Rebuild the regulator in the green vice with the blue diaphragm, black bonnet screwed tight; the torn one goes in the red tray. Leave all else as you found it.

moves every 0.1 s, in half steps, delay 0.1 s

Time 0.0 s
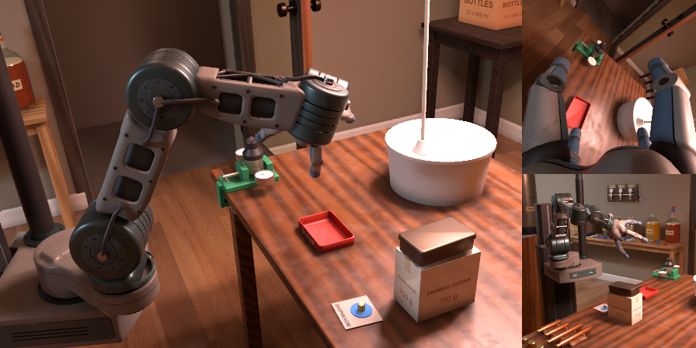C527 R516603503496555584599490511161t500407658i593500658m500593658r407500658e463554432

hold
B502500506
B508500520
B516501538
R502502504 B521501553
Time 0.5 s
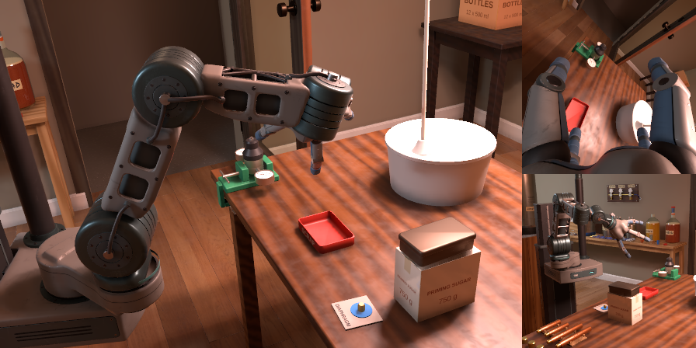C527 R516602508493554584598490515161t500407658i593500658m500593658r407500658e465554433

B523501558
R499500502 B523501555
B520501547
B514501532
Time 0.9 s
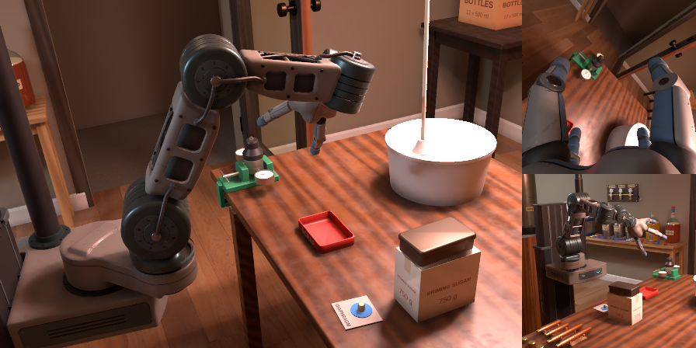C527 R516603531478555581594491532161t500407658i593500658m500593658r407500658e478554448

B506500514
R500498494
hold
hold
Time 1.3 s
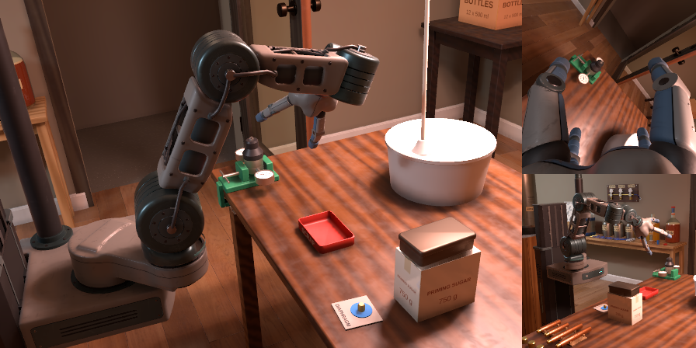C527 R515603536475555580593490536161t500407658i593500658m500593658r407500658e482554454

hold
hold
R494500506497504503500t500504500i496500500m500496500r504500500
R489502514493508504500t500512500i488500500m500488500r512500500
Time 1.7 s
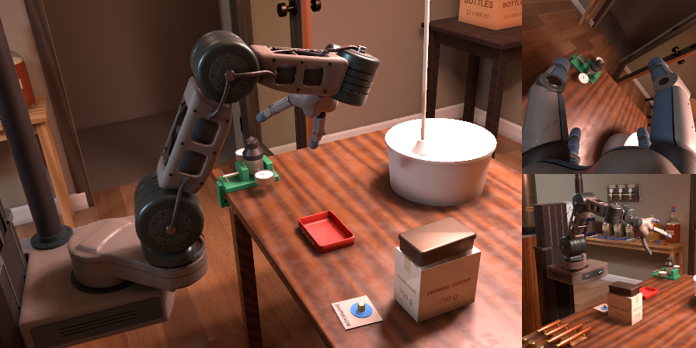C527 R516603536475555580593491535161t500407658i593500658m500593658r407500658e482554454

R477502528487512507500t500512500
R469504539480518511500t500511499i489500499m500489499r511500499
R464504544479524513500t500511499i490500499m500490499r511500499
R462504546479526513500t500512500i489500500m500489500r511500500
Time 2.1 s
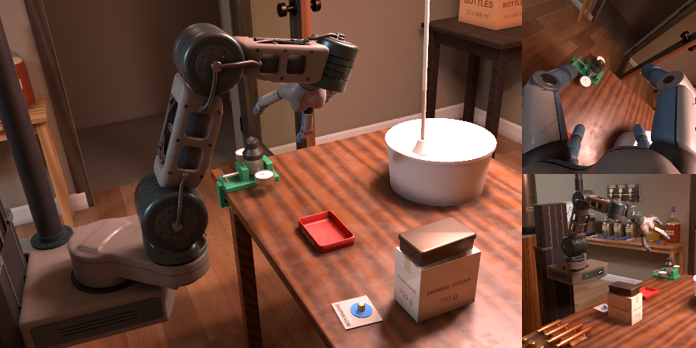C527 R511604543480562576597501525138t500422657i579500658m500579658r421500658e476551457

R462506546477528511500t500513500i488500500m500488500r512500500
R460506548477530511500t500513500i488500500m500488500r512500500
R460504548480530511500t500512500i488500500m500488500r512500500
R462504546482530510500t500512500i488500500m500488500r512500500
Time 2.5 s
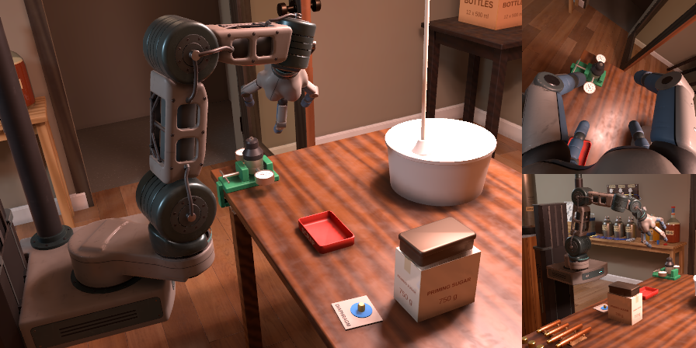C527 R502605553489572568599512503108t500439657i565500657m500565657r435500657e465548460

R463506548480530508500t500512500i488500500m500488500r512500500
R460506548482532507500t500512500i488500500m500488500r512500500
R460506548484534507500t500512500i488500500m500488500r512500500
R462506546484534507500t500512500i488500500m500488500r512500500
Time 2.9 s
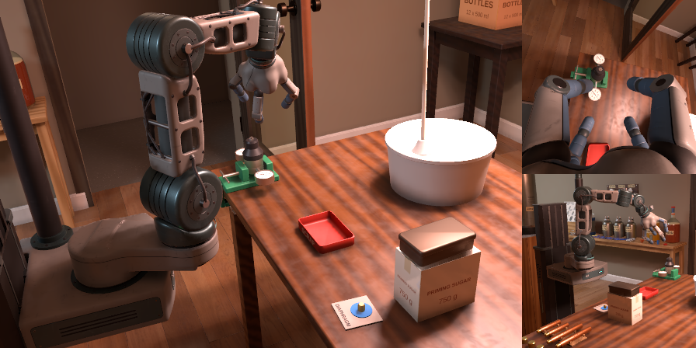C527 R494607563498580559596518478078t500454657i551500658m500551658r449500658e459547465

R463506548486534506500t500505500i488500500m500488500r512500500
R462506549487534504500t500505500i494500500m500493500r505500500
R462506549486534503500i495500500m500495500r505500500
R462506549487534501500t500503499i496500499m500496499r504500499
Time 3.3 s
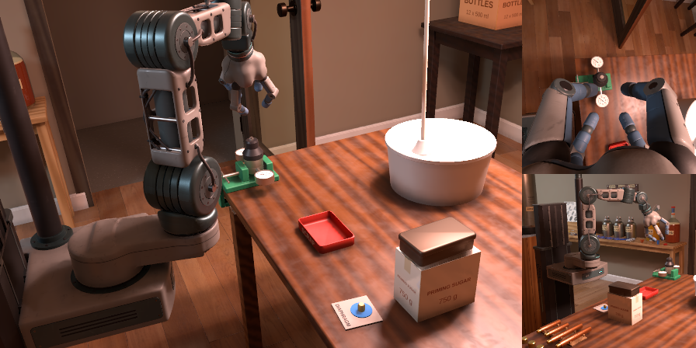C527 R486609573508586550586519453057t500463657i539500658m500539658r460500658e456547472

R463506548490534501500t500508497i486500496m500486496r514500496
R466506542492532500500t500502500i496500499m500496499r504500499
R474504531493524499500t500506498i491500497m500491497r509500497
R483502520496516499500t500496502i505500502m500505502r495500502
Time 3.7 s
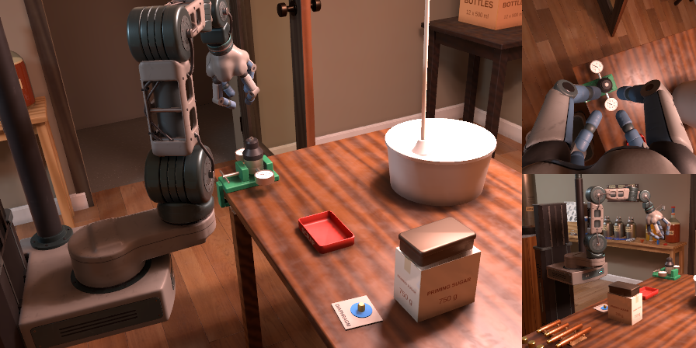C527 R479610582518590540572516432044t500468656i531500656m500531656r469500656e454547485

Rr495500502
R500500503
hold
Rt500499500
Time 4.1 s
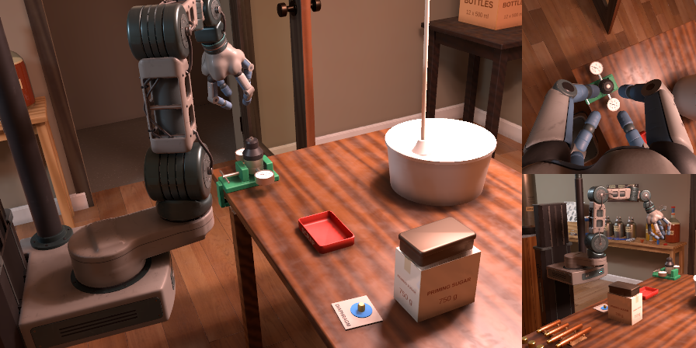C527 R478610584520590538568515429051t500465658i535500657m500535657r465500657e453547489

R500502500500500500500
R501506501499504504500
R506510506496510507500
R511520511491518511500
R513530518489524517500
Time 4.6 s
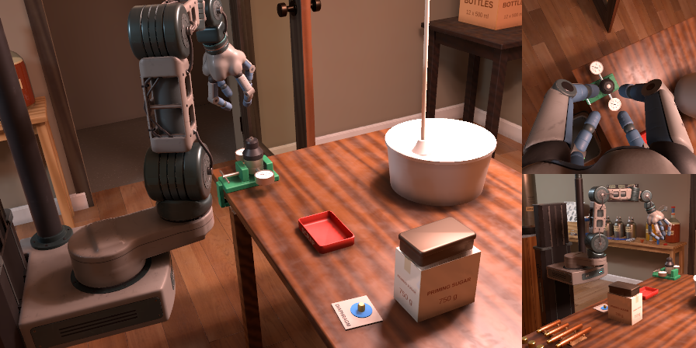C527 R478611585519591536566515426052t500464658i535500657m500535657r465500657e453547491

R515536521487528518500
R514538520486530520500
R514538520484532518500
R515540518484532515500
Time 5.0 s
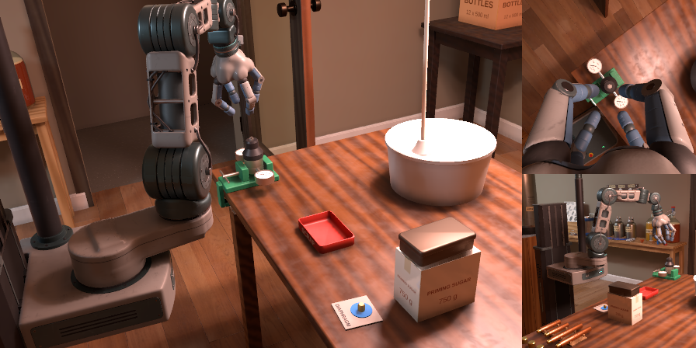C527 R481619588512596523547515413052t500464658i535500657m500535657r465500657e455549504

R514542517486532514500
R511544514484532513500
R510546513484532513500
R506544511486530511500
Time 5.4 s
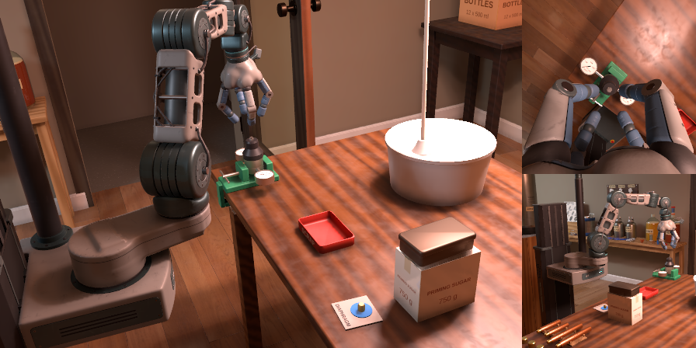C527 R484628592505599509523508403052t500464658i535500657m500535657r465500657e459554517

R504534504490522507500
R501524501494514503500
hold
R500502500499502501500
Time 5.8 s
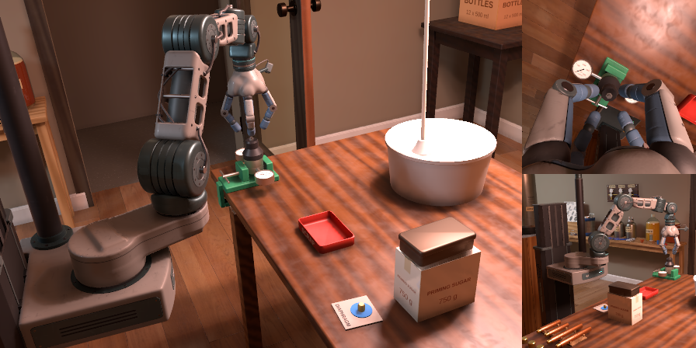C527 R484636593500600501506500400052t500464658i535500657m500535657r465500657e461559525

R500500500
hold
hold
R500506500e506506497
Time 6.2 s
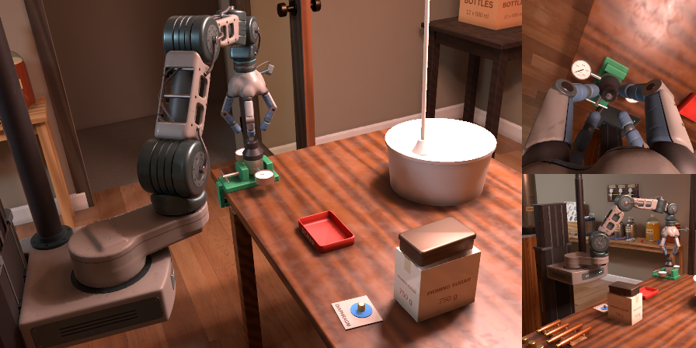C527 R484636593500600500505500400052t500464658i535500657m500535657r465500657e462559526

R500516500
R501524499
R500530500
R500534500
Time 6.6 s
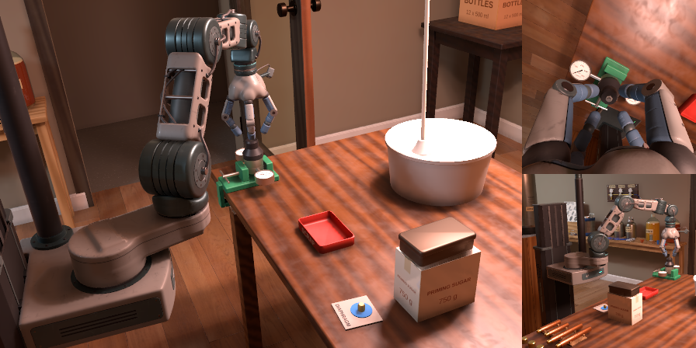C527 R484639593500600500505500400052t500464658i535500657m500535657r465500657e463560526

R500534500
R500530500
R500522500
R501512499
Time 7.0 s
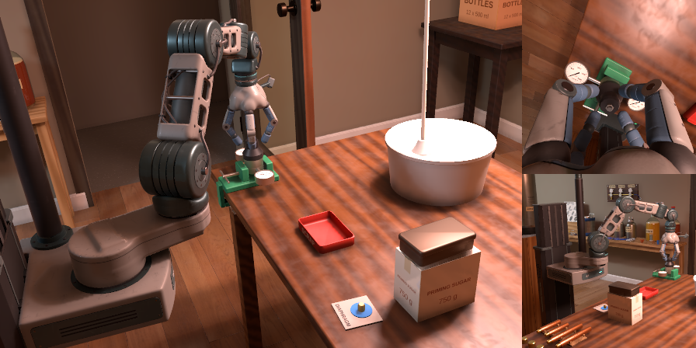C527 R484646593500600500505500400052t500464658i535500657m500535657r465500657e463562527

hold
hold
Rt500505500i495500500m500495500r505500500
hold
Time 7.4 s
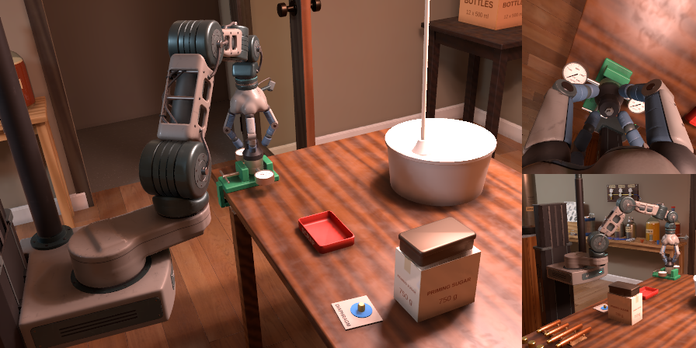C527 R485648593500600500505500400052t500465658i535500657m500535657r465500657e463562527

Rt500505500i495500500m500495500r505500500
Rt500505500i495500500m500495500r505500500
Rt500505500i495500500m500495500r505500500
Rt500505500i495500500m500495500r505500500
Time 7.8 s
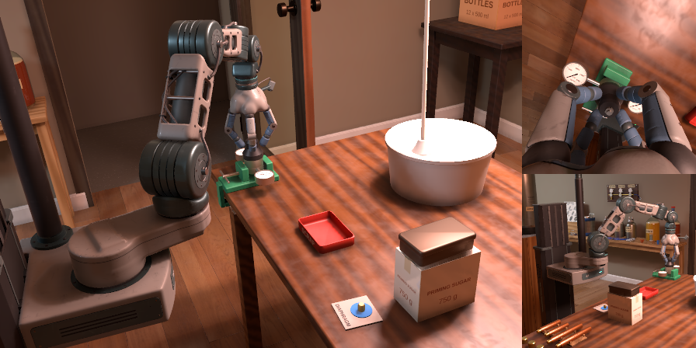C527 R485648593500600500505500400038t500472658i529500657m500529657r471500657e463562527

Rt500505500i495500500m500498500r505500500
Rt500505500i495500500m500501500r499500500
Rt500505498i492500497m500491497r508500497
Rt500516491i475500487m500472486r526500486
Rt500522487i468500480m500464480r535500480
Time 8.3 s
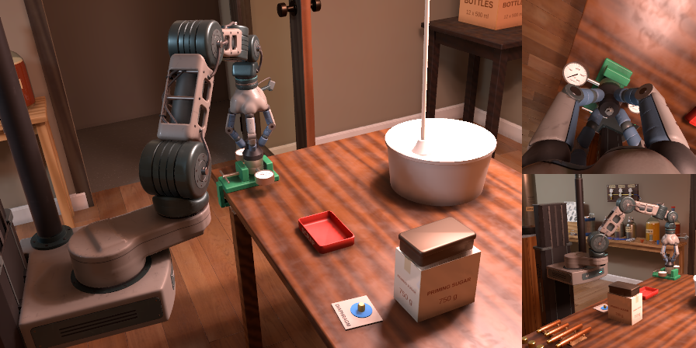C527 R485648593500600500505500400032t500476658i524500658m500527658r474500658e463562527

Rm500466480r533500481
Rt500522488i467500480m500465479r534500480
Rt500524486i464500476m500461475r538500476
Rt500527484i460500472m500458471r541500472
Rt500528483i459500470m500456469r543500470
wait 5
R500496500
hold
hold
R500496500501492499500
R500496500501484499500
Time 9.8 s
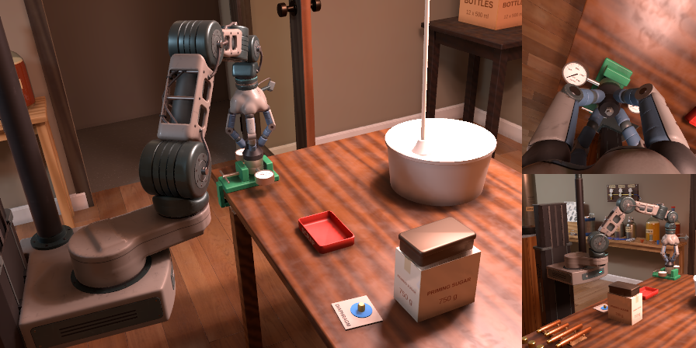C527 R485648593500600500505500400029t500477657i523500657m500525657r475500657e463562527

R500496500500472500500
R500496500500460500500
R500496500503444500500
R500496500503428500500
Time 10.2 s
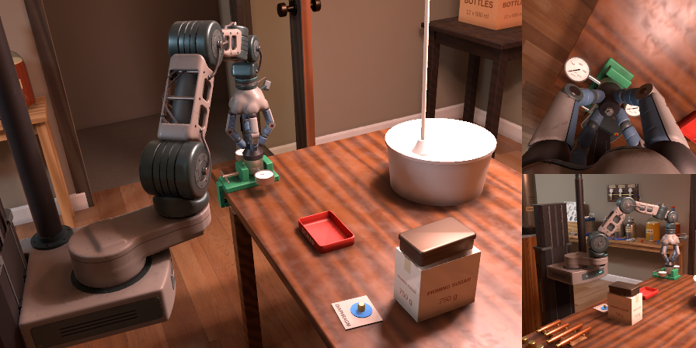C527 R485648593500600499524499403029t500477656i523500657m500525657r475500657e463562527

R500496500500412500500
R500496500500402500500
R499496499500398500500
R499496499500396500500
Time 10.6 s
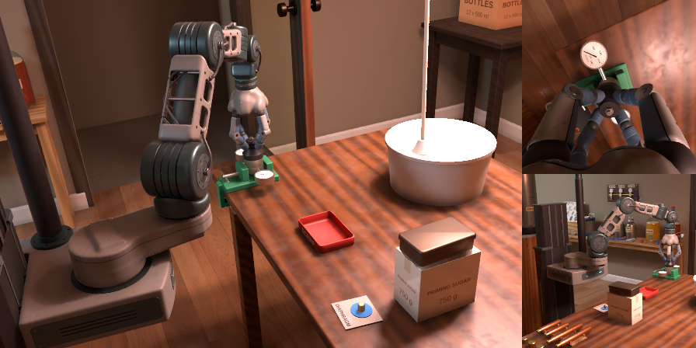C527 R484648593500600500576500435029t500477657i523500657m500525657r475500657e464563527

R500496500501396501500
R500496500501396501500
R500496500500396500500e507512493
R500496500500396500500
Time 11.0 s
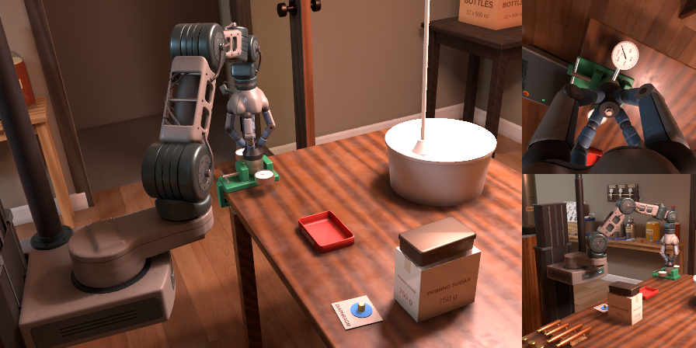C527 R484648593500600500600500506029t500477657i523500657m500525657r475500657e464563526

R500496500501396501500
R500496500500396500500
R500496500500398500500
R500496500500398500500
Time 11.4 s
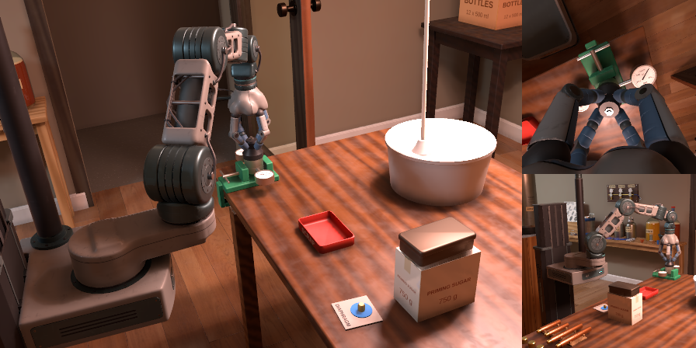C527 R484648593501600500567499574029t500477657i523500657m500525657r475500657e465565525

R500496500500396500500i459501469m499456468r543501469
R500496500499396501500
R500496500499396501500
R500496500500396500500
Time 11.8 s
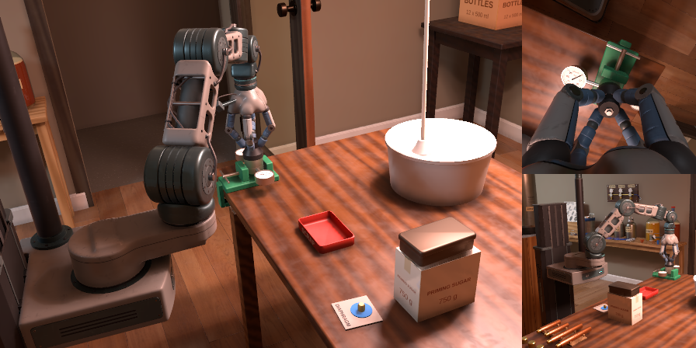C527 R484648592500600500497500600029t500477657i523500657m500525657r475500657e466566524

R500496500500396500500
R500496500500396500500
R500496500500398500500
R500496500500398500500
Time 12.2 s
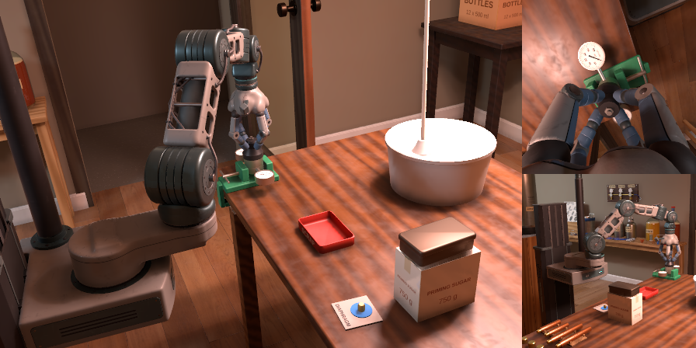C527 R484648592500600500428500570029t500477657i523500657m500525657r475500657e467566524

R500496500499396499500
R500496500499396499500e500510500
R500496500500396500500i459501469m499456468r543501469
R500496500500400500500i459501470m499456468r543501470
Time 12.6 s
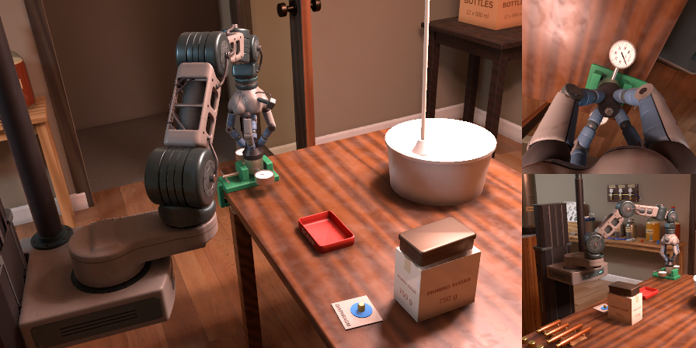C527 R485648593500600500400500500029t500477657i523500657m500525657r475500657e467568524

R500496500501420499500i459501470m499456468r543501470
R500496500501444499500i459501470m499456468r543501470
R500496500500472500500i459501470m499456468r543501470
Rt500525485i461501472m499459471r540501472
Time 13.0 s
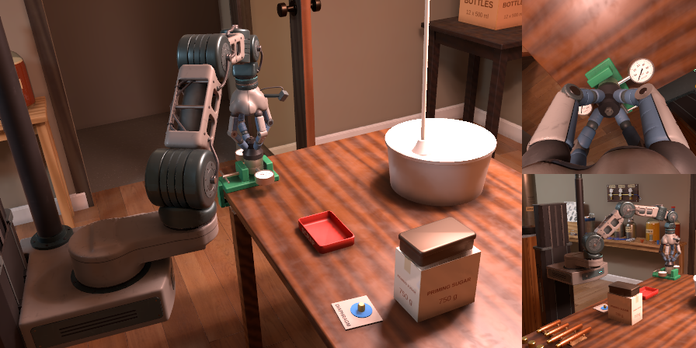C527 R485648593500600500417500444029t500477657i523500657m500525657r475500657e467569524

Rt500520490i468501480m498465479r533501480
R499496499501500499500t500519490i469502481m498467480r532502481
Ri469502481m498467480r532502481
Ri469502481m498467480r532502481
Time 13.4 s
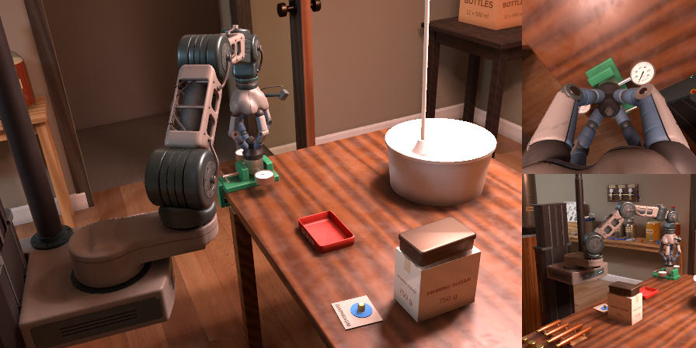C527 R485648593500600500419500441029t500477657i523500657m500525657r475500657e467569524

Rt500522488i465502477m498463476r536502477
Ri466502478m498464477r535502478
Rt500519490i469502481m498467480r532502481
Ri469502481m498467480r532502481
R499496499i469502481m498467480r532502481
Ri469502481m498467480r532502481
Ri469502481m498467480r532502481
Rt500521489i467502479m498465478r534502479
R499494499500498500500t500511495i482501491m499481491r518501491
Rt500499500i501500500m500501500r499500500
R499492499500504500500t500498500i502500500m500502500r498500500
R497492500500516500500t500496500i504500500m500504500r496500500
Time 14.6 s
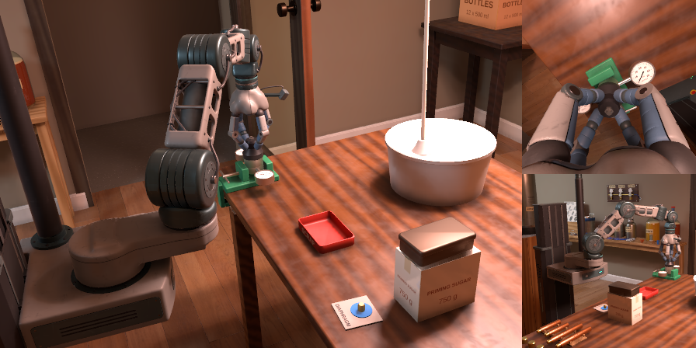C527 R485647593500600500420500440031t500476657i524500657m500526657r474500657e467569524

R497494500500542500500t500490500i510500500m500510500r490500500
R500500500500574500500t500486500i514500500m500511500r489500500
R503500500500596500500t500498500i503500500m500501500r499500500
R500500500500602500500t500504500i497500500r504500500e500502500
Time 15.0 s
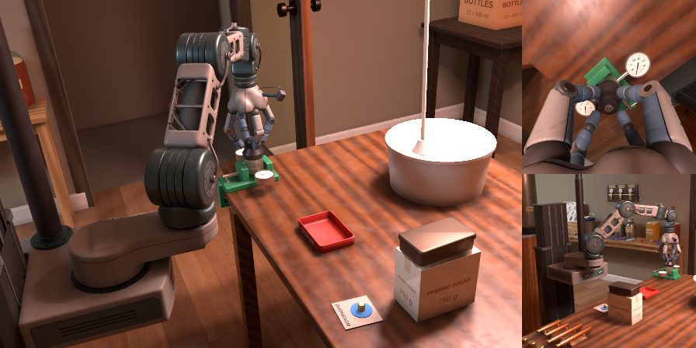C527 R484646593500600500405500468051t500465657i534500657m500535658r465500657e467568524

R499500501500602500500m500495500
R501500499500602500500
R500500500500604500500
R499500499500604500500
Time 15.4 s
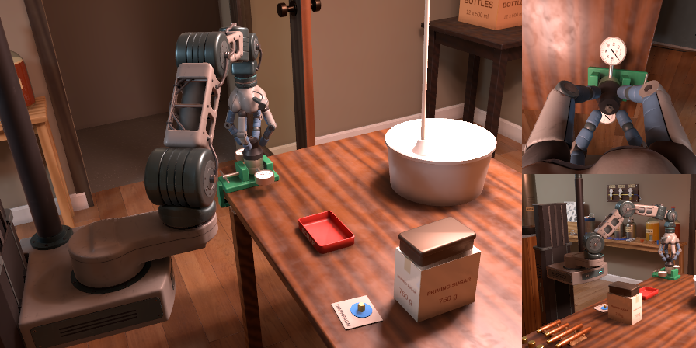C527 R484646593500600501409500542044t500469657i531500657m500531658r469500657e467567524

R501500499499604501500
R500500500499602501500
R500500500500602500500
R500498500501604499500
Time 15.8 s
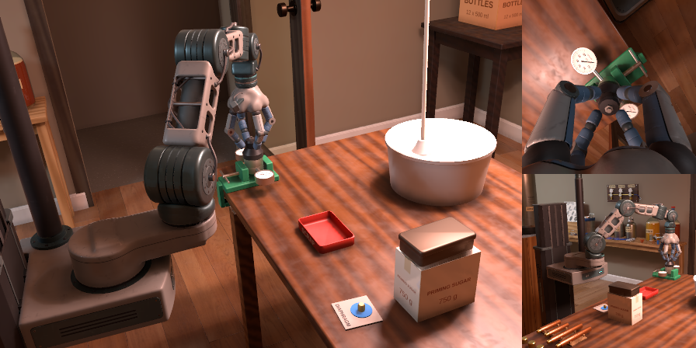C527 R484647593500600500465500594043t500469657i531500657m500531658r469500657e466566525

R500498500500604500500
R500500500500602500500e501504501
R500500500500602500500
R501500499501604501500
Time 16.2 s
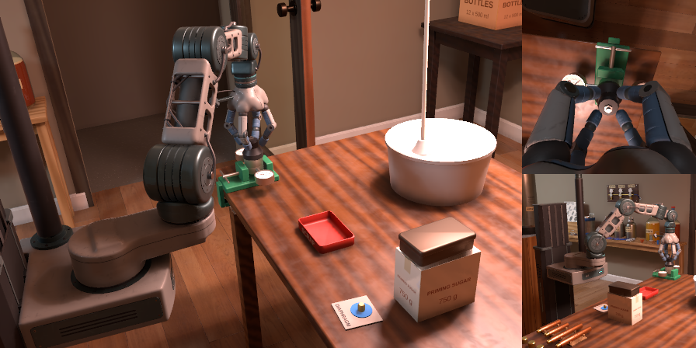C527 R484646593501600500540500592043t500469657i531500657m500531658r469500657e465565525

R500500500501604501500
R499500499500602500500
R500500500500602500500
R500502500500604500500
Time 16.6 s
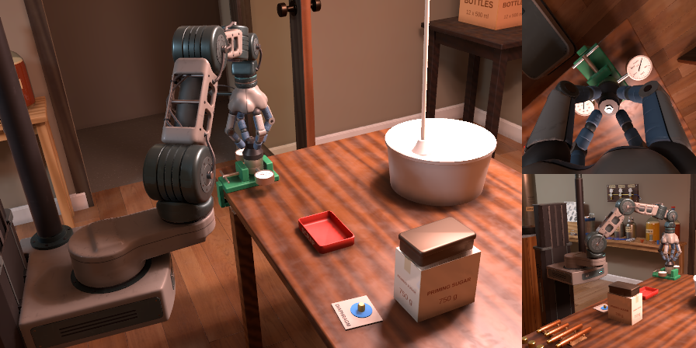C527 R484646593500600500592500538043t500469657i531500657m500531658r469500657e465564525

R500502500500604500500
R500500500500602500500
R500500500500602500500
R500500500500604500500
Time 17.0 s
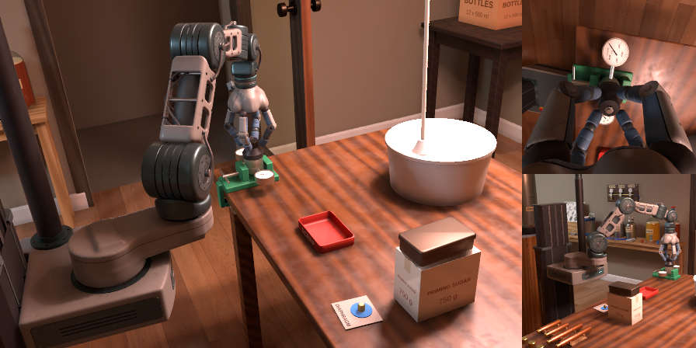C527 R484647593500600500593500463043t500469657i531500657m500531658r469500657e464563526

R501502499500588500500t500504500i495500500m500495500r505500500
R500500500500560500500
R500500500500532500500t500505500i495500500m500495500r505500500
Rt500505500i495500500m500495500r505500500
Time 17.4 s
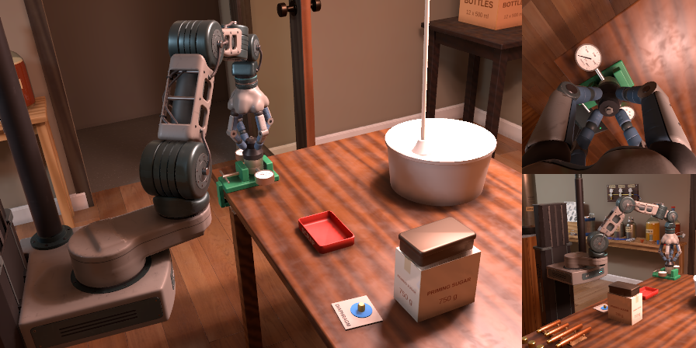C527 R484647593500600500554500416037t500472657i528500657m500528658r472500657e464562527

R500500500501492499500t500502500i498500500m500499500r500500499
R500500500500478500500t500510495i483500492m500482492r517500492
R500500500500452500500t500521488i467500480m500466479r534500480e506508497
R500500500500418500500t500525486i462500475m500461474r539500476
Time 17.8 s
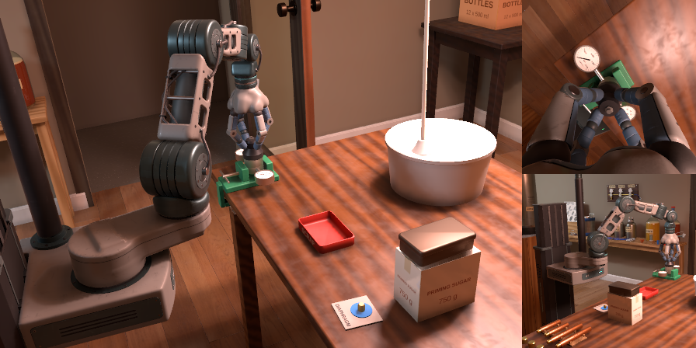C527 R484647593500600500555500417032t500475657i525500658m500526658r474500657e463562527

R500498500500398500500t500521489i467500480m500466479r534500480
R500498500500390500500t500523487i464500476m500462475r537500476
R500498500500388500500t500526485i460500472m500459471r540500472
R500498500500390500500t500527484i459500470m500457469r542500470
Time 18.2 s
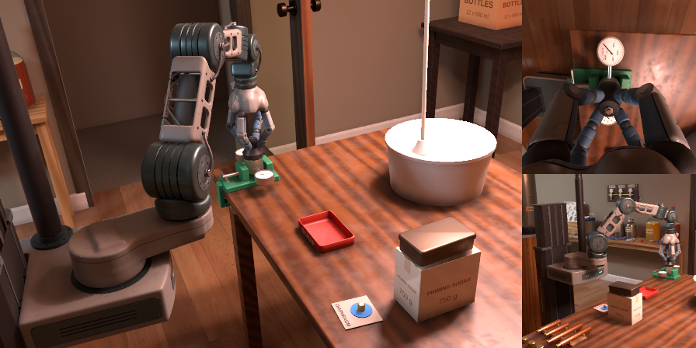C527 R484647593500600500596500471029t500476656i524500657m500524657r476500657e464563526

R500498500500390500500
R500498500501390501500
R500498500500390500500
R500498500500388500500e507512496
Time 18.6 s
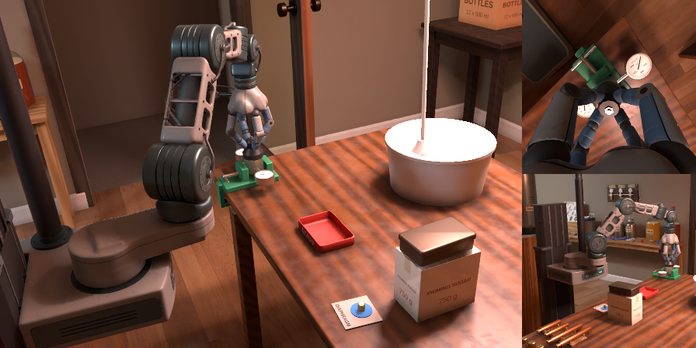C527 R484647593500600500586500551029t500476656i524500657m500524657r476500657e465564525

R500498500500388500500
R500496500500390500500
R501498501500390500500
R501498501499390501500
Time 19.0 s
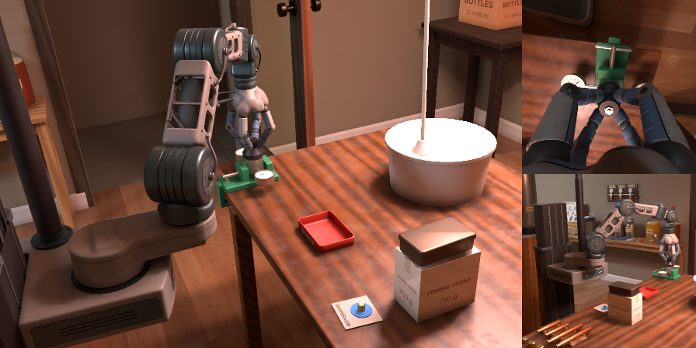C527 R484647593500600500521500598029t500476656i524500657m500524657r476500657e466566524

R500496500500390500500
R500498500500388500500
R500498500500388500500
R500498500500390500500
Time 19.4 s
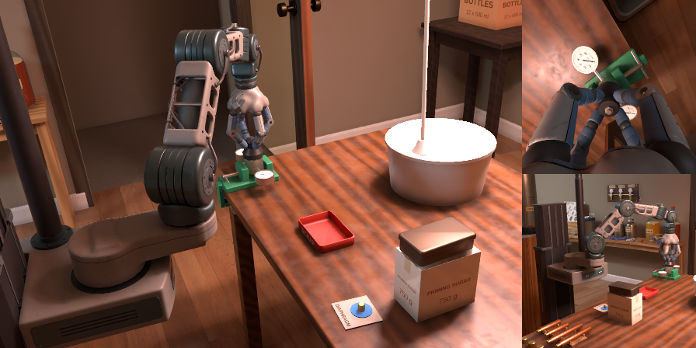C527 R484647593500600500443500582029t500476656i524500657m500524657r476500657e466566524

R499496501500390500500
R499498501500390500500
R499498501500388500500
R500496500501388499500
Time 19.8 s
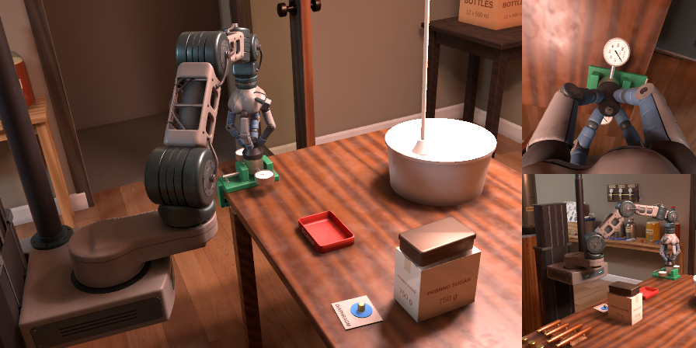C527 R484647593500600500401500514029t500476656i524500657m500524657r476500657e467567524

R500498500501404499500e501508496
R499498501500430500500
R500498500500456500500
hold
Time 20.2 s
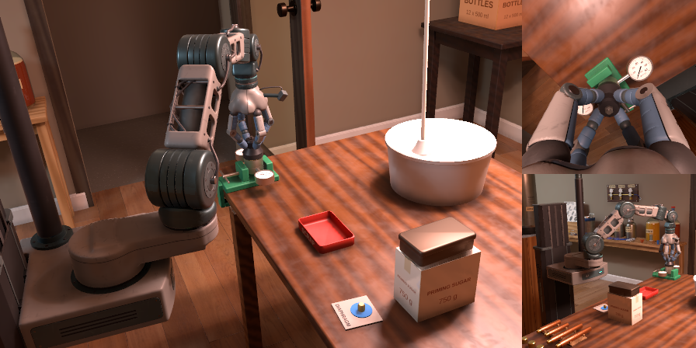C527 R484647593500600500415500447029t500476656i524500657m500524657r476500657e467569524

hold
Rt500522488i465501477m500463475r536501477
Rt500518491i470501482m500468481r531501482
Ri470501482r531501482
R499498501i470501482r531501482
hold
R499500501t500520489i467501480m500466478r533501480
Rt500523487i464501476m500462474r537501476
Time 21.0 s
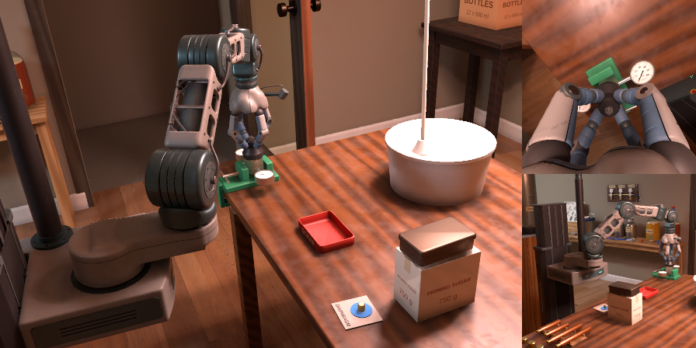C527 R484647593500600500419500441029t500476656i524500657m500524657r476500657e467569524

Rt500525485i460501472m500459470r540501472
Rt500526484i459501470m500457468r542501470
Rt500520490i467501480m500466479r533501480
R499498501500498500500t500507497i488500495m500487495r512500495
R499496501t500499500i501500500m500501500r499500500
R499496501500510500500t500497500i503500500m500503500r497500500
R500496500501526499500t500495500i504500500m500505500r495500500
R500498500499558499500t500487500i512500499m500513499r487500500
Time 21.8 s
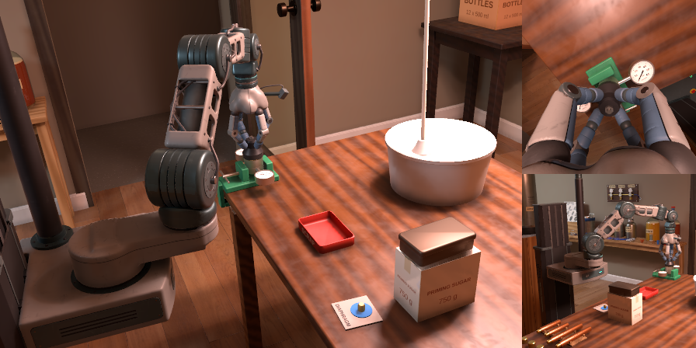C527 R484647593500600500418500442034t500474656i527500657m500527658r474500657e467569524

R500500500500588500500t500497501i505500500m500504500r497500501
R501500501500602500500i501500500m500500499
R501498499500604500500i497500500m500496500
R500500497500602500500
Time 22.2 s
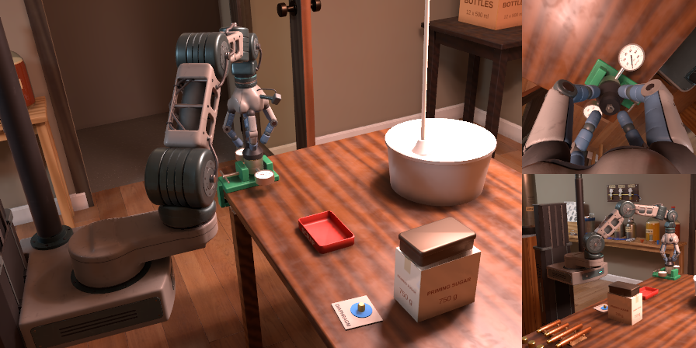C527 R484646593500600500400500496047t500468657i534500657m500534657r468500658e467568524

R501500499500602500500e501502501
R500500500500604500500
R500500500500604500500
R500500500500602500500
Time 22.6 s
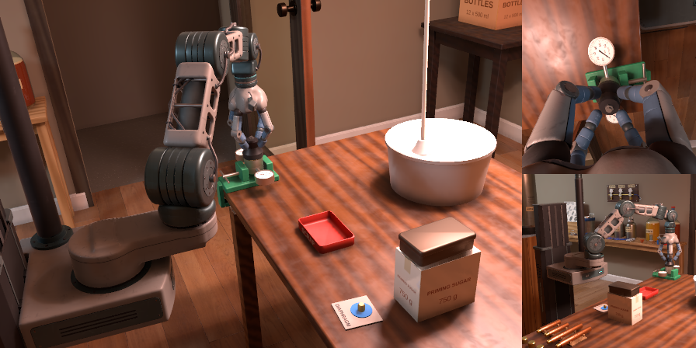C527 R484646593501600500425500567043t500469657i531500657m500531657r469500658e466567524

R499500499500602500500
R500500500501604501500
R500500500501604501500
R500500500500602500500
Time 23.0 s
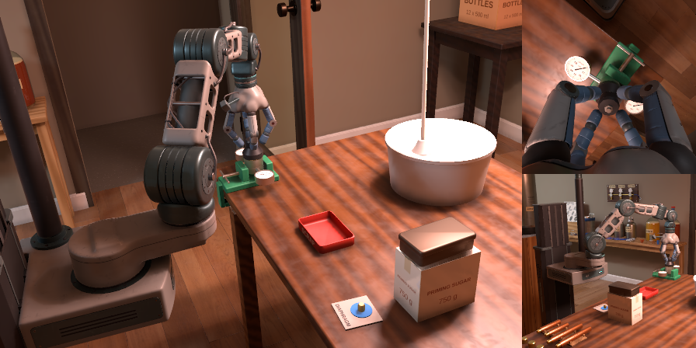C527 R484646593500600500493500600043t500469657i531500657m500531657r469500658e466566525

R500500500500602500500
R500500500500604500500
R501498499500604500500e501502499
R500498500500602500500
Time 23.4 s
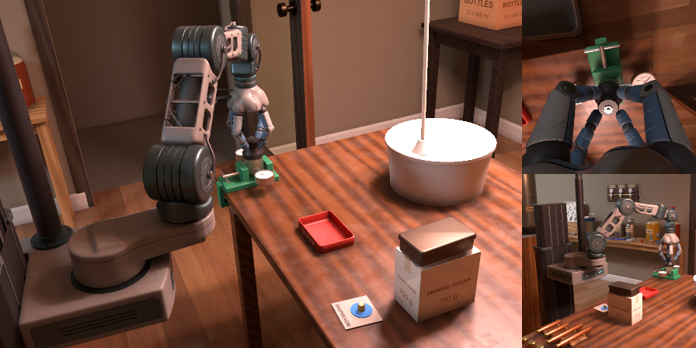C527 R484647593501600500564500577043t500469657i531500657m500531657r469500658e465564525

R501500499501602501500
R500502500501604501500
R500502500500604500500
R500502500500602500500
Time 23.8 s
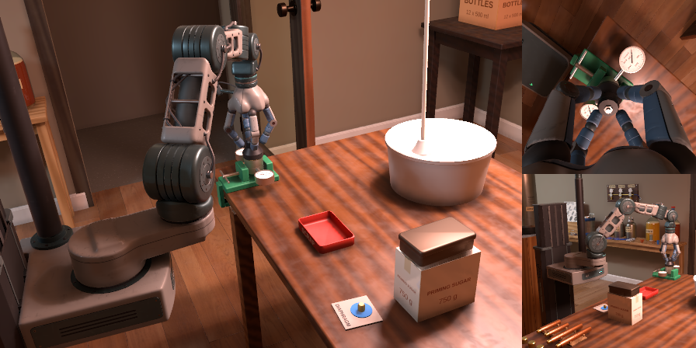C527 R485647593500600500599500510043t500469657i531500657m500531657r469500658e465564525

R500502500500602500500
R499500499500604500500
R500500500500598500500t500504500i496500500m500495500r506500499
R500500500500574500500
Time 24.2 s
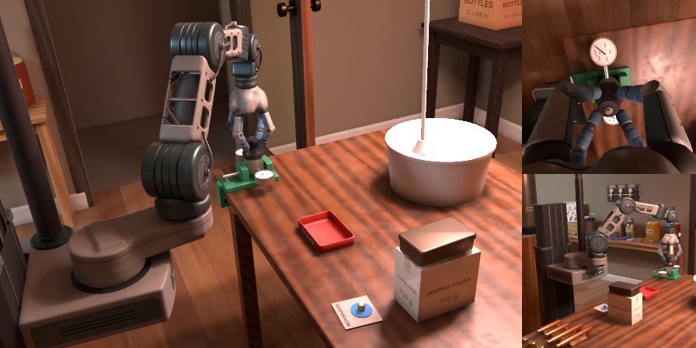C527 R484647593500600500579500438043t500469657i531500657m500531657r469500658e464563526

R500500500500546500500t500504500m500495500
R500498500501520499500t500504500i496500500m500495500r499500500
R500500500501502499500t500502500m500501500r499500500
R500500500500486500500t500499500i496500501m500501500
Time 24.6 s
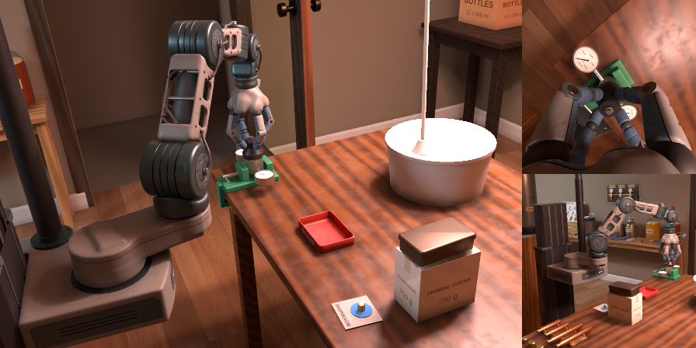C527 R484647593500600500550500413034t500474657i527500657m500527658r473500658e464562527

R500500500499468501500t500501500i499500500m500497499r502500500
R500500500500436500500t500513495i483500492m500479491r519500492
R500500500500406500500t500523488i469500481m500465480r533500481
R500498500500392500500t500530482i458500470m500456469r543500470
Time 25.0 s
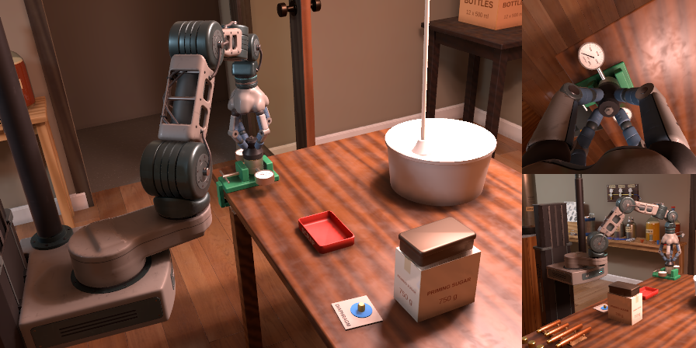C527 R484647593500600500570500429032t500475657i525500657m500525657r474500657e464562526

R500498500500388500500t500529482e507510493
R500498500500388500500i460500471r541500471
R500496500500390500500
R500496500500390500500
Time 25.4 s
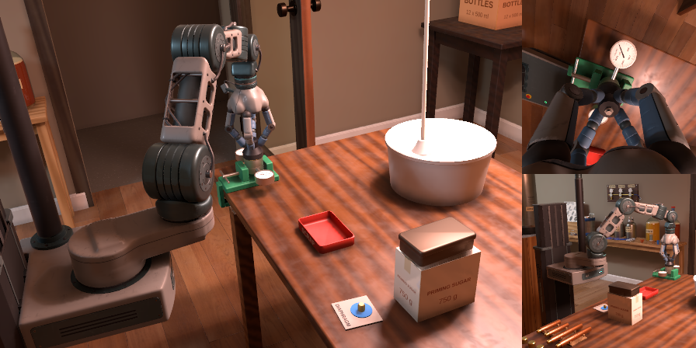C527 R484647593500600500600500502029t500477656i523500656m500524657r475500657e465564526

R501498501501390501500
R501498501500390500500
R501496501500388500500
R501496501500388500500
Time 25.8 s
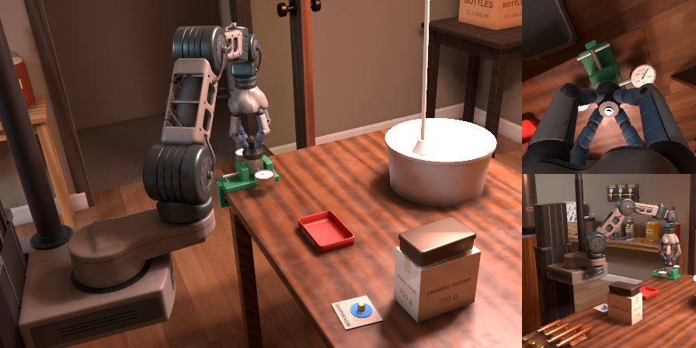C527 R484647593500600500567500575029t500477656i523500656m500524657r475500657e465565525

R501498501500390500500
R501498501500390500500
R501496501500390500500e506512497
R501496501500390500500
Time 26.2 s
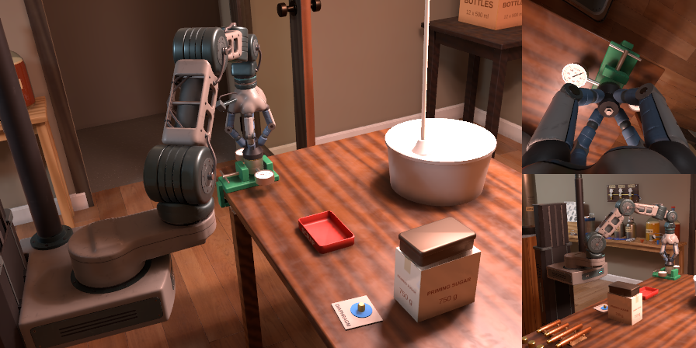C527 R484647593500600500490500600029t500477656i523500656m500524657r476500657e466565525

R501496501500390500500
R500498503500388500500
R500498503500388500500
R500496503500390500500
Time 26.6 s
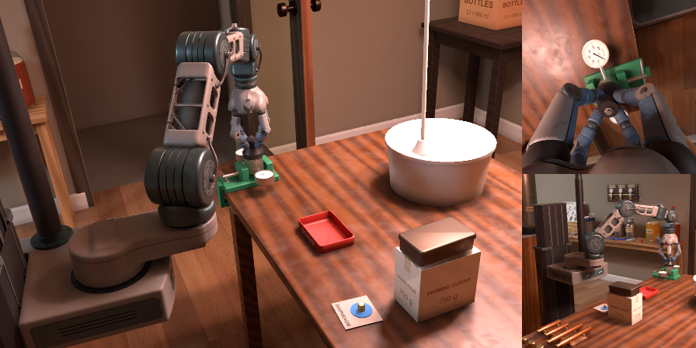C527 R484647593500600500420500560029t500477656i523500656m500524657r476500656e467567524

R500496503500390500500
R500496503501388499500
R500496503501394499500
R499498501501416499500
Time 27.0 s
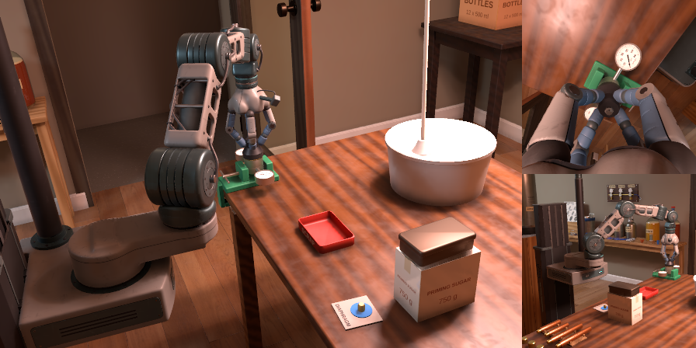C527 R485647593500600500402500483029t500477656i523500656m500524657r476500656e467568524

R499498501500442500500
R499498501500470500500
hold
Rt500528483i460500472m501457468
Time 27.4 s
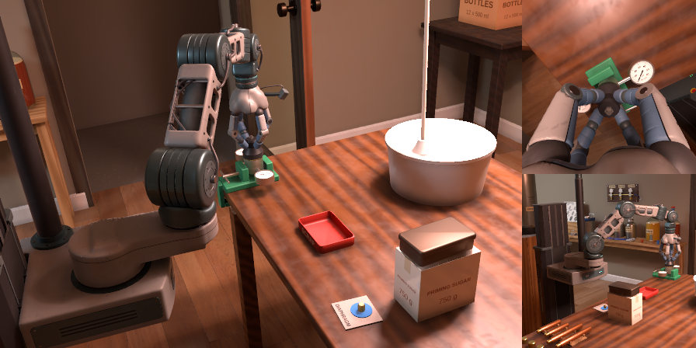C527 R485647593500600500419500441029t500477656i523500656m500524657r476500656e467568524

hold
Rt500522488i469500480m501465478r533500480
R499496501501498499500t500508497i489500495m500487495r512500495
R499494501500500500500t500499500i501500500m500501500r499500500
R499494501500512500500t500497500i503500500m500503500r497500500
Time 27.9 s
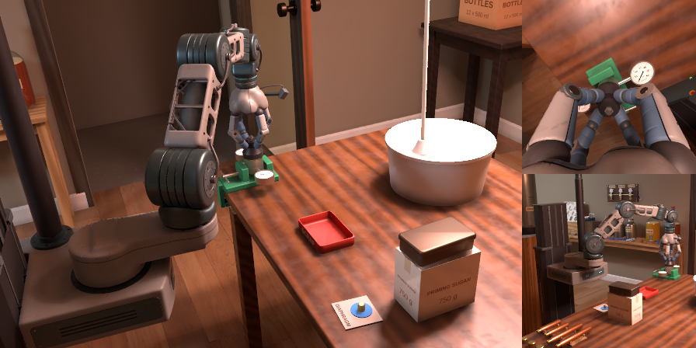C527 R485647593500600500420500440031t500476657i524500657m500525657r475500657e467568524

R499496501500528500500t500496500i504500500m500505500r495500500
R500496500501560499500t500487500i512500500m500513499r487500500e500504497
R500500500500590500500t500496500i505500500m500504500r497500500
R501500499500606500500i501500500m500499500r501500500
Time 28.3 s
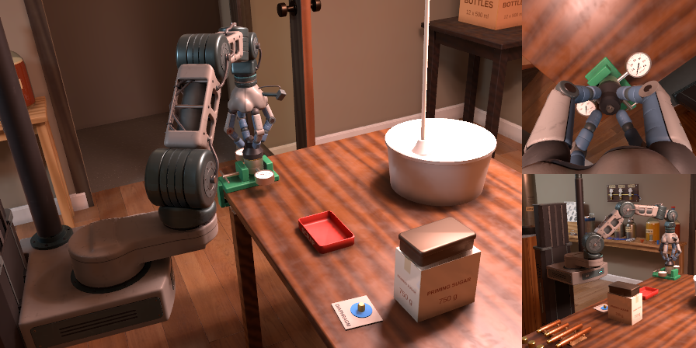C527 R484646593500600500405501468049t500467657i533500657m500534657r466500657e467568524

R500500500500608500500i497500500m500496500r504500500
R500500500500608500500
R501500499500608500500
R499500499500608500500
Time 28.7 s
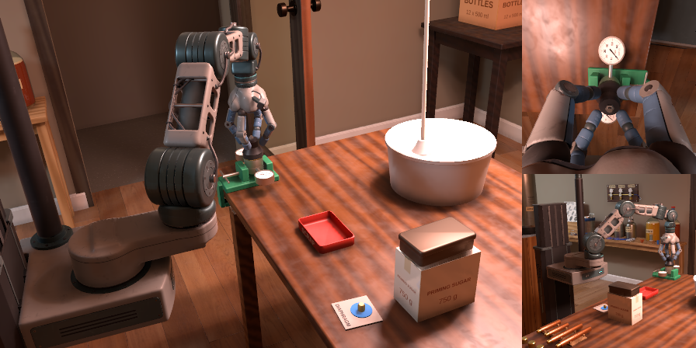C527 R484646593500600500411500546044t500469657i531500657m500531657r469500657e466567524

R499500499500608500500
R500500500500608500500
R501500501501608501500
R500498500501608501500
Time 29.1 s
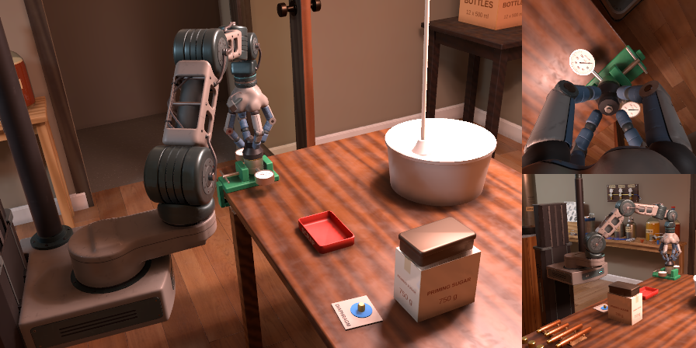C527 R485646593501600500472500596043t500469657i531500657m500531657r469500657e466566525

R499500499500606500500
R500500500500608500500e501504501
R500500500500608500500
R501500499501608501500
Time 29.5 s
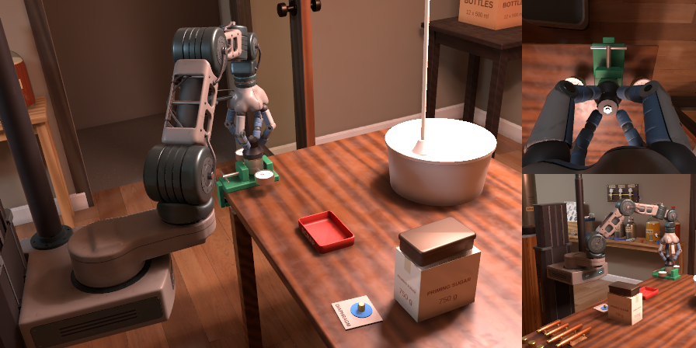C527 R484646593501600500550500587043t500469657i531500657m500531657r469500657e465565525

R500500500501608501500
R500498500500608500500
R501498499500608500500
R500500500500608500500
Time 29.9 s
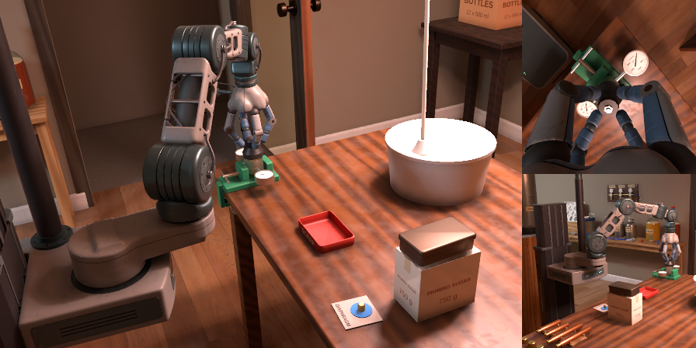C527 R484646593500600500597500524043t500469657i531500657m500531657r469500657e465564525

R500502500500608500500
R500502500500608500500
R499502499500606500500
R500502500500606500500
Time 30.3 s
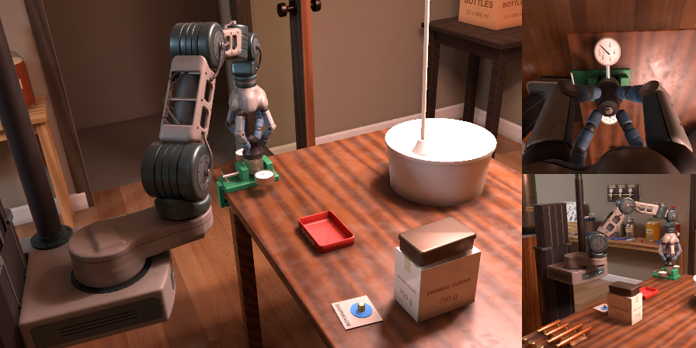C527 R484647593500600500585500447043t500469657i531500657m500531657r469500657e464563526

R500500500500604500500t500503500i496500500m500495500r504500500
R500500500500578500500
R500500500501546499500t500503500i496500500m500495500r504500500
R500500500501520499500t500503501i496500500m500499500r504500500
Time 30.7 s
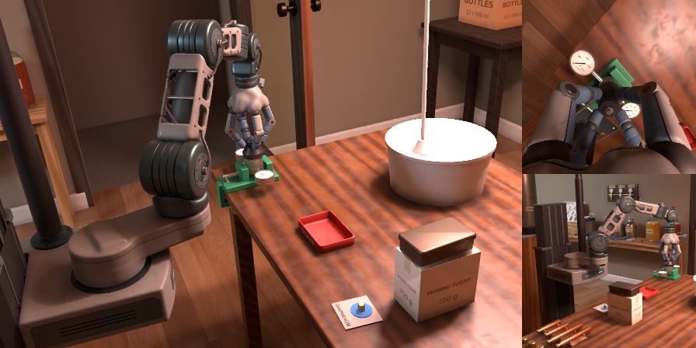C527 R484647593500600500535500406038t500472657i528500657m500528658r472500657e463562527

R500500500500502500500t500503501i496500500m500501500r499500500
R500500500500484500500t500504500i496500500
R500500500500468500500t500505500i501500500e507508496
R499498499500438500500t500506497i491500496m500489496r511500496
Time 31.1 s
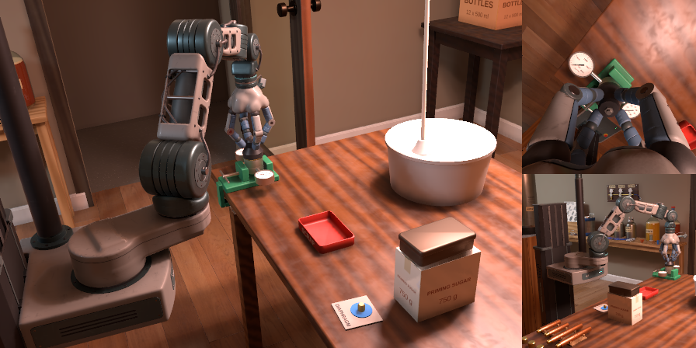C527 R485647593500600500538500407035t500475658i526500658m500529658r471500657e463561527

R500498497500410500500t500517491i473500485m500471485r528500486
R500500497500396500500t500527483i460500474m500459474r541500474
R501498499500394500500t500529482i458500471m500457471r543500471
R501496499500394500500t500528483i459500471m500458471r542500471
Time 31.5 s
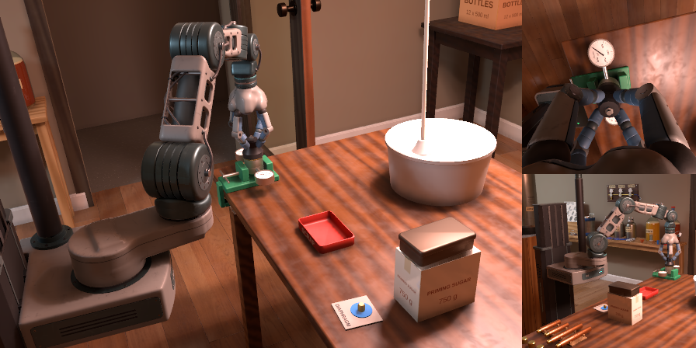C527 R484647593500600500587500450029t500477656i523500656m500525657r475500656e464563526

R501496499500394500500
R501496499500394500500
R503496500500394500500
R503496500500394500500
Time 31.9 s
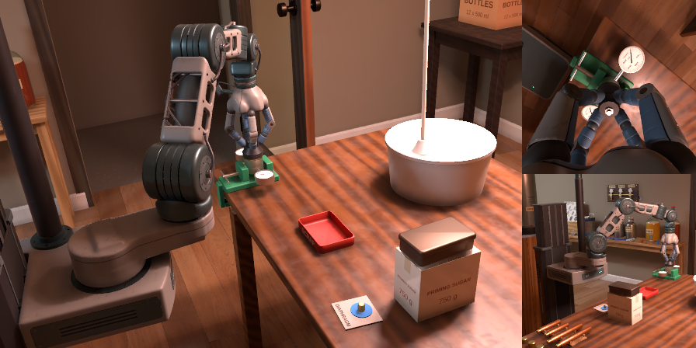C527 R484647593500600500596500526029t500477656i523500656m500525657r475500656e465564525

R503496500500394500500
R503494500500394500500
R503494503500394500500e506512497
R503494503500394500500
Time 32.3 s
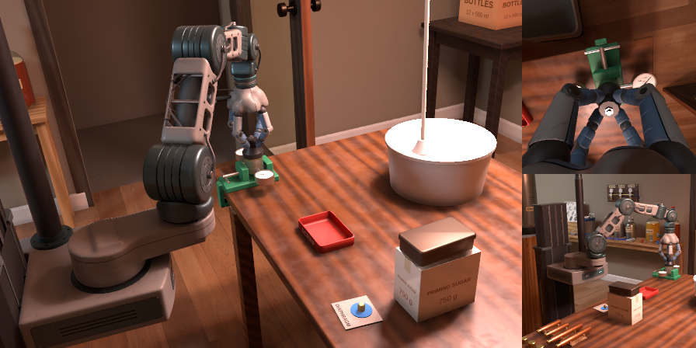C527 R484647593500600500549500587029t500477656i523500656m500525657r475500656e465564525

R503494503500394500500
R503494503500394500500
R503494503500394500500
R501494504501394499500
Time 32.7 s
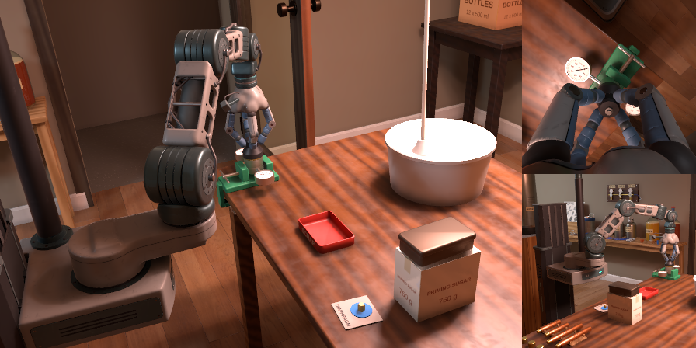C527 R484647592500600499472500596029t500477656i523500656m500525657r475500656e466566525

R501492504503394500500
R501492504500394500500
R501492504500394500500
R500492503501394499500
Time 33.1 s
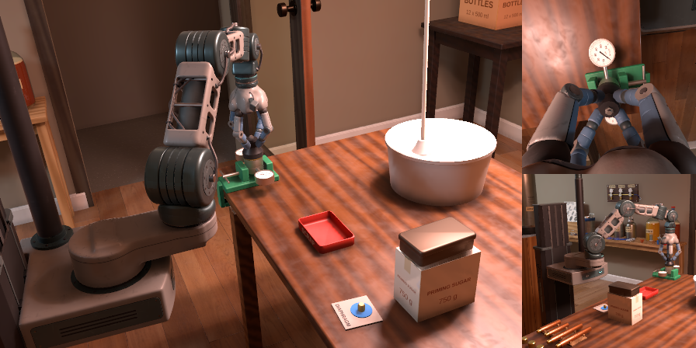C527 R485647592500600499412500548029t500477656i523500656m500525657r475500656e467567524

R499492504501394499500
R499492504501394499500e500508497
R497492503500398500500e501510499
R500496500500418500500
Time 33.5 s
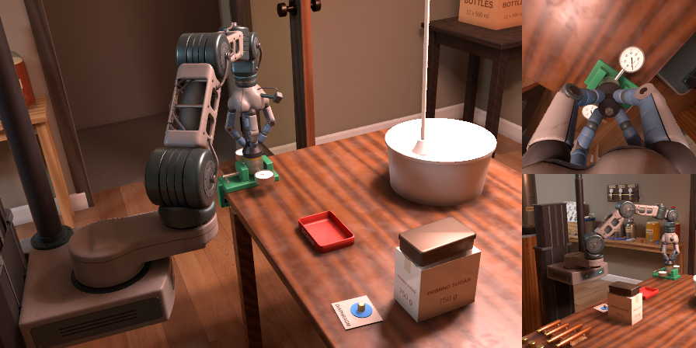C527 R485646593500600500404500472029t500477656i523500656m500525657r475500656e467568524

R500500500500444500500t500527483i460499471r542499470
R500500500501470501500i460499471r542499470
Ri460499471r542499471
Rt500525486i462499474m500461474r539499474
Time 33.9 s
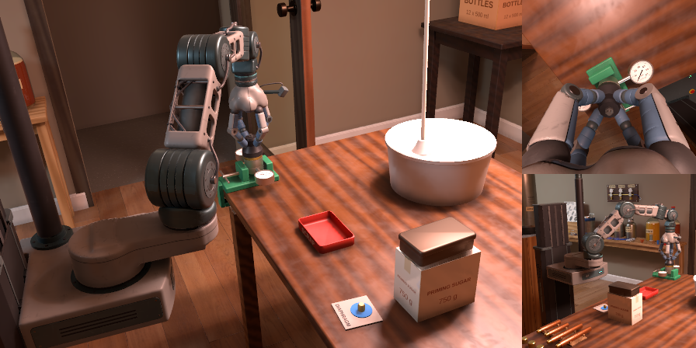C527 R485646593500600500420500440029t500477656i523500656m500525657r475500656e467569524

Rt500520490i469498481m500468481r533498481
R499496501t500519490i470498482m500469482r531498482
R499484501i470498482r531498482
R500470500i470498482r531498482
R500458497i470498482r531498482
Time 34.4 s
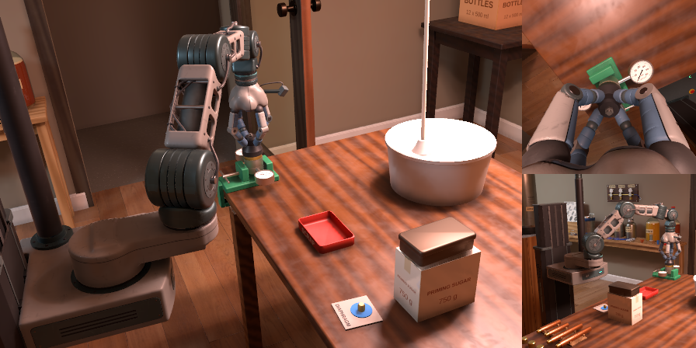C527 R484644593500600500420500440030t500477656i523500656m500525657r475500657e467568524

R501448499i470498482r532498481
R507446499500504500500t500522488i466498479m500465479r535498478
R517454494500508500500t500525486i463498475m500461475r539498474
R540482486500518500500t500527484i459498471m500458471r542498470
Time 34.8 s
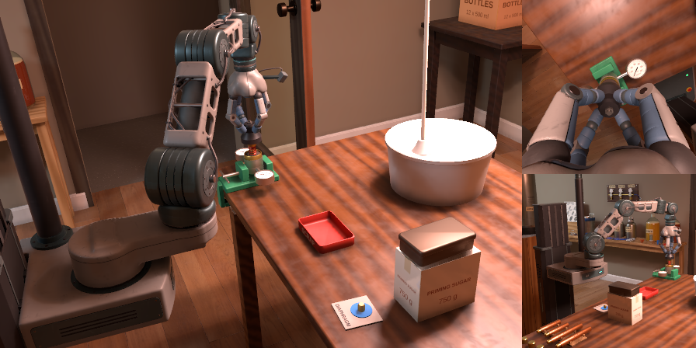C527 R485634593500600500419500441029t500477656i523500656m500525657r475500656e467566523

R558516479499528499500i459498471r542498470
R571546475499534499500i460498471r542498470
R578564474500536500500i460498471r542498470
R581570471500538500500i460498471r542498470
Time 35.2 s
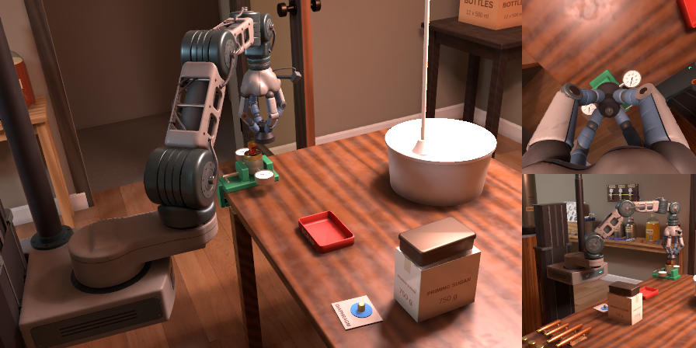C527 R496636589500600500410500457029t500477656i523500656m500525657r475500656e471567521

R579572472500538500500i460498471r542498470
R572576474501534499500i460498471r542498470
R565578478501530499500i460498471r542498470
R547570485501522499500i460498471r542498470
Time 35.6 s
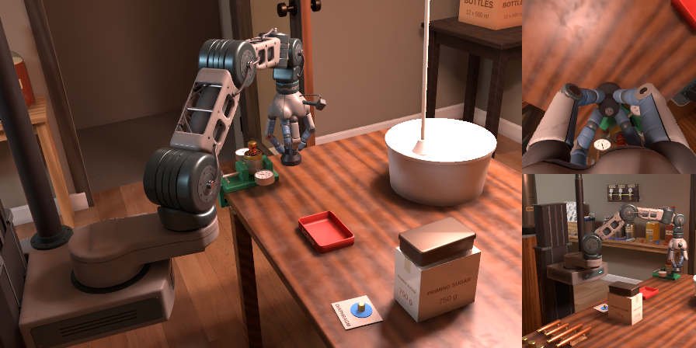C527 R513652583500600500401500483029t500477656i523500656m500525657r475500656e480572521

R527560490500514500500i460498471r542498470
R511542494500506500500i460498471r542498470e511524500
R504526499i460498471r542498470
R500510500501500499500t500525486i462497474m500461474r540498473
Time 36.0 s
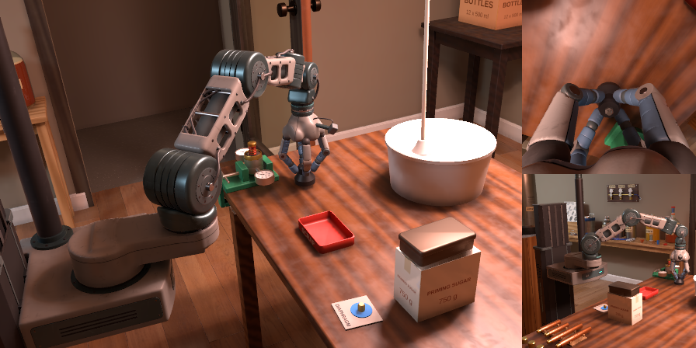C527 R520665581500600500400500495029t500477656i523500656m500525657r475500656e485579522

Rt500520490i469497481m500468481r533497480
Rt500519490i471497482m500469482r532497481
Ri470497482r532497481
Rt500514493i477498488m500476488r525498487
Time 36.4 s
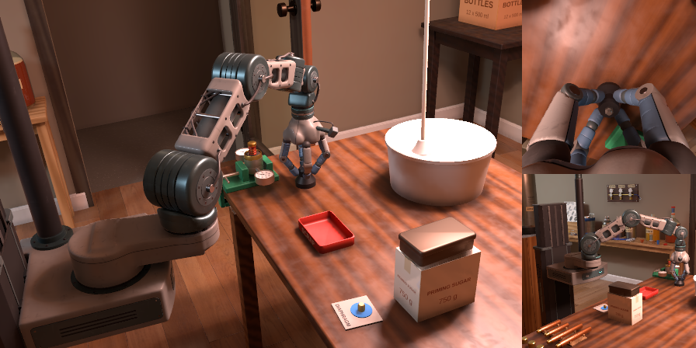C527 R520666581500600500400500495030t500477656i523500656m500525657r475500657e485579521

Rt500505498i492499497m500491497r509499497
Rt500499500i501500500m500501500r499500500
Rt500497500i503500500m500503500r497500500
R500500500t500496500i505500500m500505500r495500500
Rt500491500i509500500m500508500r492500500
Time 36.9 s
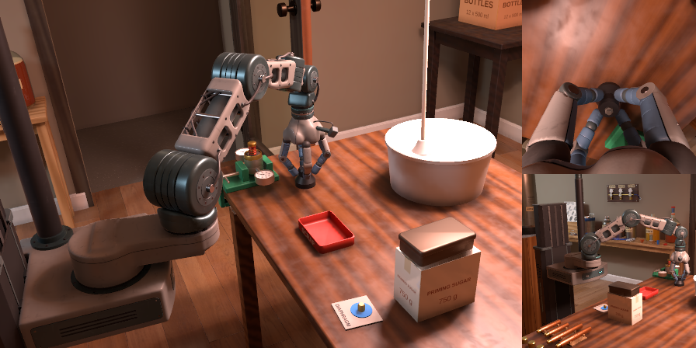C527 R520666581500600500400500495035t500474657i526500657m500528657r472500657e485579521

Rm500506500
Rr497500500
Rm500501500
hold
hold
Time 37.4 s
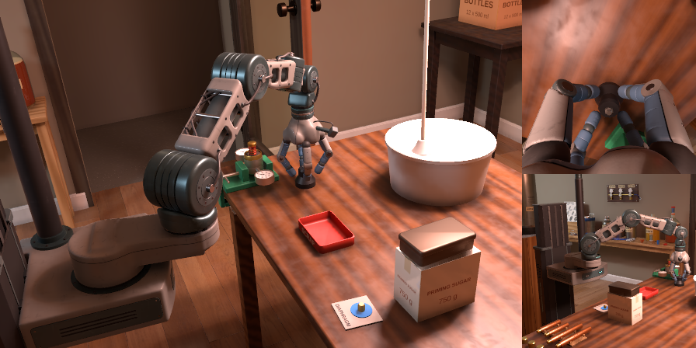C527 R520666581500600500400500495050t500466657i534500657m500535657r466500657e485579521

R500486500
R500472500
R499456499
R492448500501498499500t500503500i496500500m500496500r504500500
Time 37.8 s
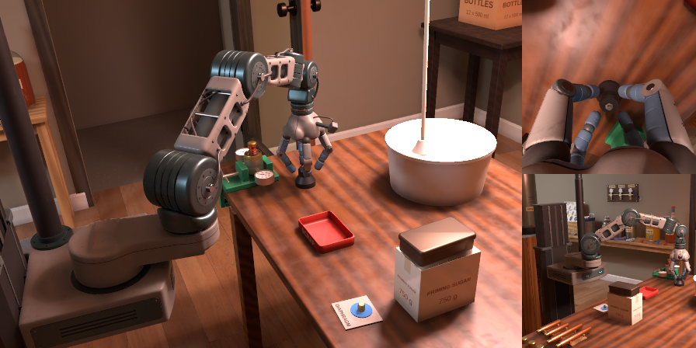C527 R520662581500600500400500495050t500466657i534500657m500535657r466500657e484578521

R470444507509494494500
R445444512514490492500t500503500m500496500r504500500
R425446515521488487500t500503500i496500500m500496500r504500500
R415448517524486485500t500503500m500496500r504500500
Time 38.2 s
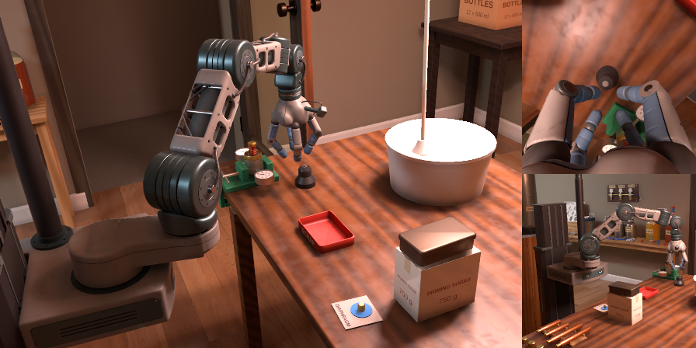C527 R512651583505600508401506490043t500469657i531500657m500530657r470500657e479570516

R411450518526484483500t500503500i497500500
R409454519526482483500t500501500i498500499m500497499r503500499
R414462518523484483500t500508497i487500495m500486494r514500494
R424472517518486485500t500502500i496500499m500495499r505500499
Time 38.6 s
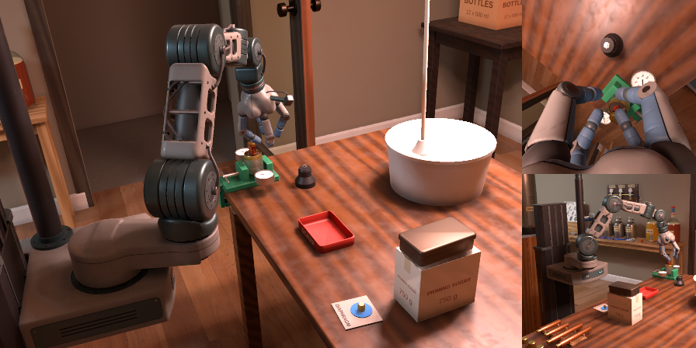C527 R493640587515595528404521481036t500472657i527500656m500526657r474500657e466559503

R445490512514490489500t500508497i488500495m500488495r512500495
R467504507509494494500t500498501i502500502m500502502r497500502
Rt500497502i507500503m500508503r492500503
Rr490500504
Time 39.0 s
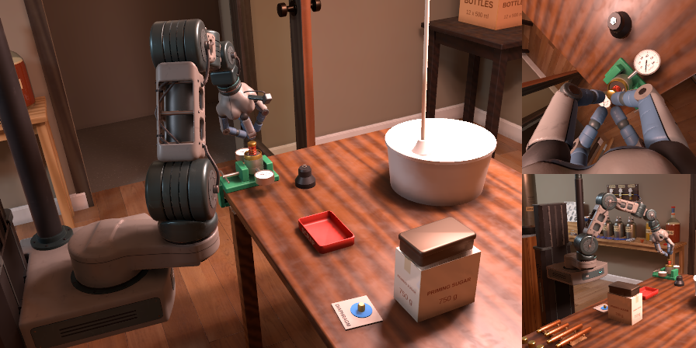C527 R483638590520590538407530477023t500477655i519500654m500518654r482500654e460556498

R500502500
Ri502500501
R500500500
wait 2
R500502500
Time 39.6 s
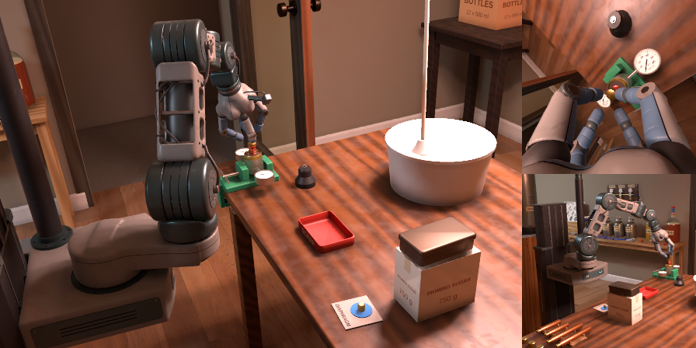C527 R483638590520590538407530477034t500473657i527500657m500526657r474500657e459556498

hold
hold
hold
R503512503
R503524506
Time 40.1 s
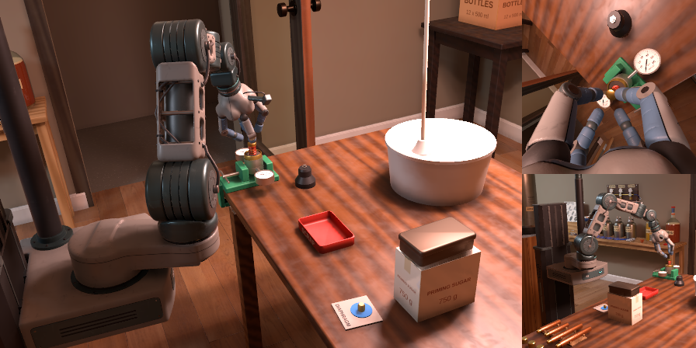C527 R483639590520590538407530477034t500473657i527500657m500526657r474500657e459556498

R504534507501502499500
R506538509
R506534509500500500500
R504528507
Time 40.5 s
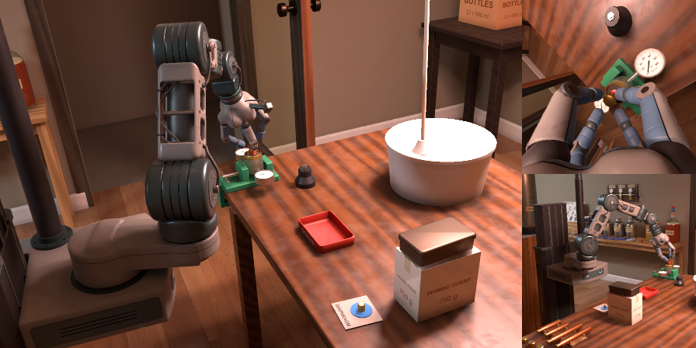C527 R484645591521590538407531478034t500473657i527500657m500526657r474500657e460558502

R501514504
hold
R500500500
Rt500505500i495500500m500496500r504500500
hold
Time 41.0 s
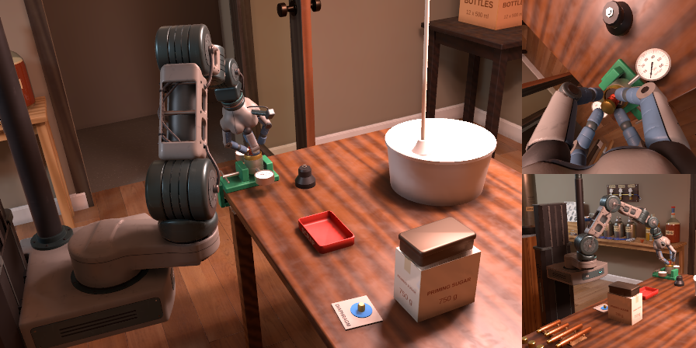C527 R484649592520590538407530478034t500473657i527500657m500526657r474500657e460559504

Rt500505500i495500500m500496500r504500500
Rt500505500i495500500m500496500r504500500
Rt500505500i495500500m500496500r504500500
Rt500505500i495500500m500496500r505500500
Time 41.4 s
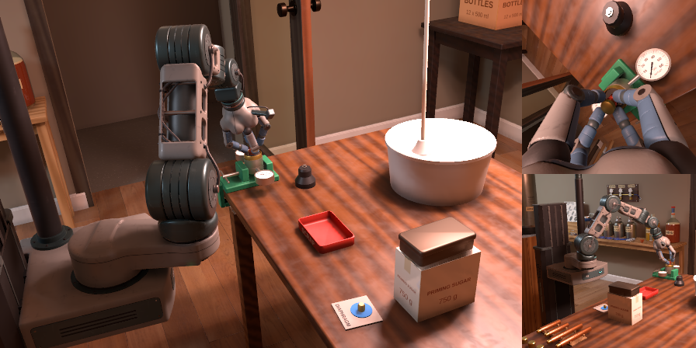C527 R484649592520590538407530478024t500480657i521500658m500522657r478500657e460559504

Rt500501499i497500499m500498499r502500499
Rt500504497i493500496m500493496r507500496
Rt500507496i489500494m500488494r511500494
Ri488500493m500488494r512500494
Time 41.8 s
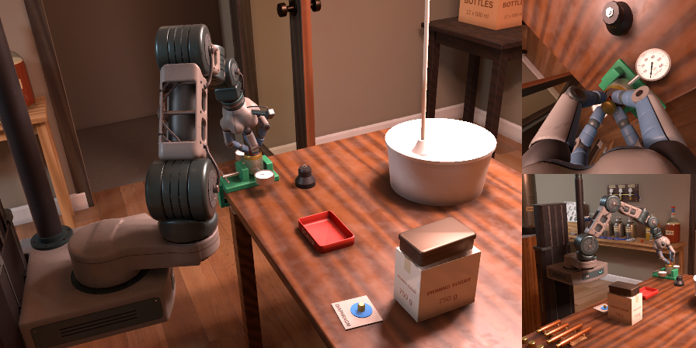C527 R484649592520590538407530478021t500482657i519500658m500521657r480500657e460559504

Ri489500494r510500495
hold
hold
R500486500
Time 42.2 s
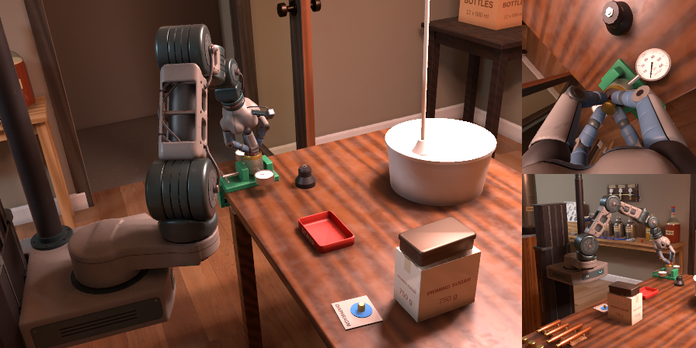C527 R484649592520590538407530478019t500483657i519500657m500520657r481500656e460559504

R501472499
R506466492500502500500
R513472482499504501500
R528492461497510503500
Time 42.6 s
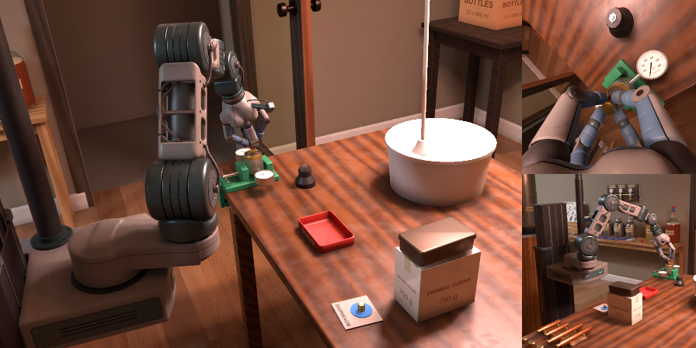C527 R485644591521590538407530478019t500483657i519500657m500520657r481500656e460558502

R544516439497516503500
R551534427497518503500e516504465
R554544424496518501500
R556548423496518501500
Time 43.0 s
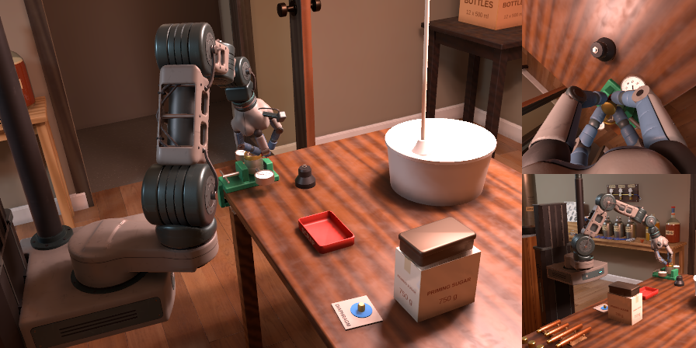C527 R494648578523592533405528488019t500483657i519500657m500520657r481500656e463557495

R556550425497518503500
R551554430497518503500
R544558437497516503500
R531558455496512501500
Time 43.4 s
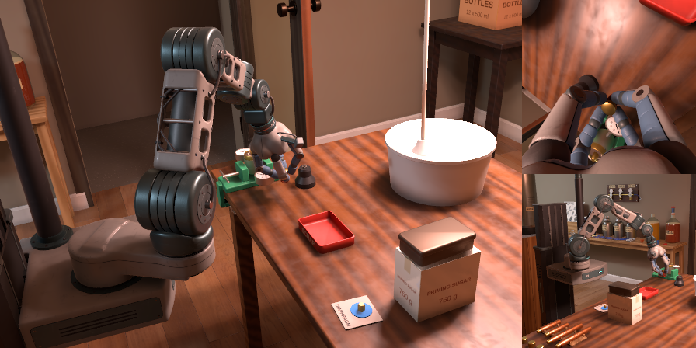C527 R506660562525593528403526501019t500483657i519500657m500520657r481500656e467558490

R519550473
R507538487500502500500
R503524497
R500510500
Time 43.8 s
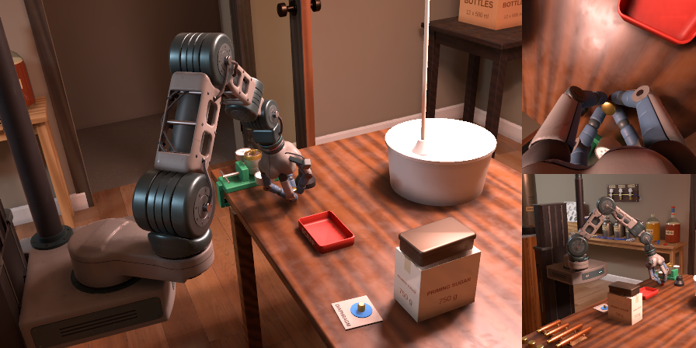C527 R510670557526593526403526504019t500483657i519500657m500520657r481500656e470561491

hold
hold
hold
Rt500504498i492501496m500491496r507501497
Rt500502499i497500499m500497499r502500499
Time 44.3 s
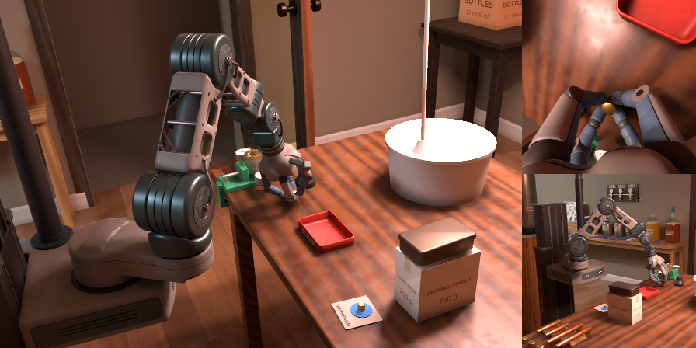C527 R509670557526593526403526504019t500483657i518500657m500520657r481500656e470561492

R500498500t500499500i501500500m500501500r499500500
Rt500497500i503500500m500503500r497500500
Rt500495500i505500500m500505500r495500500
Rt500492500i506500500m500506500r494500500
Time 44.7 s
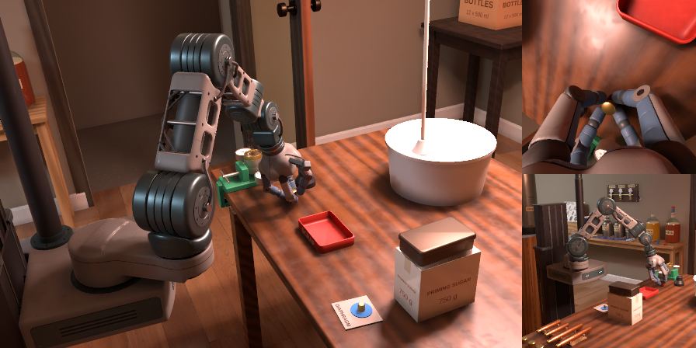C527 R509670557526593526403526504023t500481657i520500657m500522657r479500657e470561492

Rm500503500
hold
hold
hold
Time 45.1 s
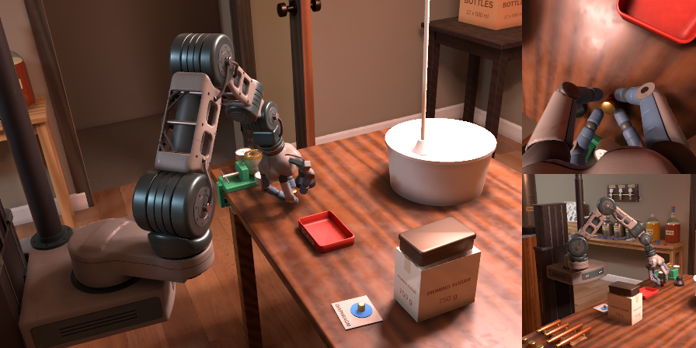C527 R509670557526593526403526504035t500473657i526500657m500527657r473500657e470561492

R499486499
R496470496r500500501
R492456494
R487448499497500500500t500504500i496500500m500496500r504500500
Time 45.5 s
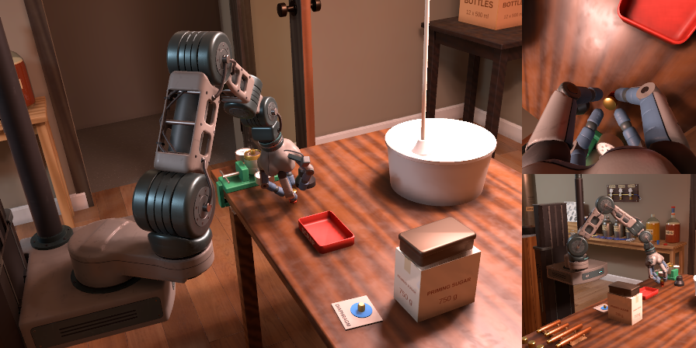C527 R509666556526593526403526504035t500473657i526500657m500527657r473500657e469560490

R476446524491494506500t500509500r505500500
R463448554486488508500t500504500i495500500m500496500r505500500
R456454575482484510500t500504500i495500500m500496500r505500500
R449458585480482514500i496500500m500496500r504500500
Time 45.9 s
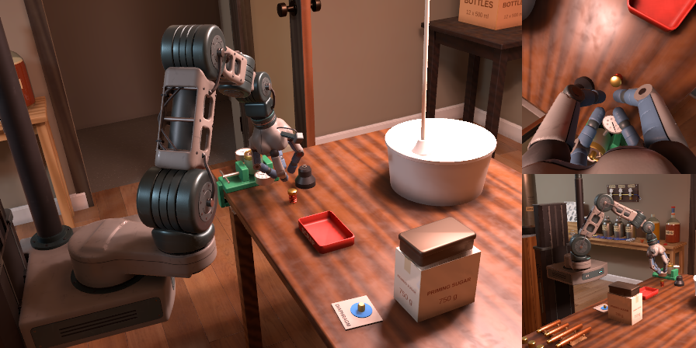C527 R503654563521596520402522497025t500479657i522500657m500523657r478500657e467557490

R449460590479480515500t500501500i498500499m500498499r502500499
R449462590479480515500t500504498i493500497m500494497r507500497e501534592
R449468587482480515500t500501500i498500500m500499500r502500500
R454478579484482515500t500503499i495500498m500495498r505500498
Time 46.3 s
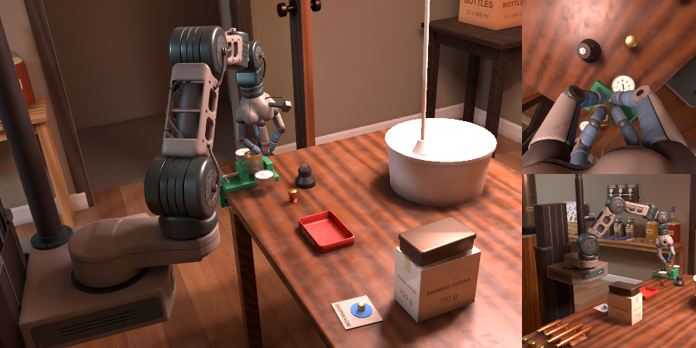C527 R491646582508599507402509480017t500482656i517500656m500518656r483500656e467561508

R467494558489486511500t500504498i493500497m500492497r508500497
R480508534493492507500t500499501i503500501m500501501r498500501
R493506513t500499501i501500501m500502501r499500501
R499504504t500502500i497500499m500498499r503500499
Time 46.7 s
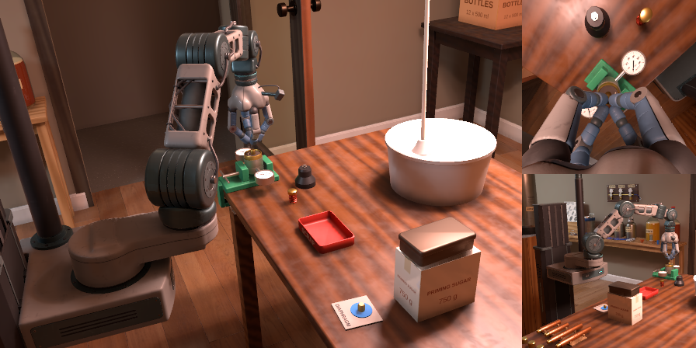C527 R485645593500600500404500472012t500484656i514500655m500515655r486500655e467568523

Rt500498501i503500502m500503502r496500502
Rt500498501
Rr495500502
R500510500
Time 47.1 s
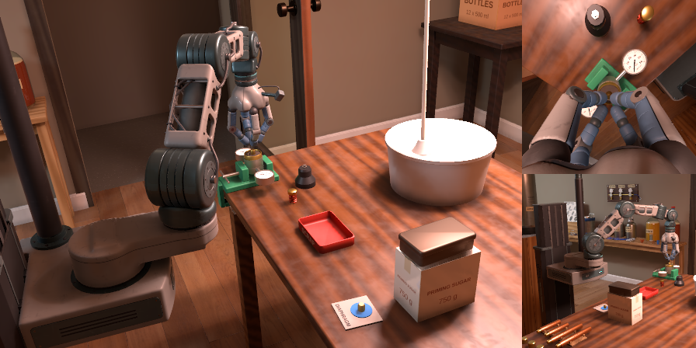C527 R485645593500600500404500472016t500482657i517500657m500517657r483500657e467568524

R500522500
R500530500
R499530499
R500526500
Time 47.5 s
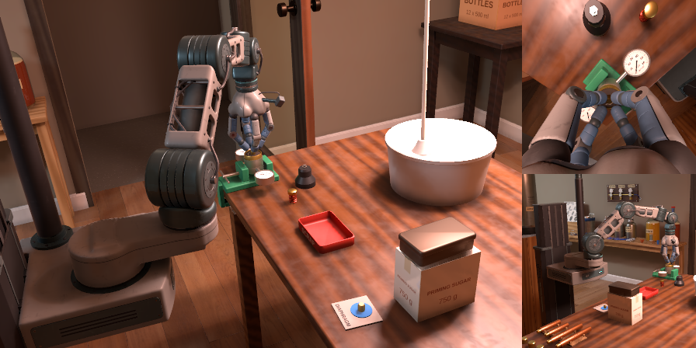C527 R485650593500600500404500472017t500482657i518500657m500518657r482500657e467569524

R500518500
R500510500
Ri501500500
Rt500498501r498500501
Rt500503501i496500501m500496501r503500501
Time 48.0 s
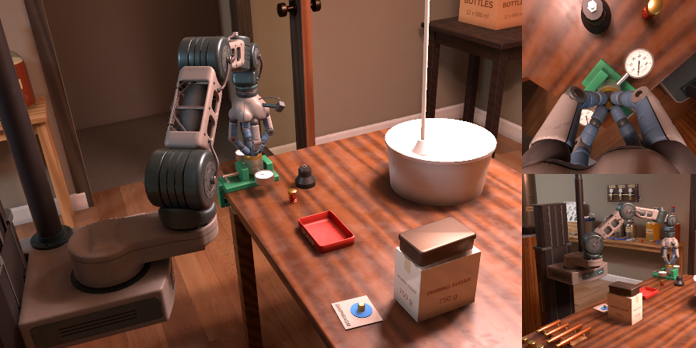C527 R484653593500600500404500472016t500483657i517500657m500517657r483500657e467570525

hold
Rt500504500i496500500m500496500r504500500
Rt500501499i499500499m500499499r502500499
Rt500504498i494500497m500494497r506500497
Rt500507496i489500494m500490494r510500494
Rt500508496i487500494m500487494r512500494
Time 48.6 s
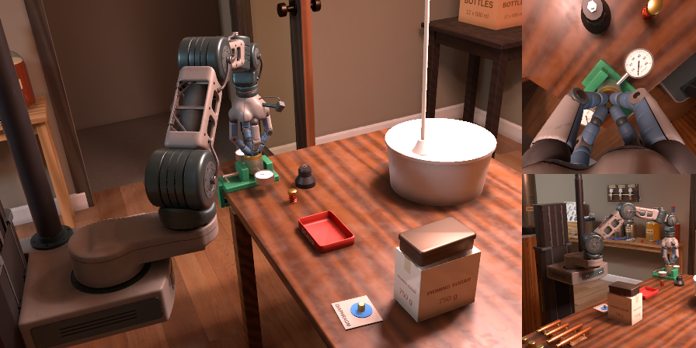C527 R484653593500600500404500472010t500485657i514500657m500514657r485500657e467570525

Ri488500494m500488494r512500494
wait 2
R500494500
R501482496
R509474483501504499500
R517474463501508496500
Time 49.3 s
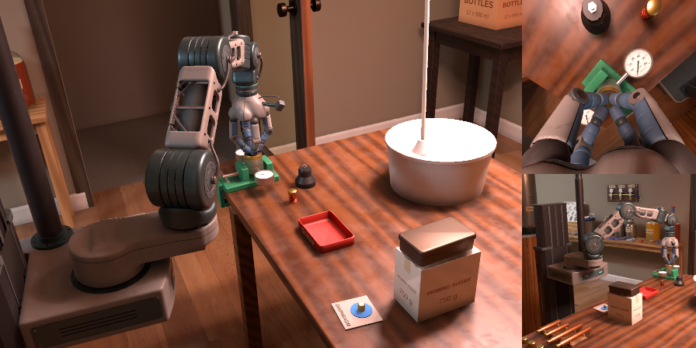C527 R485651593500600500404500472009t500486657i514500657m500514657r486500657e467570524

R530484437504514493500
R539496414504520490500
R546504401506524489500
R546510401507524490500
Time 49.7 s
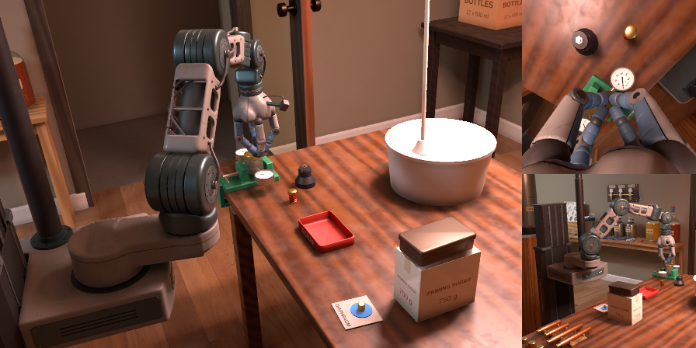C527 R491648580505600503402506482009t500486657i514500657m500514657r486500657e467563512

R546512401507522490500
R546512401507522490500
R546510401507524490500
R546510401509524489500
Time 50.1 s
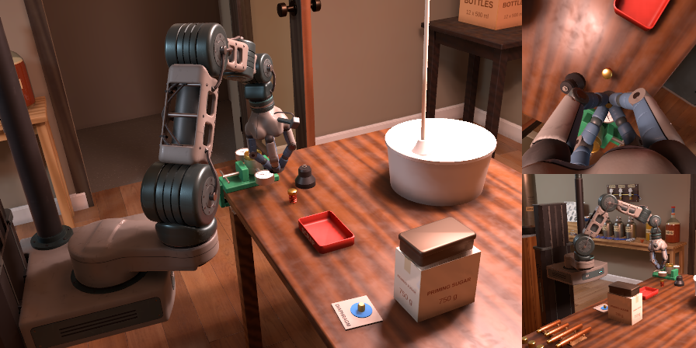C527 R501651559514599507401514499009t500486657i514500657m500514657r486500657e467557494

R546512401510522490500
R544512403509522492500
R546512401509522492500e492496426
R544512403510522490500e489498429
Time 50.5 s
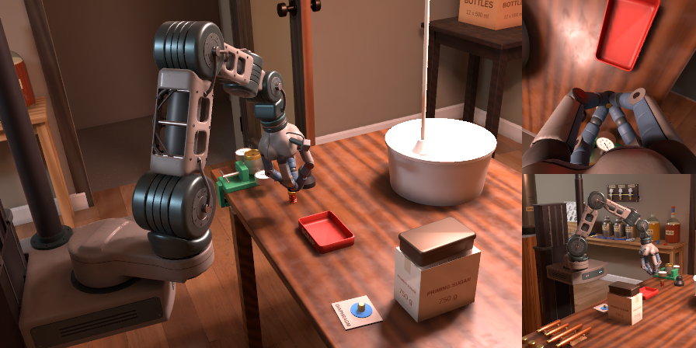C527 R511653537522597511404520518009t500486657i514500657m500514657r486500657e466553477

R542516405511522492500e492494441
R537522418510518493500
R527524442507512496500
R516522468503508497500
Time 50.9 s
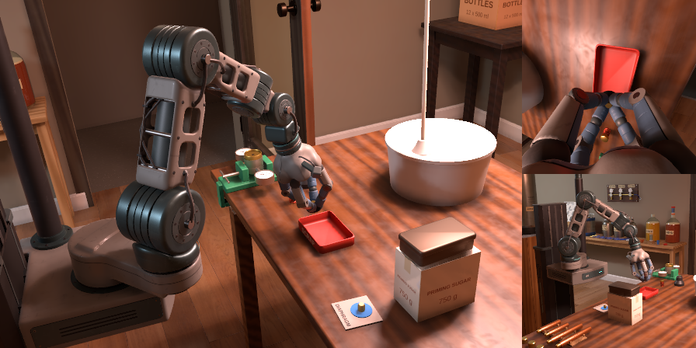C527 R520657518530594514409524534009t500486657i514500657m500514657r486500657e465552464

R506514489
hold
hold
hold
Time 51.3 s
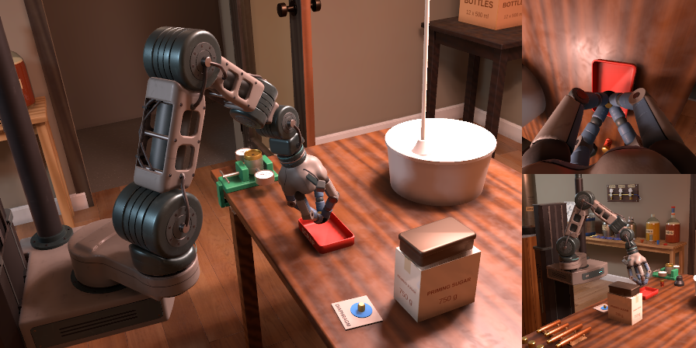C527 R522660513532594514411525538009t500486657i514500657m500514657r486500657e465552463

R507512501
R513524501
R517538506
R518542507
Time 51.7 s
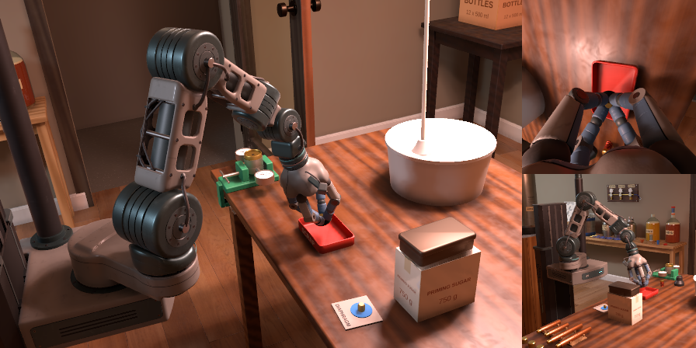C527 R524662514532594514411525538009t500486657i514500657m500514657r486500657e467553465

R514536506
R507524504
R501512501
hold
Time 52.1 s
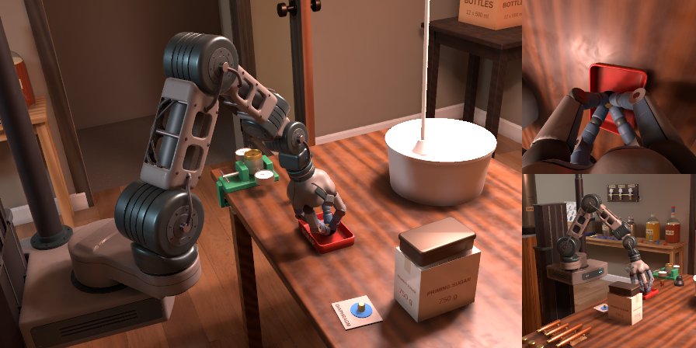C527 R527670515532594514411525537009t500486657i514500657m500514657r486500657e472557470

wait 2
Rt500505498i491500496m500491496r509500496
Rt500502499i497500499m500497499r503500499
Rt500499500i501500500m500501500r499500500
Rt500497500i503500500m500503500r497500500
Rt500496499i504500499m500504499r496500499
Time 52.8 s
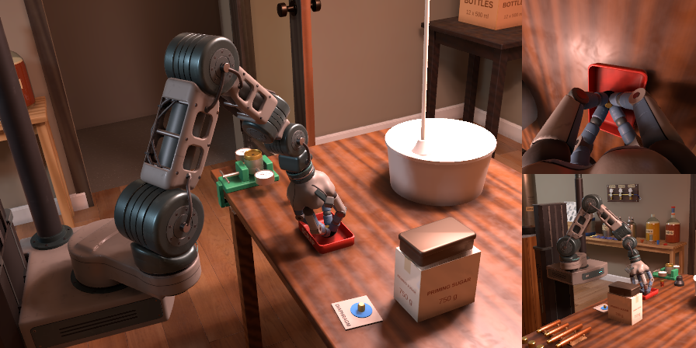C527 R527670515532594514411525537011t500485657i515500658m500515658r485500658e472557470

Rt500497500
Rt500498500i503500500m500503500r497500500
Rt500498501
Ri502500501m500502501
hold
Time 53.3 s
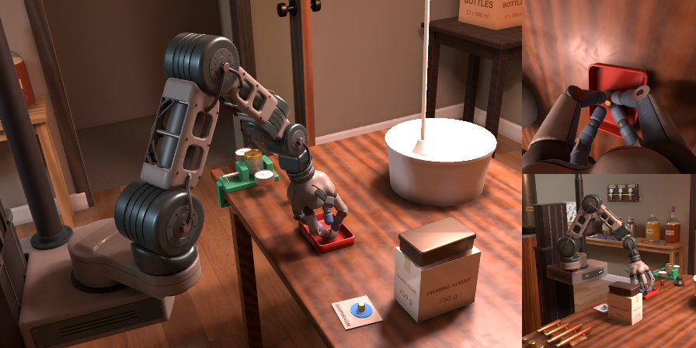C527 R527670515532594514411525537021t500480658i519500657m500519657r480500657e472557470

hold
R497484497
R494470494500502500500
R494462480500504503500
R499464465501508507500t500501499i499500499m500499499
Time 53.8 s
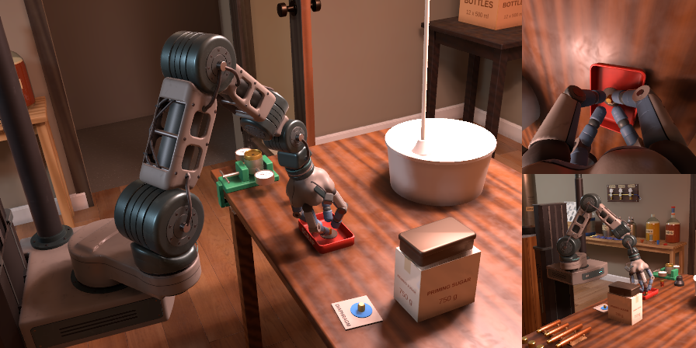C527 R526667514532594514411525538022t500480658i520500658m500520658r480500657e470555468

R507470434501516513500t500504498i494500497m500494497r505500498
R516480405501522516500t500501500i499500500m500499500r499500500
R519488391500524517500t500502500i496500499m500496499r503500499
R519494388498526518500t500504498i493500497m500493497r507500497
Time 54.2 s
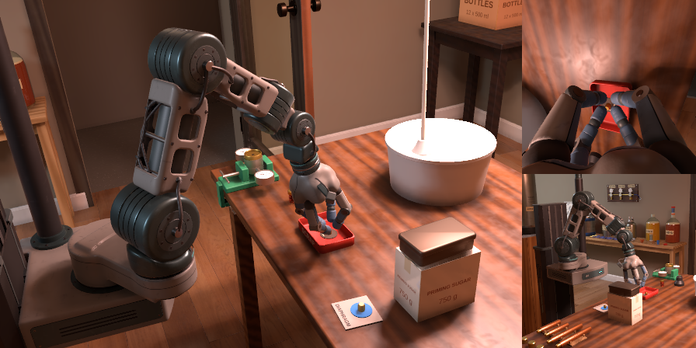C527 R527661501526596512414518548016t500482656i517500656m500517656r482500656e468552458

R520494390497526520500t500507497i489500495m500489495r511500495
R522494388497528520500t500498501i503500502m500503502r498500502
R520494387496528518500i507500503
R522496388496526518500m500506503
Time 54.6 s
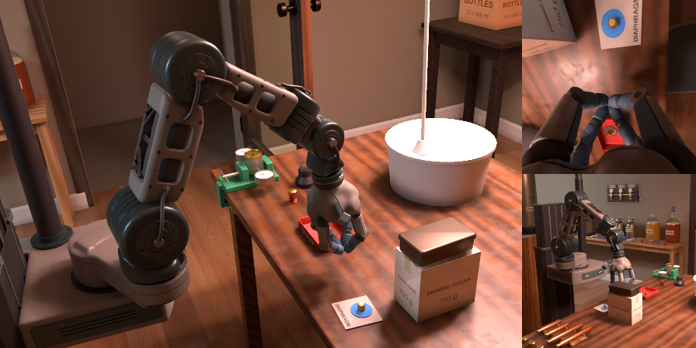C527 R531660476514599506423507564008t500486655i512500655m500512655r487500654e469552448

R520502393496526516500
R519508403494524514500e524518468
R513514431496518510500
R507518462497510506500
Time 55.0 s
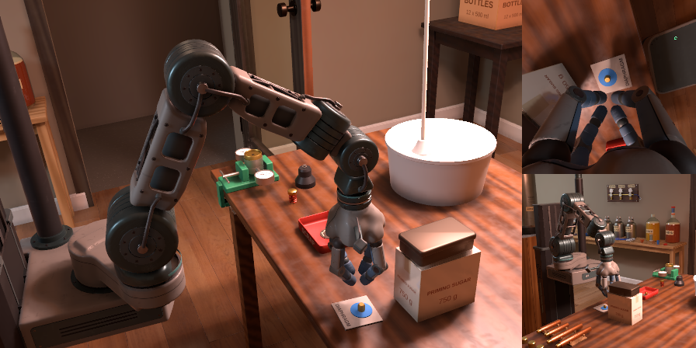C527 R535660453503600502436500577017t500482657i518500657m500518657r482500657e474555440

R503512486
hold
hold
R500500500
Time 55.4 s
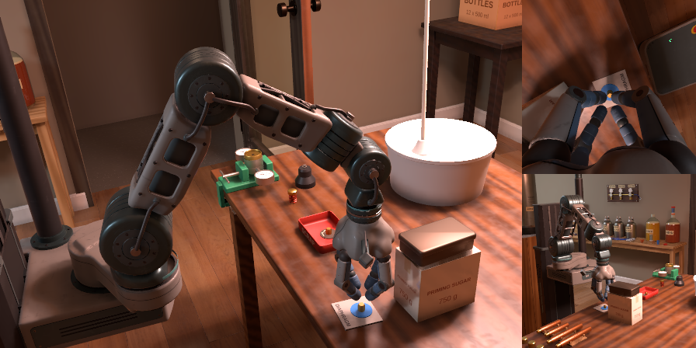C527 R536662448500600501440500580017t500482657i519500657m500518657r482500657e477557439

R500502500
R499508504
R497518506
R499530504
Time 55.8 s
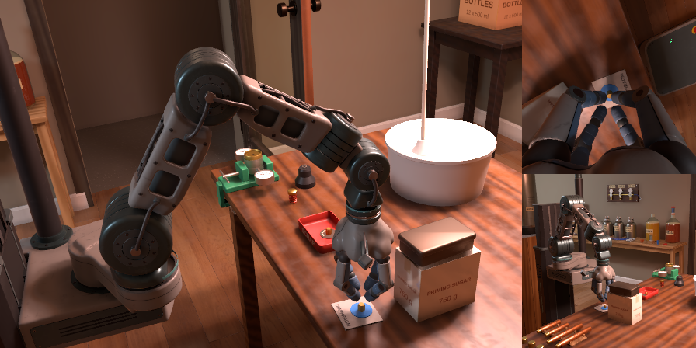C527 R536664448500600501440500580017t500482657i519500657m500518657r482500657e477557439

R500536503
R500532500
R500524500
R500518500
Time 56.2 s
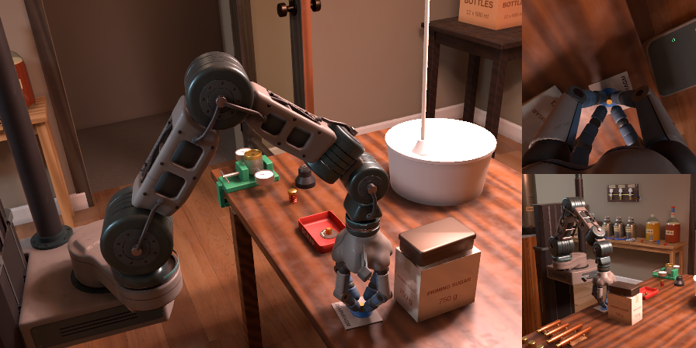C527 R536670449500600500440500580017t500482657i519500657m500518657r482500658e480559440

R500514500
hold
Rt500504500i496500500m500495500r505500500
R500504500499500501500
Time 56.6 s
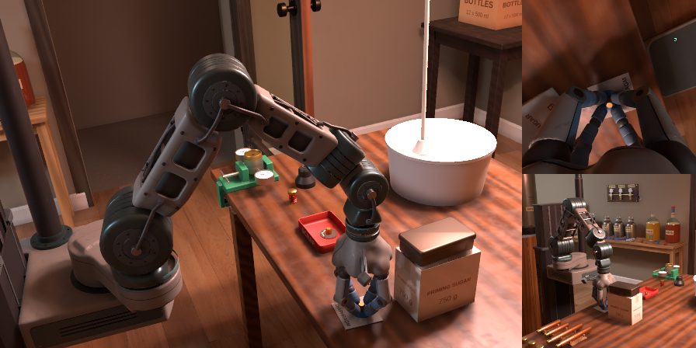C527 R536672449501600501440500580017t500482657i518500657m500518657r482500657e481560440

Rt500504500i496500500r505500500
Rt500499500i501500500m500501500r505500500
Rt500502499i496500498m500496498r503500498
Rt500505497i491500496m500491496r507500496
Rt500508496i487500493m500487493r511500493
Ri488500494m500488494
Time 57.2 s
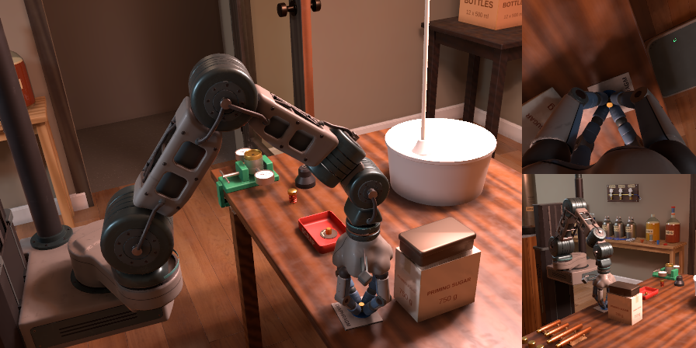C527 R536672449500600500440500580010t500485657i516500657m500514657r487500657e482560440

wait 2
R499492499
R497480503
R493468521500496500500
R486464545500490500500
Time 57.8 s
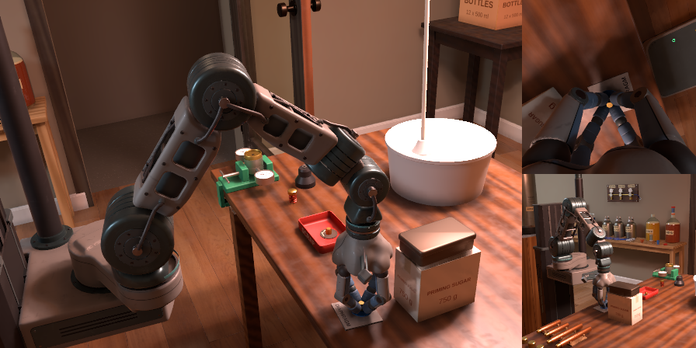C527 R535670449500600500440500580009t500486657i516500657m500513657r488500657e481559440

R474468573500482500500
R466474593500478500500
R463480604500476500500
R463484604500474500500
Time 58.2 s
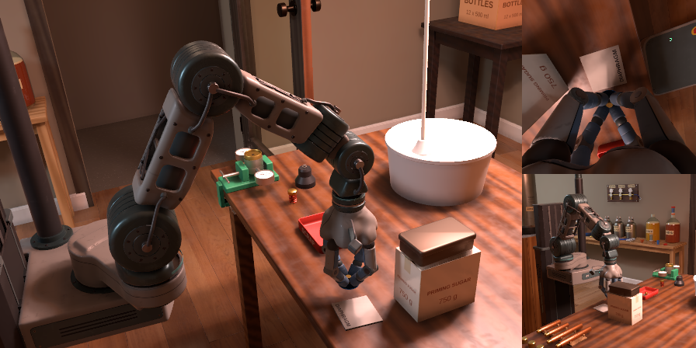C527 R530664463500600500431500572009t500486657i516500657m500513657r488500657e475555446

R463484604500474500500
R463484604500474500500
R463484607500474503500
R463484607500474503500
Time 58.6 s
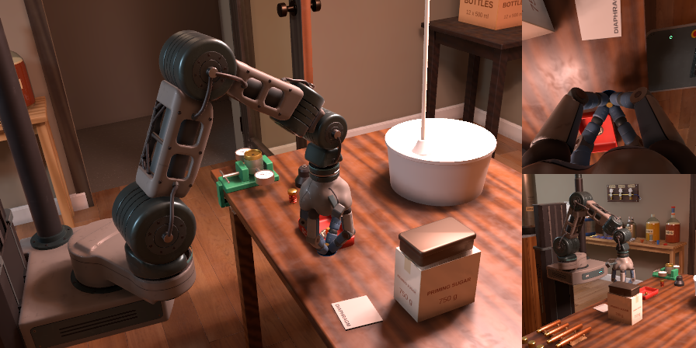C527 R522660486501600500418501558009t500486657i516500657m500513657r488500657e472553455

R464484606500474500500
R463484604501474499500e496506544
R463486604501474501500
R463486604501476501500
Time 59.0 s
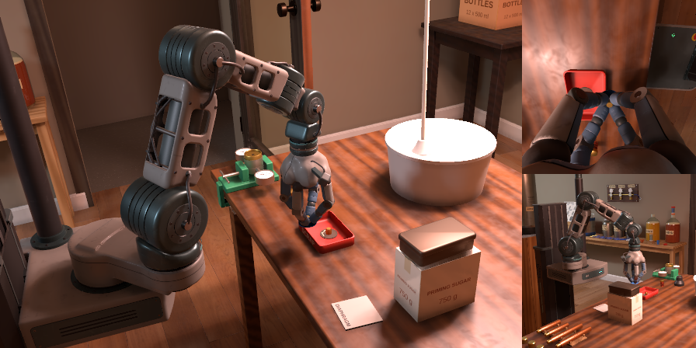C527 R514657509501600500409501541009t500486657i516500657m500513657r488500657e471553466

R463484607500476500500
R463484604500474500500
R463484604501474501500
R464484606501474501500
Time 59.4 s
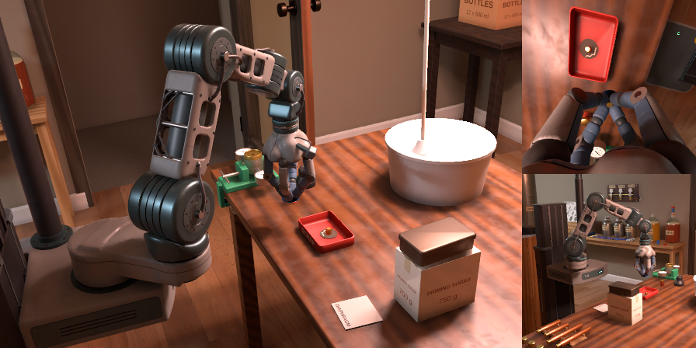C527 R506653532500600499403500523009t500486657i516500657m500513657r488500657e471555478

R463484604500474500500
R463486604501474499500
R463486604501476499500m499489494r510500495
R463484604500476500500m499489494
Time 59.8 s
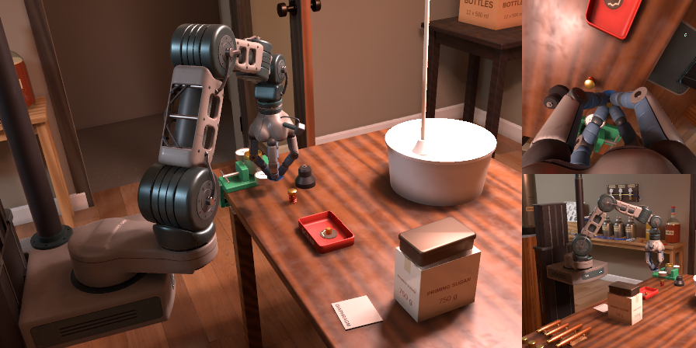C527 R498650555500600500400500503009t500486657i516500657m500513657r488500657e471558494

R464484606500474500500m499489494
R463486604500474500500m499489494e491536579
R463490602503476500500m498489494e490536578
R467498592503478500500m498489494
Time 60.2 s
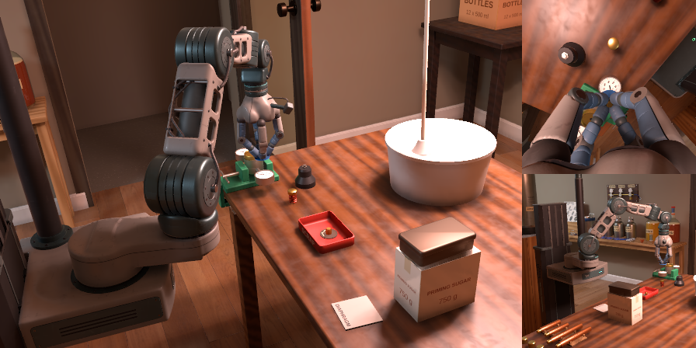C527 R490646577500600499401500484009t500486657i516500657m500513657r488500657e469563511

R477508568501484499500m498489494
R487514538500490500500m498489494
R494510514m498489494
Rm498489494
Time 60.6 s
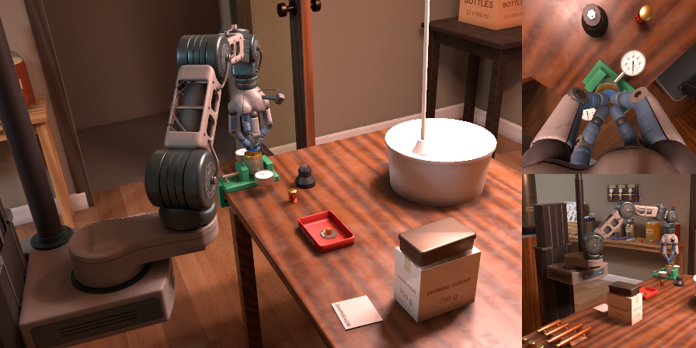C527 R485648592500600499404500472009t500486657i516500657m500513657r488500657e467569524

Rm498489494
Rm498488494
Rm498488494
R500508500m498489494
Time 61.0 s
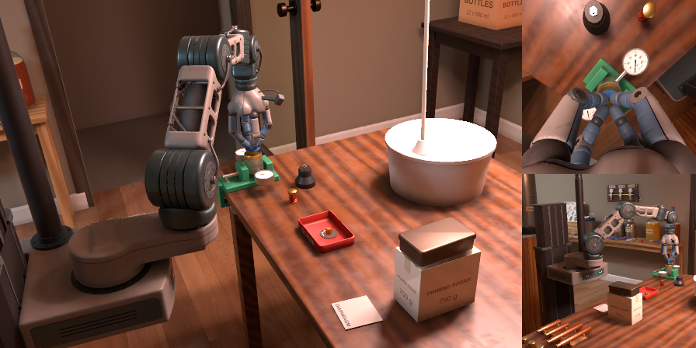C527 R484648593500600500404500472009t500486657i516500657m500513657r488500657e467569524

R500514500m498488494
R500518500m498488494
R500518500m498488494
R500516500m498488494
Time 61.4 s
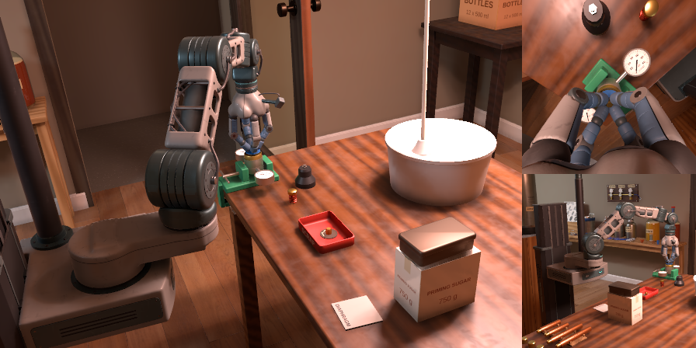C527 R484651593500600500404500472009t500486657i516500657m500513657r488500657e467570525

R500512500m498488494
Rm498488494
Rm498488494
Rm498488494
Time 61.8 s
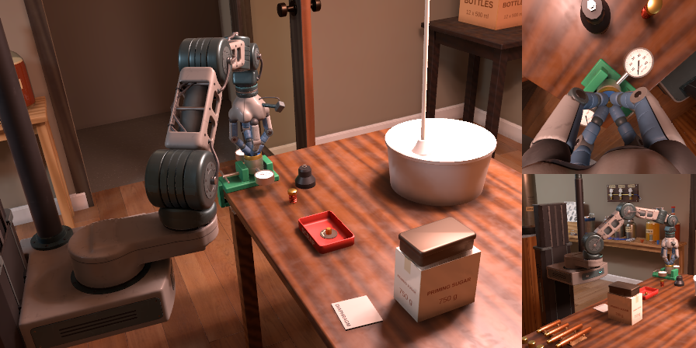C527 R484653593500600500404500472010t500485657i516500657m500514657r487500657e467571525

Rm498488494
Rt500505498i491500496m498491496r507500497
Rt500502499i497500499m499497499r503500499
R500500500t500499500i501500500m500501500r499500500
Rt500497500i503500500m500503500r497500500
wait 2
Rt500501500
Rt500501500
hold
R500498500
R500488500
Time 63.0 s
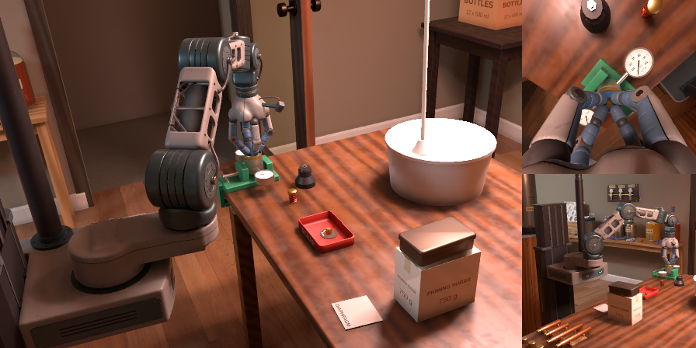C527 R484653593500600500404500472014t500484657i518500657m500516657r485500657e467571525

R501478499501500499500t500499500m500501500r499500500
R507474487503502497500m500502500r497500500
R514478472506506494500t500493500i505500500m500507500r492500500
R529490449511512489500t500491500i508500500m500509500r490500500
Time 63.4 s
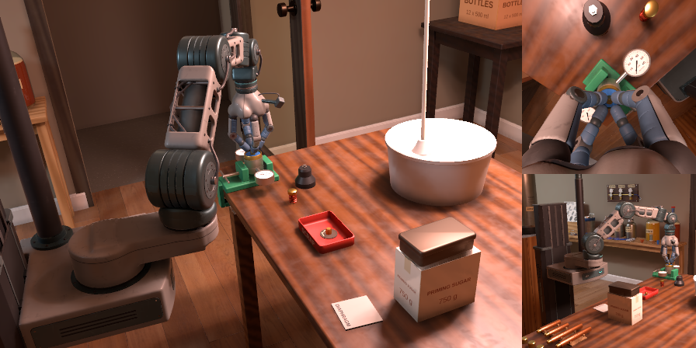C527 R485649592501600501404501472015t500483657i518500657m500517657r484500657e467569523

R539502431516516485500t500492501
R546512418520516483500
R549518415521518485500
R547522414521518485500
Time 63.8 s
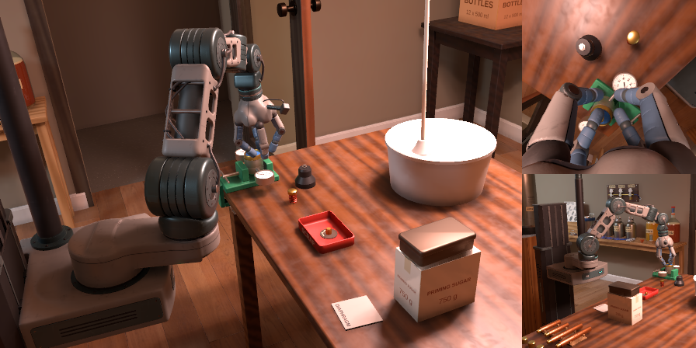C527 R493649579512599511402513483033t500474657i526500657m500525657r474500657e466561506

R546524415521518485500
R543528421520516486500
R539530431517514489500
R526530455513510493500
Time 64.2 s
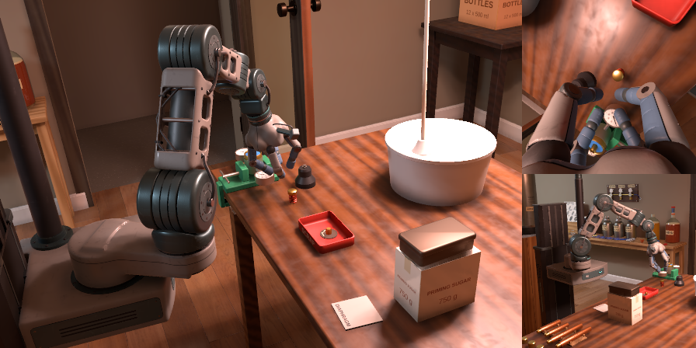C527 R503655561525594524403526499034t500474658i526500657m500526657r474500657e465556488

R513524479507506496500
R504514493
hold
hold
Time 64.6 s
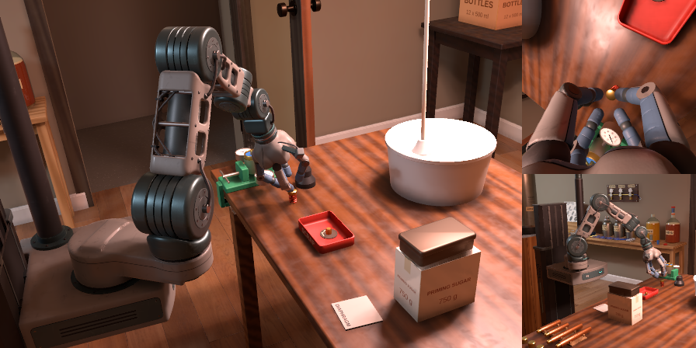C527 R507659555530591529405529506034t500474658i526500657m500526657r474500657e465556484

hold
R501512504
R504526507
R507534507
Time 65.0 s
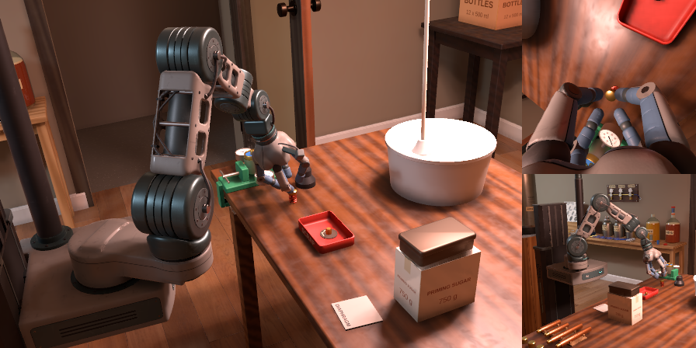C527 R507661555530591529405529506034t500474658i526500657m500526657r474500657e466557485

R507536507
R506534506
R504528504
R503516503
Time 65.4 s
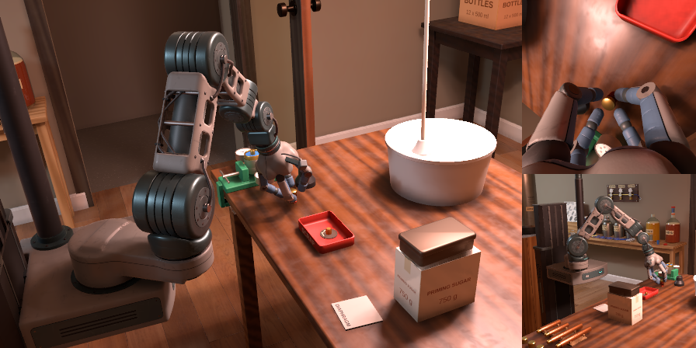C527 R509669557529591528404529506034t500474658i526500657m500526657r474500657e468560490

hold
hold
Rt500505500i496500501m500496501r504500501
hold
Rt500506500i496500500m500495500r504500500
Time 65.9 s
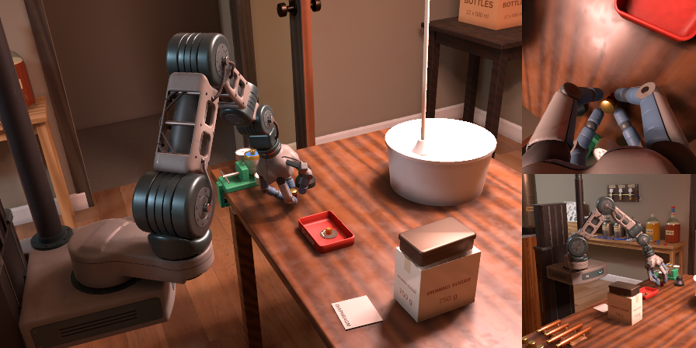C527 R509670557530591529404529506032t500475658i526500657m500525657r474500657e468561491

Rt500506500i494500500m500494500r506500500
Rt500506500i494500500m500494500r506500500
Rt500501500i495500500m500499500
Rt500503498i497500498m500496498r504500498
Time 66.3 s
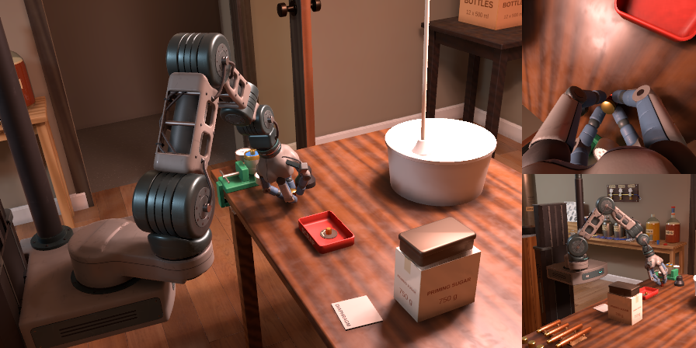C527 R509670557530591529405529506021t500481658i520500658m500520658r479500658e468561491

Rt500506496i493500495m500491495r508500495
Rt500509495i488500493m500486493r512500493
Rt500509496i488500494m500486493r512500494
Rt500508497
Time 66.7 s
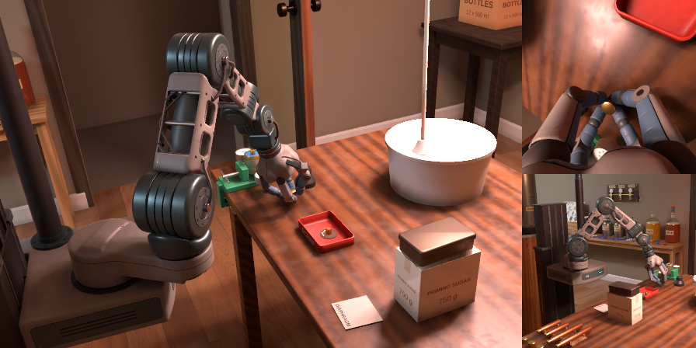C527 R509670557529591529404529506018t500482657i519500657m500520658r481500657e468561491

hold
hold
R500488500
R499474504500498500500
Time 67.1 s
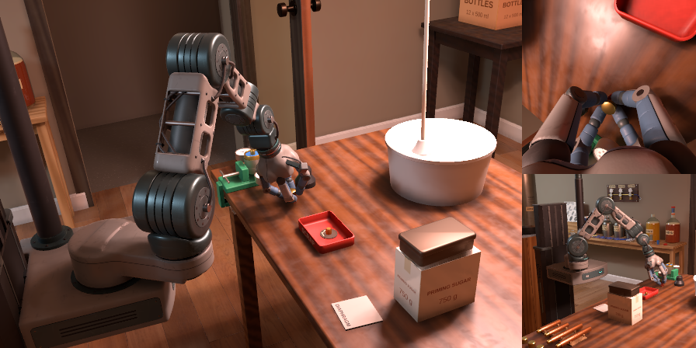C527 R509670557529591529404529506018t500483657i519500657m500519658r481500657e468561491

R489456517500496500500
R477442534499492501500e486490489
R466438551496488501500e484494501
R457442562496484501500e486496517
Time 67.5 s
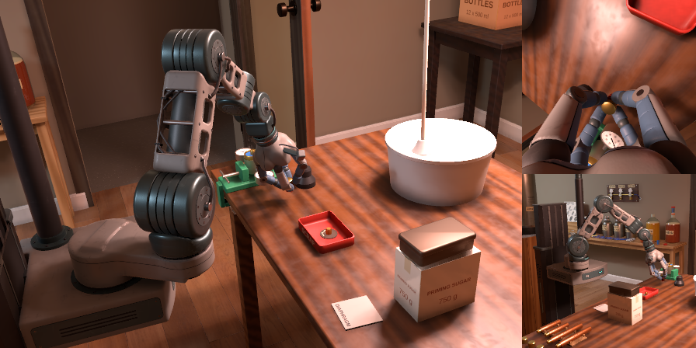C527 R506661561528591529404529503018t500483657i519500657m500519658r481500657e466558489

R452448570496482501500e487498527
R452452570497484503500
R452452570497484503500
R452454570497482503500
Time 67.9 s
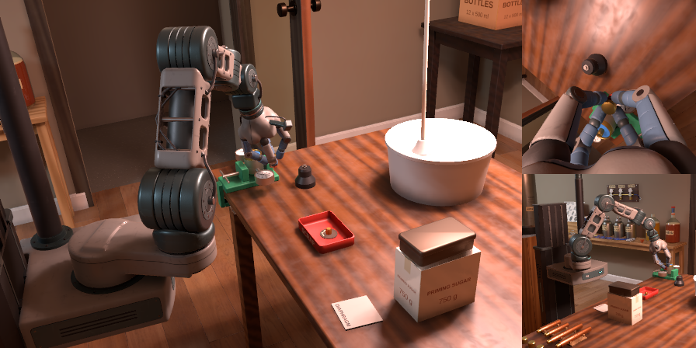C527 R496650575524593530404527490018t500483657i519500657m500519658r481500657e463558493

R454460568497484503500
R460470559499486501500
R471488542499490501500
R483502523500494500500
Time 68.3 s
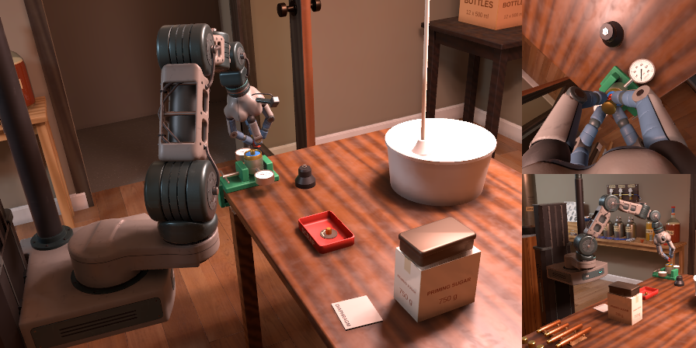C527 R487641589518594530406525479018t500483657i519500657m500519658r481500657e462559502

R493506510
R499502501501498501500
hold
hold
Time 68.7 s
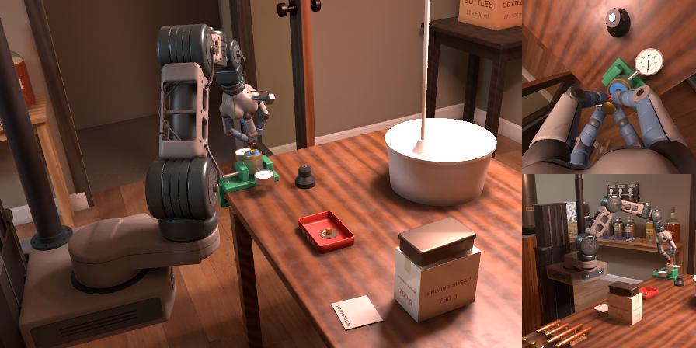C527 R484642593517594530406525475018t500483657i519500657m500519658r481500657e461560505

hold
R500510500
R501520499500502500500
R500526500
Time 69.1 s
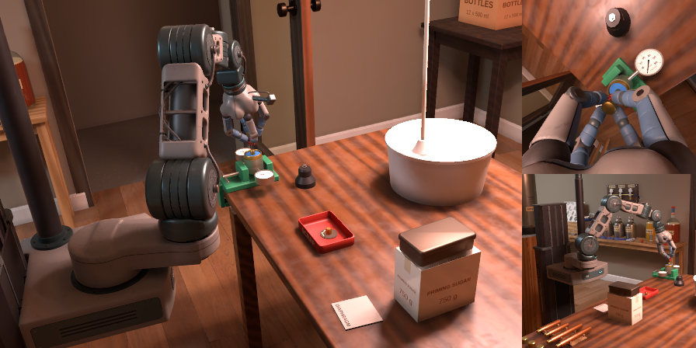C527 R484642592517594531406525475018t500483657i519500657m500519658r481500657e461560505

R500526500
R500524500
R500520500
hold
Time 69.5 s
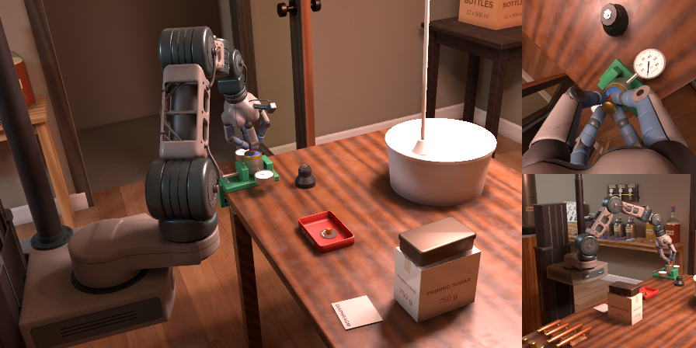C527 R485648592517594530406525476018t500483657i519500657m500519658r481500657e462561506

R500504500t500507497i489501495m501486493r511501495
Ri489501495r511501495
Ri489501495m501486493r511501495
Rt500506497i492501496m501489495r508501496
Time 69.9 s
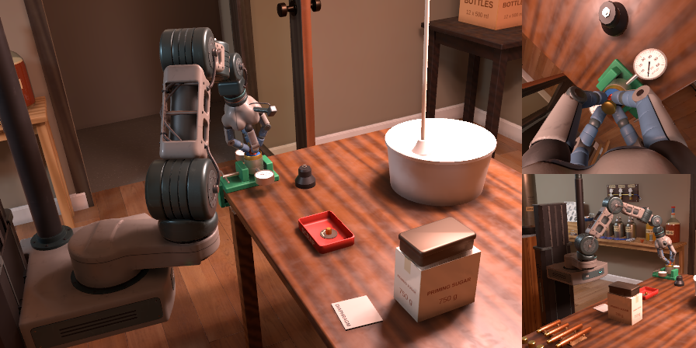C527 R485649592517594531406525476018t500483657i519500657m500519657r481500657e462561507

Rt500502499i497500499m500496498r503500499
R500498500t500499500i501500500m500501500r499500500
Rt500497500i503500500m500503500r497500500
Rt500495500i505500500m500505500r495500500
Rt500492500i507500500m500507500r493500500
Rt500494500i505500500m500504500r495500500
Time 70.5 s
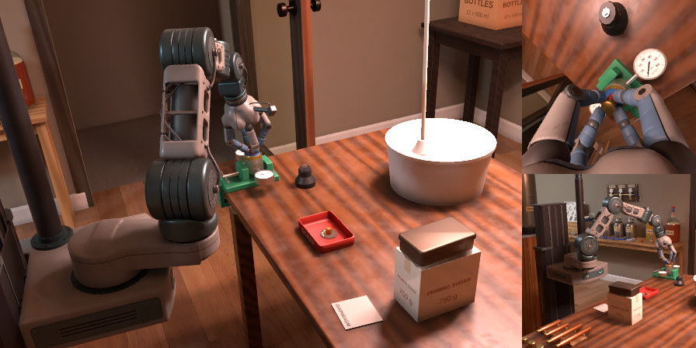C527 R485649592517594530406525476027t500478657i523500657m500524658r477500657e462561507

hold
hold
hold
R499488496
R497472494
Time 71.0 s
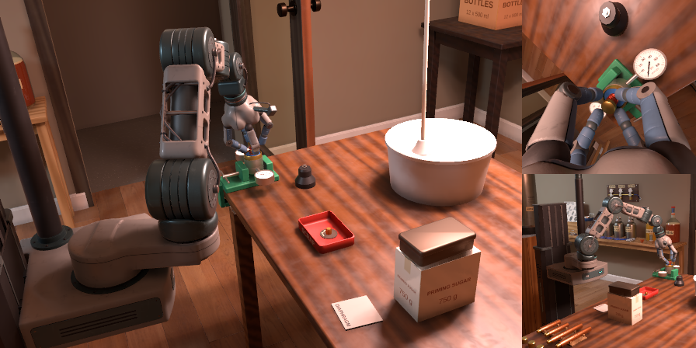C527 R485649592517594531406525476035t500473657i527500657m500527658r473500657e462561507

R497458492
R500456489t500494500i506500500m500506500r494500500
R520468486496504504500t500493500i507500500m500507500r493500500
R545488483489508508500t500495500
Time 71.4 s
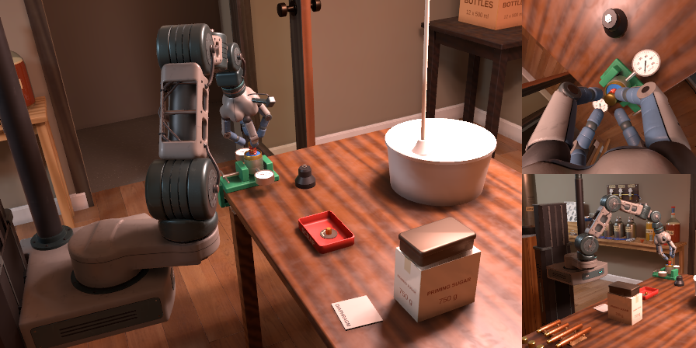C527 R484642591517594531406525476037t500472657i528500657m500528658r472500657e461559503

R572508482483512514500
R589522479480516517500
R598530479479518515500
R596534481477518514500
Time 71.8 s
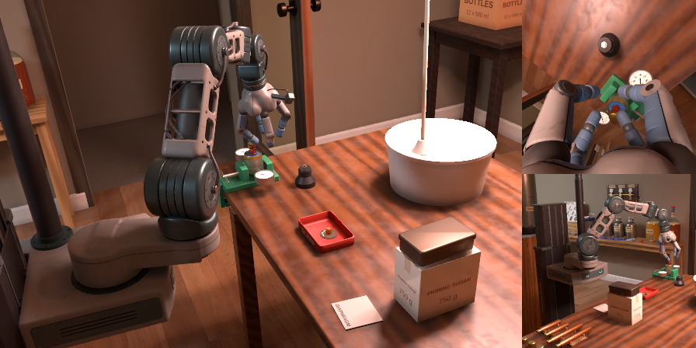C527 R498642586510598519402513482048t500467657i534500657m500533658r466500657e469562508

R588536481479516513500
R578538482483514511500
R552534488490510507500e538542524
R527528493494506503500
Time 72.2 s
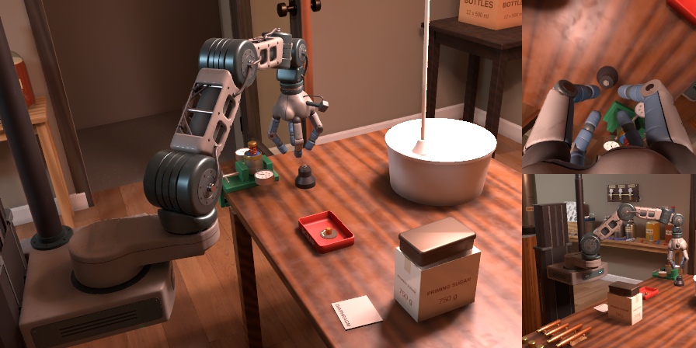C527 R517650582501600503400501493048t500467657i534500657m500534658r466500657e481572518

R508514497
R503504500
hold
hold
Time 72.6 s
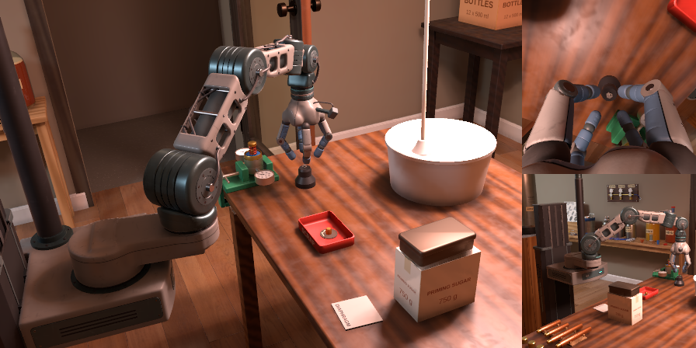C527 R520654581500600500400500496048t500467657i534500657m500533658r466500657e484575520

R497508500
R497518500
R499528501
R500534500
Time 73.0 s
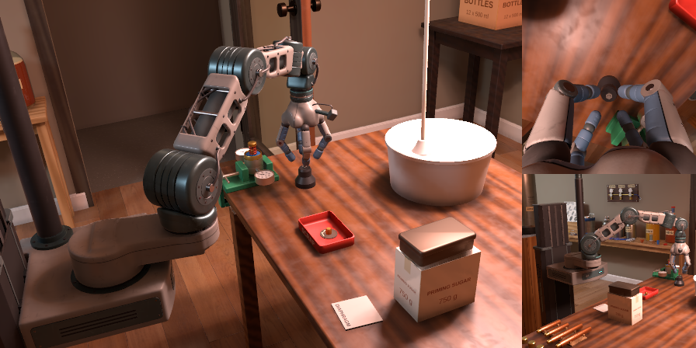C527 R520655581500600500400500495048t500467657i534500657m500534658r466500657e484576520

R500538500
R501538499
R500532500
R500524500
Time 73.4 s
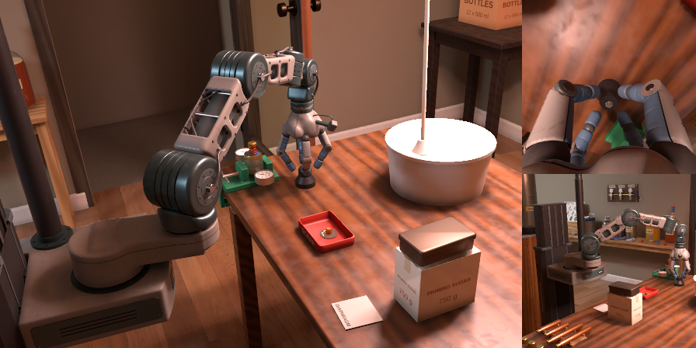C527 R520663581500600500400500496048t500467657i534500657m500534658r466500657e485578521

hold
R500502500
hold
Rt500505500i496500500m500494500r505500500
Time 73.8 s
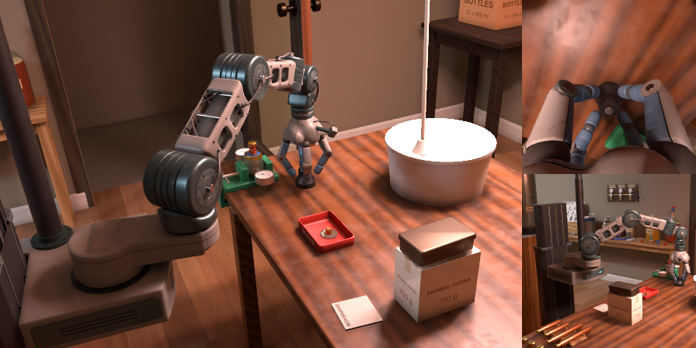C527 R520666581500600500400500496048t500467657i534500657m500534658r466500657e485579521

hold
Rt500505500i496500500m500494500
Rt500505500i496500500m500494499r505500500
Rt500505500i496500500m500494500r505500500
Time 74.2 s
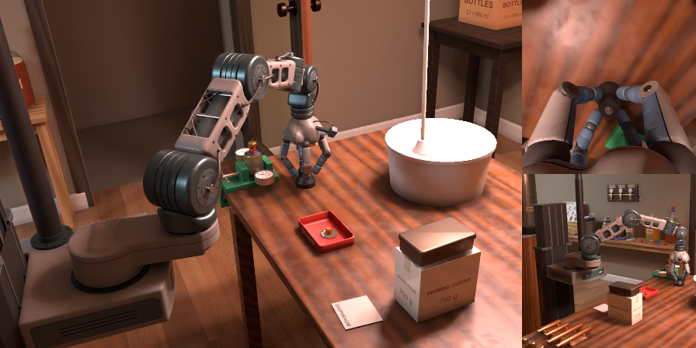C527 R520666581500600500400500496037t500472657i530500657m500528658r471500657e485579521

Rt500505500i496500500m500494500r505500500
Rt500499500i496500500m500500499r502500500
Ri499500500m500500499r499500500
Rt500513494i484500493m500480491r518500492
Rt500525487i468500481m500463479r534500480
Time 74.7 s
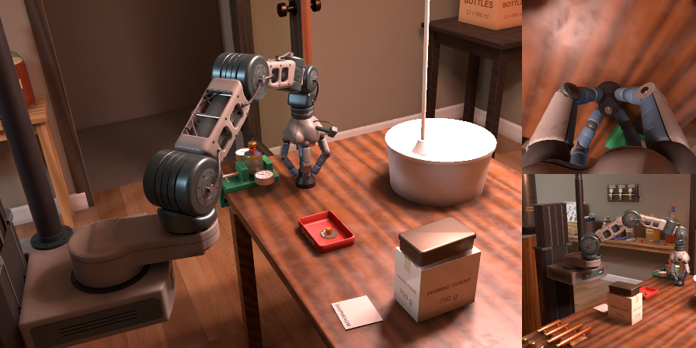C527 R520666581500600500400500496034t500473658i526500658m500526658r474500658e485579521

Rt500526487i465500479m500462477r536500478
Rt500523489i469500482m500466480r532500481
Rt500522489
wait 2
R500486500
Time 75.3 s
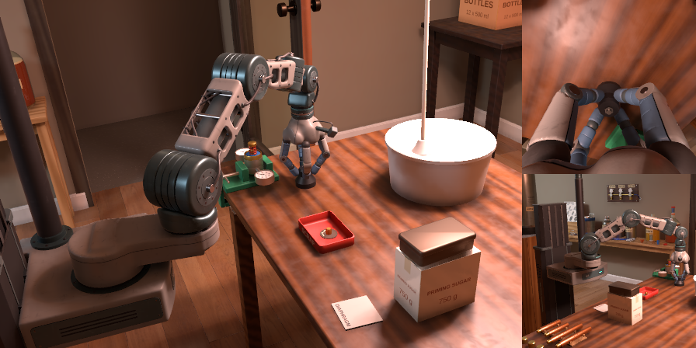C527 R520666581500600500400500496029t500476657i524500657m500524657r476500657e485579521

R497468500500498500500
R483442506500492500500
R467424510500486500500
R448418518499476499500t500525487i466500479m500462476r536500478
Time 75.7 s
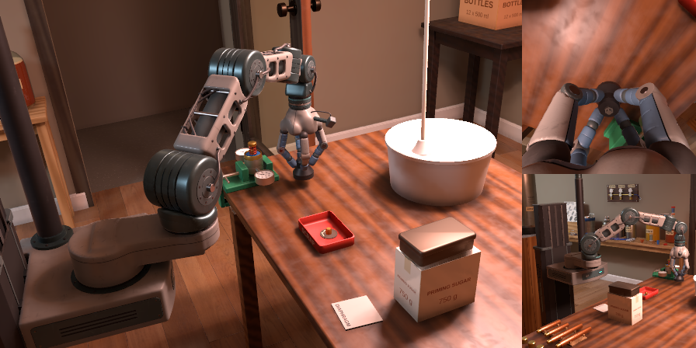C527 R517658582500600501400500492029t500476657i524500657m500524657r476500657e483577520

R435422522497468500500t500528485i462500475m500458472r539500474
R426428525499464501500t500530482i459500471m500455467r542500469
R424432525500464500500
R422436524500464500500
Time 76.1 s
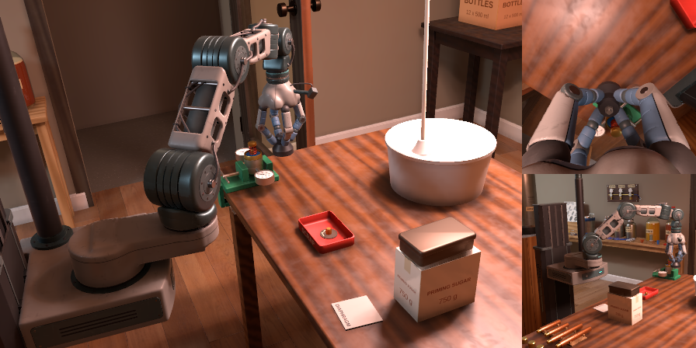C527 R503641586500600500405500469029t500476657i524500656m500524657r476500657e476569520

R423442525499464501500r542500470
R433460524499466501500
R443482519500472500500
R463506511500484500500
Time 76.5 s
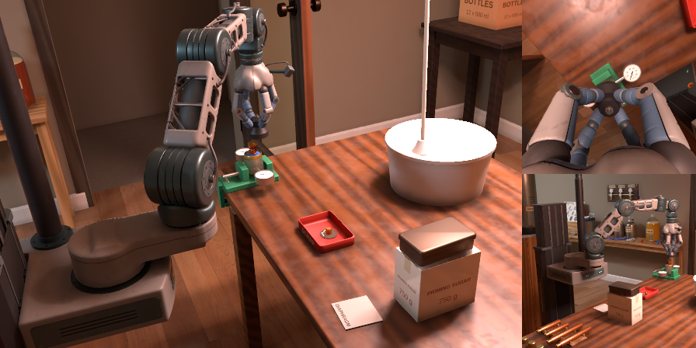C527 R488631592500600500416500445029t500476657i524500656m500524657r476500657e468565522

R484520504499492501500
R496518501
hold
hold
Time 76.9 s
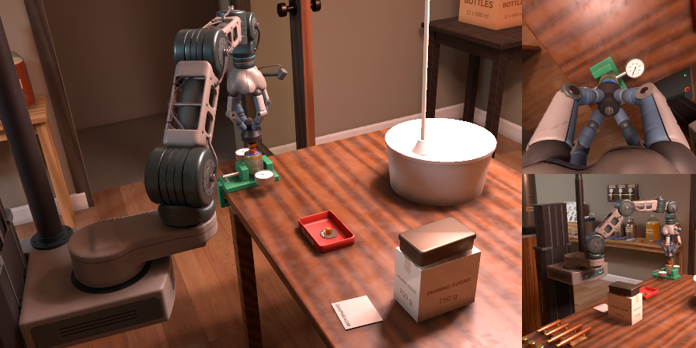C527 R484634593500600499420500441029t500476657i524500656m500524657r476500657e466566523

hold
R503508500
R503520500e504510496
R501532499501500499500e503512494
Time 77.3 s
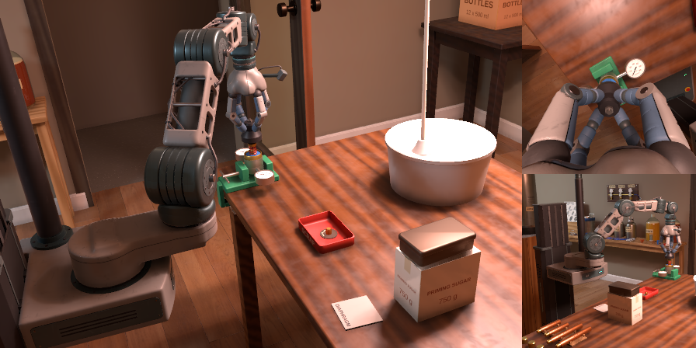C527 R484635593500600500420500441029t500476657i524500656m500524657r476500657e466566523

R501540499
R500540500
R500536500
R500528500
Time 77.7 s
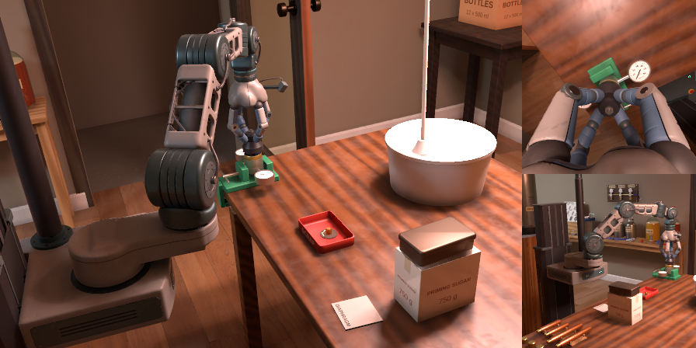C527 R485643593501600500420501441029t500476657i524500656m500524657r476500657e467568523

R500520500
R501512499
hold
hold
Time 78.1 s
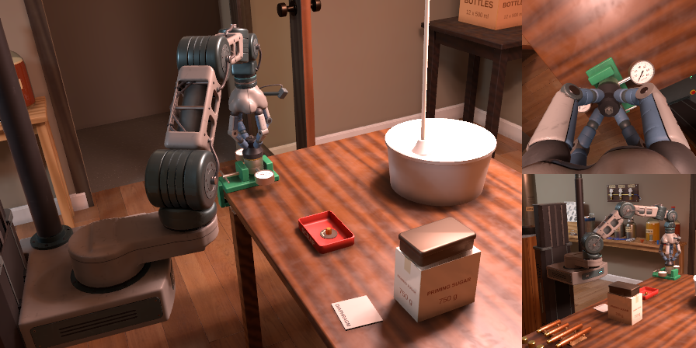C527 R484647593500600500420500440029t500476657i524500656m500524657r476500657e467569524

R503502500500512500500
R503502500500526500500
R503502500500544500500
R503502500500562500500
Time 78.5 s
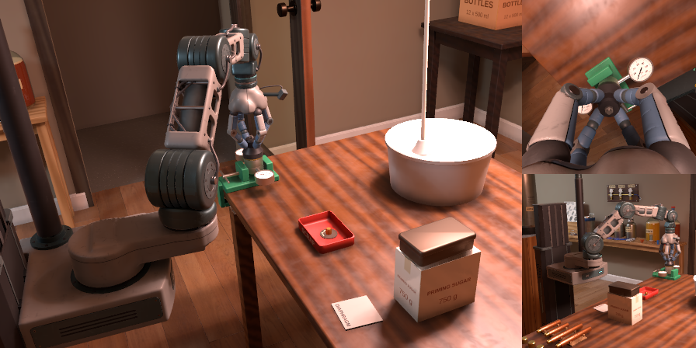C527 R484647593500600500413500451029t500476657i524500656m500524657r476500657e467569524

R503502500500584500500
R503502500500600500500
R501502499500608500500
R501502499499610499500e497500500
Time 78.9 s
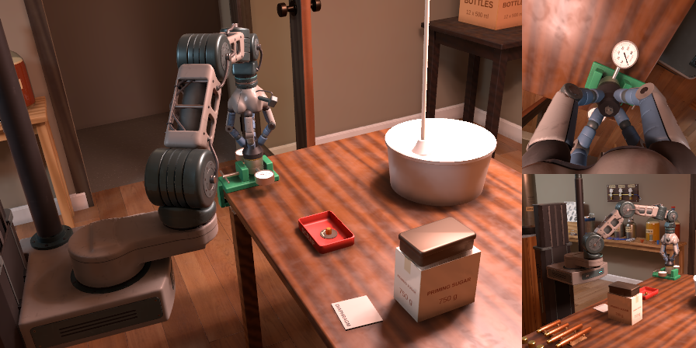C527 R484647593500600500401500513029t500476657i524500656m500524657r476500657e467568524

R500502500499610499500t500529483m501455466
R500502500500610500500
R501502499500610500500
R503502500500608500500
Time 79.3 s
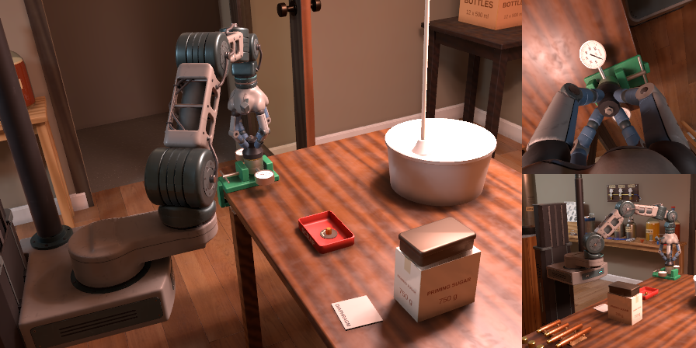C527 R484647593500600501441500581029t500476657i524500656m500524657r476500657e467568524

R501502501500608500500
R501502501500608500500
R501502501500608500500
R501502501500610500500e500502503
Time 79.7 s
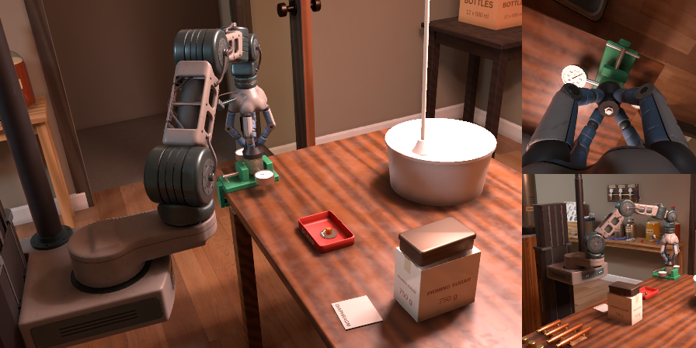C527 R484647593501600500517499598029t500476657i524500656m500524657r476500657e466566524

R501502501500610500500
R501502501501608501500
R501502501501608501500
R501502501500608500500
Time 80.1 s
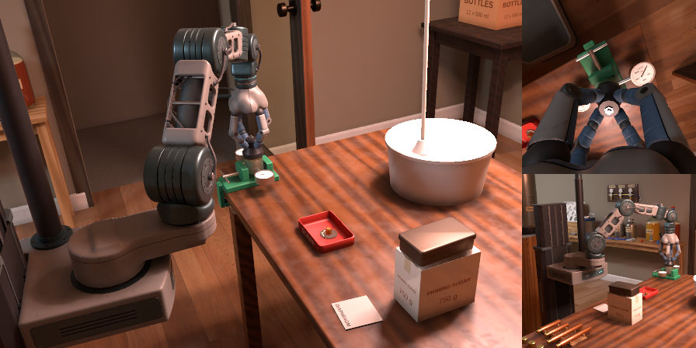C527 R484647593500600500583499555029t500476657i524500656m500524657r476500657e466566525

R501502501500608500500
R501502501500608500500
R501502501501608501500
R501502501501608501500e503500497
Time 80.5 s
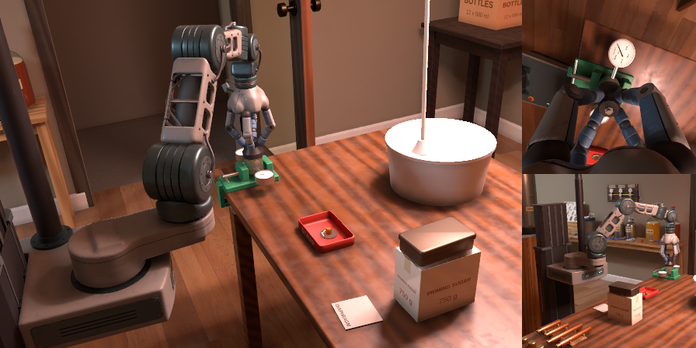C527 R484647593500600500598500478029t500476657i524500656m500524657r476500657e465564526

R501502501500608500500i459501471m501455466r542501470
R501502501500608500500
R501502501501610499500
R503502500501604499500m501455466r542501470
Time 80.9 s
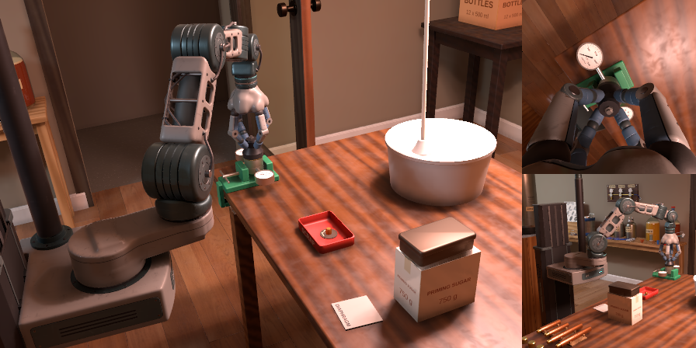C527 R484647593500600500552500415029t500476657i524500656m500524657r476500657e465564526

R503502500500582500500m501455466r542501470
R503502500500558500500m501455466r542501470
R501502501500530500500m501455466r542501470
R501502501501510499500m501455466r542501470
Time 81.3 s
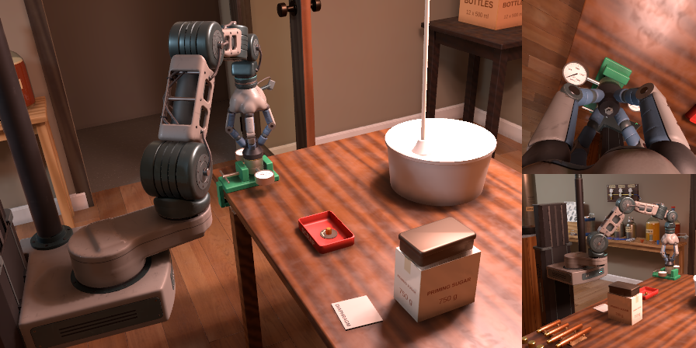C527 R484647593500600500500500400029t500476657i524500656m500524657r476500657e464562526

Ri459501471m501454465r542501470
Ri459501471m501454465r542501470
Rt500523488i468501480m501463476r533501479
R503500500500500500500t500508497i488500495m500486494r512500495
R503496500t500499500i501500500m500501500r499500500
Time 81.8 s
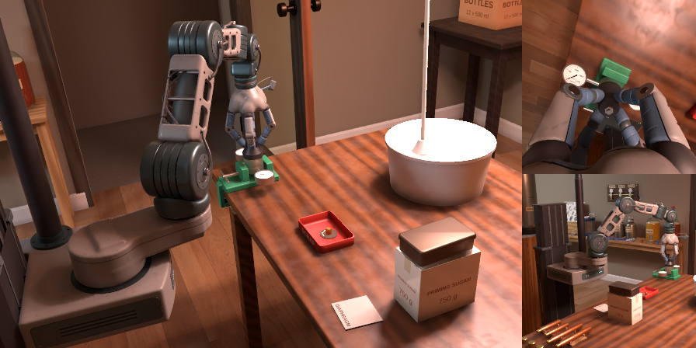C527 R484647593500600500498500400029t500476657i524500657m500524657r476500657e464562526

R503496500500490500500t500497500i503500500m500503500r497500500
R501496501500472500500t500496500i505500500m500505500r496500500
R501496501500438500500t500487500i513500500m500514500r487500500
R500498500500406500500t500496500i503500500m500505499r495500499
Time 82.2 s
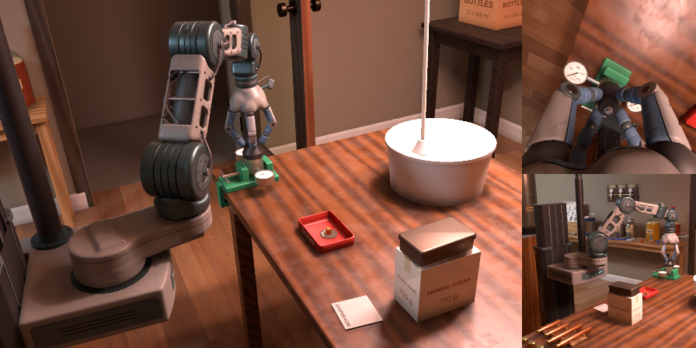C527 R485646593500600500513500401039t500471657i529500657m500529658r471500657e464562526

R499500499500392500500m500500499r499500500
R499500499500390500500t500504500i497500500m500496500r504500500e507510493
R500500500500390500500
R501500499500390500500
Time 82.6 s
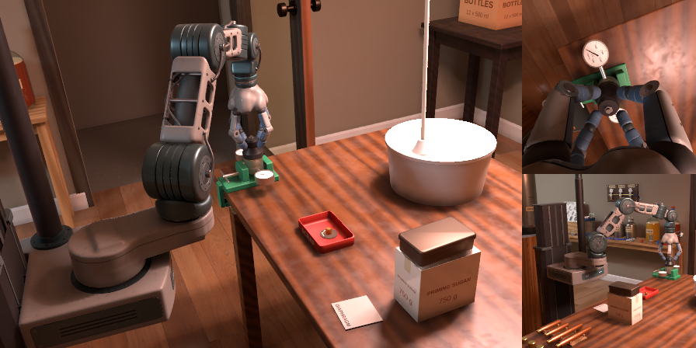C527 R485646593501600500580500440044t500469657i531500657m500532657r468500657e465563526

R500500500500390500500
R500500500500390500500
R500500500500390500500
R500500500500390500500
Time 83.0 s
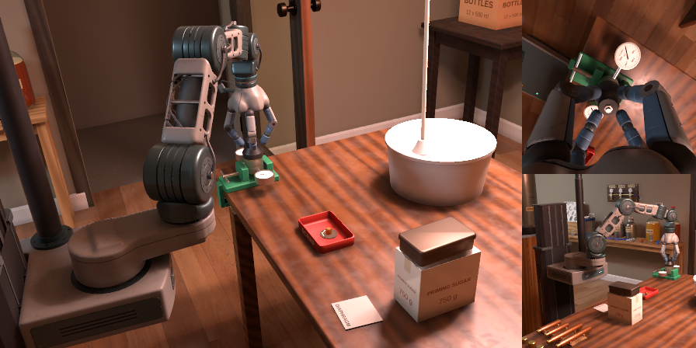C527 R485646593501600500599499517043t500469657i531500657m500531658r469500657e465564525

R500500500500390500500
R500500500500390500500
R500500500499390499500
R500500500499390499500e503512497
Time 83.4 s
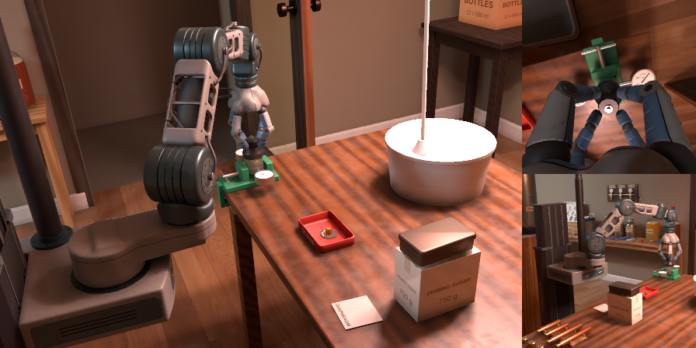C527 R485646593500600501554499584043t500469657i531500657m500531658r469500657e466565524

R500500500500390500500
R501500499499390501500
R500500500499390499500
R499502501499392499500
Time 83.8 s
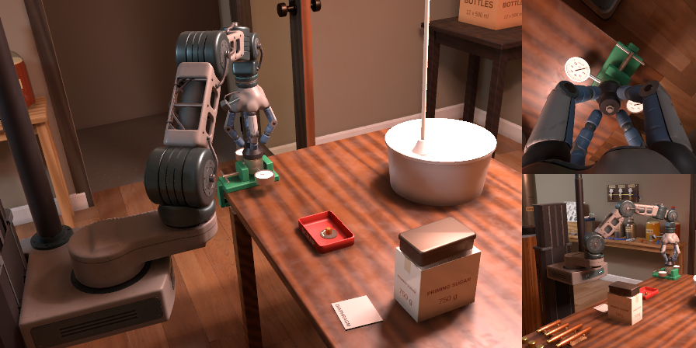C527 R485646593500600500476500597043t500469657i531500657m500531658r469500657e467567524

R499502499500392500500
R500502500500390500500
R501502499500390500500
R500500500500394500500t500505500i496500500m500495500r505500500
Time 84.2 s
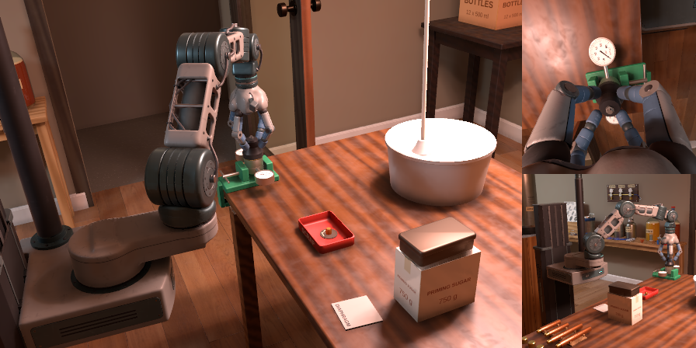C527 R485647593500600500413500549043t500469657i531500657m500531658r469500657e467568524

R500500500500422500500
R500500500500454500500t500505500i496500500m500495500r505500500
R500500500500480500500t500505500i496500500m500500499r505500500
R500500500500498500500t500505500i496500500r505500500
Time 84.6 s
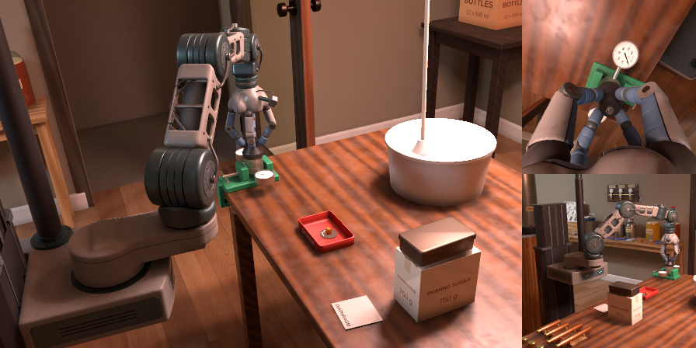C527 R485647593500600500400500501034t500474657i528500657m500527658r474500657e467568524

R500500500500514500500t500505498i493500497m500490496r508500497
R499500499500532500500t500515491i476500487m500471486r525500486e501506496
R499500499500564500500t500525484i461500475m500458474r539500473
R500500500500592500500t500529482i458500470m500456470r542500469
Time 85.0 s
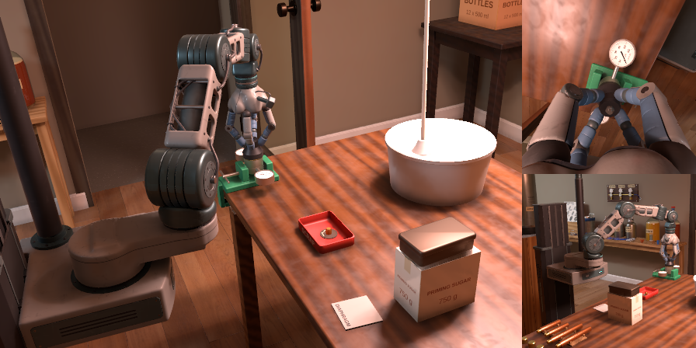C527 R485647593500600500402500518030t500477656i525500657m500525657r476500657e467569524

R500498500500606500500t500528483i459500471m500457470
R500498500500608500500
R500498500500608500500
R500498500500608500500
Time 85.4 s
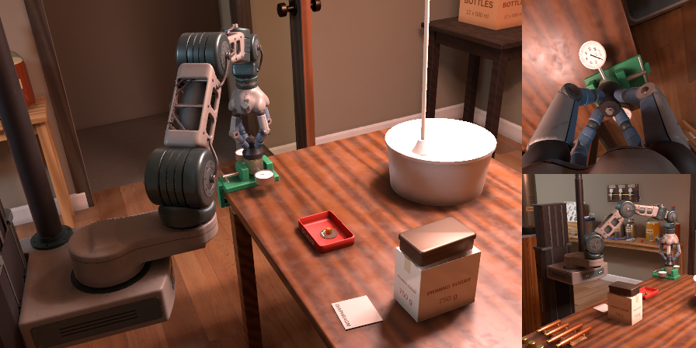C527 R485647593500600500442500581029t500477656i525500656m500525657r477500657e467568524

R499498501500608500500
R500498503499608499500e496500501
R500498503500608500500
R500498503500608500500
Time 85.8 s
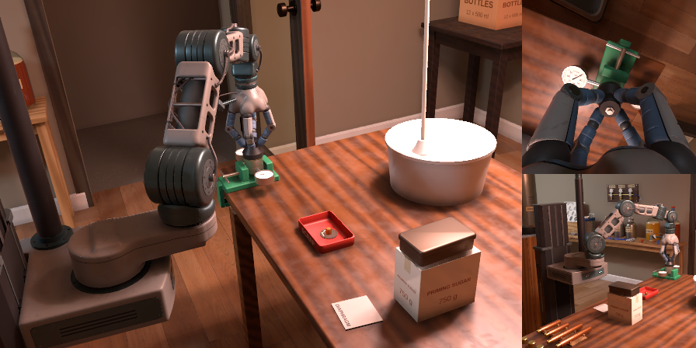C527 R485647592500600500518500598029t500477656i525500656m500525657r477500657e466567524

R501498501500608500500
R503498503500608500500
R503498503500608500500
R503498503500608500500
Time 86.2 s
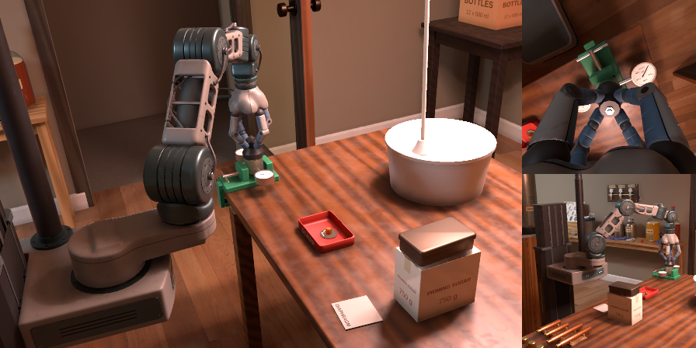C527 R484647592500600500583500555029t500477656i525500656m500525656r477500657e466565525

R503498503501608499500e500500500
R503498503501610499500
R503498503503610500500
R504498501501608501500
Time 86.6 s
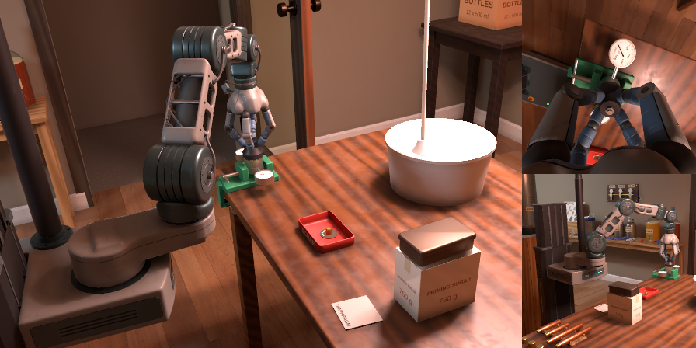C527 R484647593501600500598499478029t500477656i525500656m500525657r477500657e465565525

R504498501501608501500
R504498501500608500500
R504498501501608499500
R504498501501604499500
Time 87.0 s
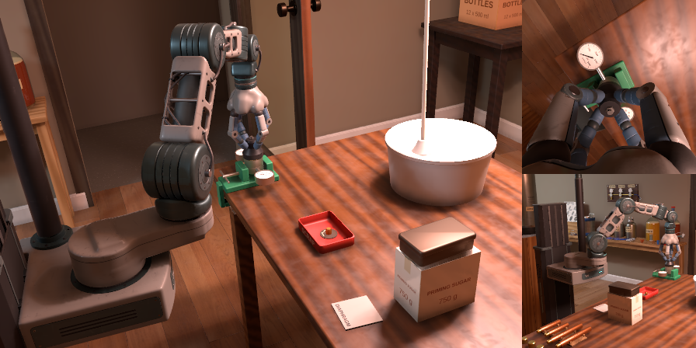C527 R484647593500600500552500415029t500477656i525500656m500525657r477500657e465563526

R504498499500584500500
R504498499500558500500
R504498499501530499500t500527484m500458471
hold
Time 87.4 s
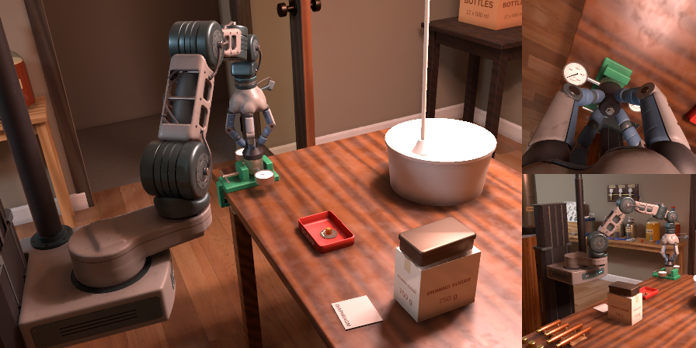C527 R484647593500600500501500400029t500477656i525500656m500525657r477500657e464562527

R504498499500502500500
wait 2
R504496499t500521489i467500480m500467481r533500479
Rt500507497i488500495m500488495r512500494
R504494499501490499500t500499500i501500500m500501500r499500500
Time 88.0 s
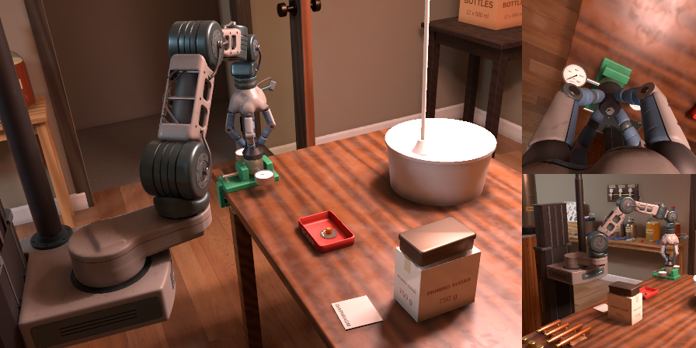C527 R484647593500600499499499400029t500477656i525500656m500525657r477500657e464562527

R504494499503474500500t500497500i503500500m500503500r497500500e506504492
R504496499501438501500t500496500i505500500m500505500r496500500
R503496497500406500500t500498500i502500500m500501500
R500500500499392499500t500498500m500501500r498500499
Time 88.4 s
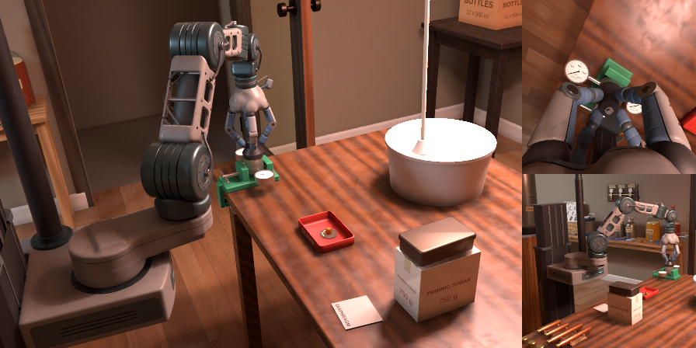C527 R485647593500600500521500402036t500473657i528500657m500529657r472500658e464563526

R500500500500390500500
R500500500500390500500t500499500r499500500
R501500499500390500500t500498500i501500500m500501500
R499500499500390500500
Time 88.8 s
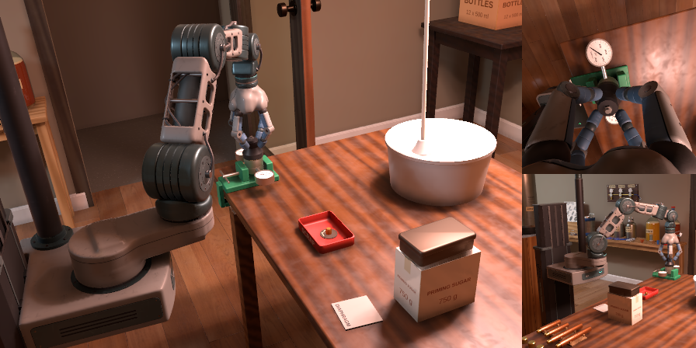C527 R485647593500600500585500448039t500471657i529500657m500529657r470500657e465564526

R500500500500390500500r499500500
R500500500500390500500t500499500e507512496
R500500500500390500500t500499501i501500501
R501500499500390500500
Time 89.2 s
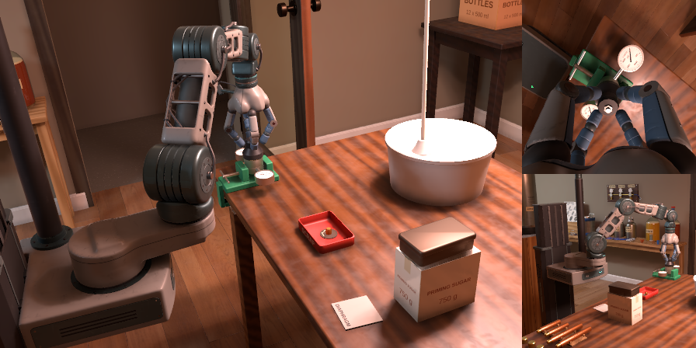C527 R485647593500600500596500527042t500470657i530500657m500530657r469500657e466565525

R500500500499390499500m500501500
R500500500499390499500
R500500500500390500500
R500500500500390500500
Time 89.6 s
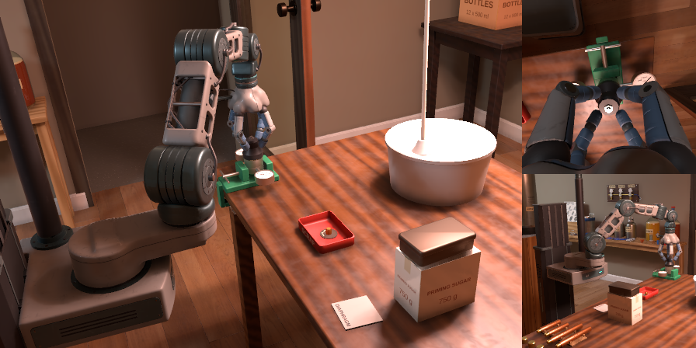C527 R485647593501600500546500589043t500469658i531500658m500531657r469500657e466566525

R500500500500390500500
R500500500500390500500
R500500500500390500500
R500502500499390499500
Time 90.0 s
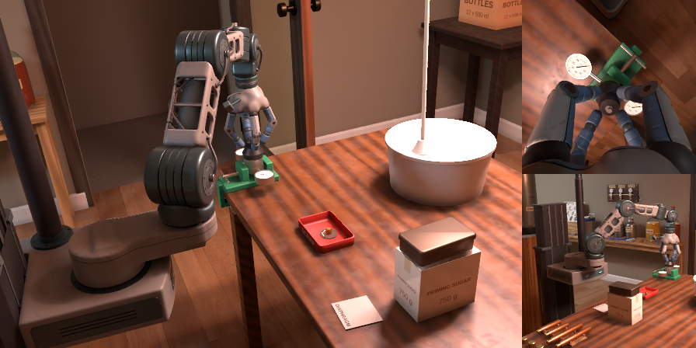C527 R485647593500600501466499594044t500469658i531500658m500531657r469500657e467567524

R499502499499390499500e501512499
R500502500500390500500
R501500499500396500500t500505500i494500500m500496500r504500500
R500500500500422500500
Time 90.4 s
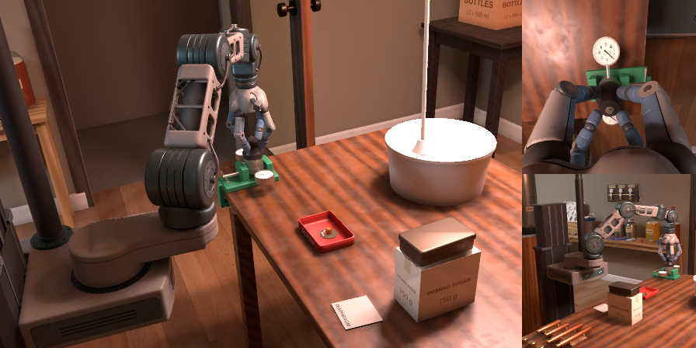C527 R485647593500600500408500539044t500469658i531500658m500531657r469500657e467569524

R497500500500454500500t500505500i494500500m500496501
R500500500500480500500t500505500i499500499m500495500r504500500
R500500500500498500500t500505500i500500499m500495500r504500500
R500500500500514500500t500500499m500499499r501500500
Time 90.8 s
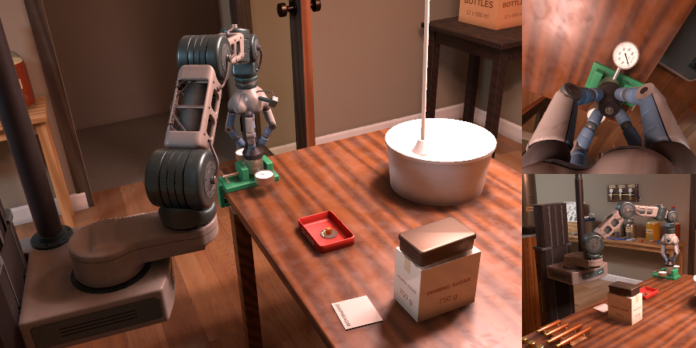C527 R485647593500600500400500500034t500475658i526500658m500527658r473500657e467569524

R500500500500532500500t500511495i480500492m500482492r515500493
R500500500500564500500t500522488i465500481m500466480r531500482
R500500500501592499500t500523488m500466480r531500482
R501498501501606499500t500523487i466500479m500465479r532500480
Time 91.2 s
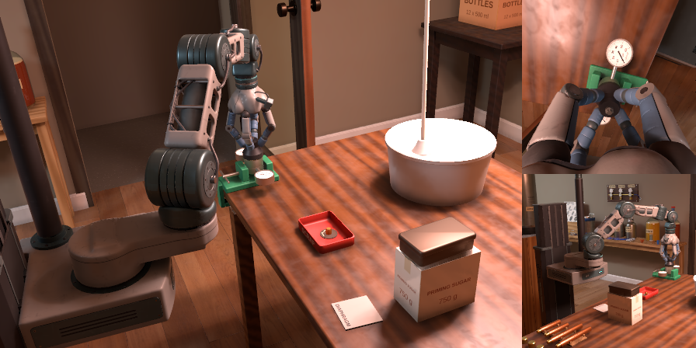C527 R485647593500600500403500526030t500476657i524500657m500525657r475500657e467568524

R501498501500608500500t500525485i462500475m500462475r536500477
R501498501500608500500t500528483i459500471m500458471r539500473e500502500
R501498501500608500500t500529482i457500469m500457469r540500471
R501498501500608500500
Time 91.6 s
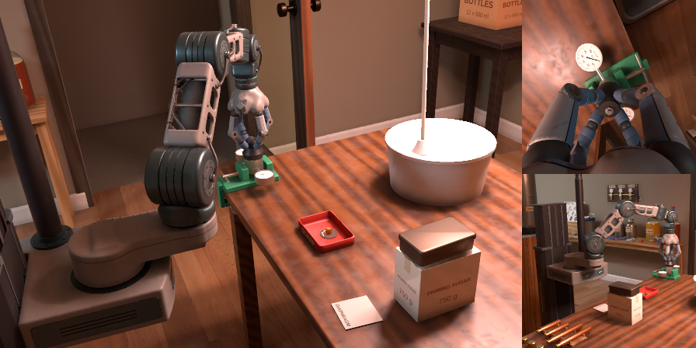C527 R485647593500600500450500587029t500477656i524500657m500525657r476500656e467568524

R501498501501608499500
R501498501501608499500
R503498503500608500500
R503498503500608500500
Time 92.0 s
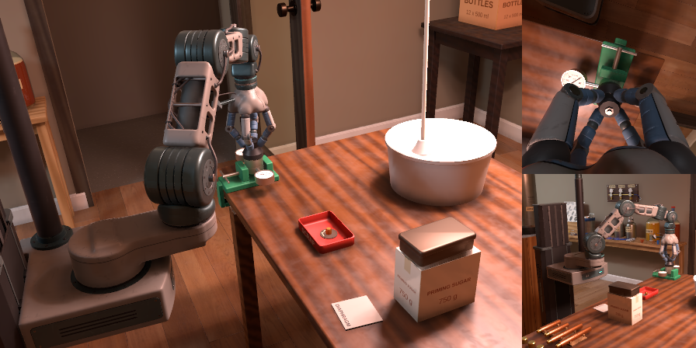C527 R484647593500600500528500596029t500477656i524500657m500525657r476500656e466566524

R503498503501610499500
R503498503501610499500
R504498501500608500500e501500501
R504498501500608500500
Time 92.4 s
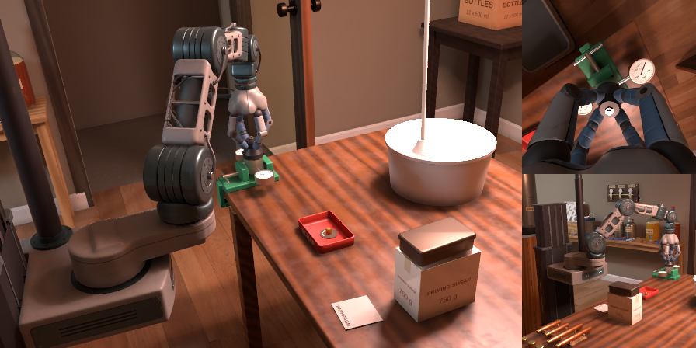C527 R484648593500600500589500546029t500477656i524500657m500525657r476500656e465565525

R504498501501608499500
R503498500501608499500
R503498500500608500500
R503498500500610500500
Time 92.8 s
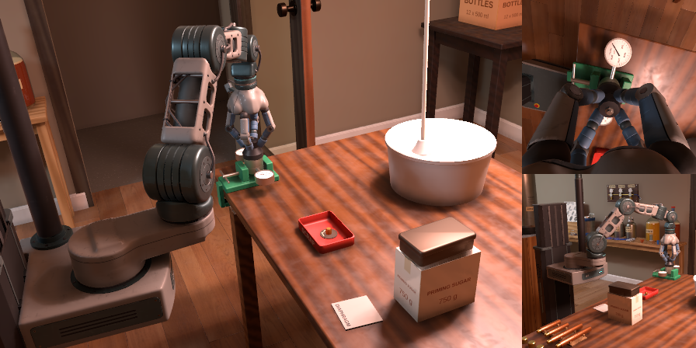C527 R484648593501600500595499469029t500477656i524500657m500525657r476500656e465564525

R503498500500610500500
R503498500500608500500e501500499
R503498500500604500500
R503498500501582499500
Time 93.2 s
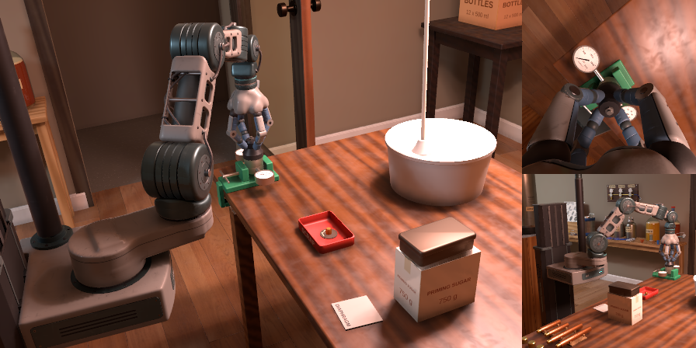C527 R484648593500600500543500410029t500477656i524500657m500525657r476500656e465563526

R501498499500558500500
R501498499501530501500
hold
hold
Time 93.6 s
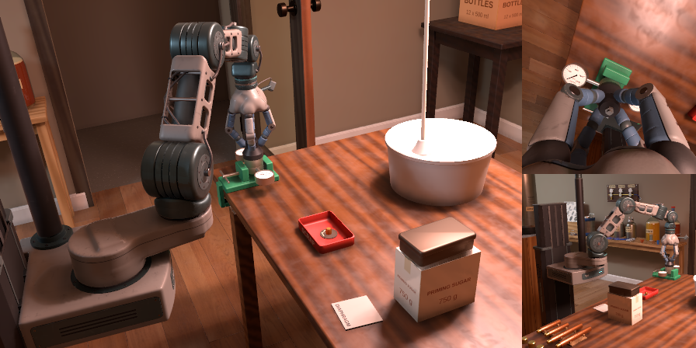C527 R484648593500600500499500400029t500477656i524500657m500525657r476500656e464563526

R501496499500502500500t500522488i466500480m500466479r532500480
R501496499500500500500t500508497i488500495m500487495r512500495
R501494499500490500500t500499500i501500500m500501500r499500500
R501494499500472500500t500497500i503500500m500503500r497500500
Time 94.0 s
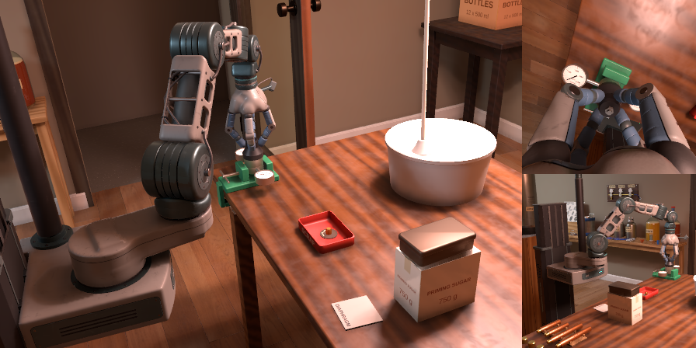C527 R484648593500600500498500400030t500476657i524500657m500525657r475500656e464563526

R501496499500438500500t500496499i505500499m500505499r496500499
R501498499500408500500t500499500i502500500m500501500r499500500
R500500500500394500500t500497500i503500500m500502500r498500500
R500500500500390500500
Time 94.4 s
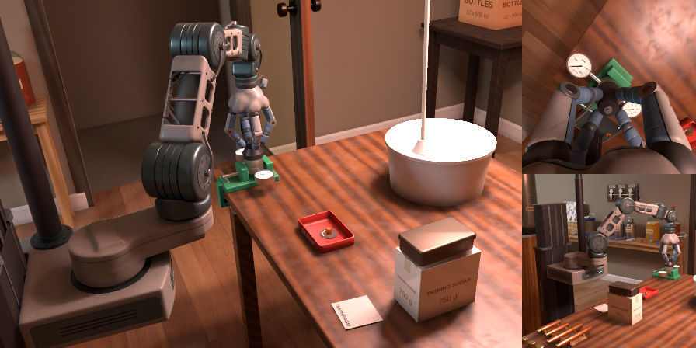C527 R485647593500600500540500408038t500472657i528500657m500529657r471500657e465563526

R500500500500390500500r499500500
R497500500500390500500m500501500
R499500499500390500500i501500500e506510497
R501500499500390500500t500499500
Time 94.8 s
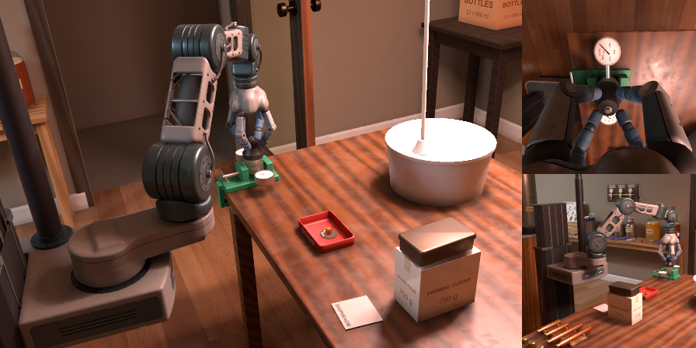C527 R485647593500600500594500466041t500470657i530500657m500530657r470500657e465564525

R500500500500390500500
R499498501500390500500r499500500
R500500500500390500500
R501500499500390500500
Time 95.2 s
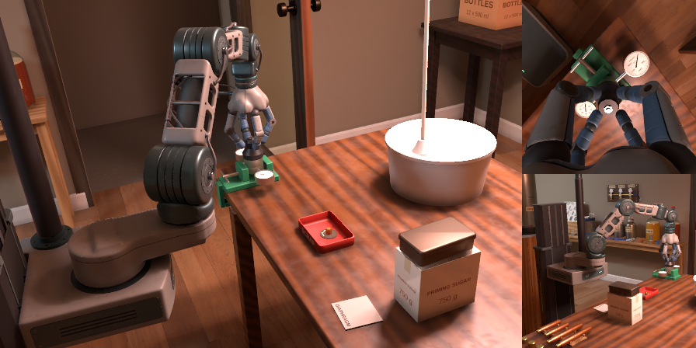C527 R485647593500600501589500546043t500469657i531500657m500531657r470500657e466565525

R500500500499390499500
R500500500499390499500
R500500500500390500500e504510499
R500500500500390500500
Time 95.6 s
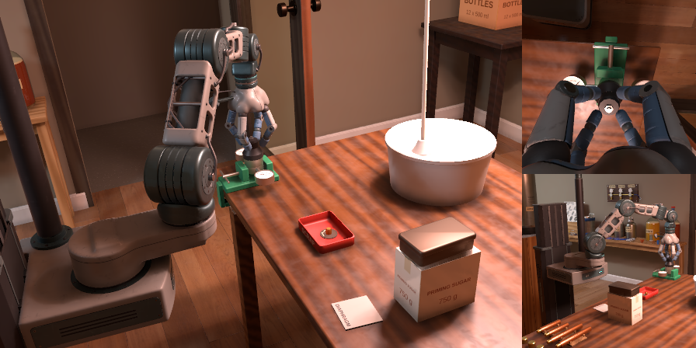C527 R485647593500600500527500596043t500469657i531500657m500531657r469500657e466566525

R500500500500390500500
R497502500499390499500
R500502500500390500500
R501502499500390500500
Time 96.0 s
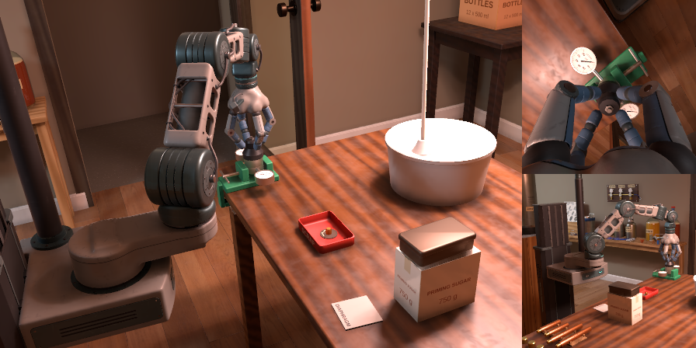C527 R484647593500600500448500585043t500469657i531500657m500531657r469500657e467568524

R501502499500390500500
R500500500500396500500t500503500i496500500m500495500r504500500
R499500501500422500500
R500500500500452500500t500503500m500495500
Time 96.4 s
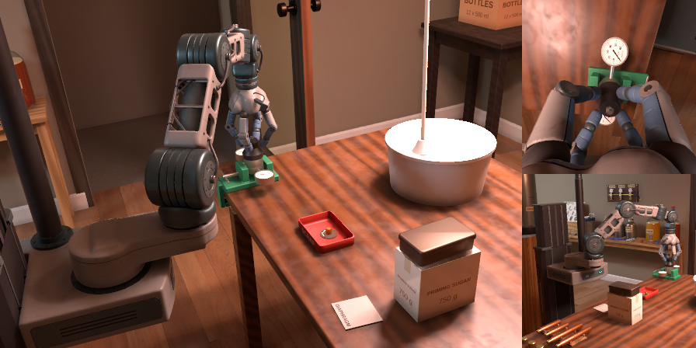C527 R485647593500600500402500522041t500470657i530500657m500530657r470500657e467568524

Rt500503501i496500501m500501500r504500501
R501500499501498499500t500503501i501500501m500501500
R500500500501514499500t500504501i501500500r504500501
R500500500500532500500t500505500r500500499e501504499
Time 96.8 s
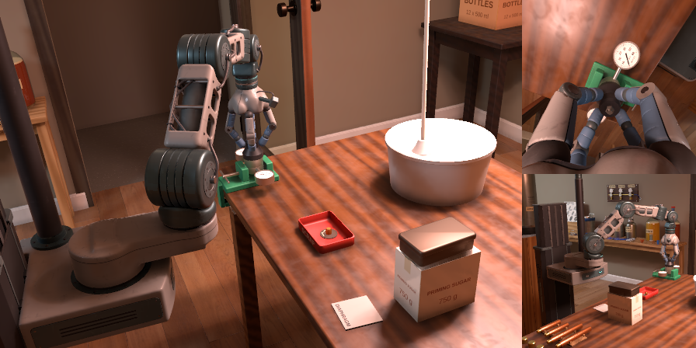C527 R485647593500600500400500501036t500474658i527500658m500528658r474500658e467568524

R500500500499564501500t500506497i489500496m500490496r510500496
R500500497500590500500t500516491i472500486m500474487r526500486
R499500499500602500500t500523486i463500478m500463478r536500478
R499498499500606500500t500525486i460500475m500461476r538500475
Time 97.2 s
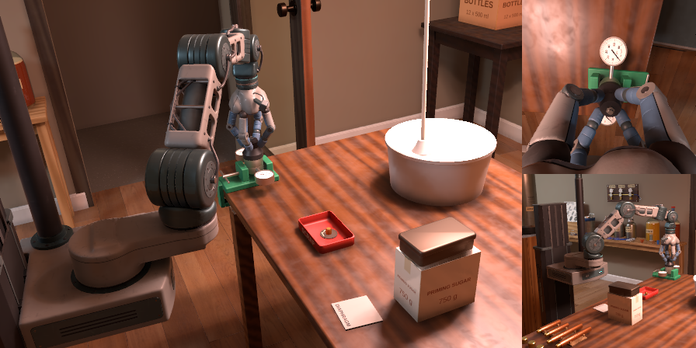C527 R485648593500600500410500543031t500477657i526500657m500527657r476500657e467568524

R497498500500606500500t500526484i457500471m500458472r541500471
R499498501500606500500t500527483i456500469m500456469r542500469e500502503
R499498501500606500500
R497498503500604500500m500457470
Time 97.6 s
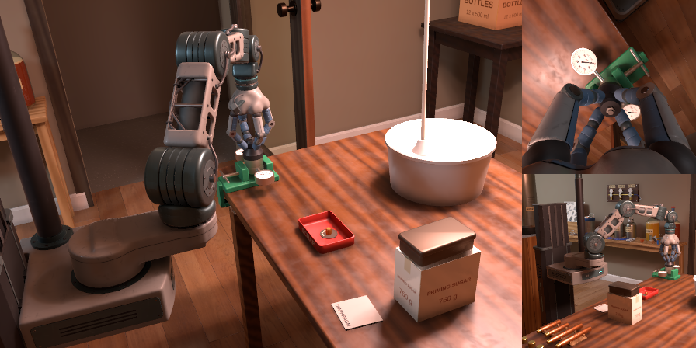C527 R485648592500600500467500594030t500478656i526500657m500526657r477500657e467568524

R499498504500604500500
R499498504501606499500
R500498506501606499500
R501498504500606500500
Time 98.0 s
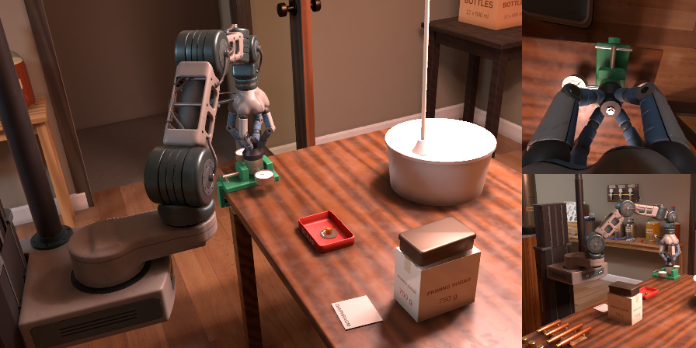C527 R485648592500600500543500590030t500478656i526500657m500526657r477500657e466566525

R503498506501606501500
R503498506503606500500e501500501
R503498506501606499500
R504498504501606499500
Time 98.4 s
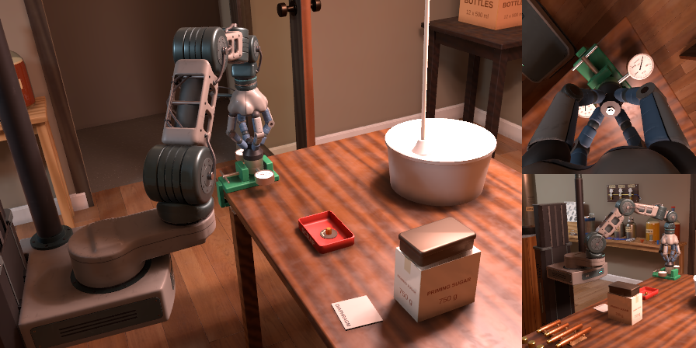C527 R484648592500600500594500533030t500478656i526500657m500526657r477500657e466565525

R504498504500606500500
R506498503501606501500
R507498501503606500500
R507498501501606499500
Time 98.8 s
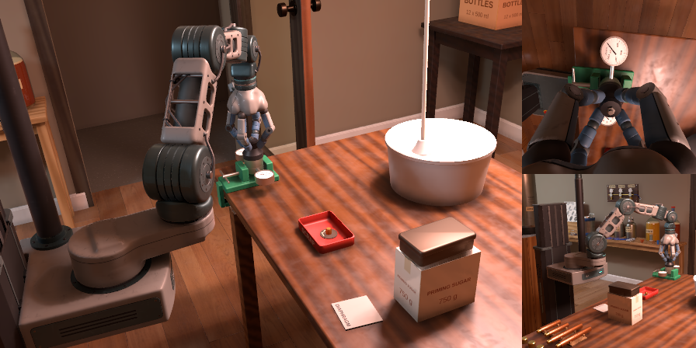C527 R484648593500600499590500457030t500478656i526500657m500526657r477500657e465564526

R507498501500596500500
R508498500500582500500e504502499
R507498499501568499500
R509498497501558499500
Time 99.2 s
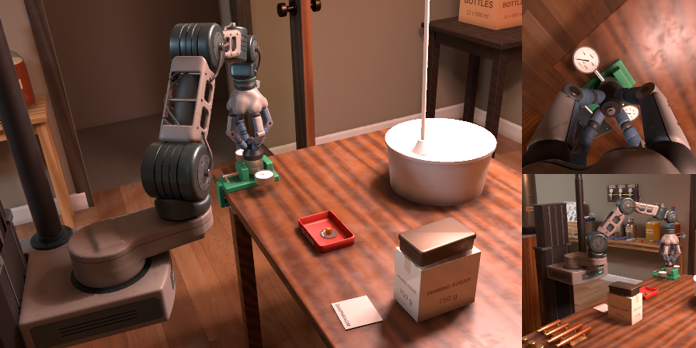C527 R484648593500600499543499410029t500478656i526500657m500526657r478500657e464564526

R509498497501548501500t500526485i456501469m500456469r540501471
R507498496501542501500i456501469r541501470
R507498496500534500500
R506498497500528500500
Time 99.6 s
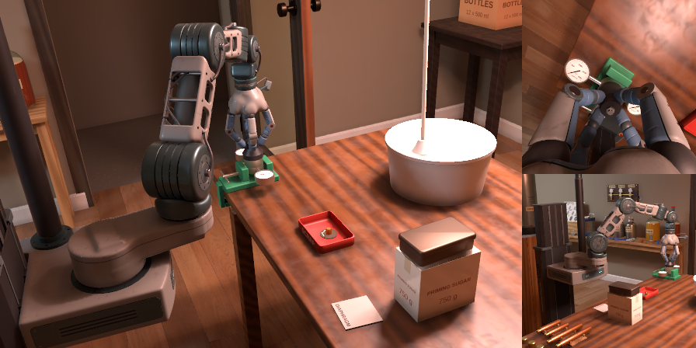C527 R484648593500600500511500401029t500478656i525500657m500526657r478500657e464563526

R506498497500520500500
hold
hold
R506498497500508500500t500514493i475501488m500476488r523501488
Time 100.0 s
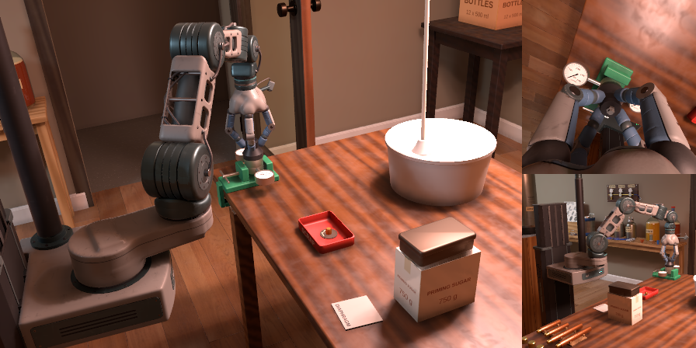C527 R484648593500600500503500400029t500478656i525500657m500526657r478500657e464563526

R506496497t500501500i501500500m500501500r501500500
R506494497500508500500t500498500i502500500m500502500r498500500
R506492497t500496500i504500500m500504500r496500500
R504482499t500490500i510500500m500510500r489500500
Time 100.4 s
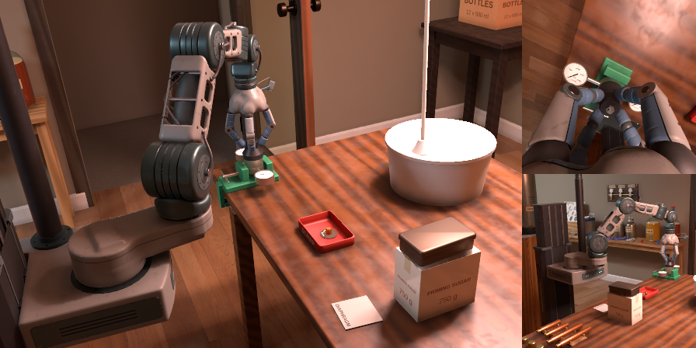C527 R484647593500600500502500400035t500475657i528500658m500528657r474500658e464563526

R503470500t500475500i521500500m500522500r475500499
R500448497501500499500t500466500i530500500m500531500r466500499
R497430494503498497500t500464500i536500500m500536500r463500499
R490424482510490493500t500467500i538500500m500538500r463500500
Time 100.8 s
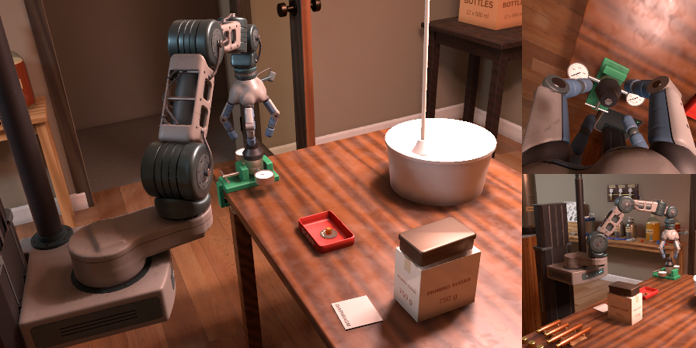C527 R485639593501600501501501400090t500444657i552500658m500553658r447500658e464561525

R482428470517484489500t500468500i532500500m500534500r466500500
R480436460521482487500i524500499m500523499
R478446457521480485500
R476456459521478482500
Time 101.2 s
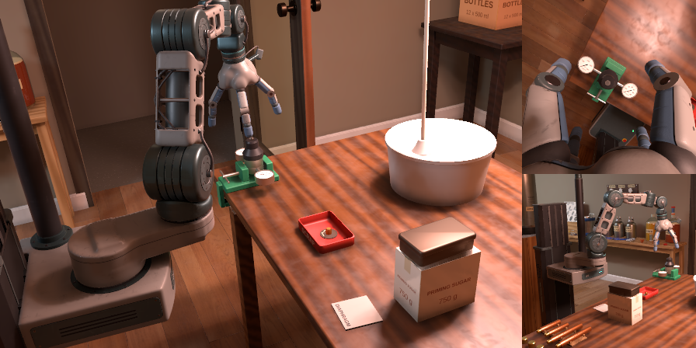C527 R481624586508599515513514402161t500408658i591500658m500591658r409500658e459553510

R476460459521478482500
R478464460520482483500
R482470465517484483500
R486478474513488487500
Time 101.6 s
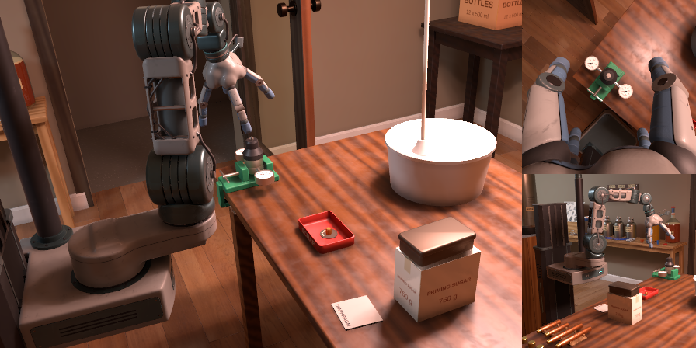C527 R476616578518593532530526408161t500407657i594500658m500594657r407500658e455547489

R492486483507492493500
R497494491503496497500
hold
hold
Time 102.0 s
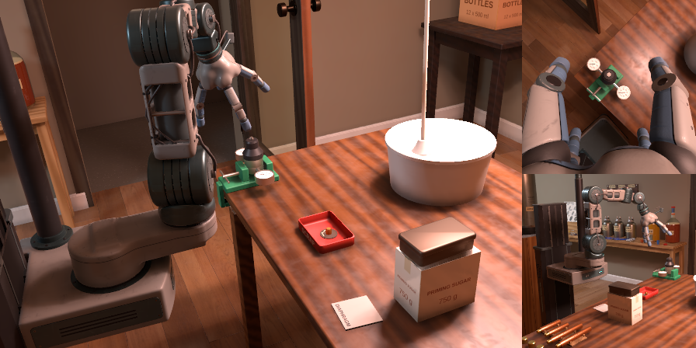C527 R475613575521590538536529411161t500407657i594500658m500594657r407500658e454547480

hold
hold
hold
hold
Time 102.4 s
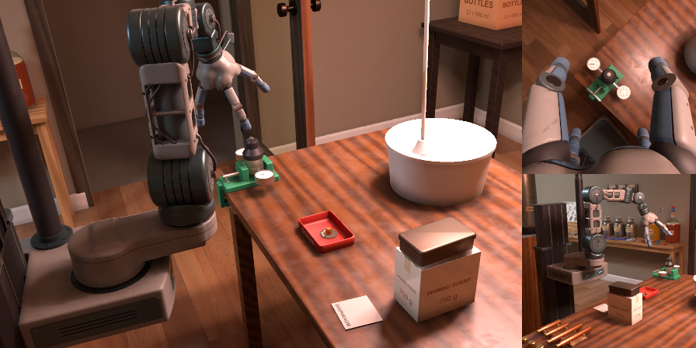C527 R475613575521590538536529411161t500407657i594500658m500594657r407500658e454547480

hold
hold
hold
hold
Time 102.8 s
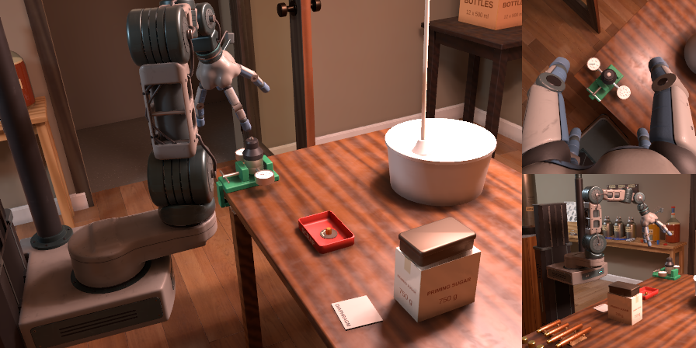C527 R475613575521590538536529411161t500407657i594500658m500594657r407500658e454547480

done
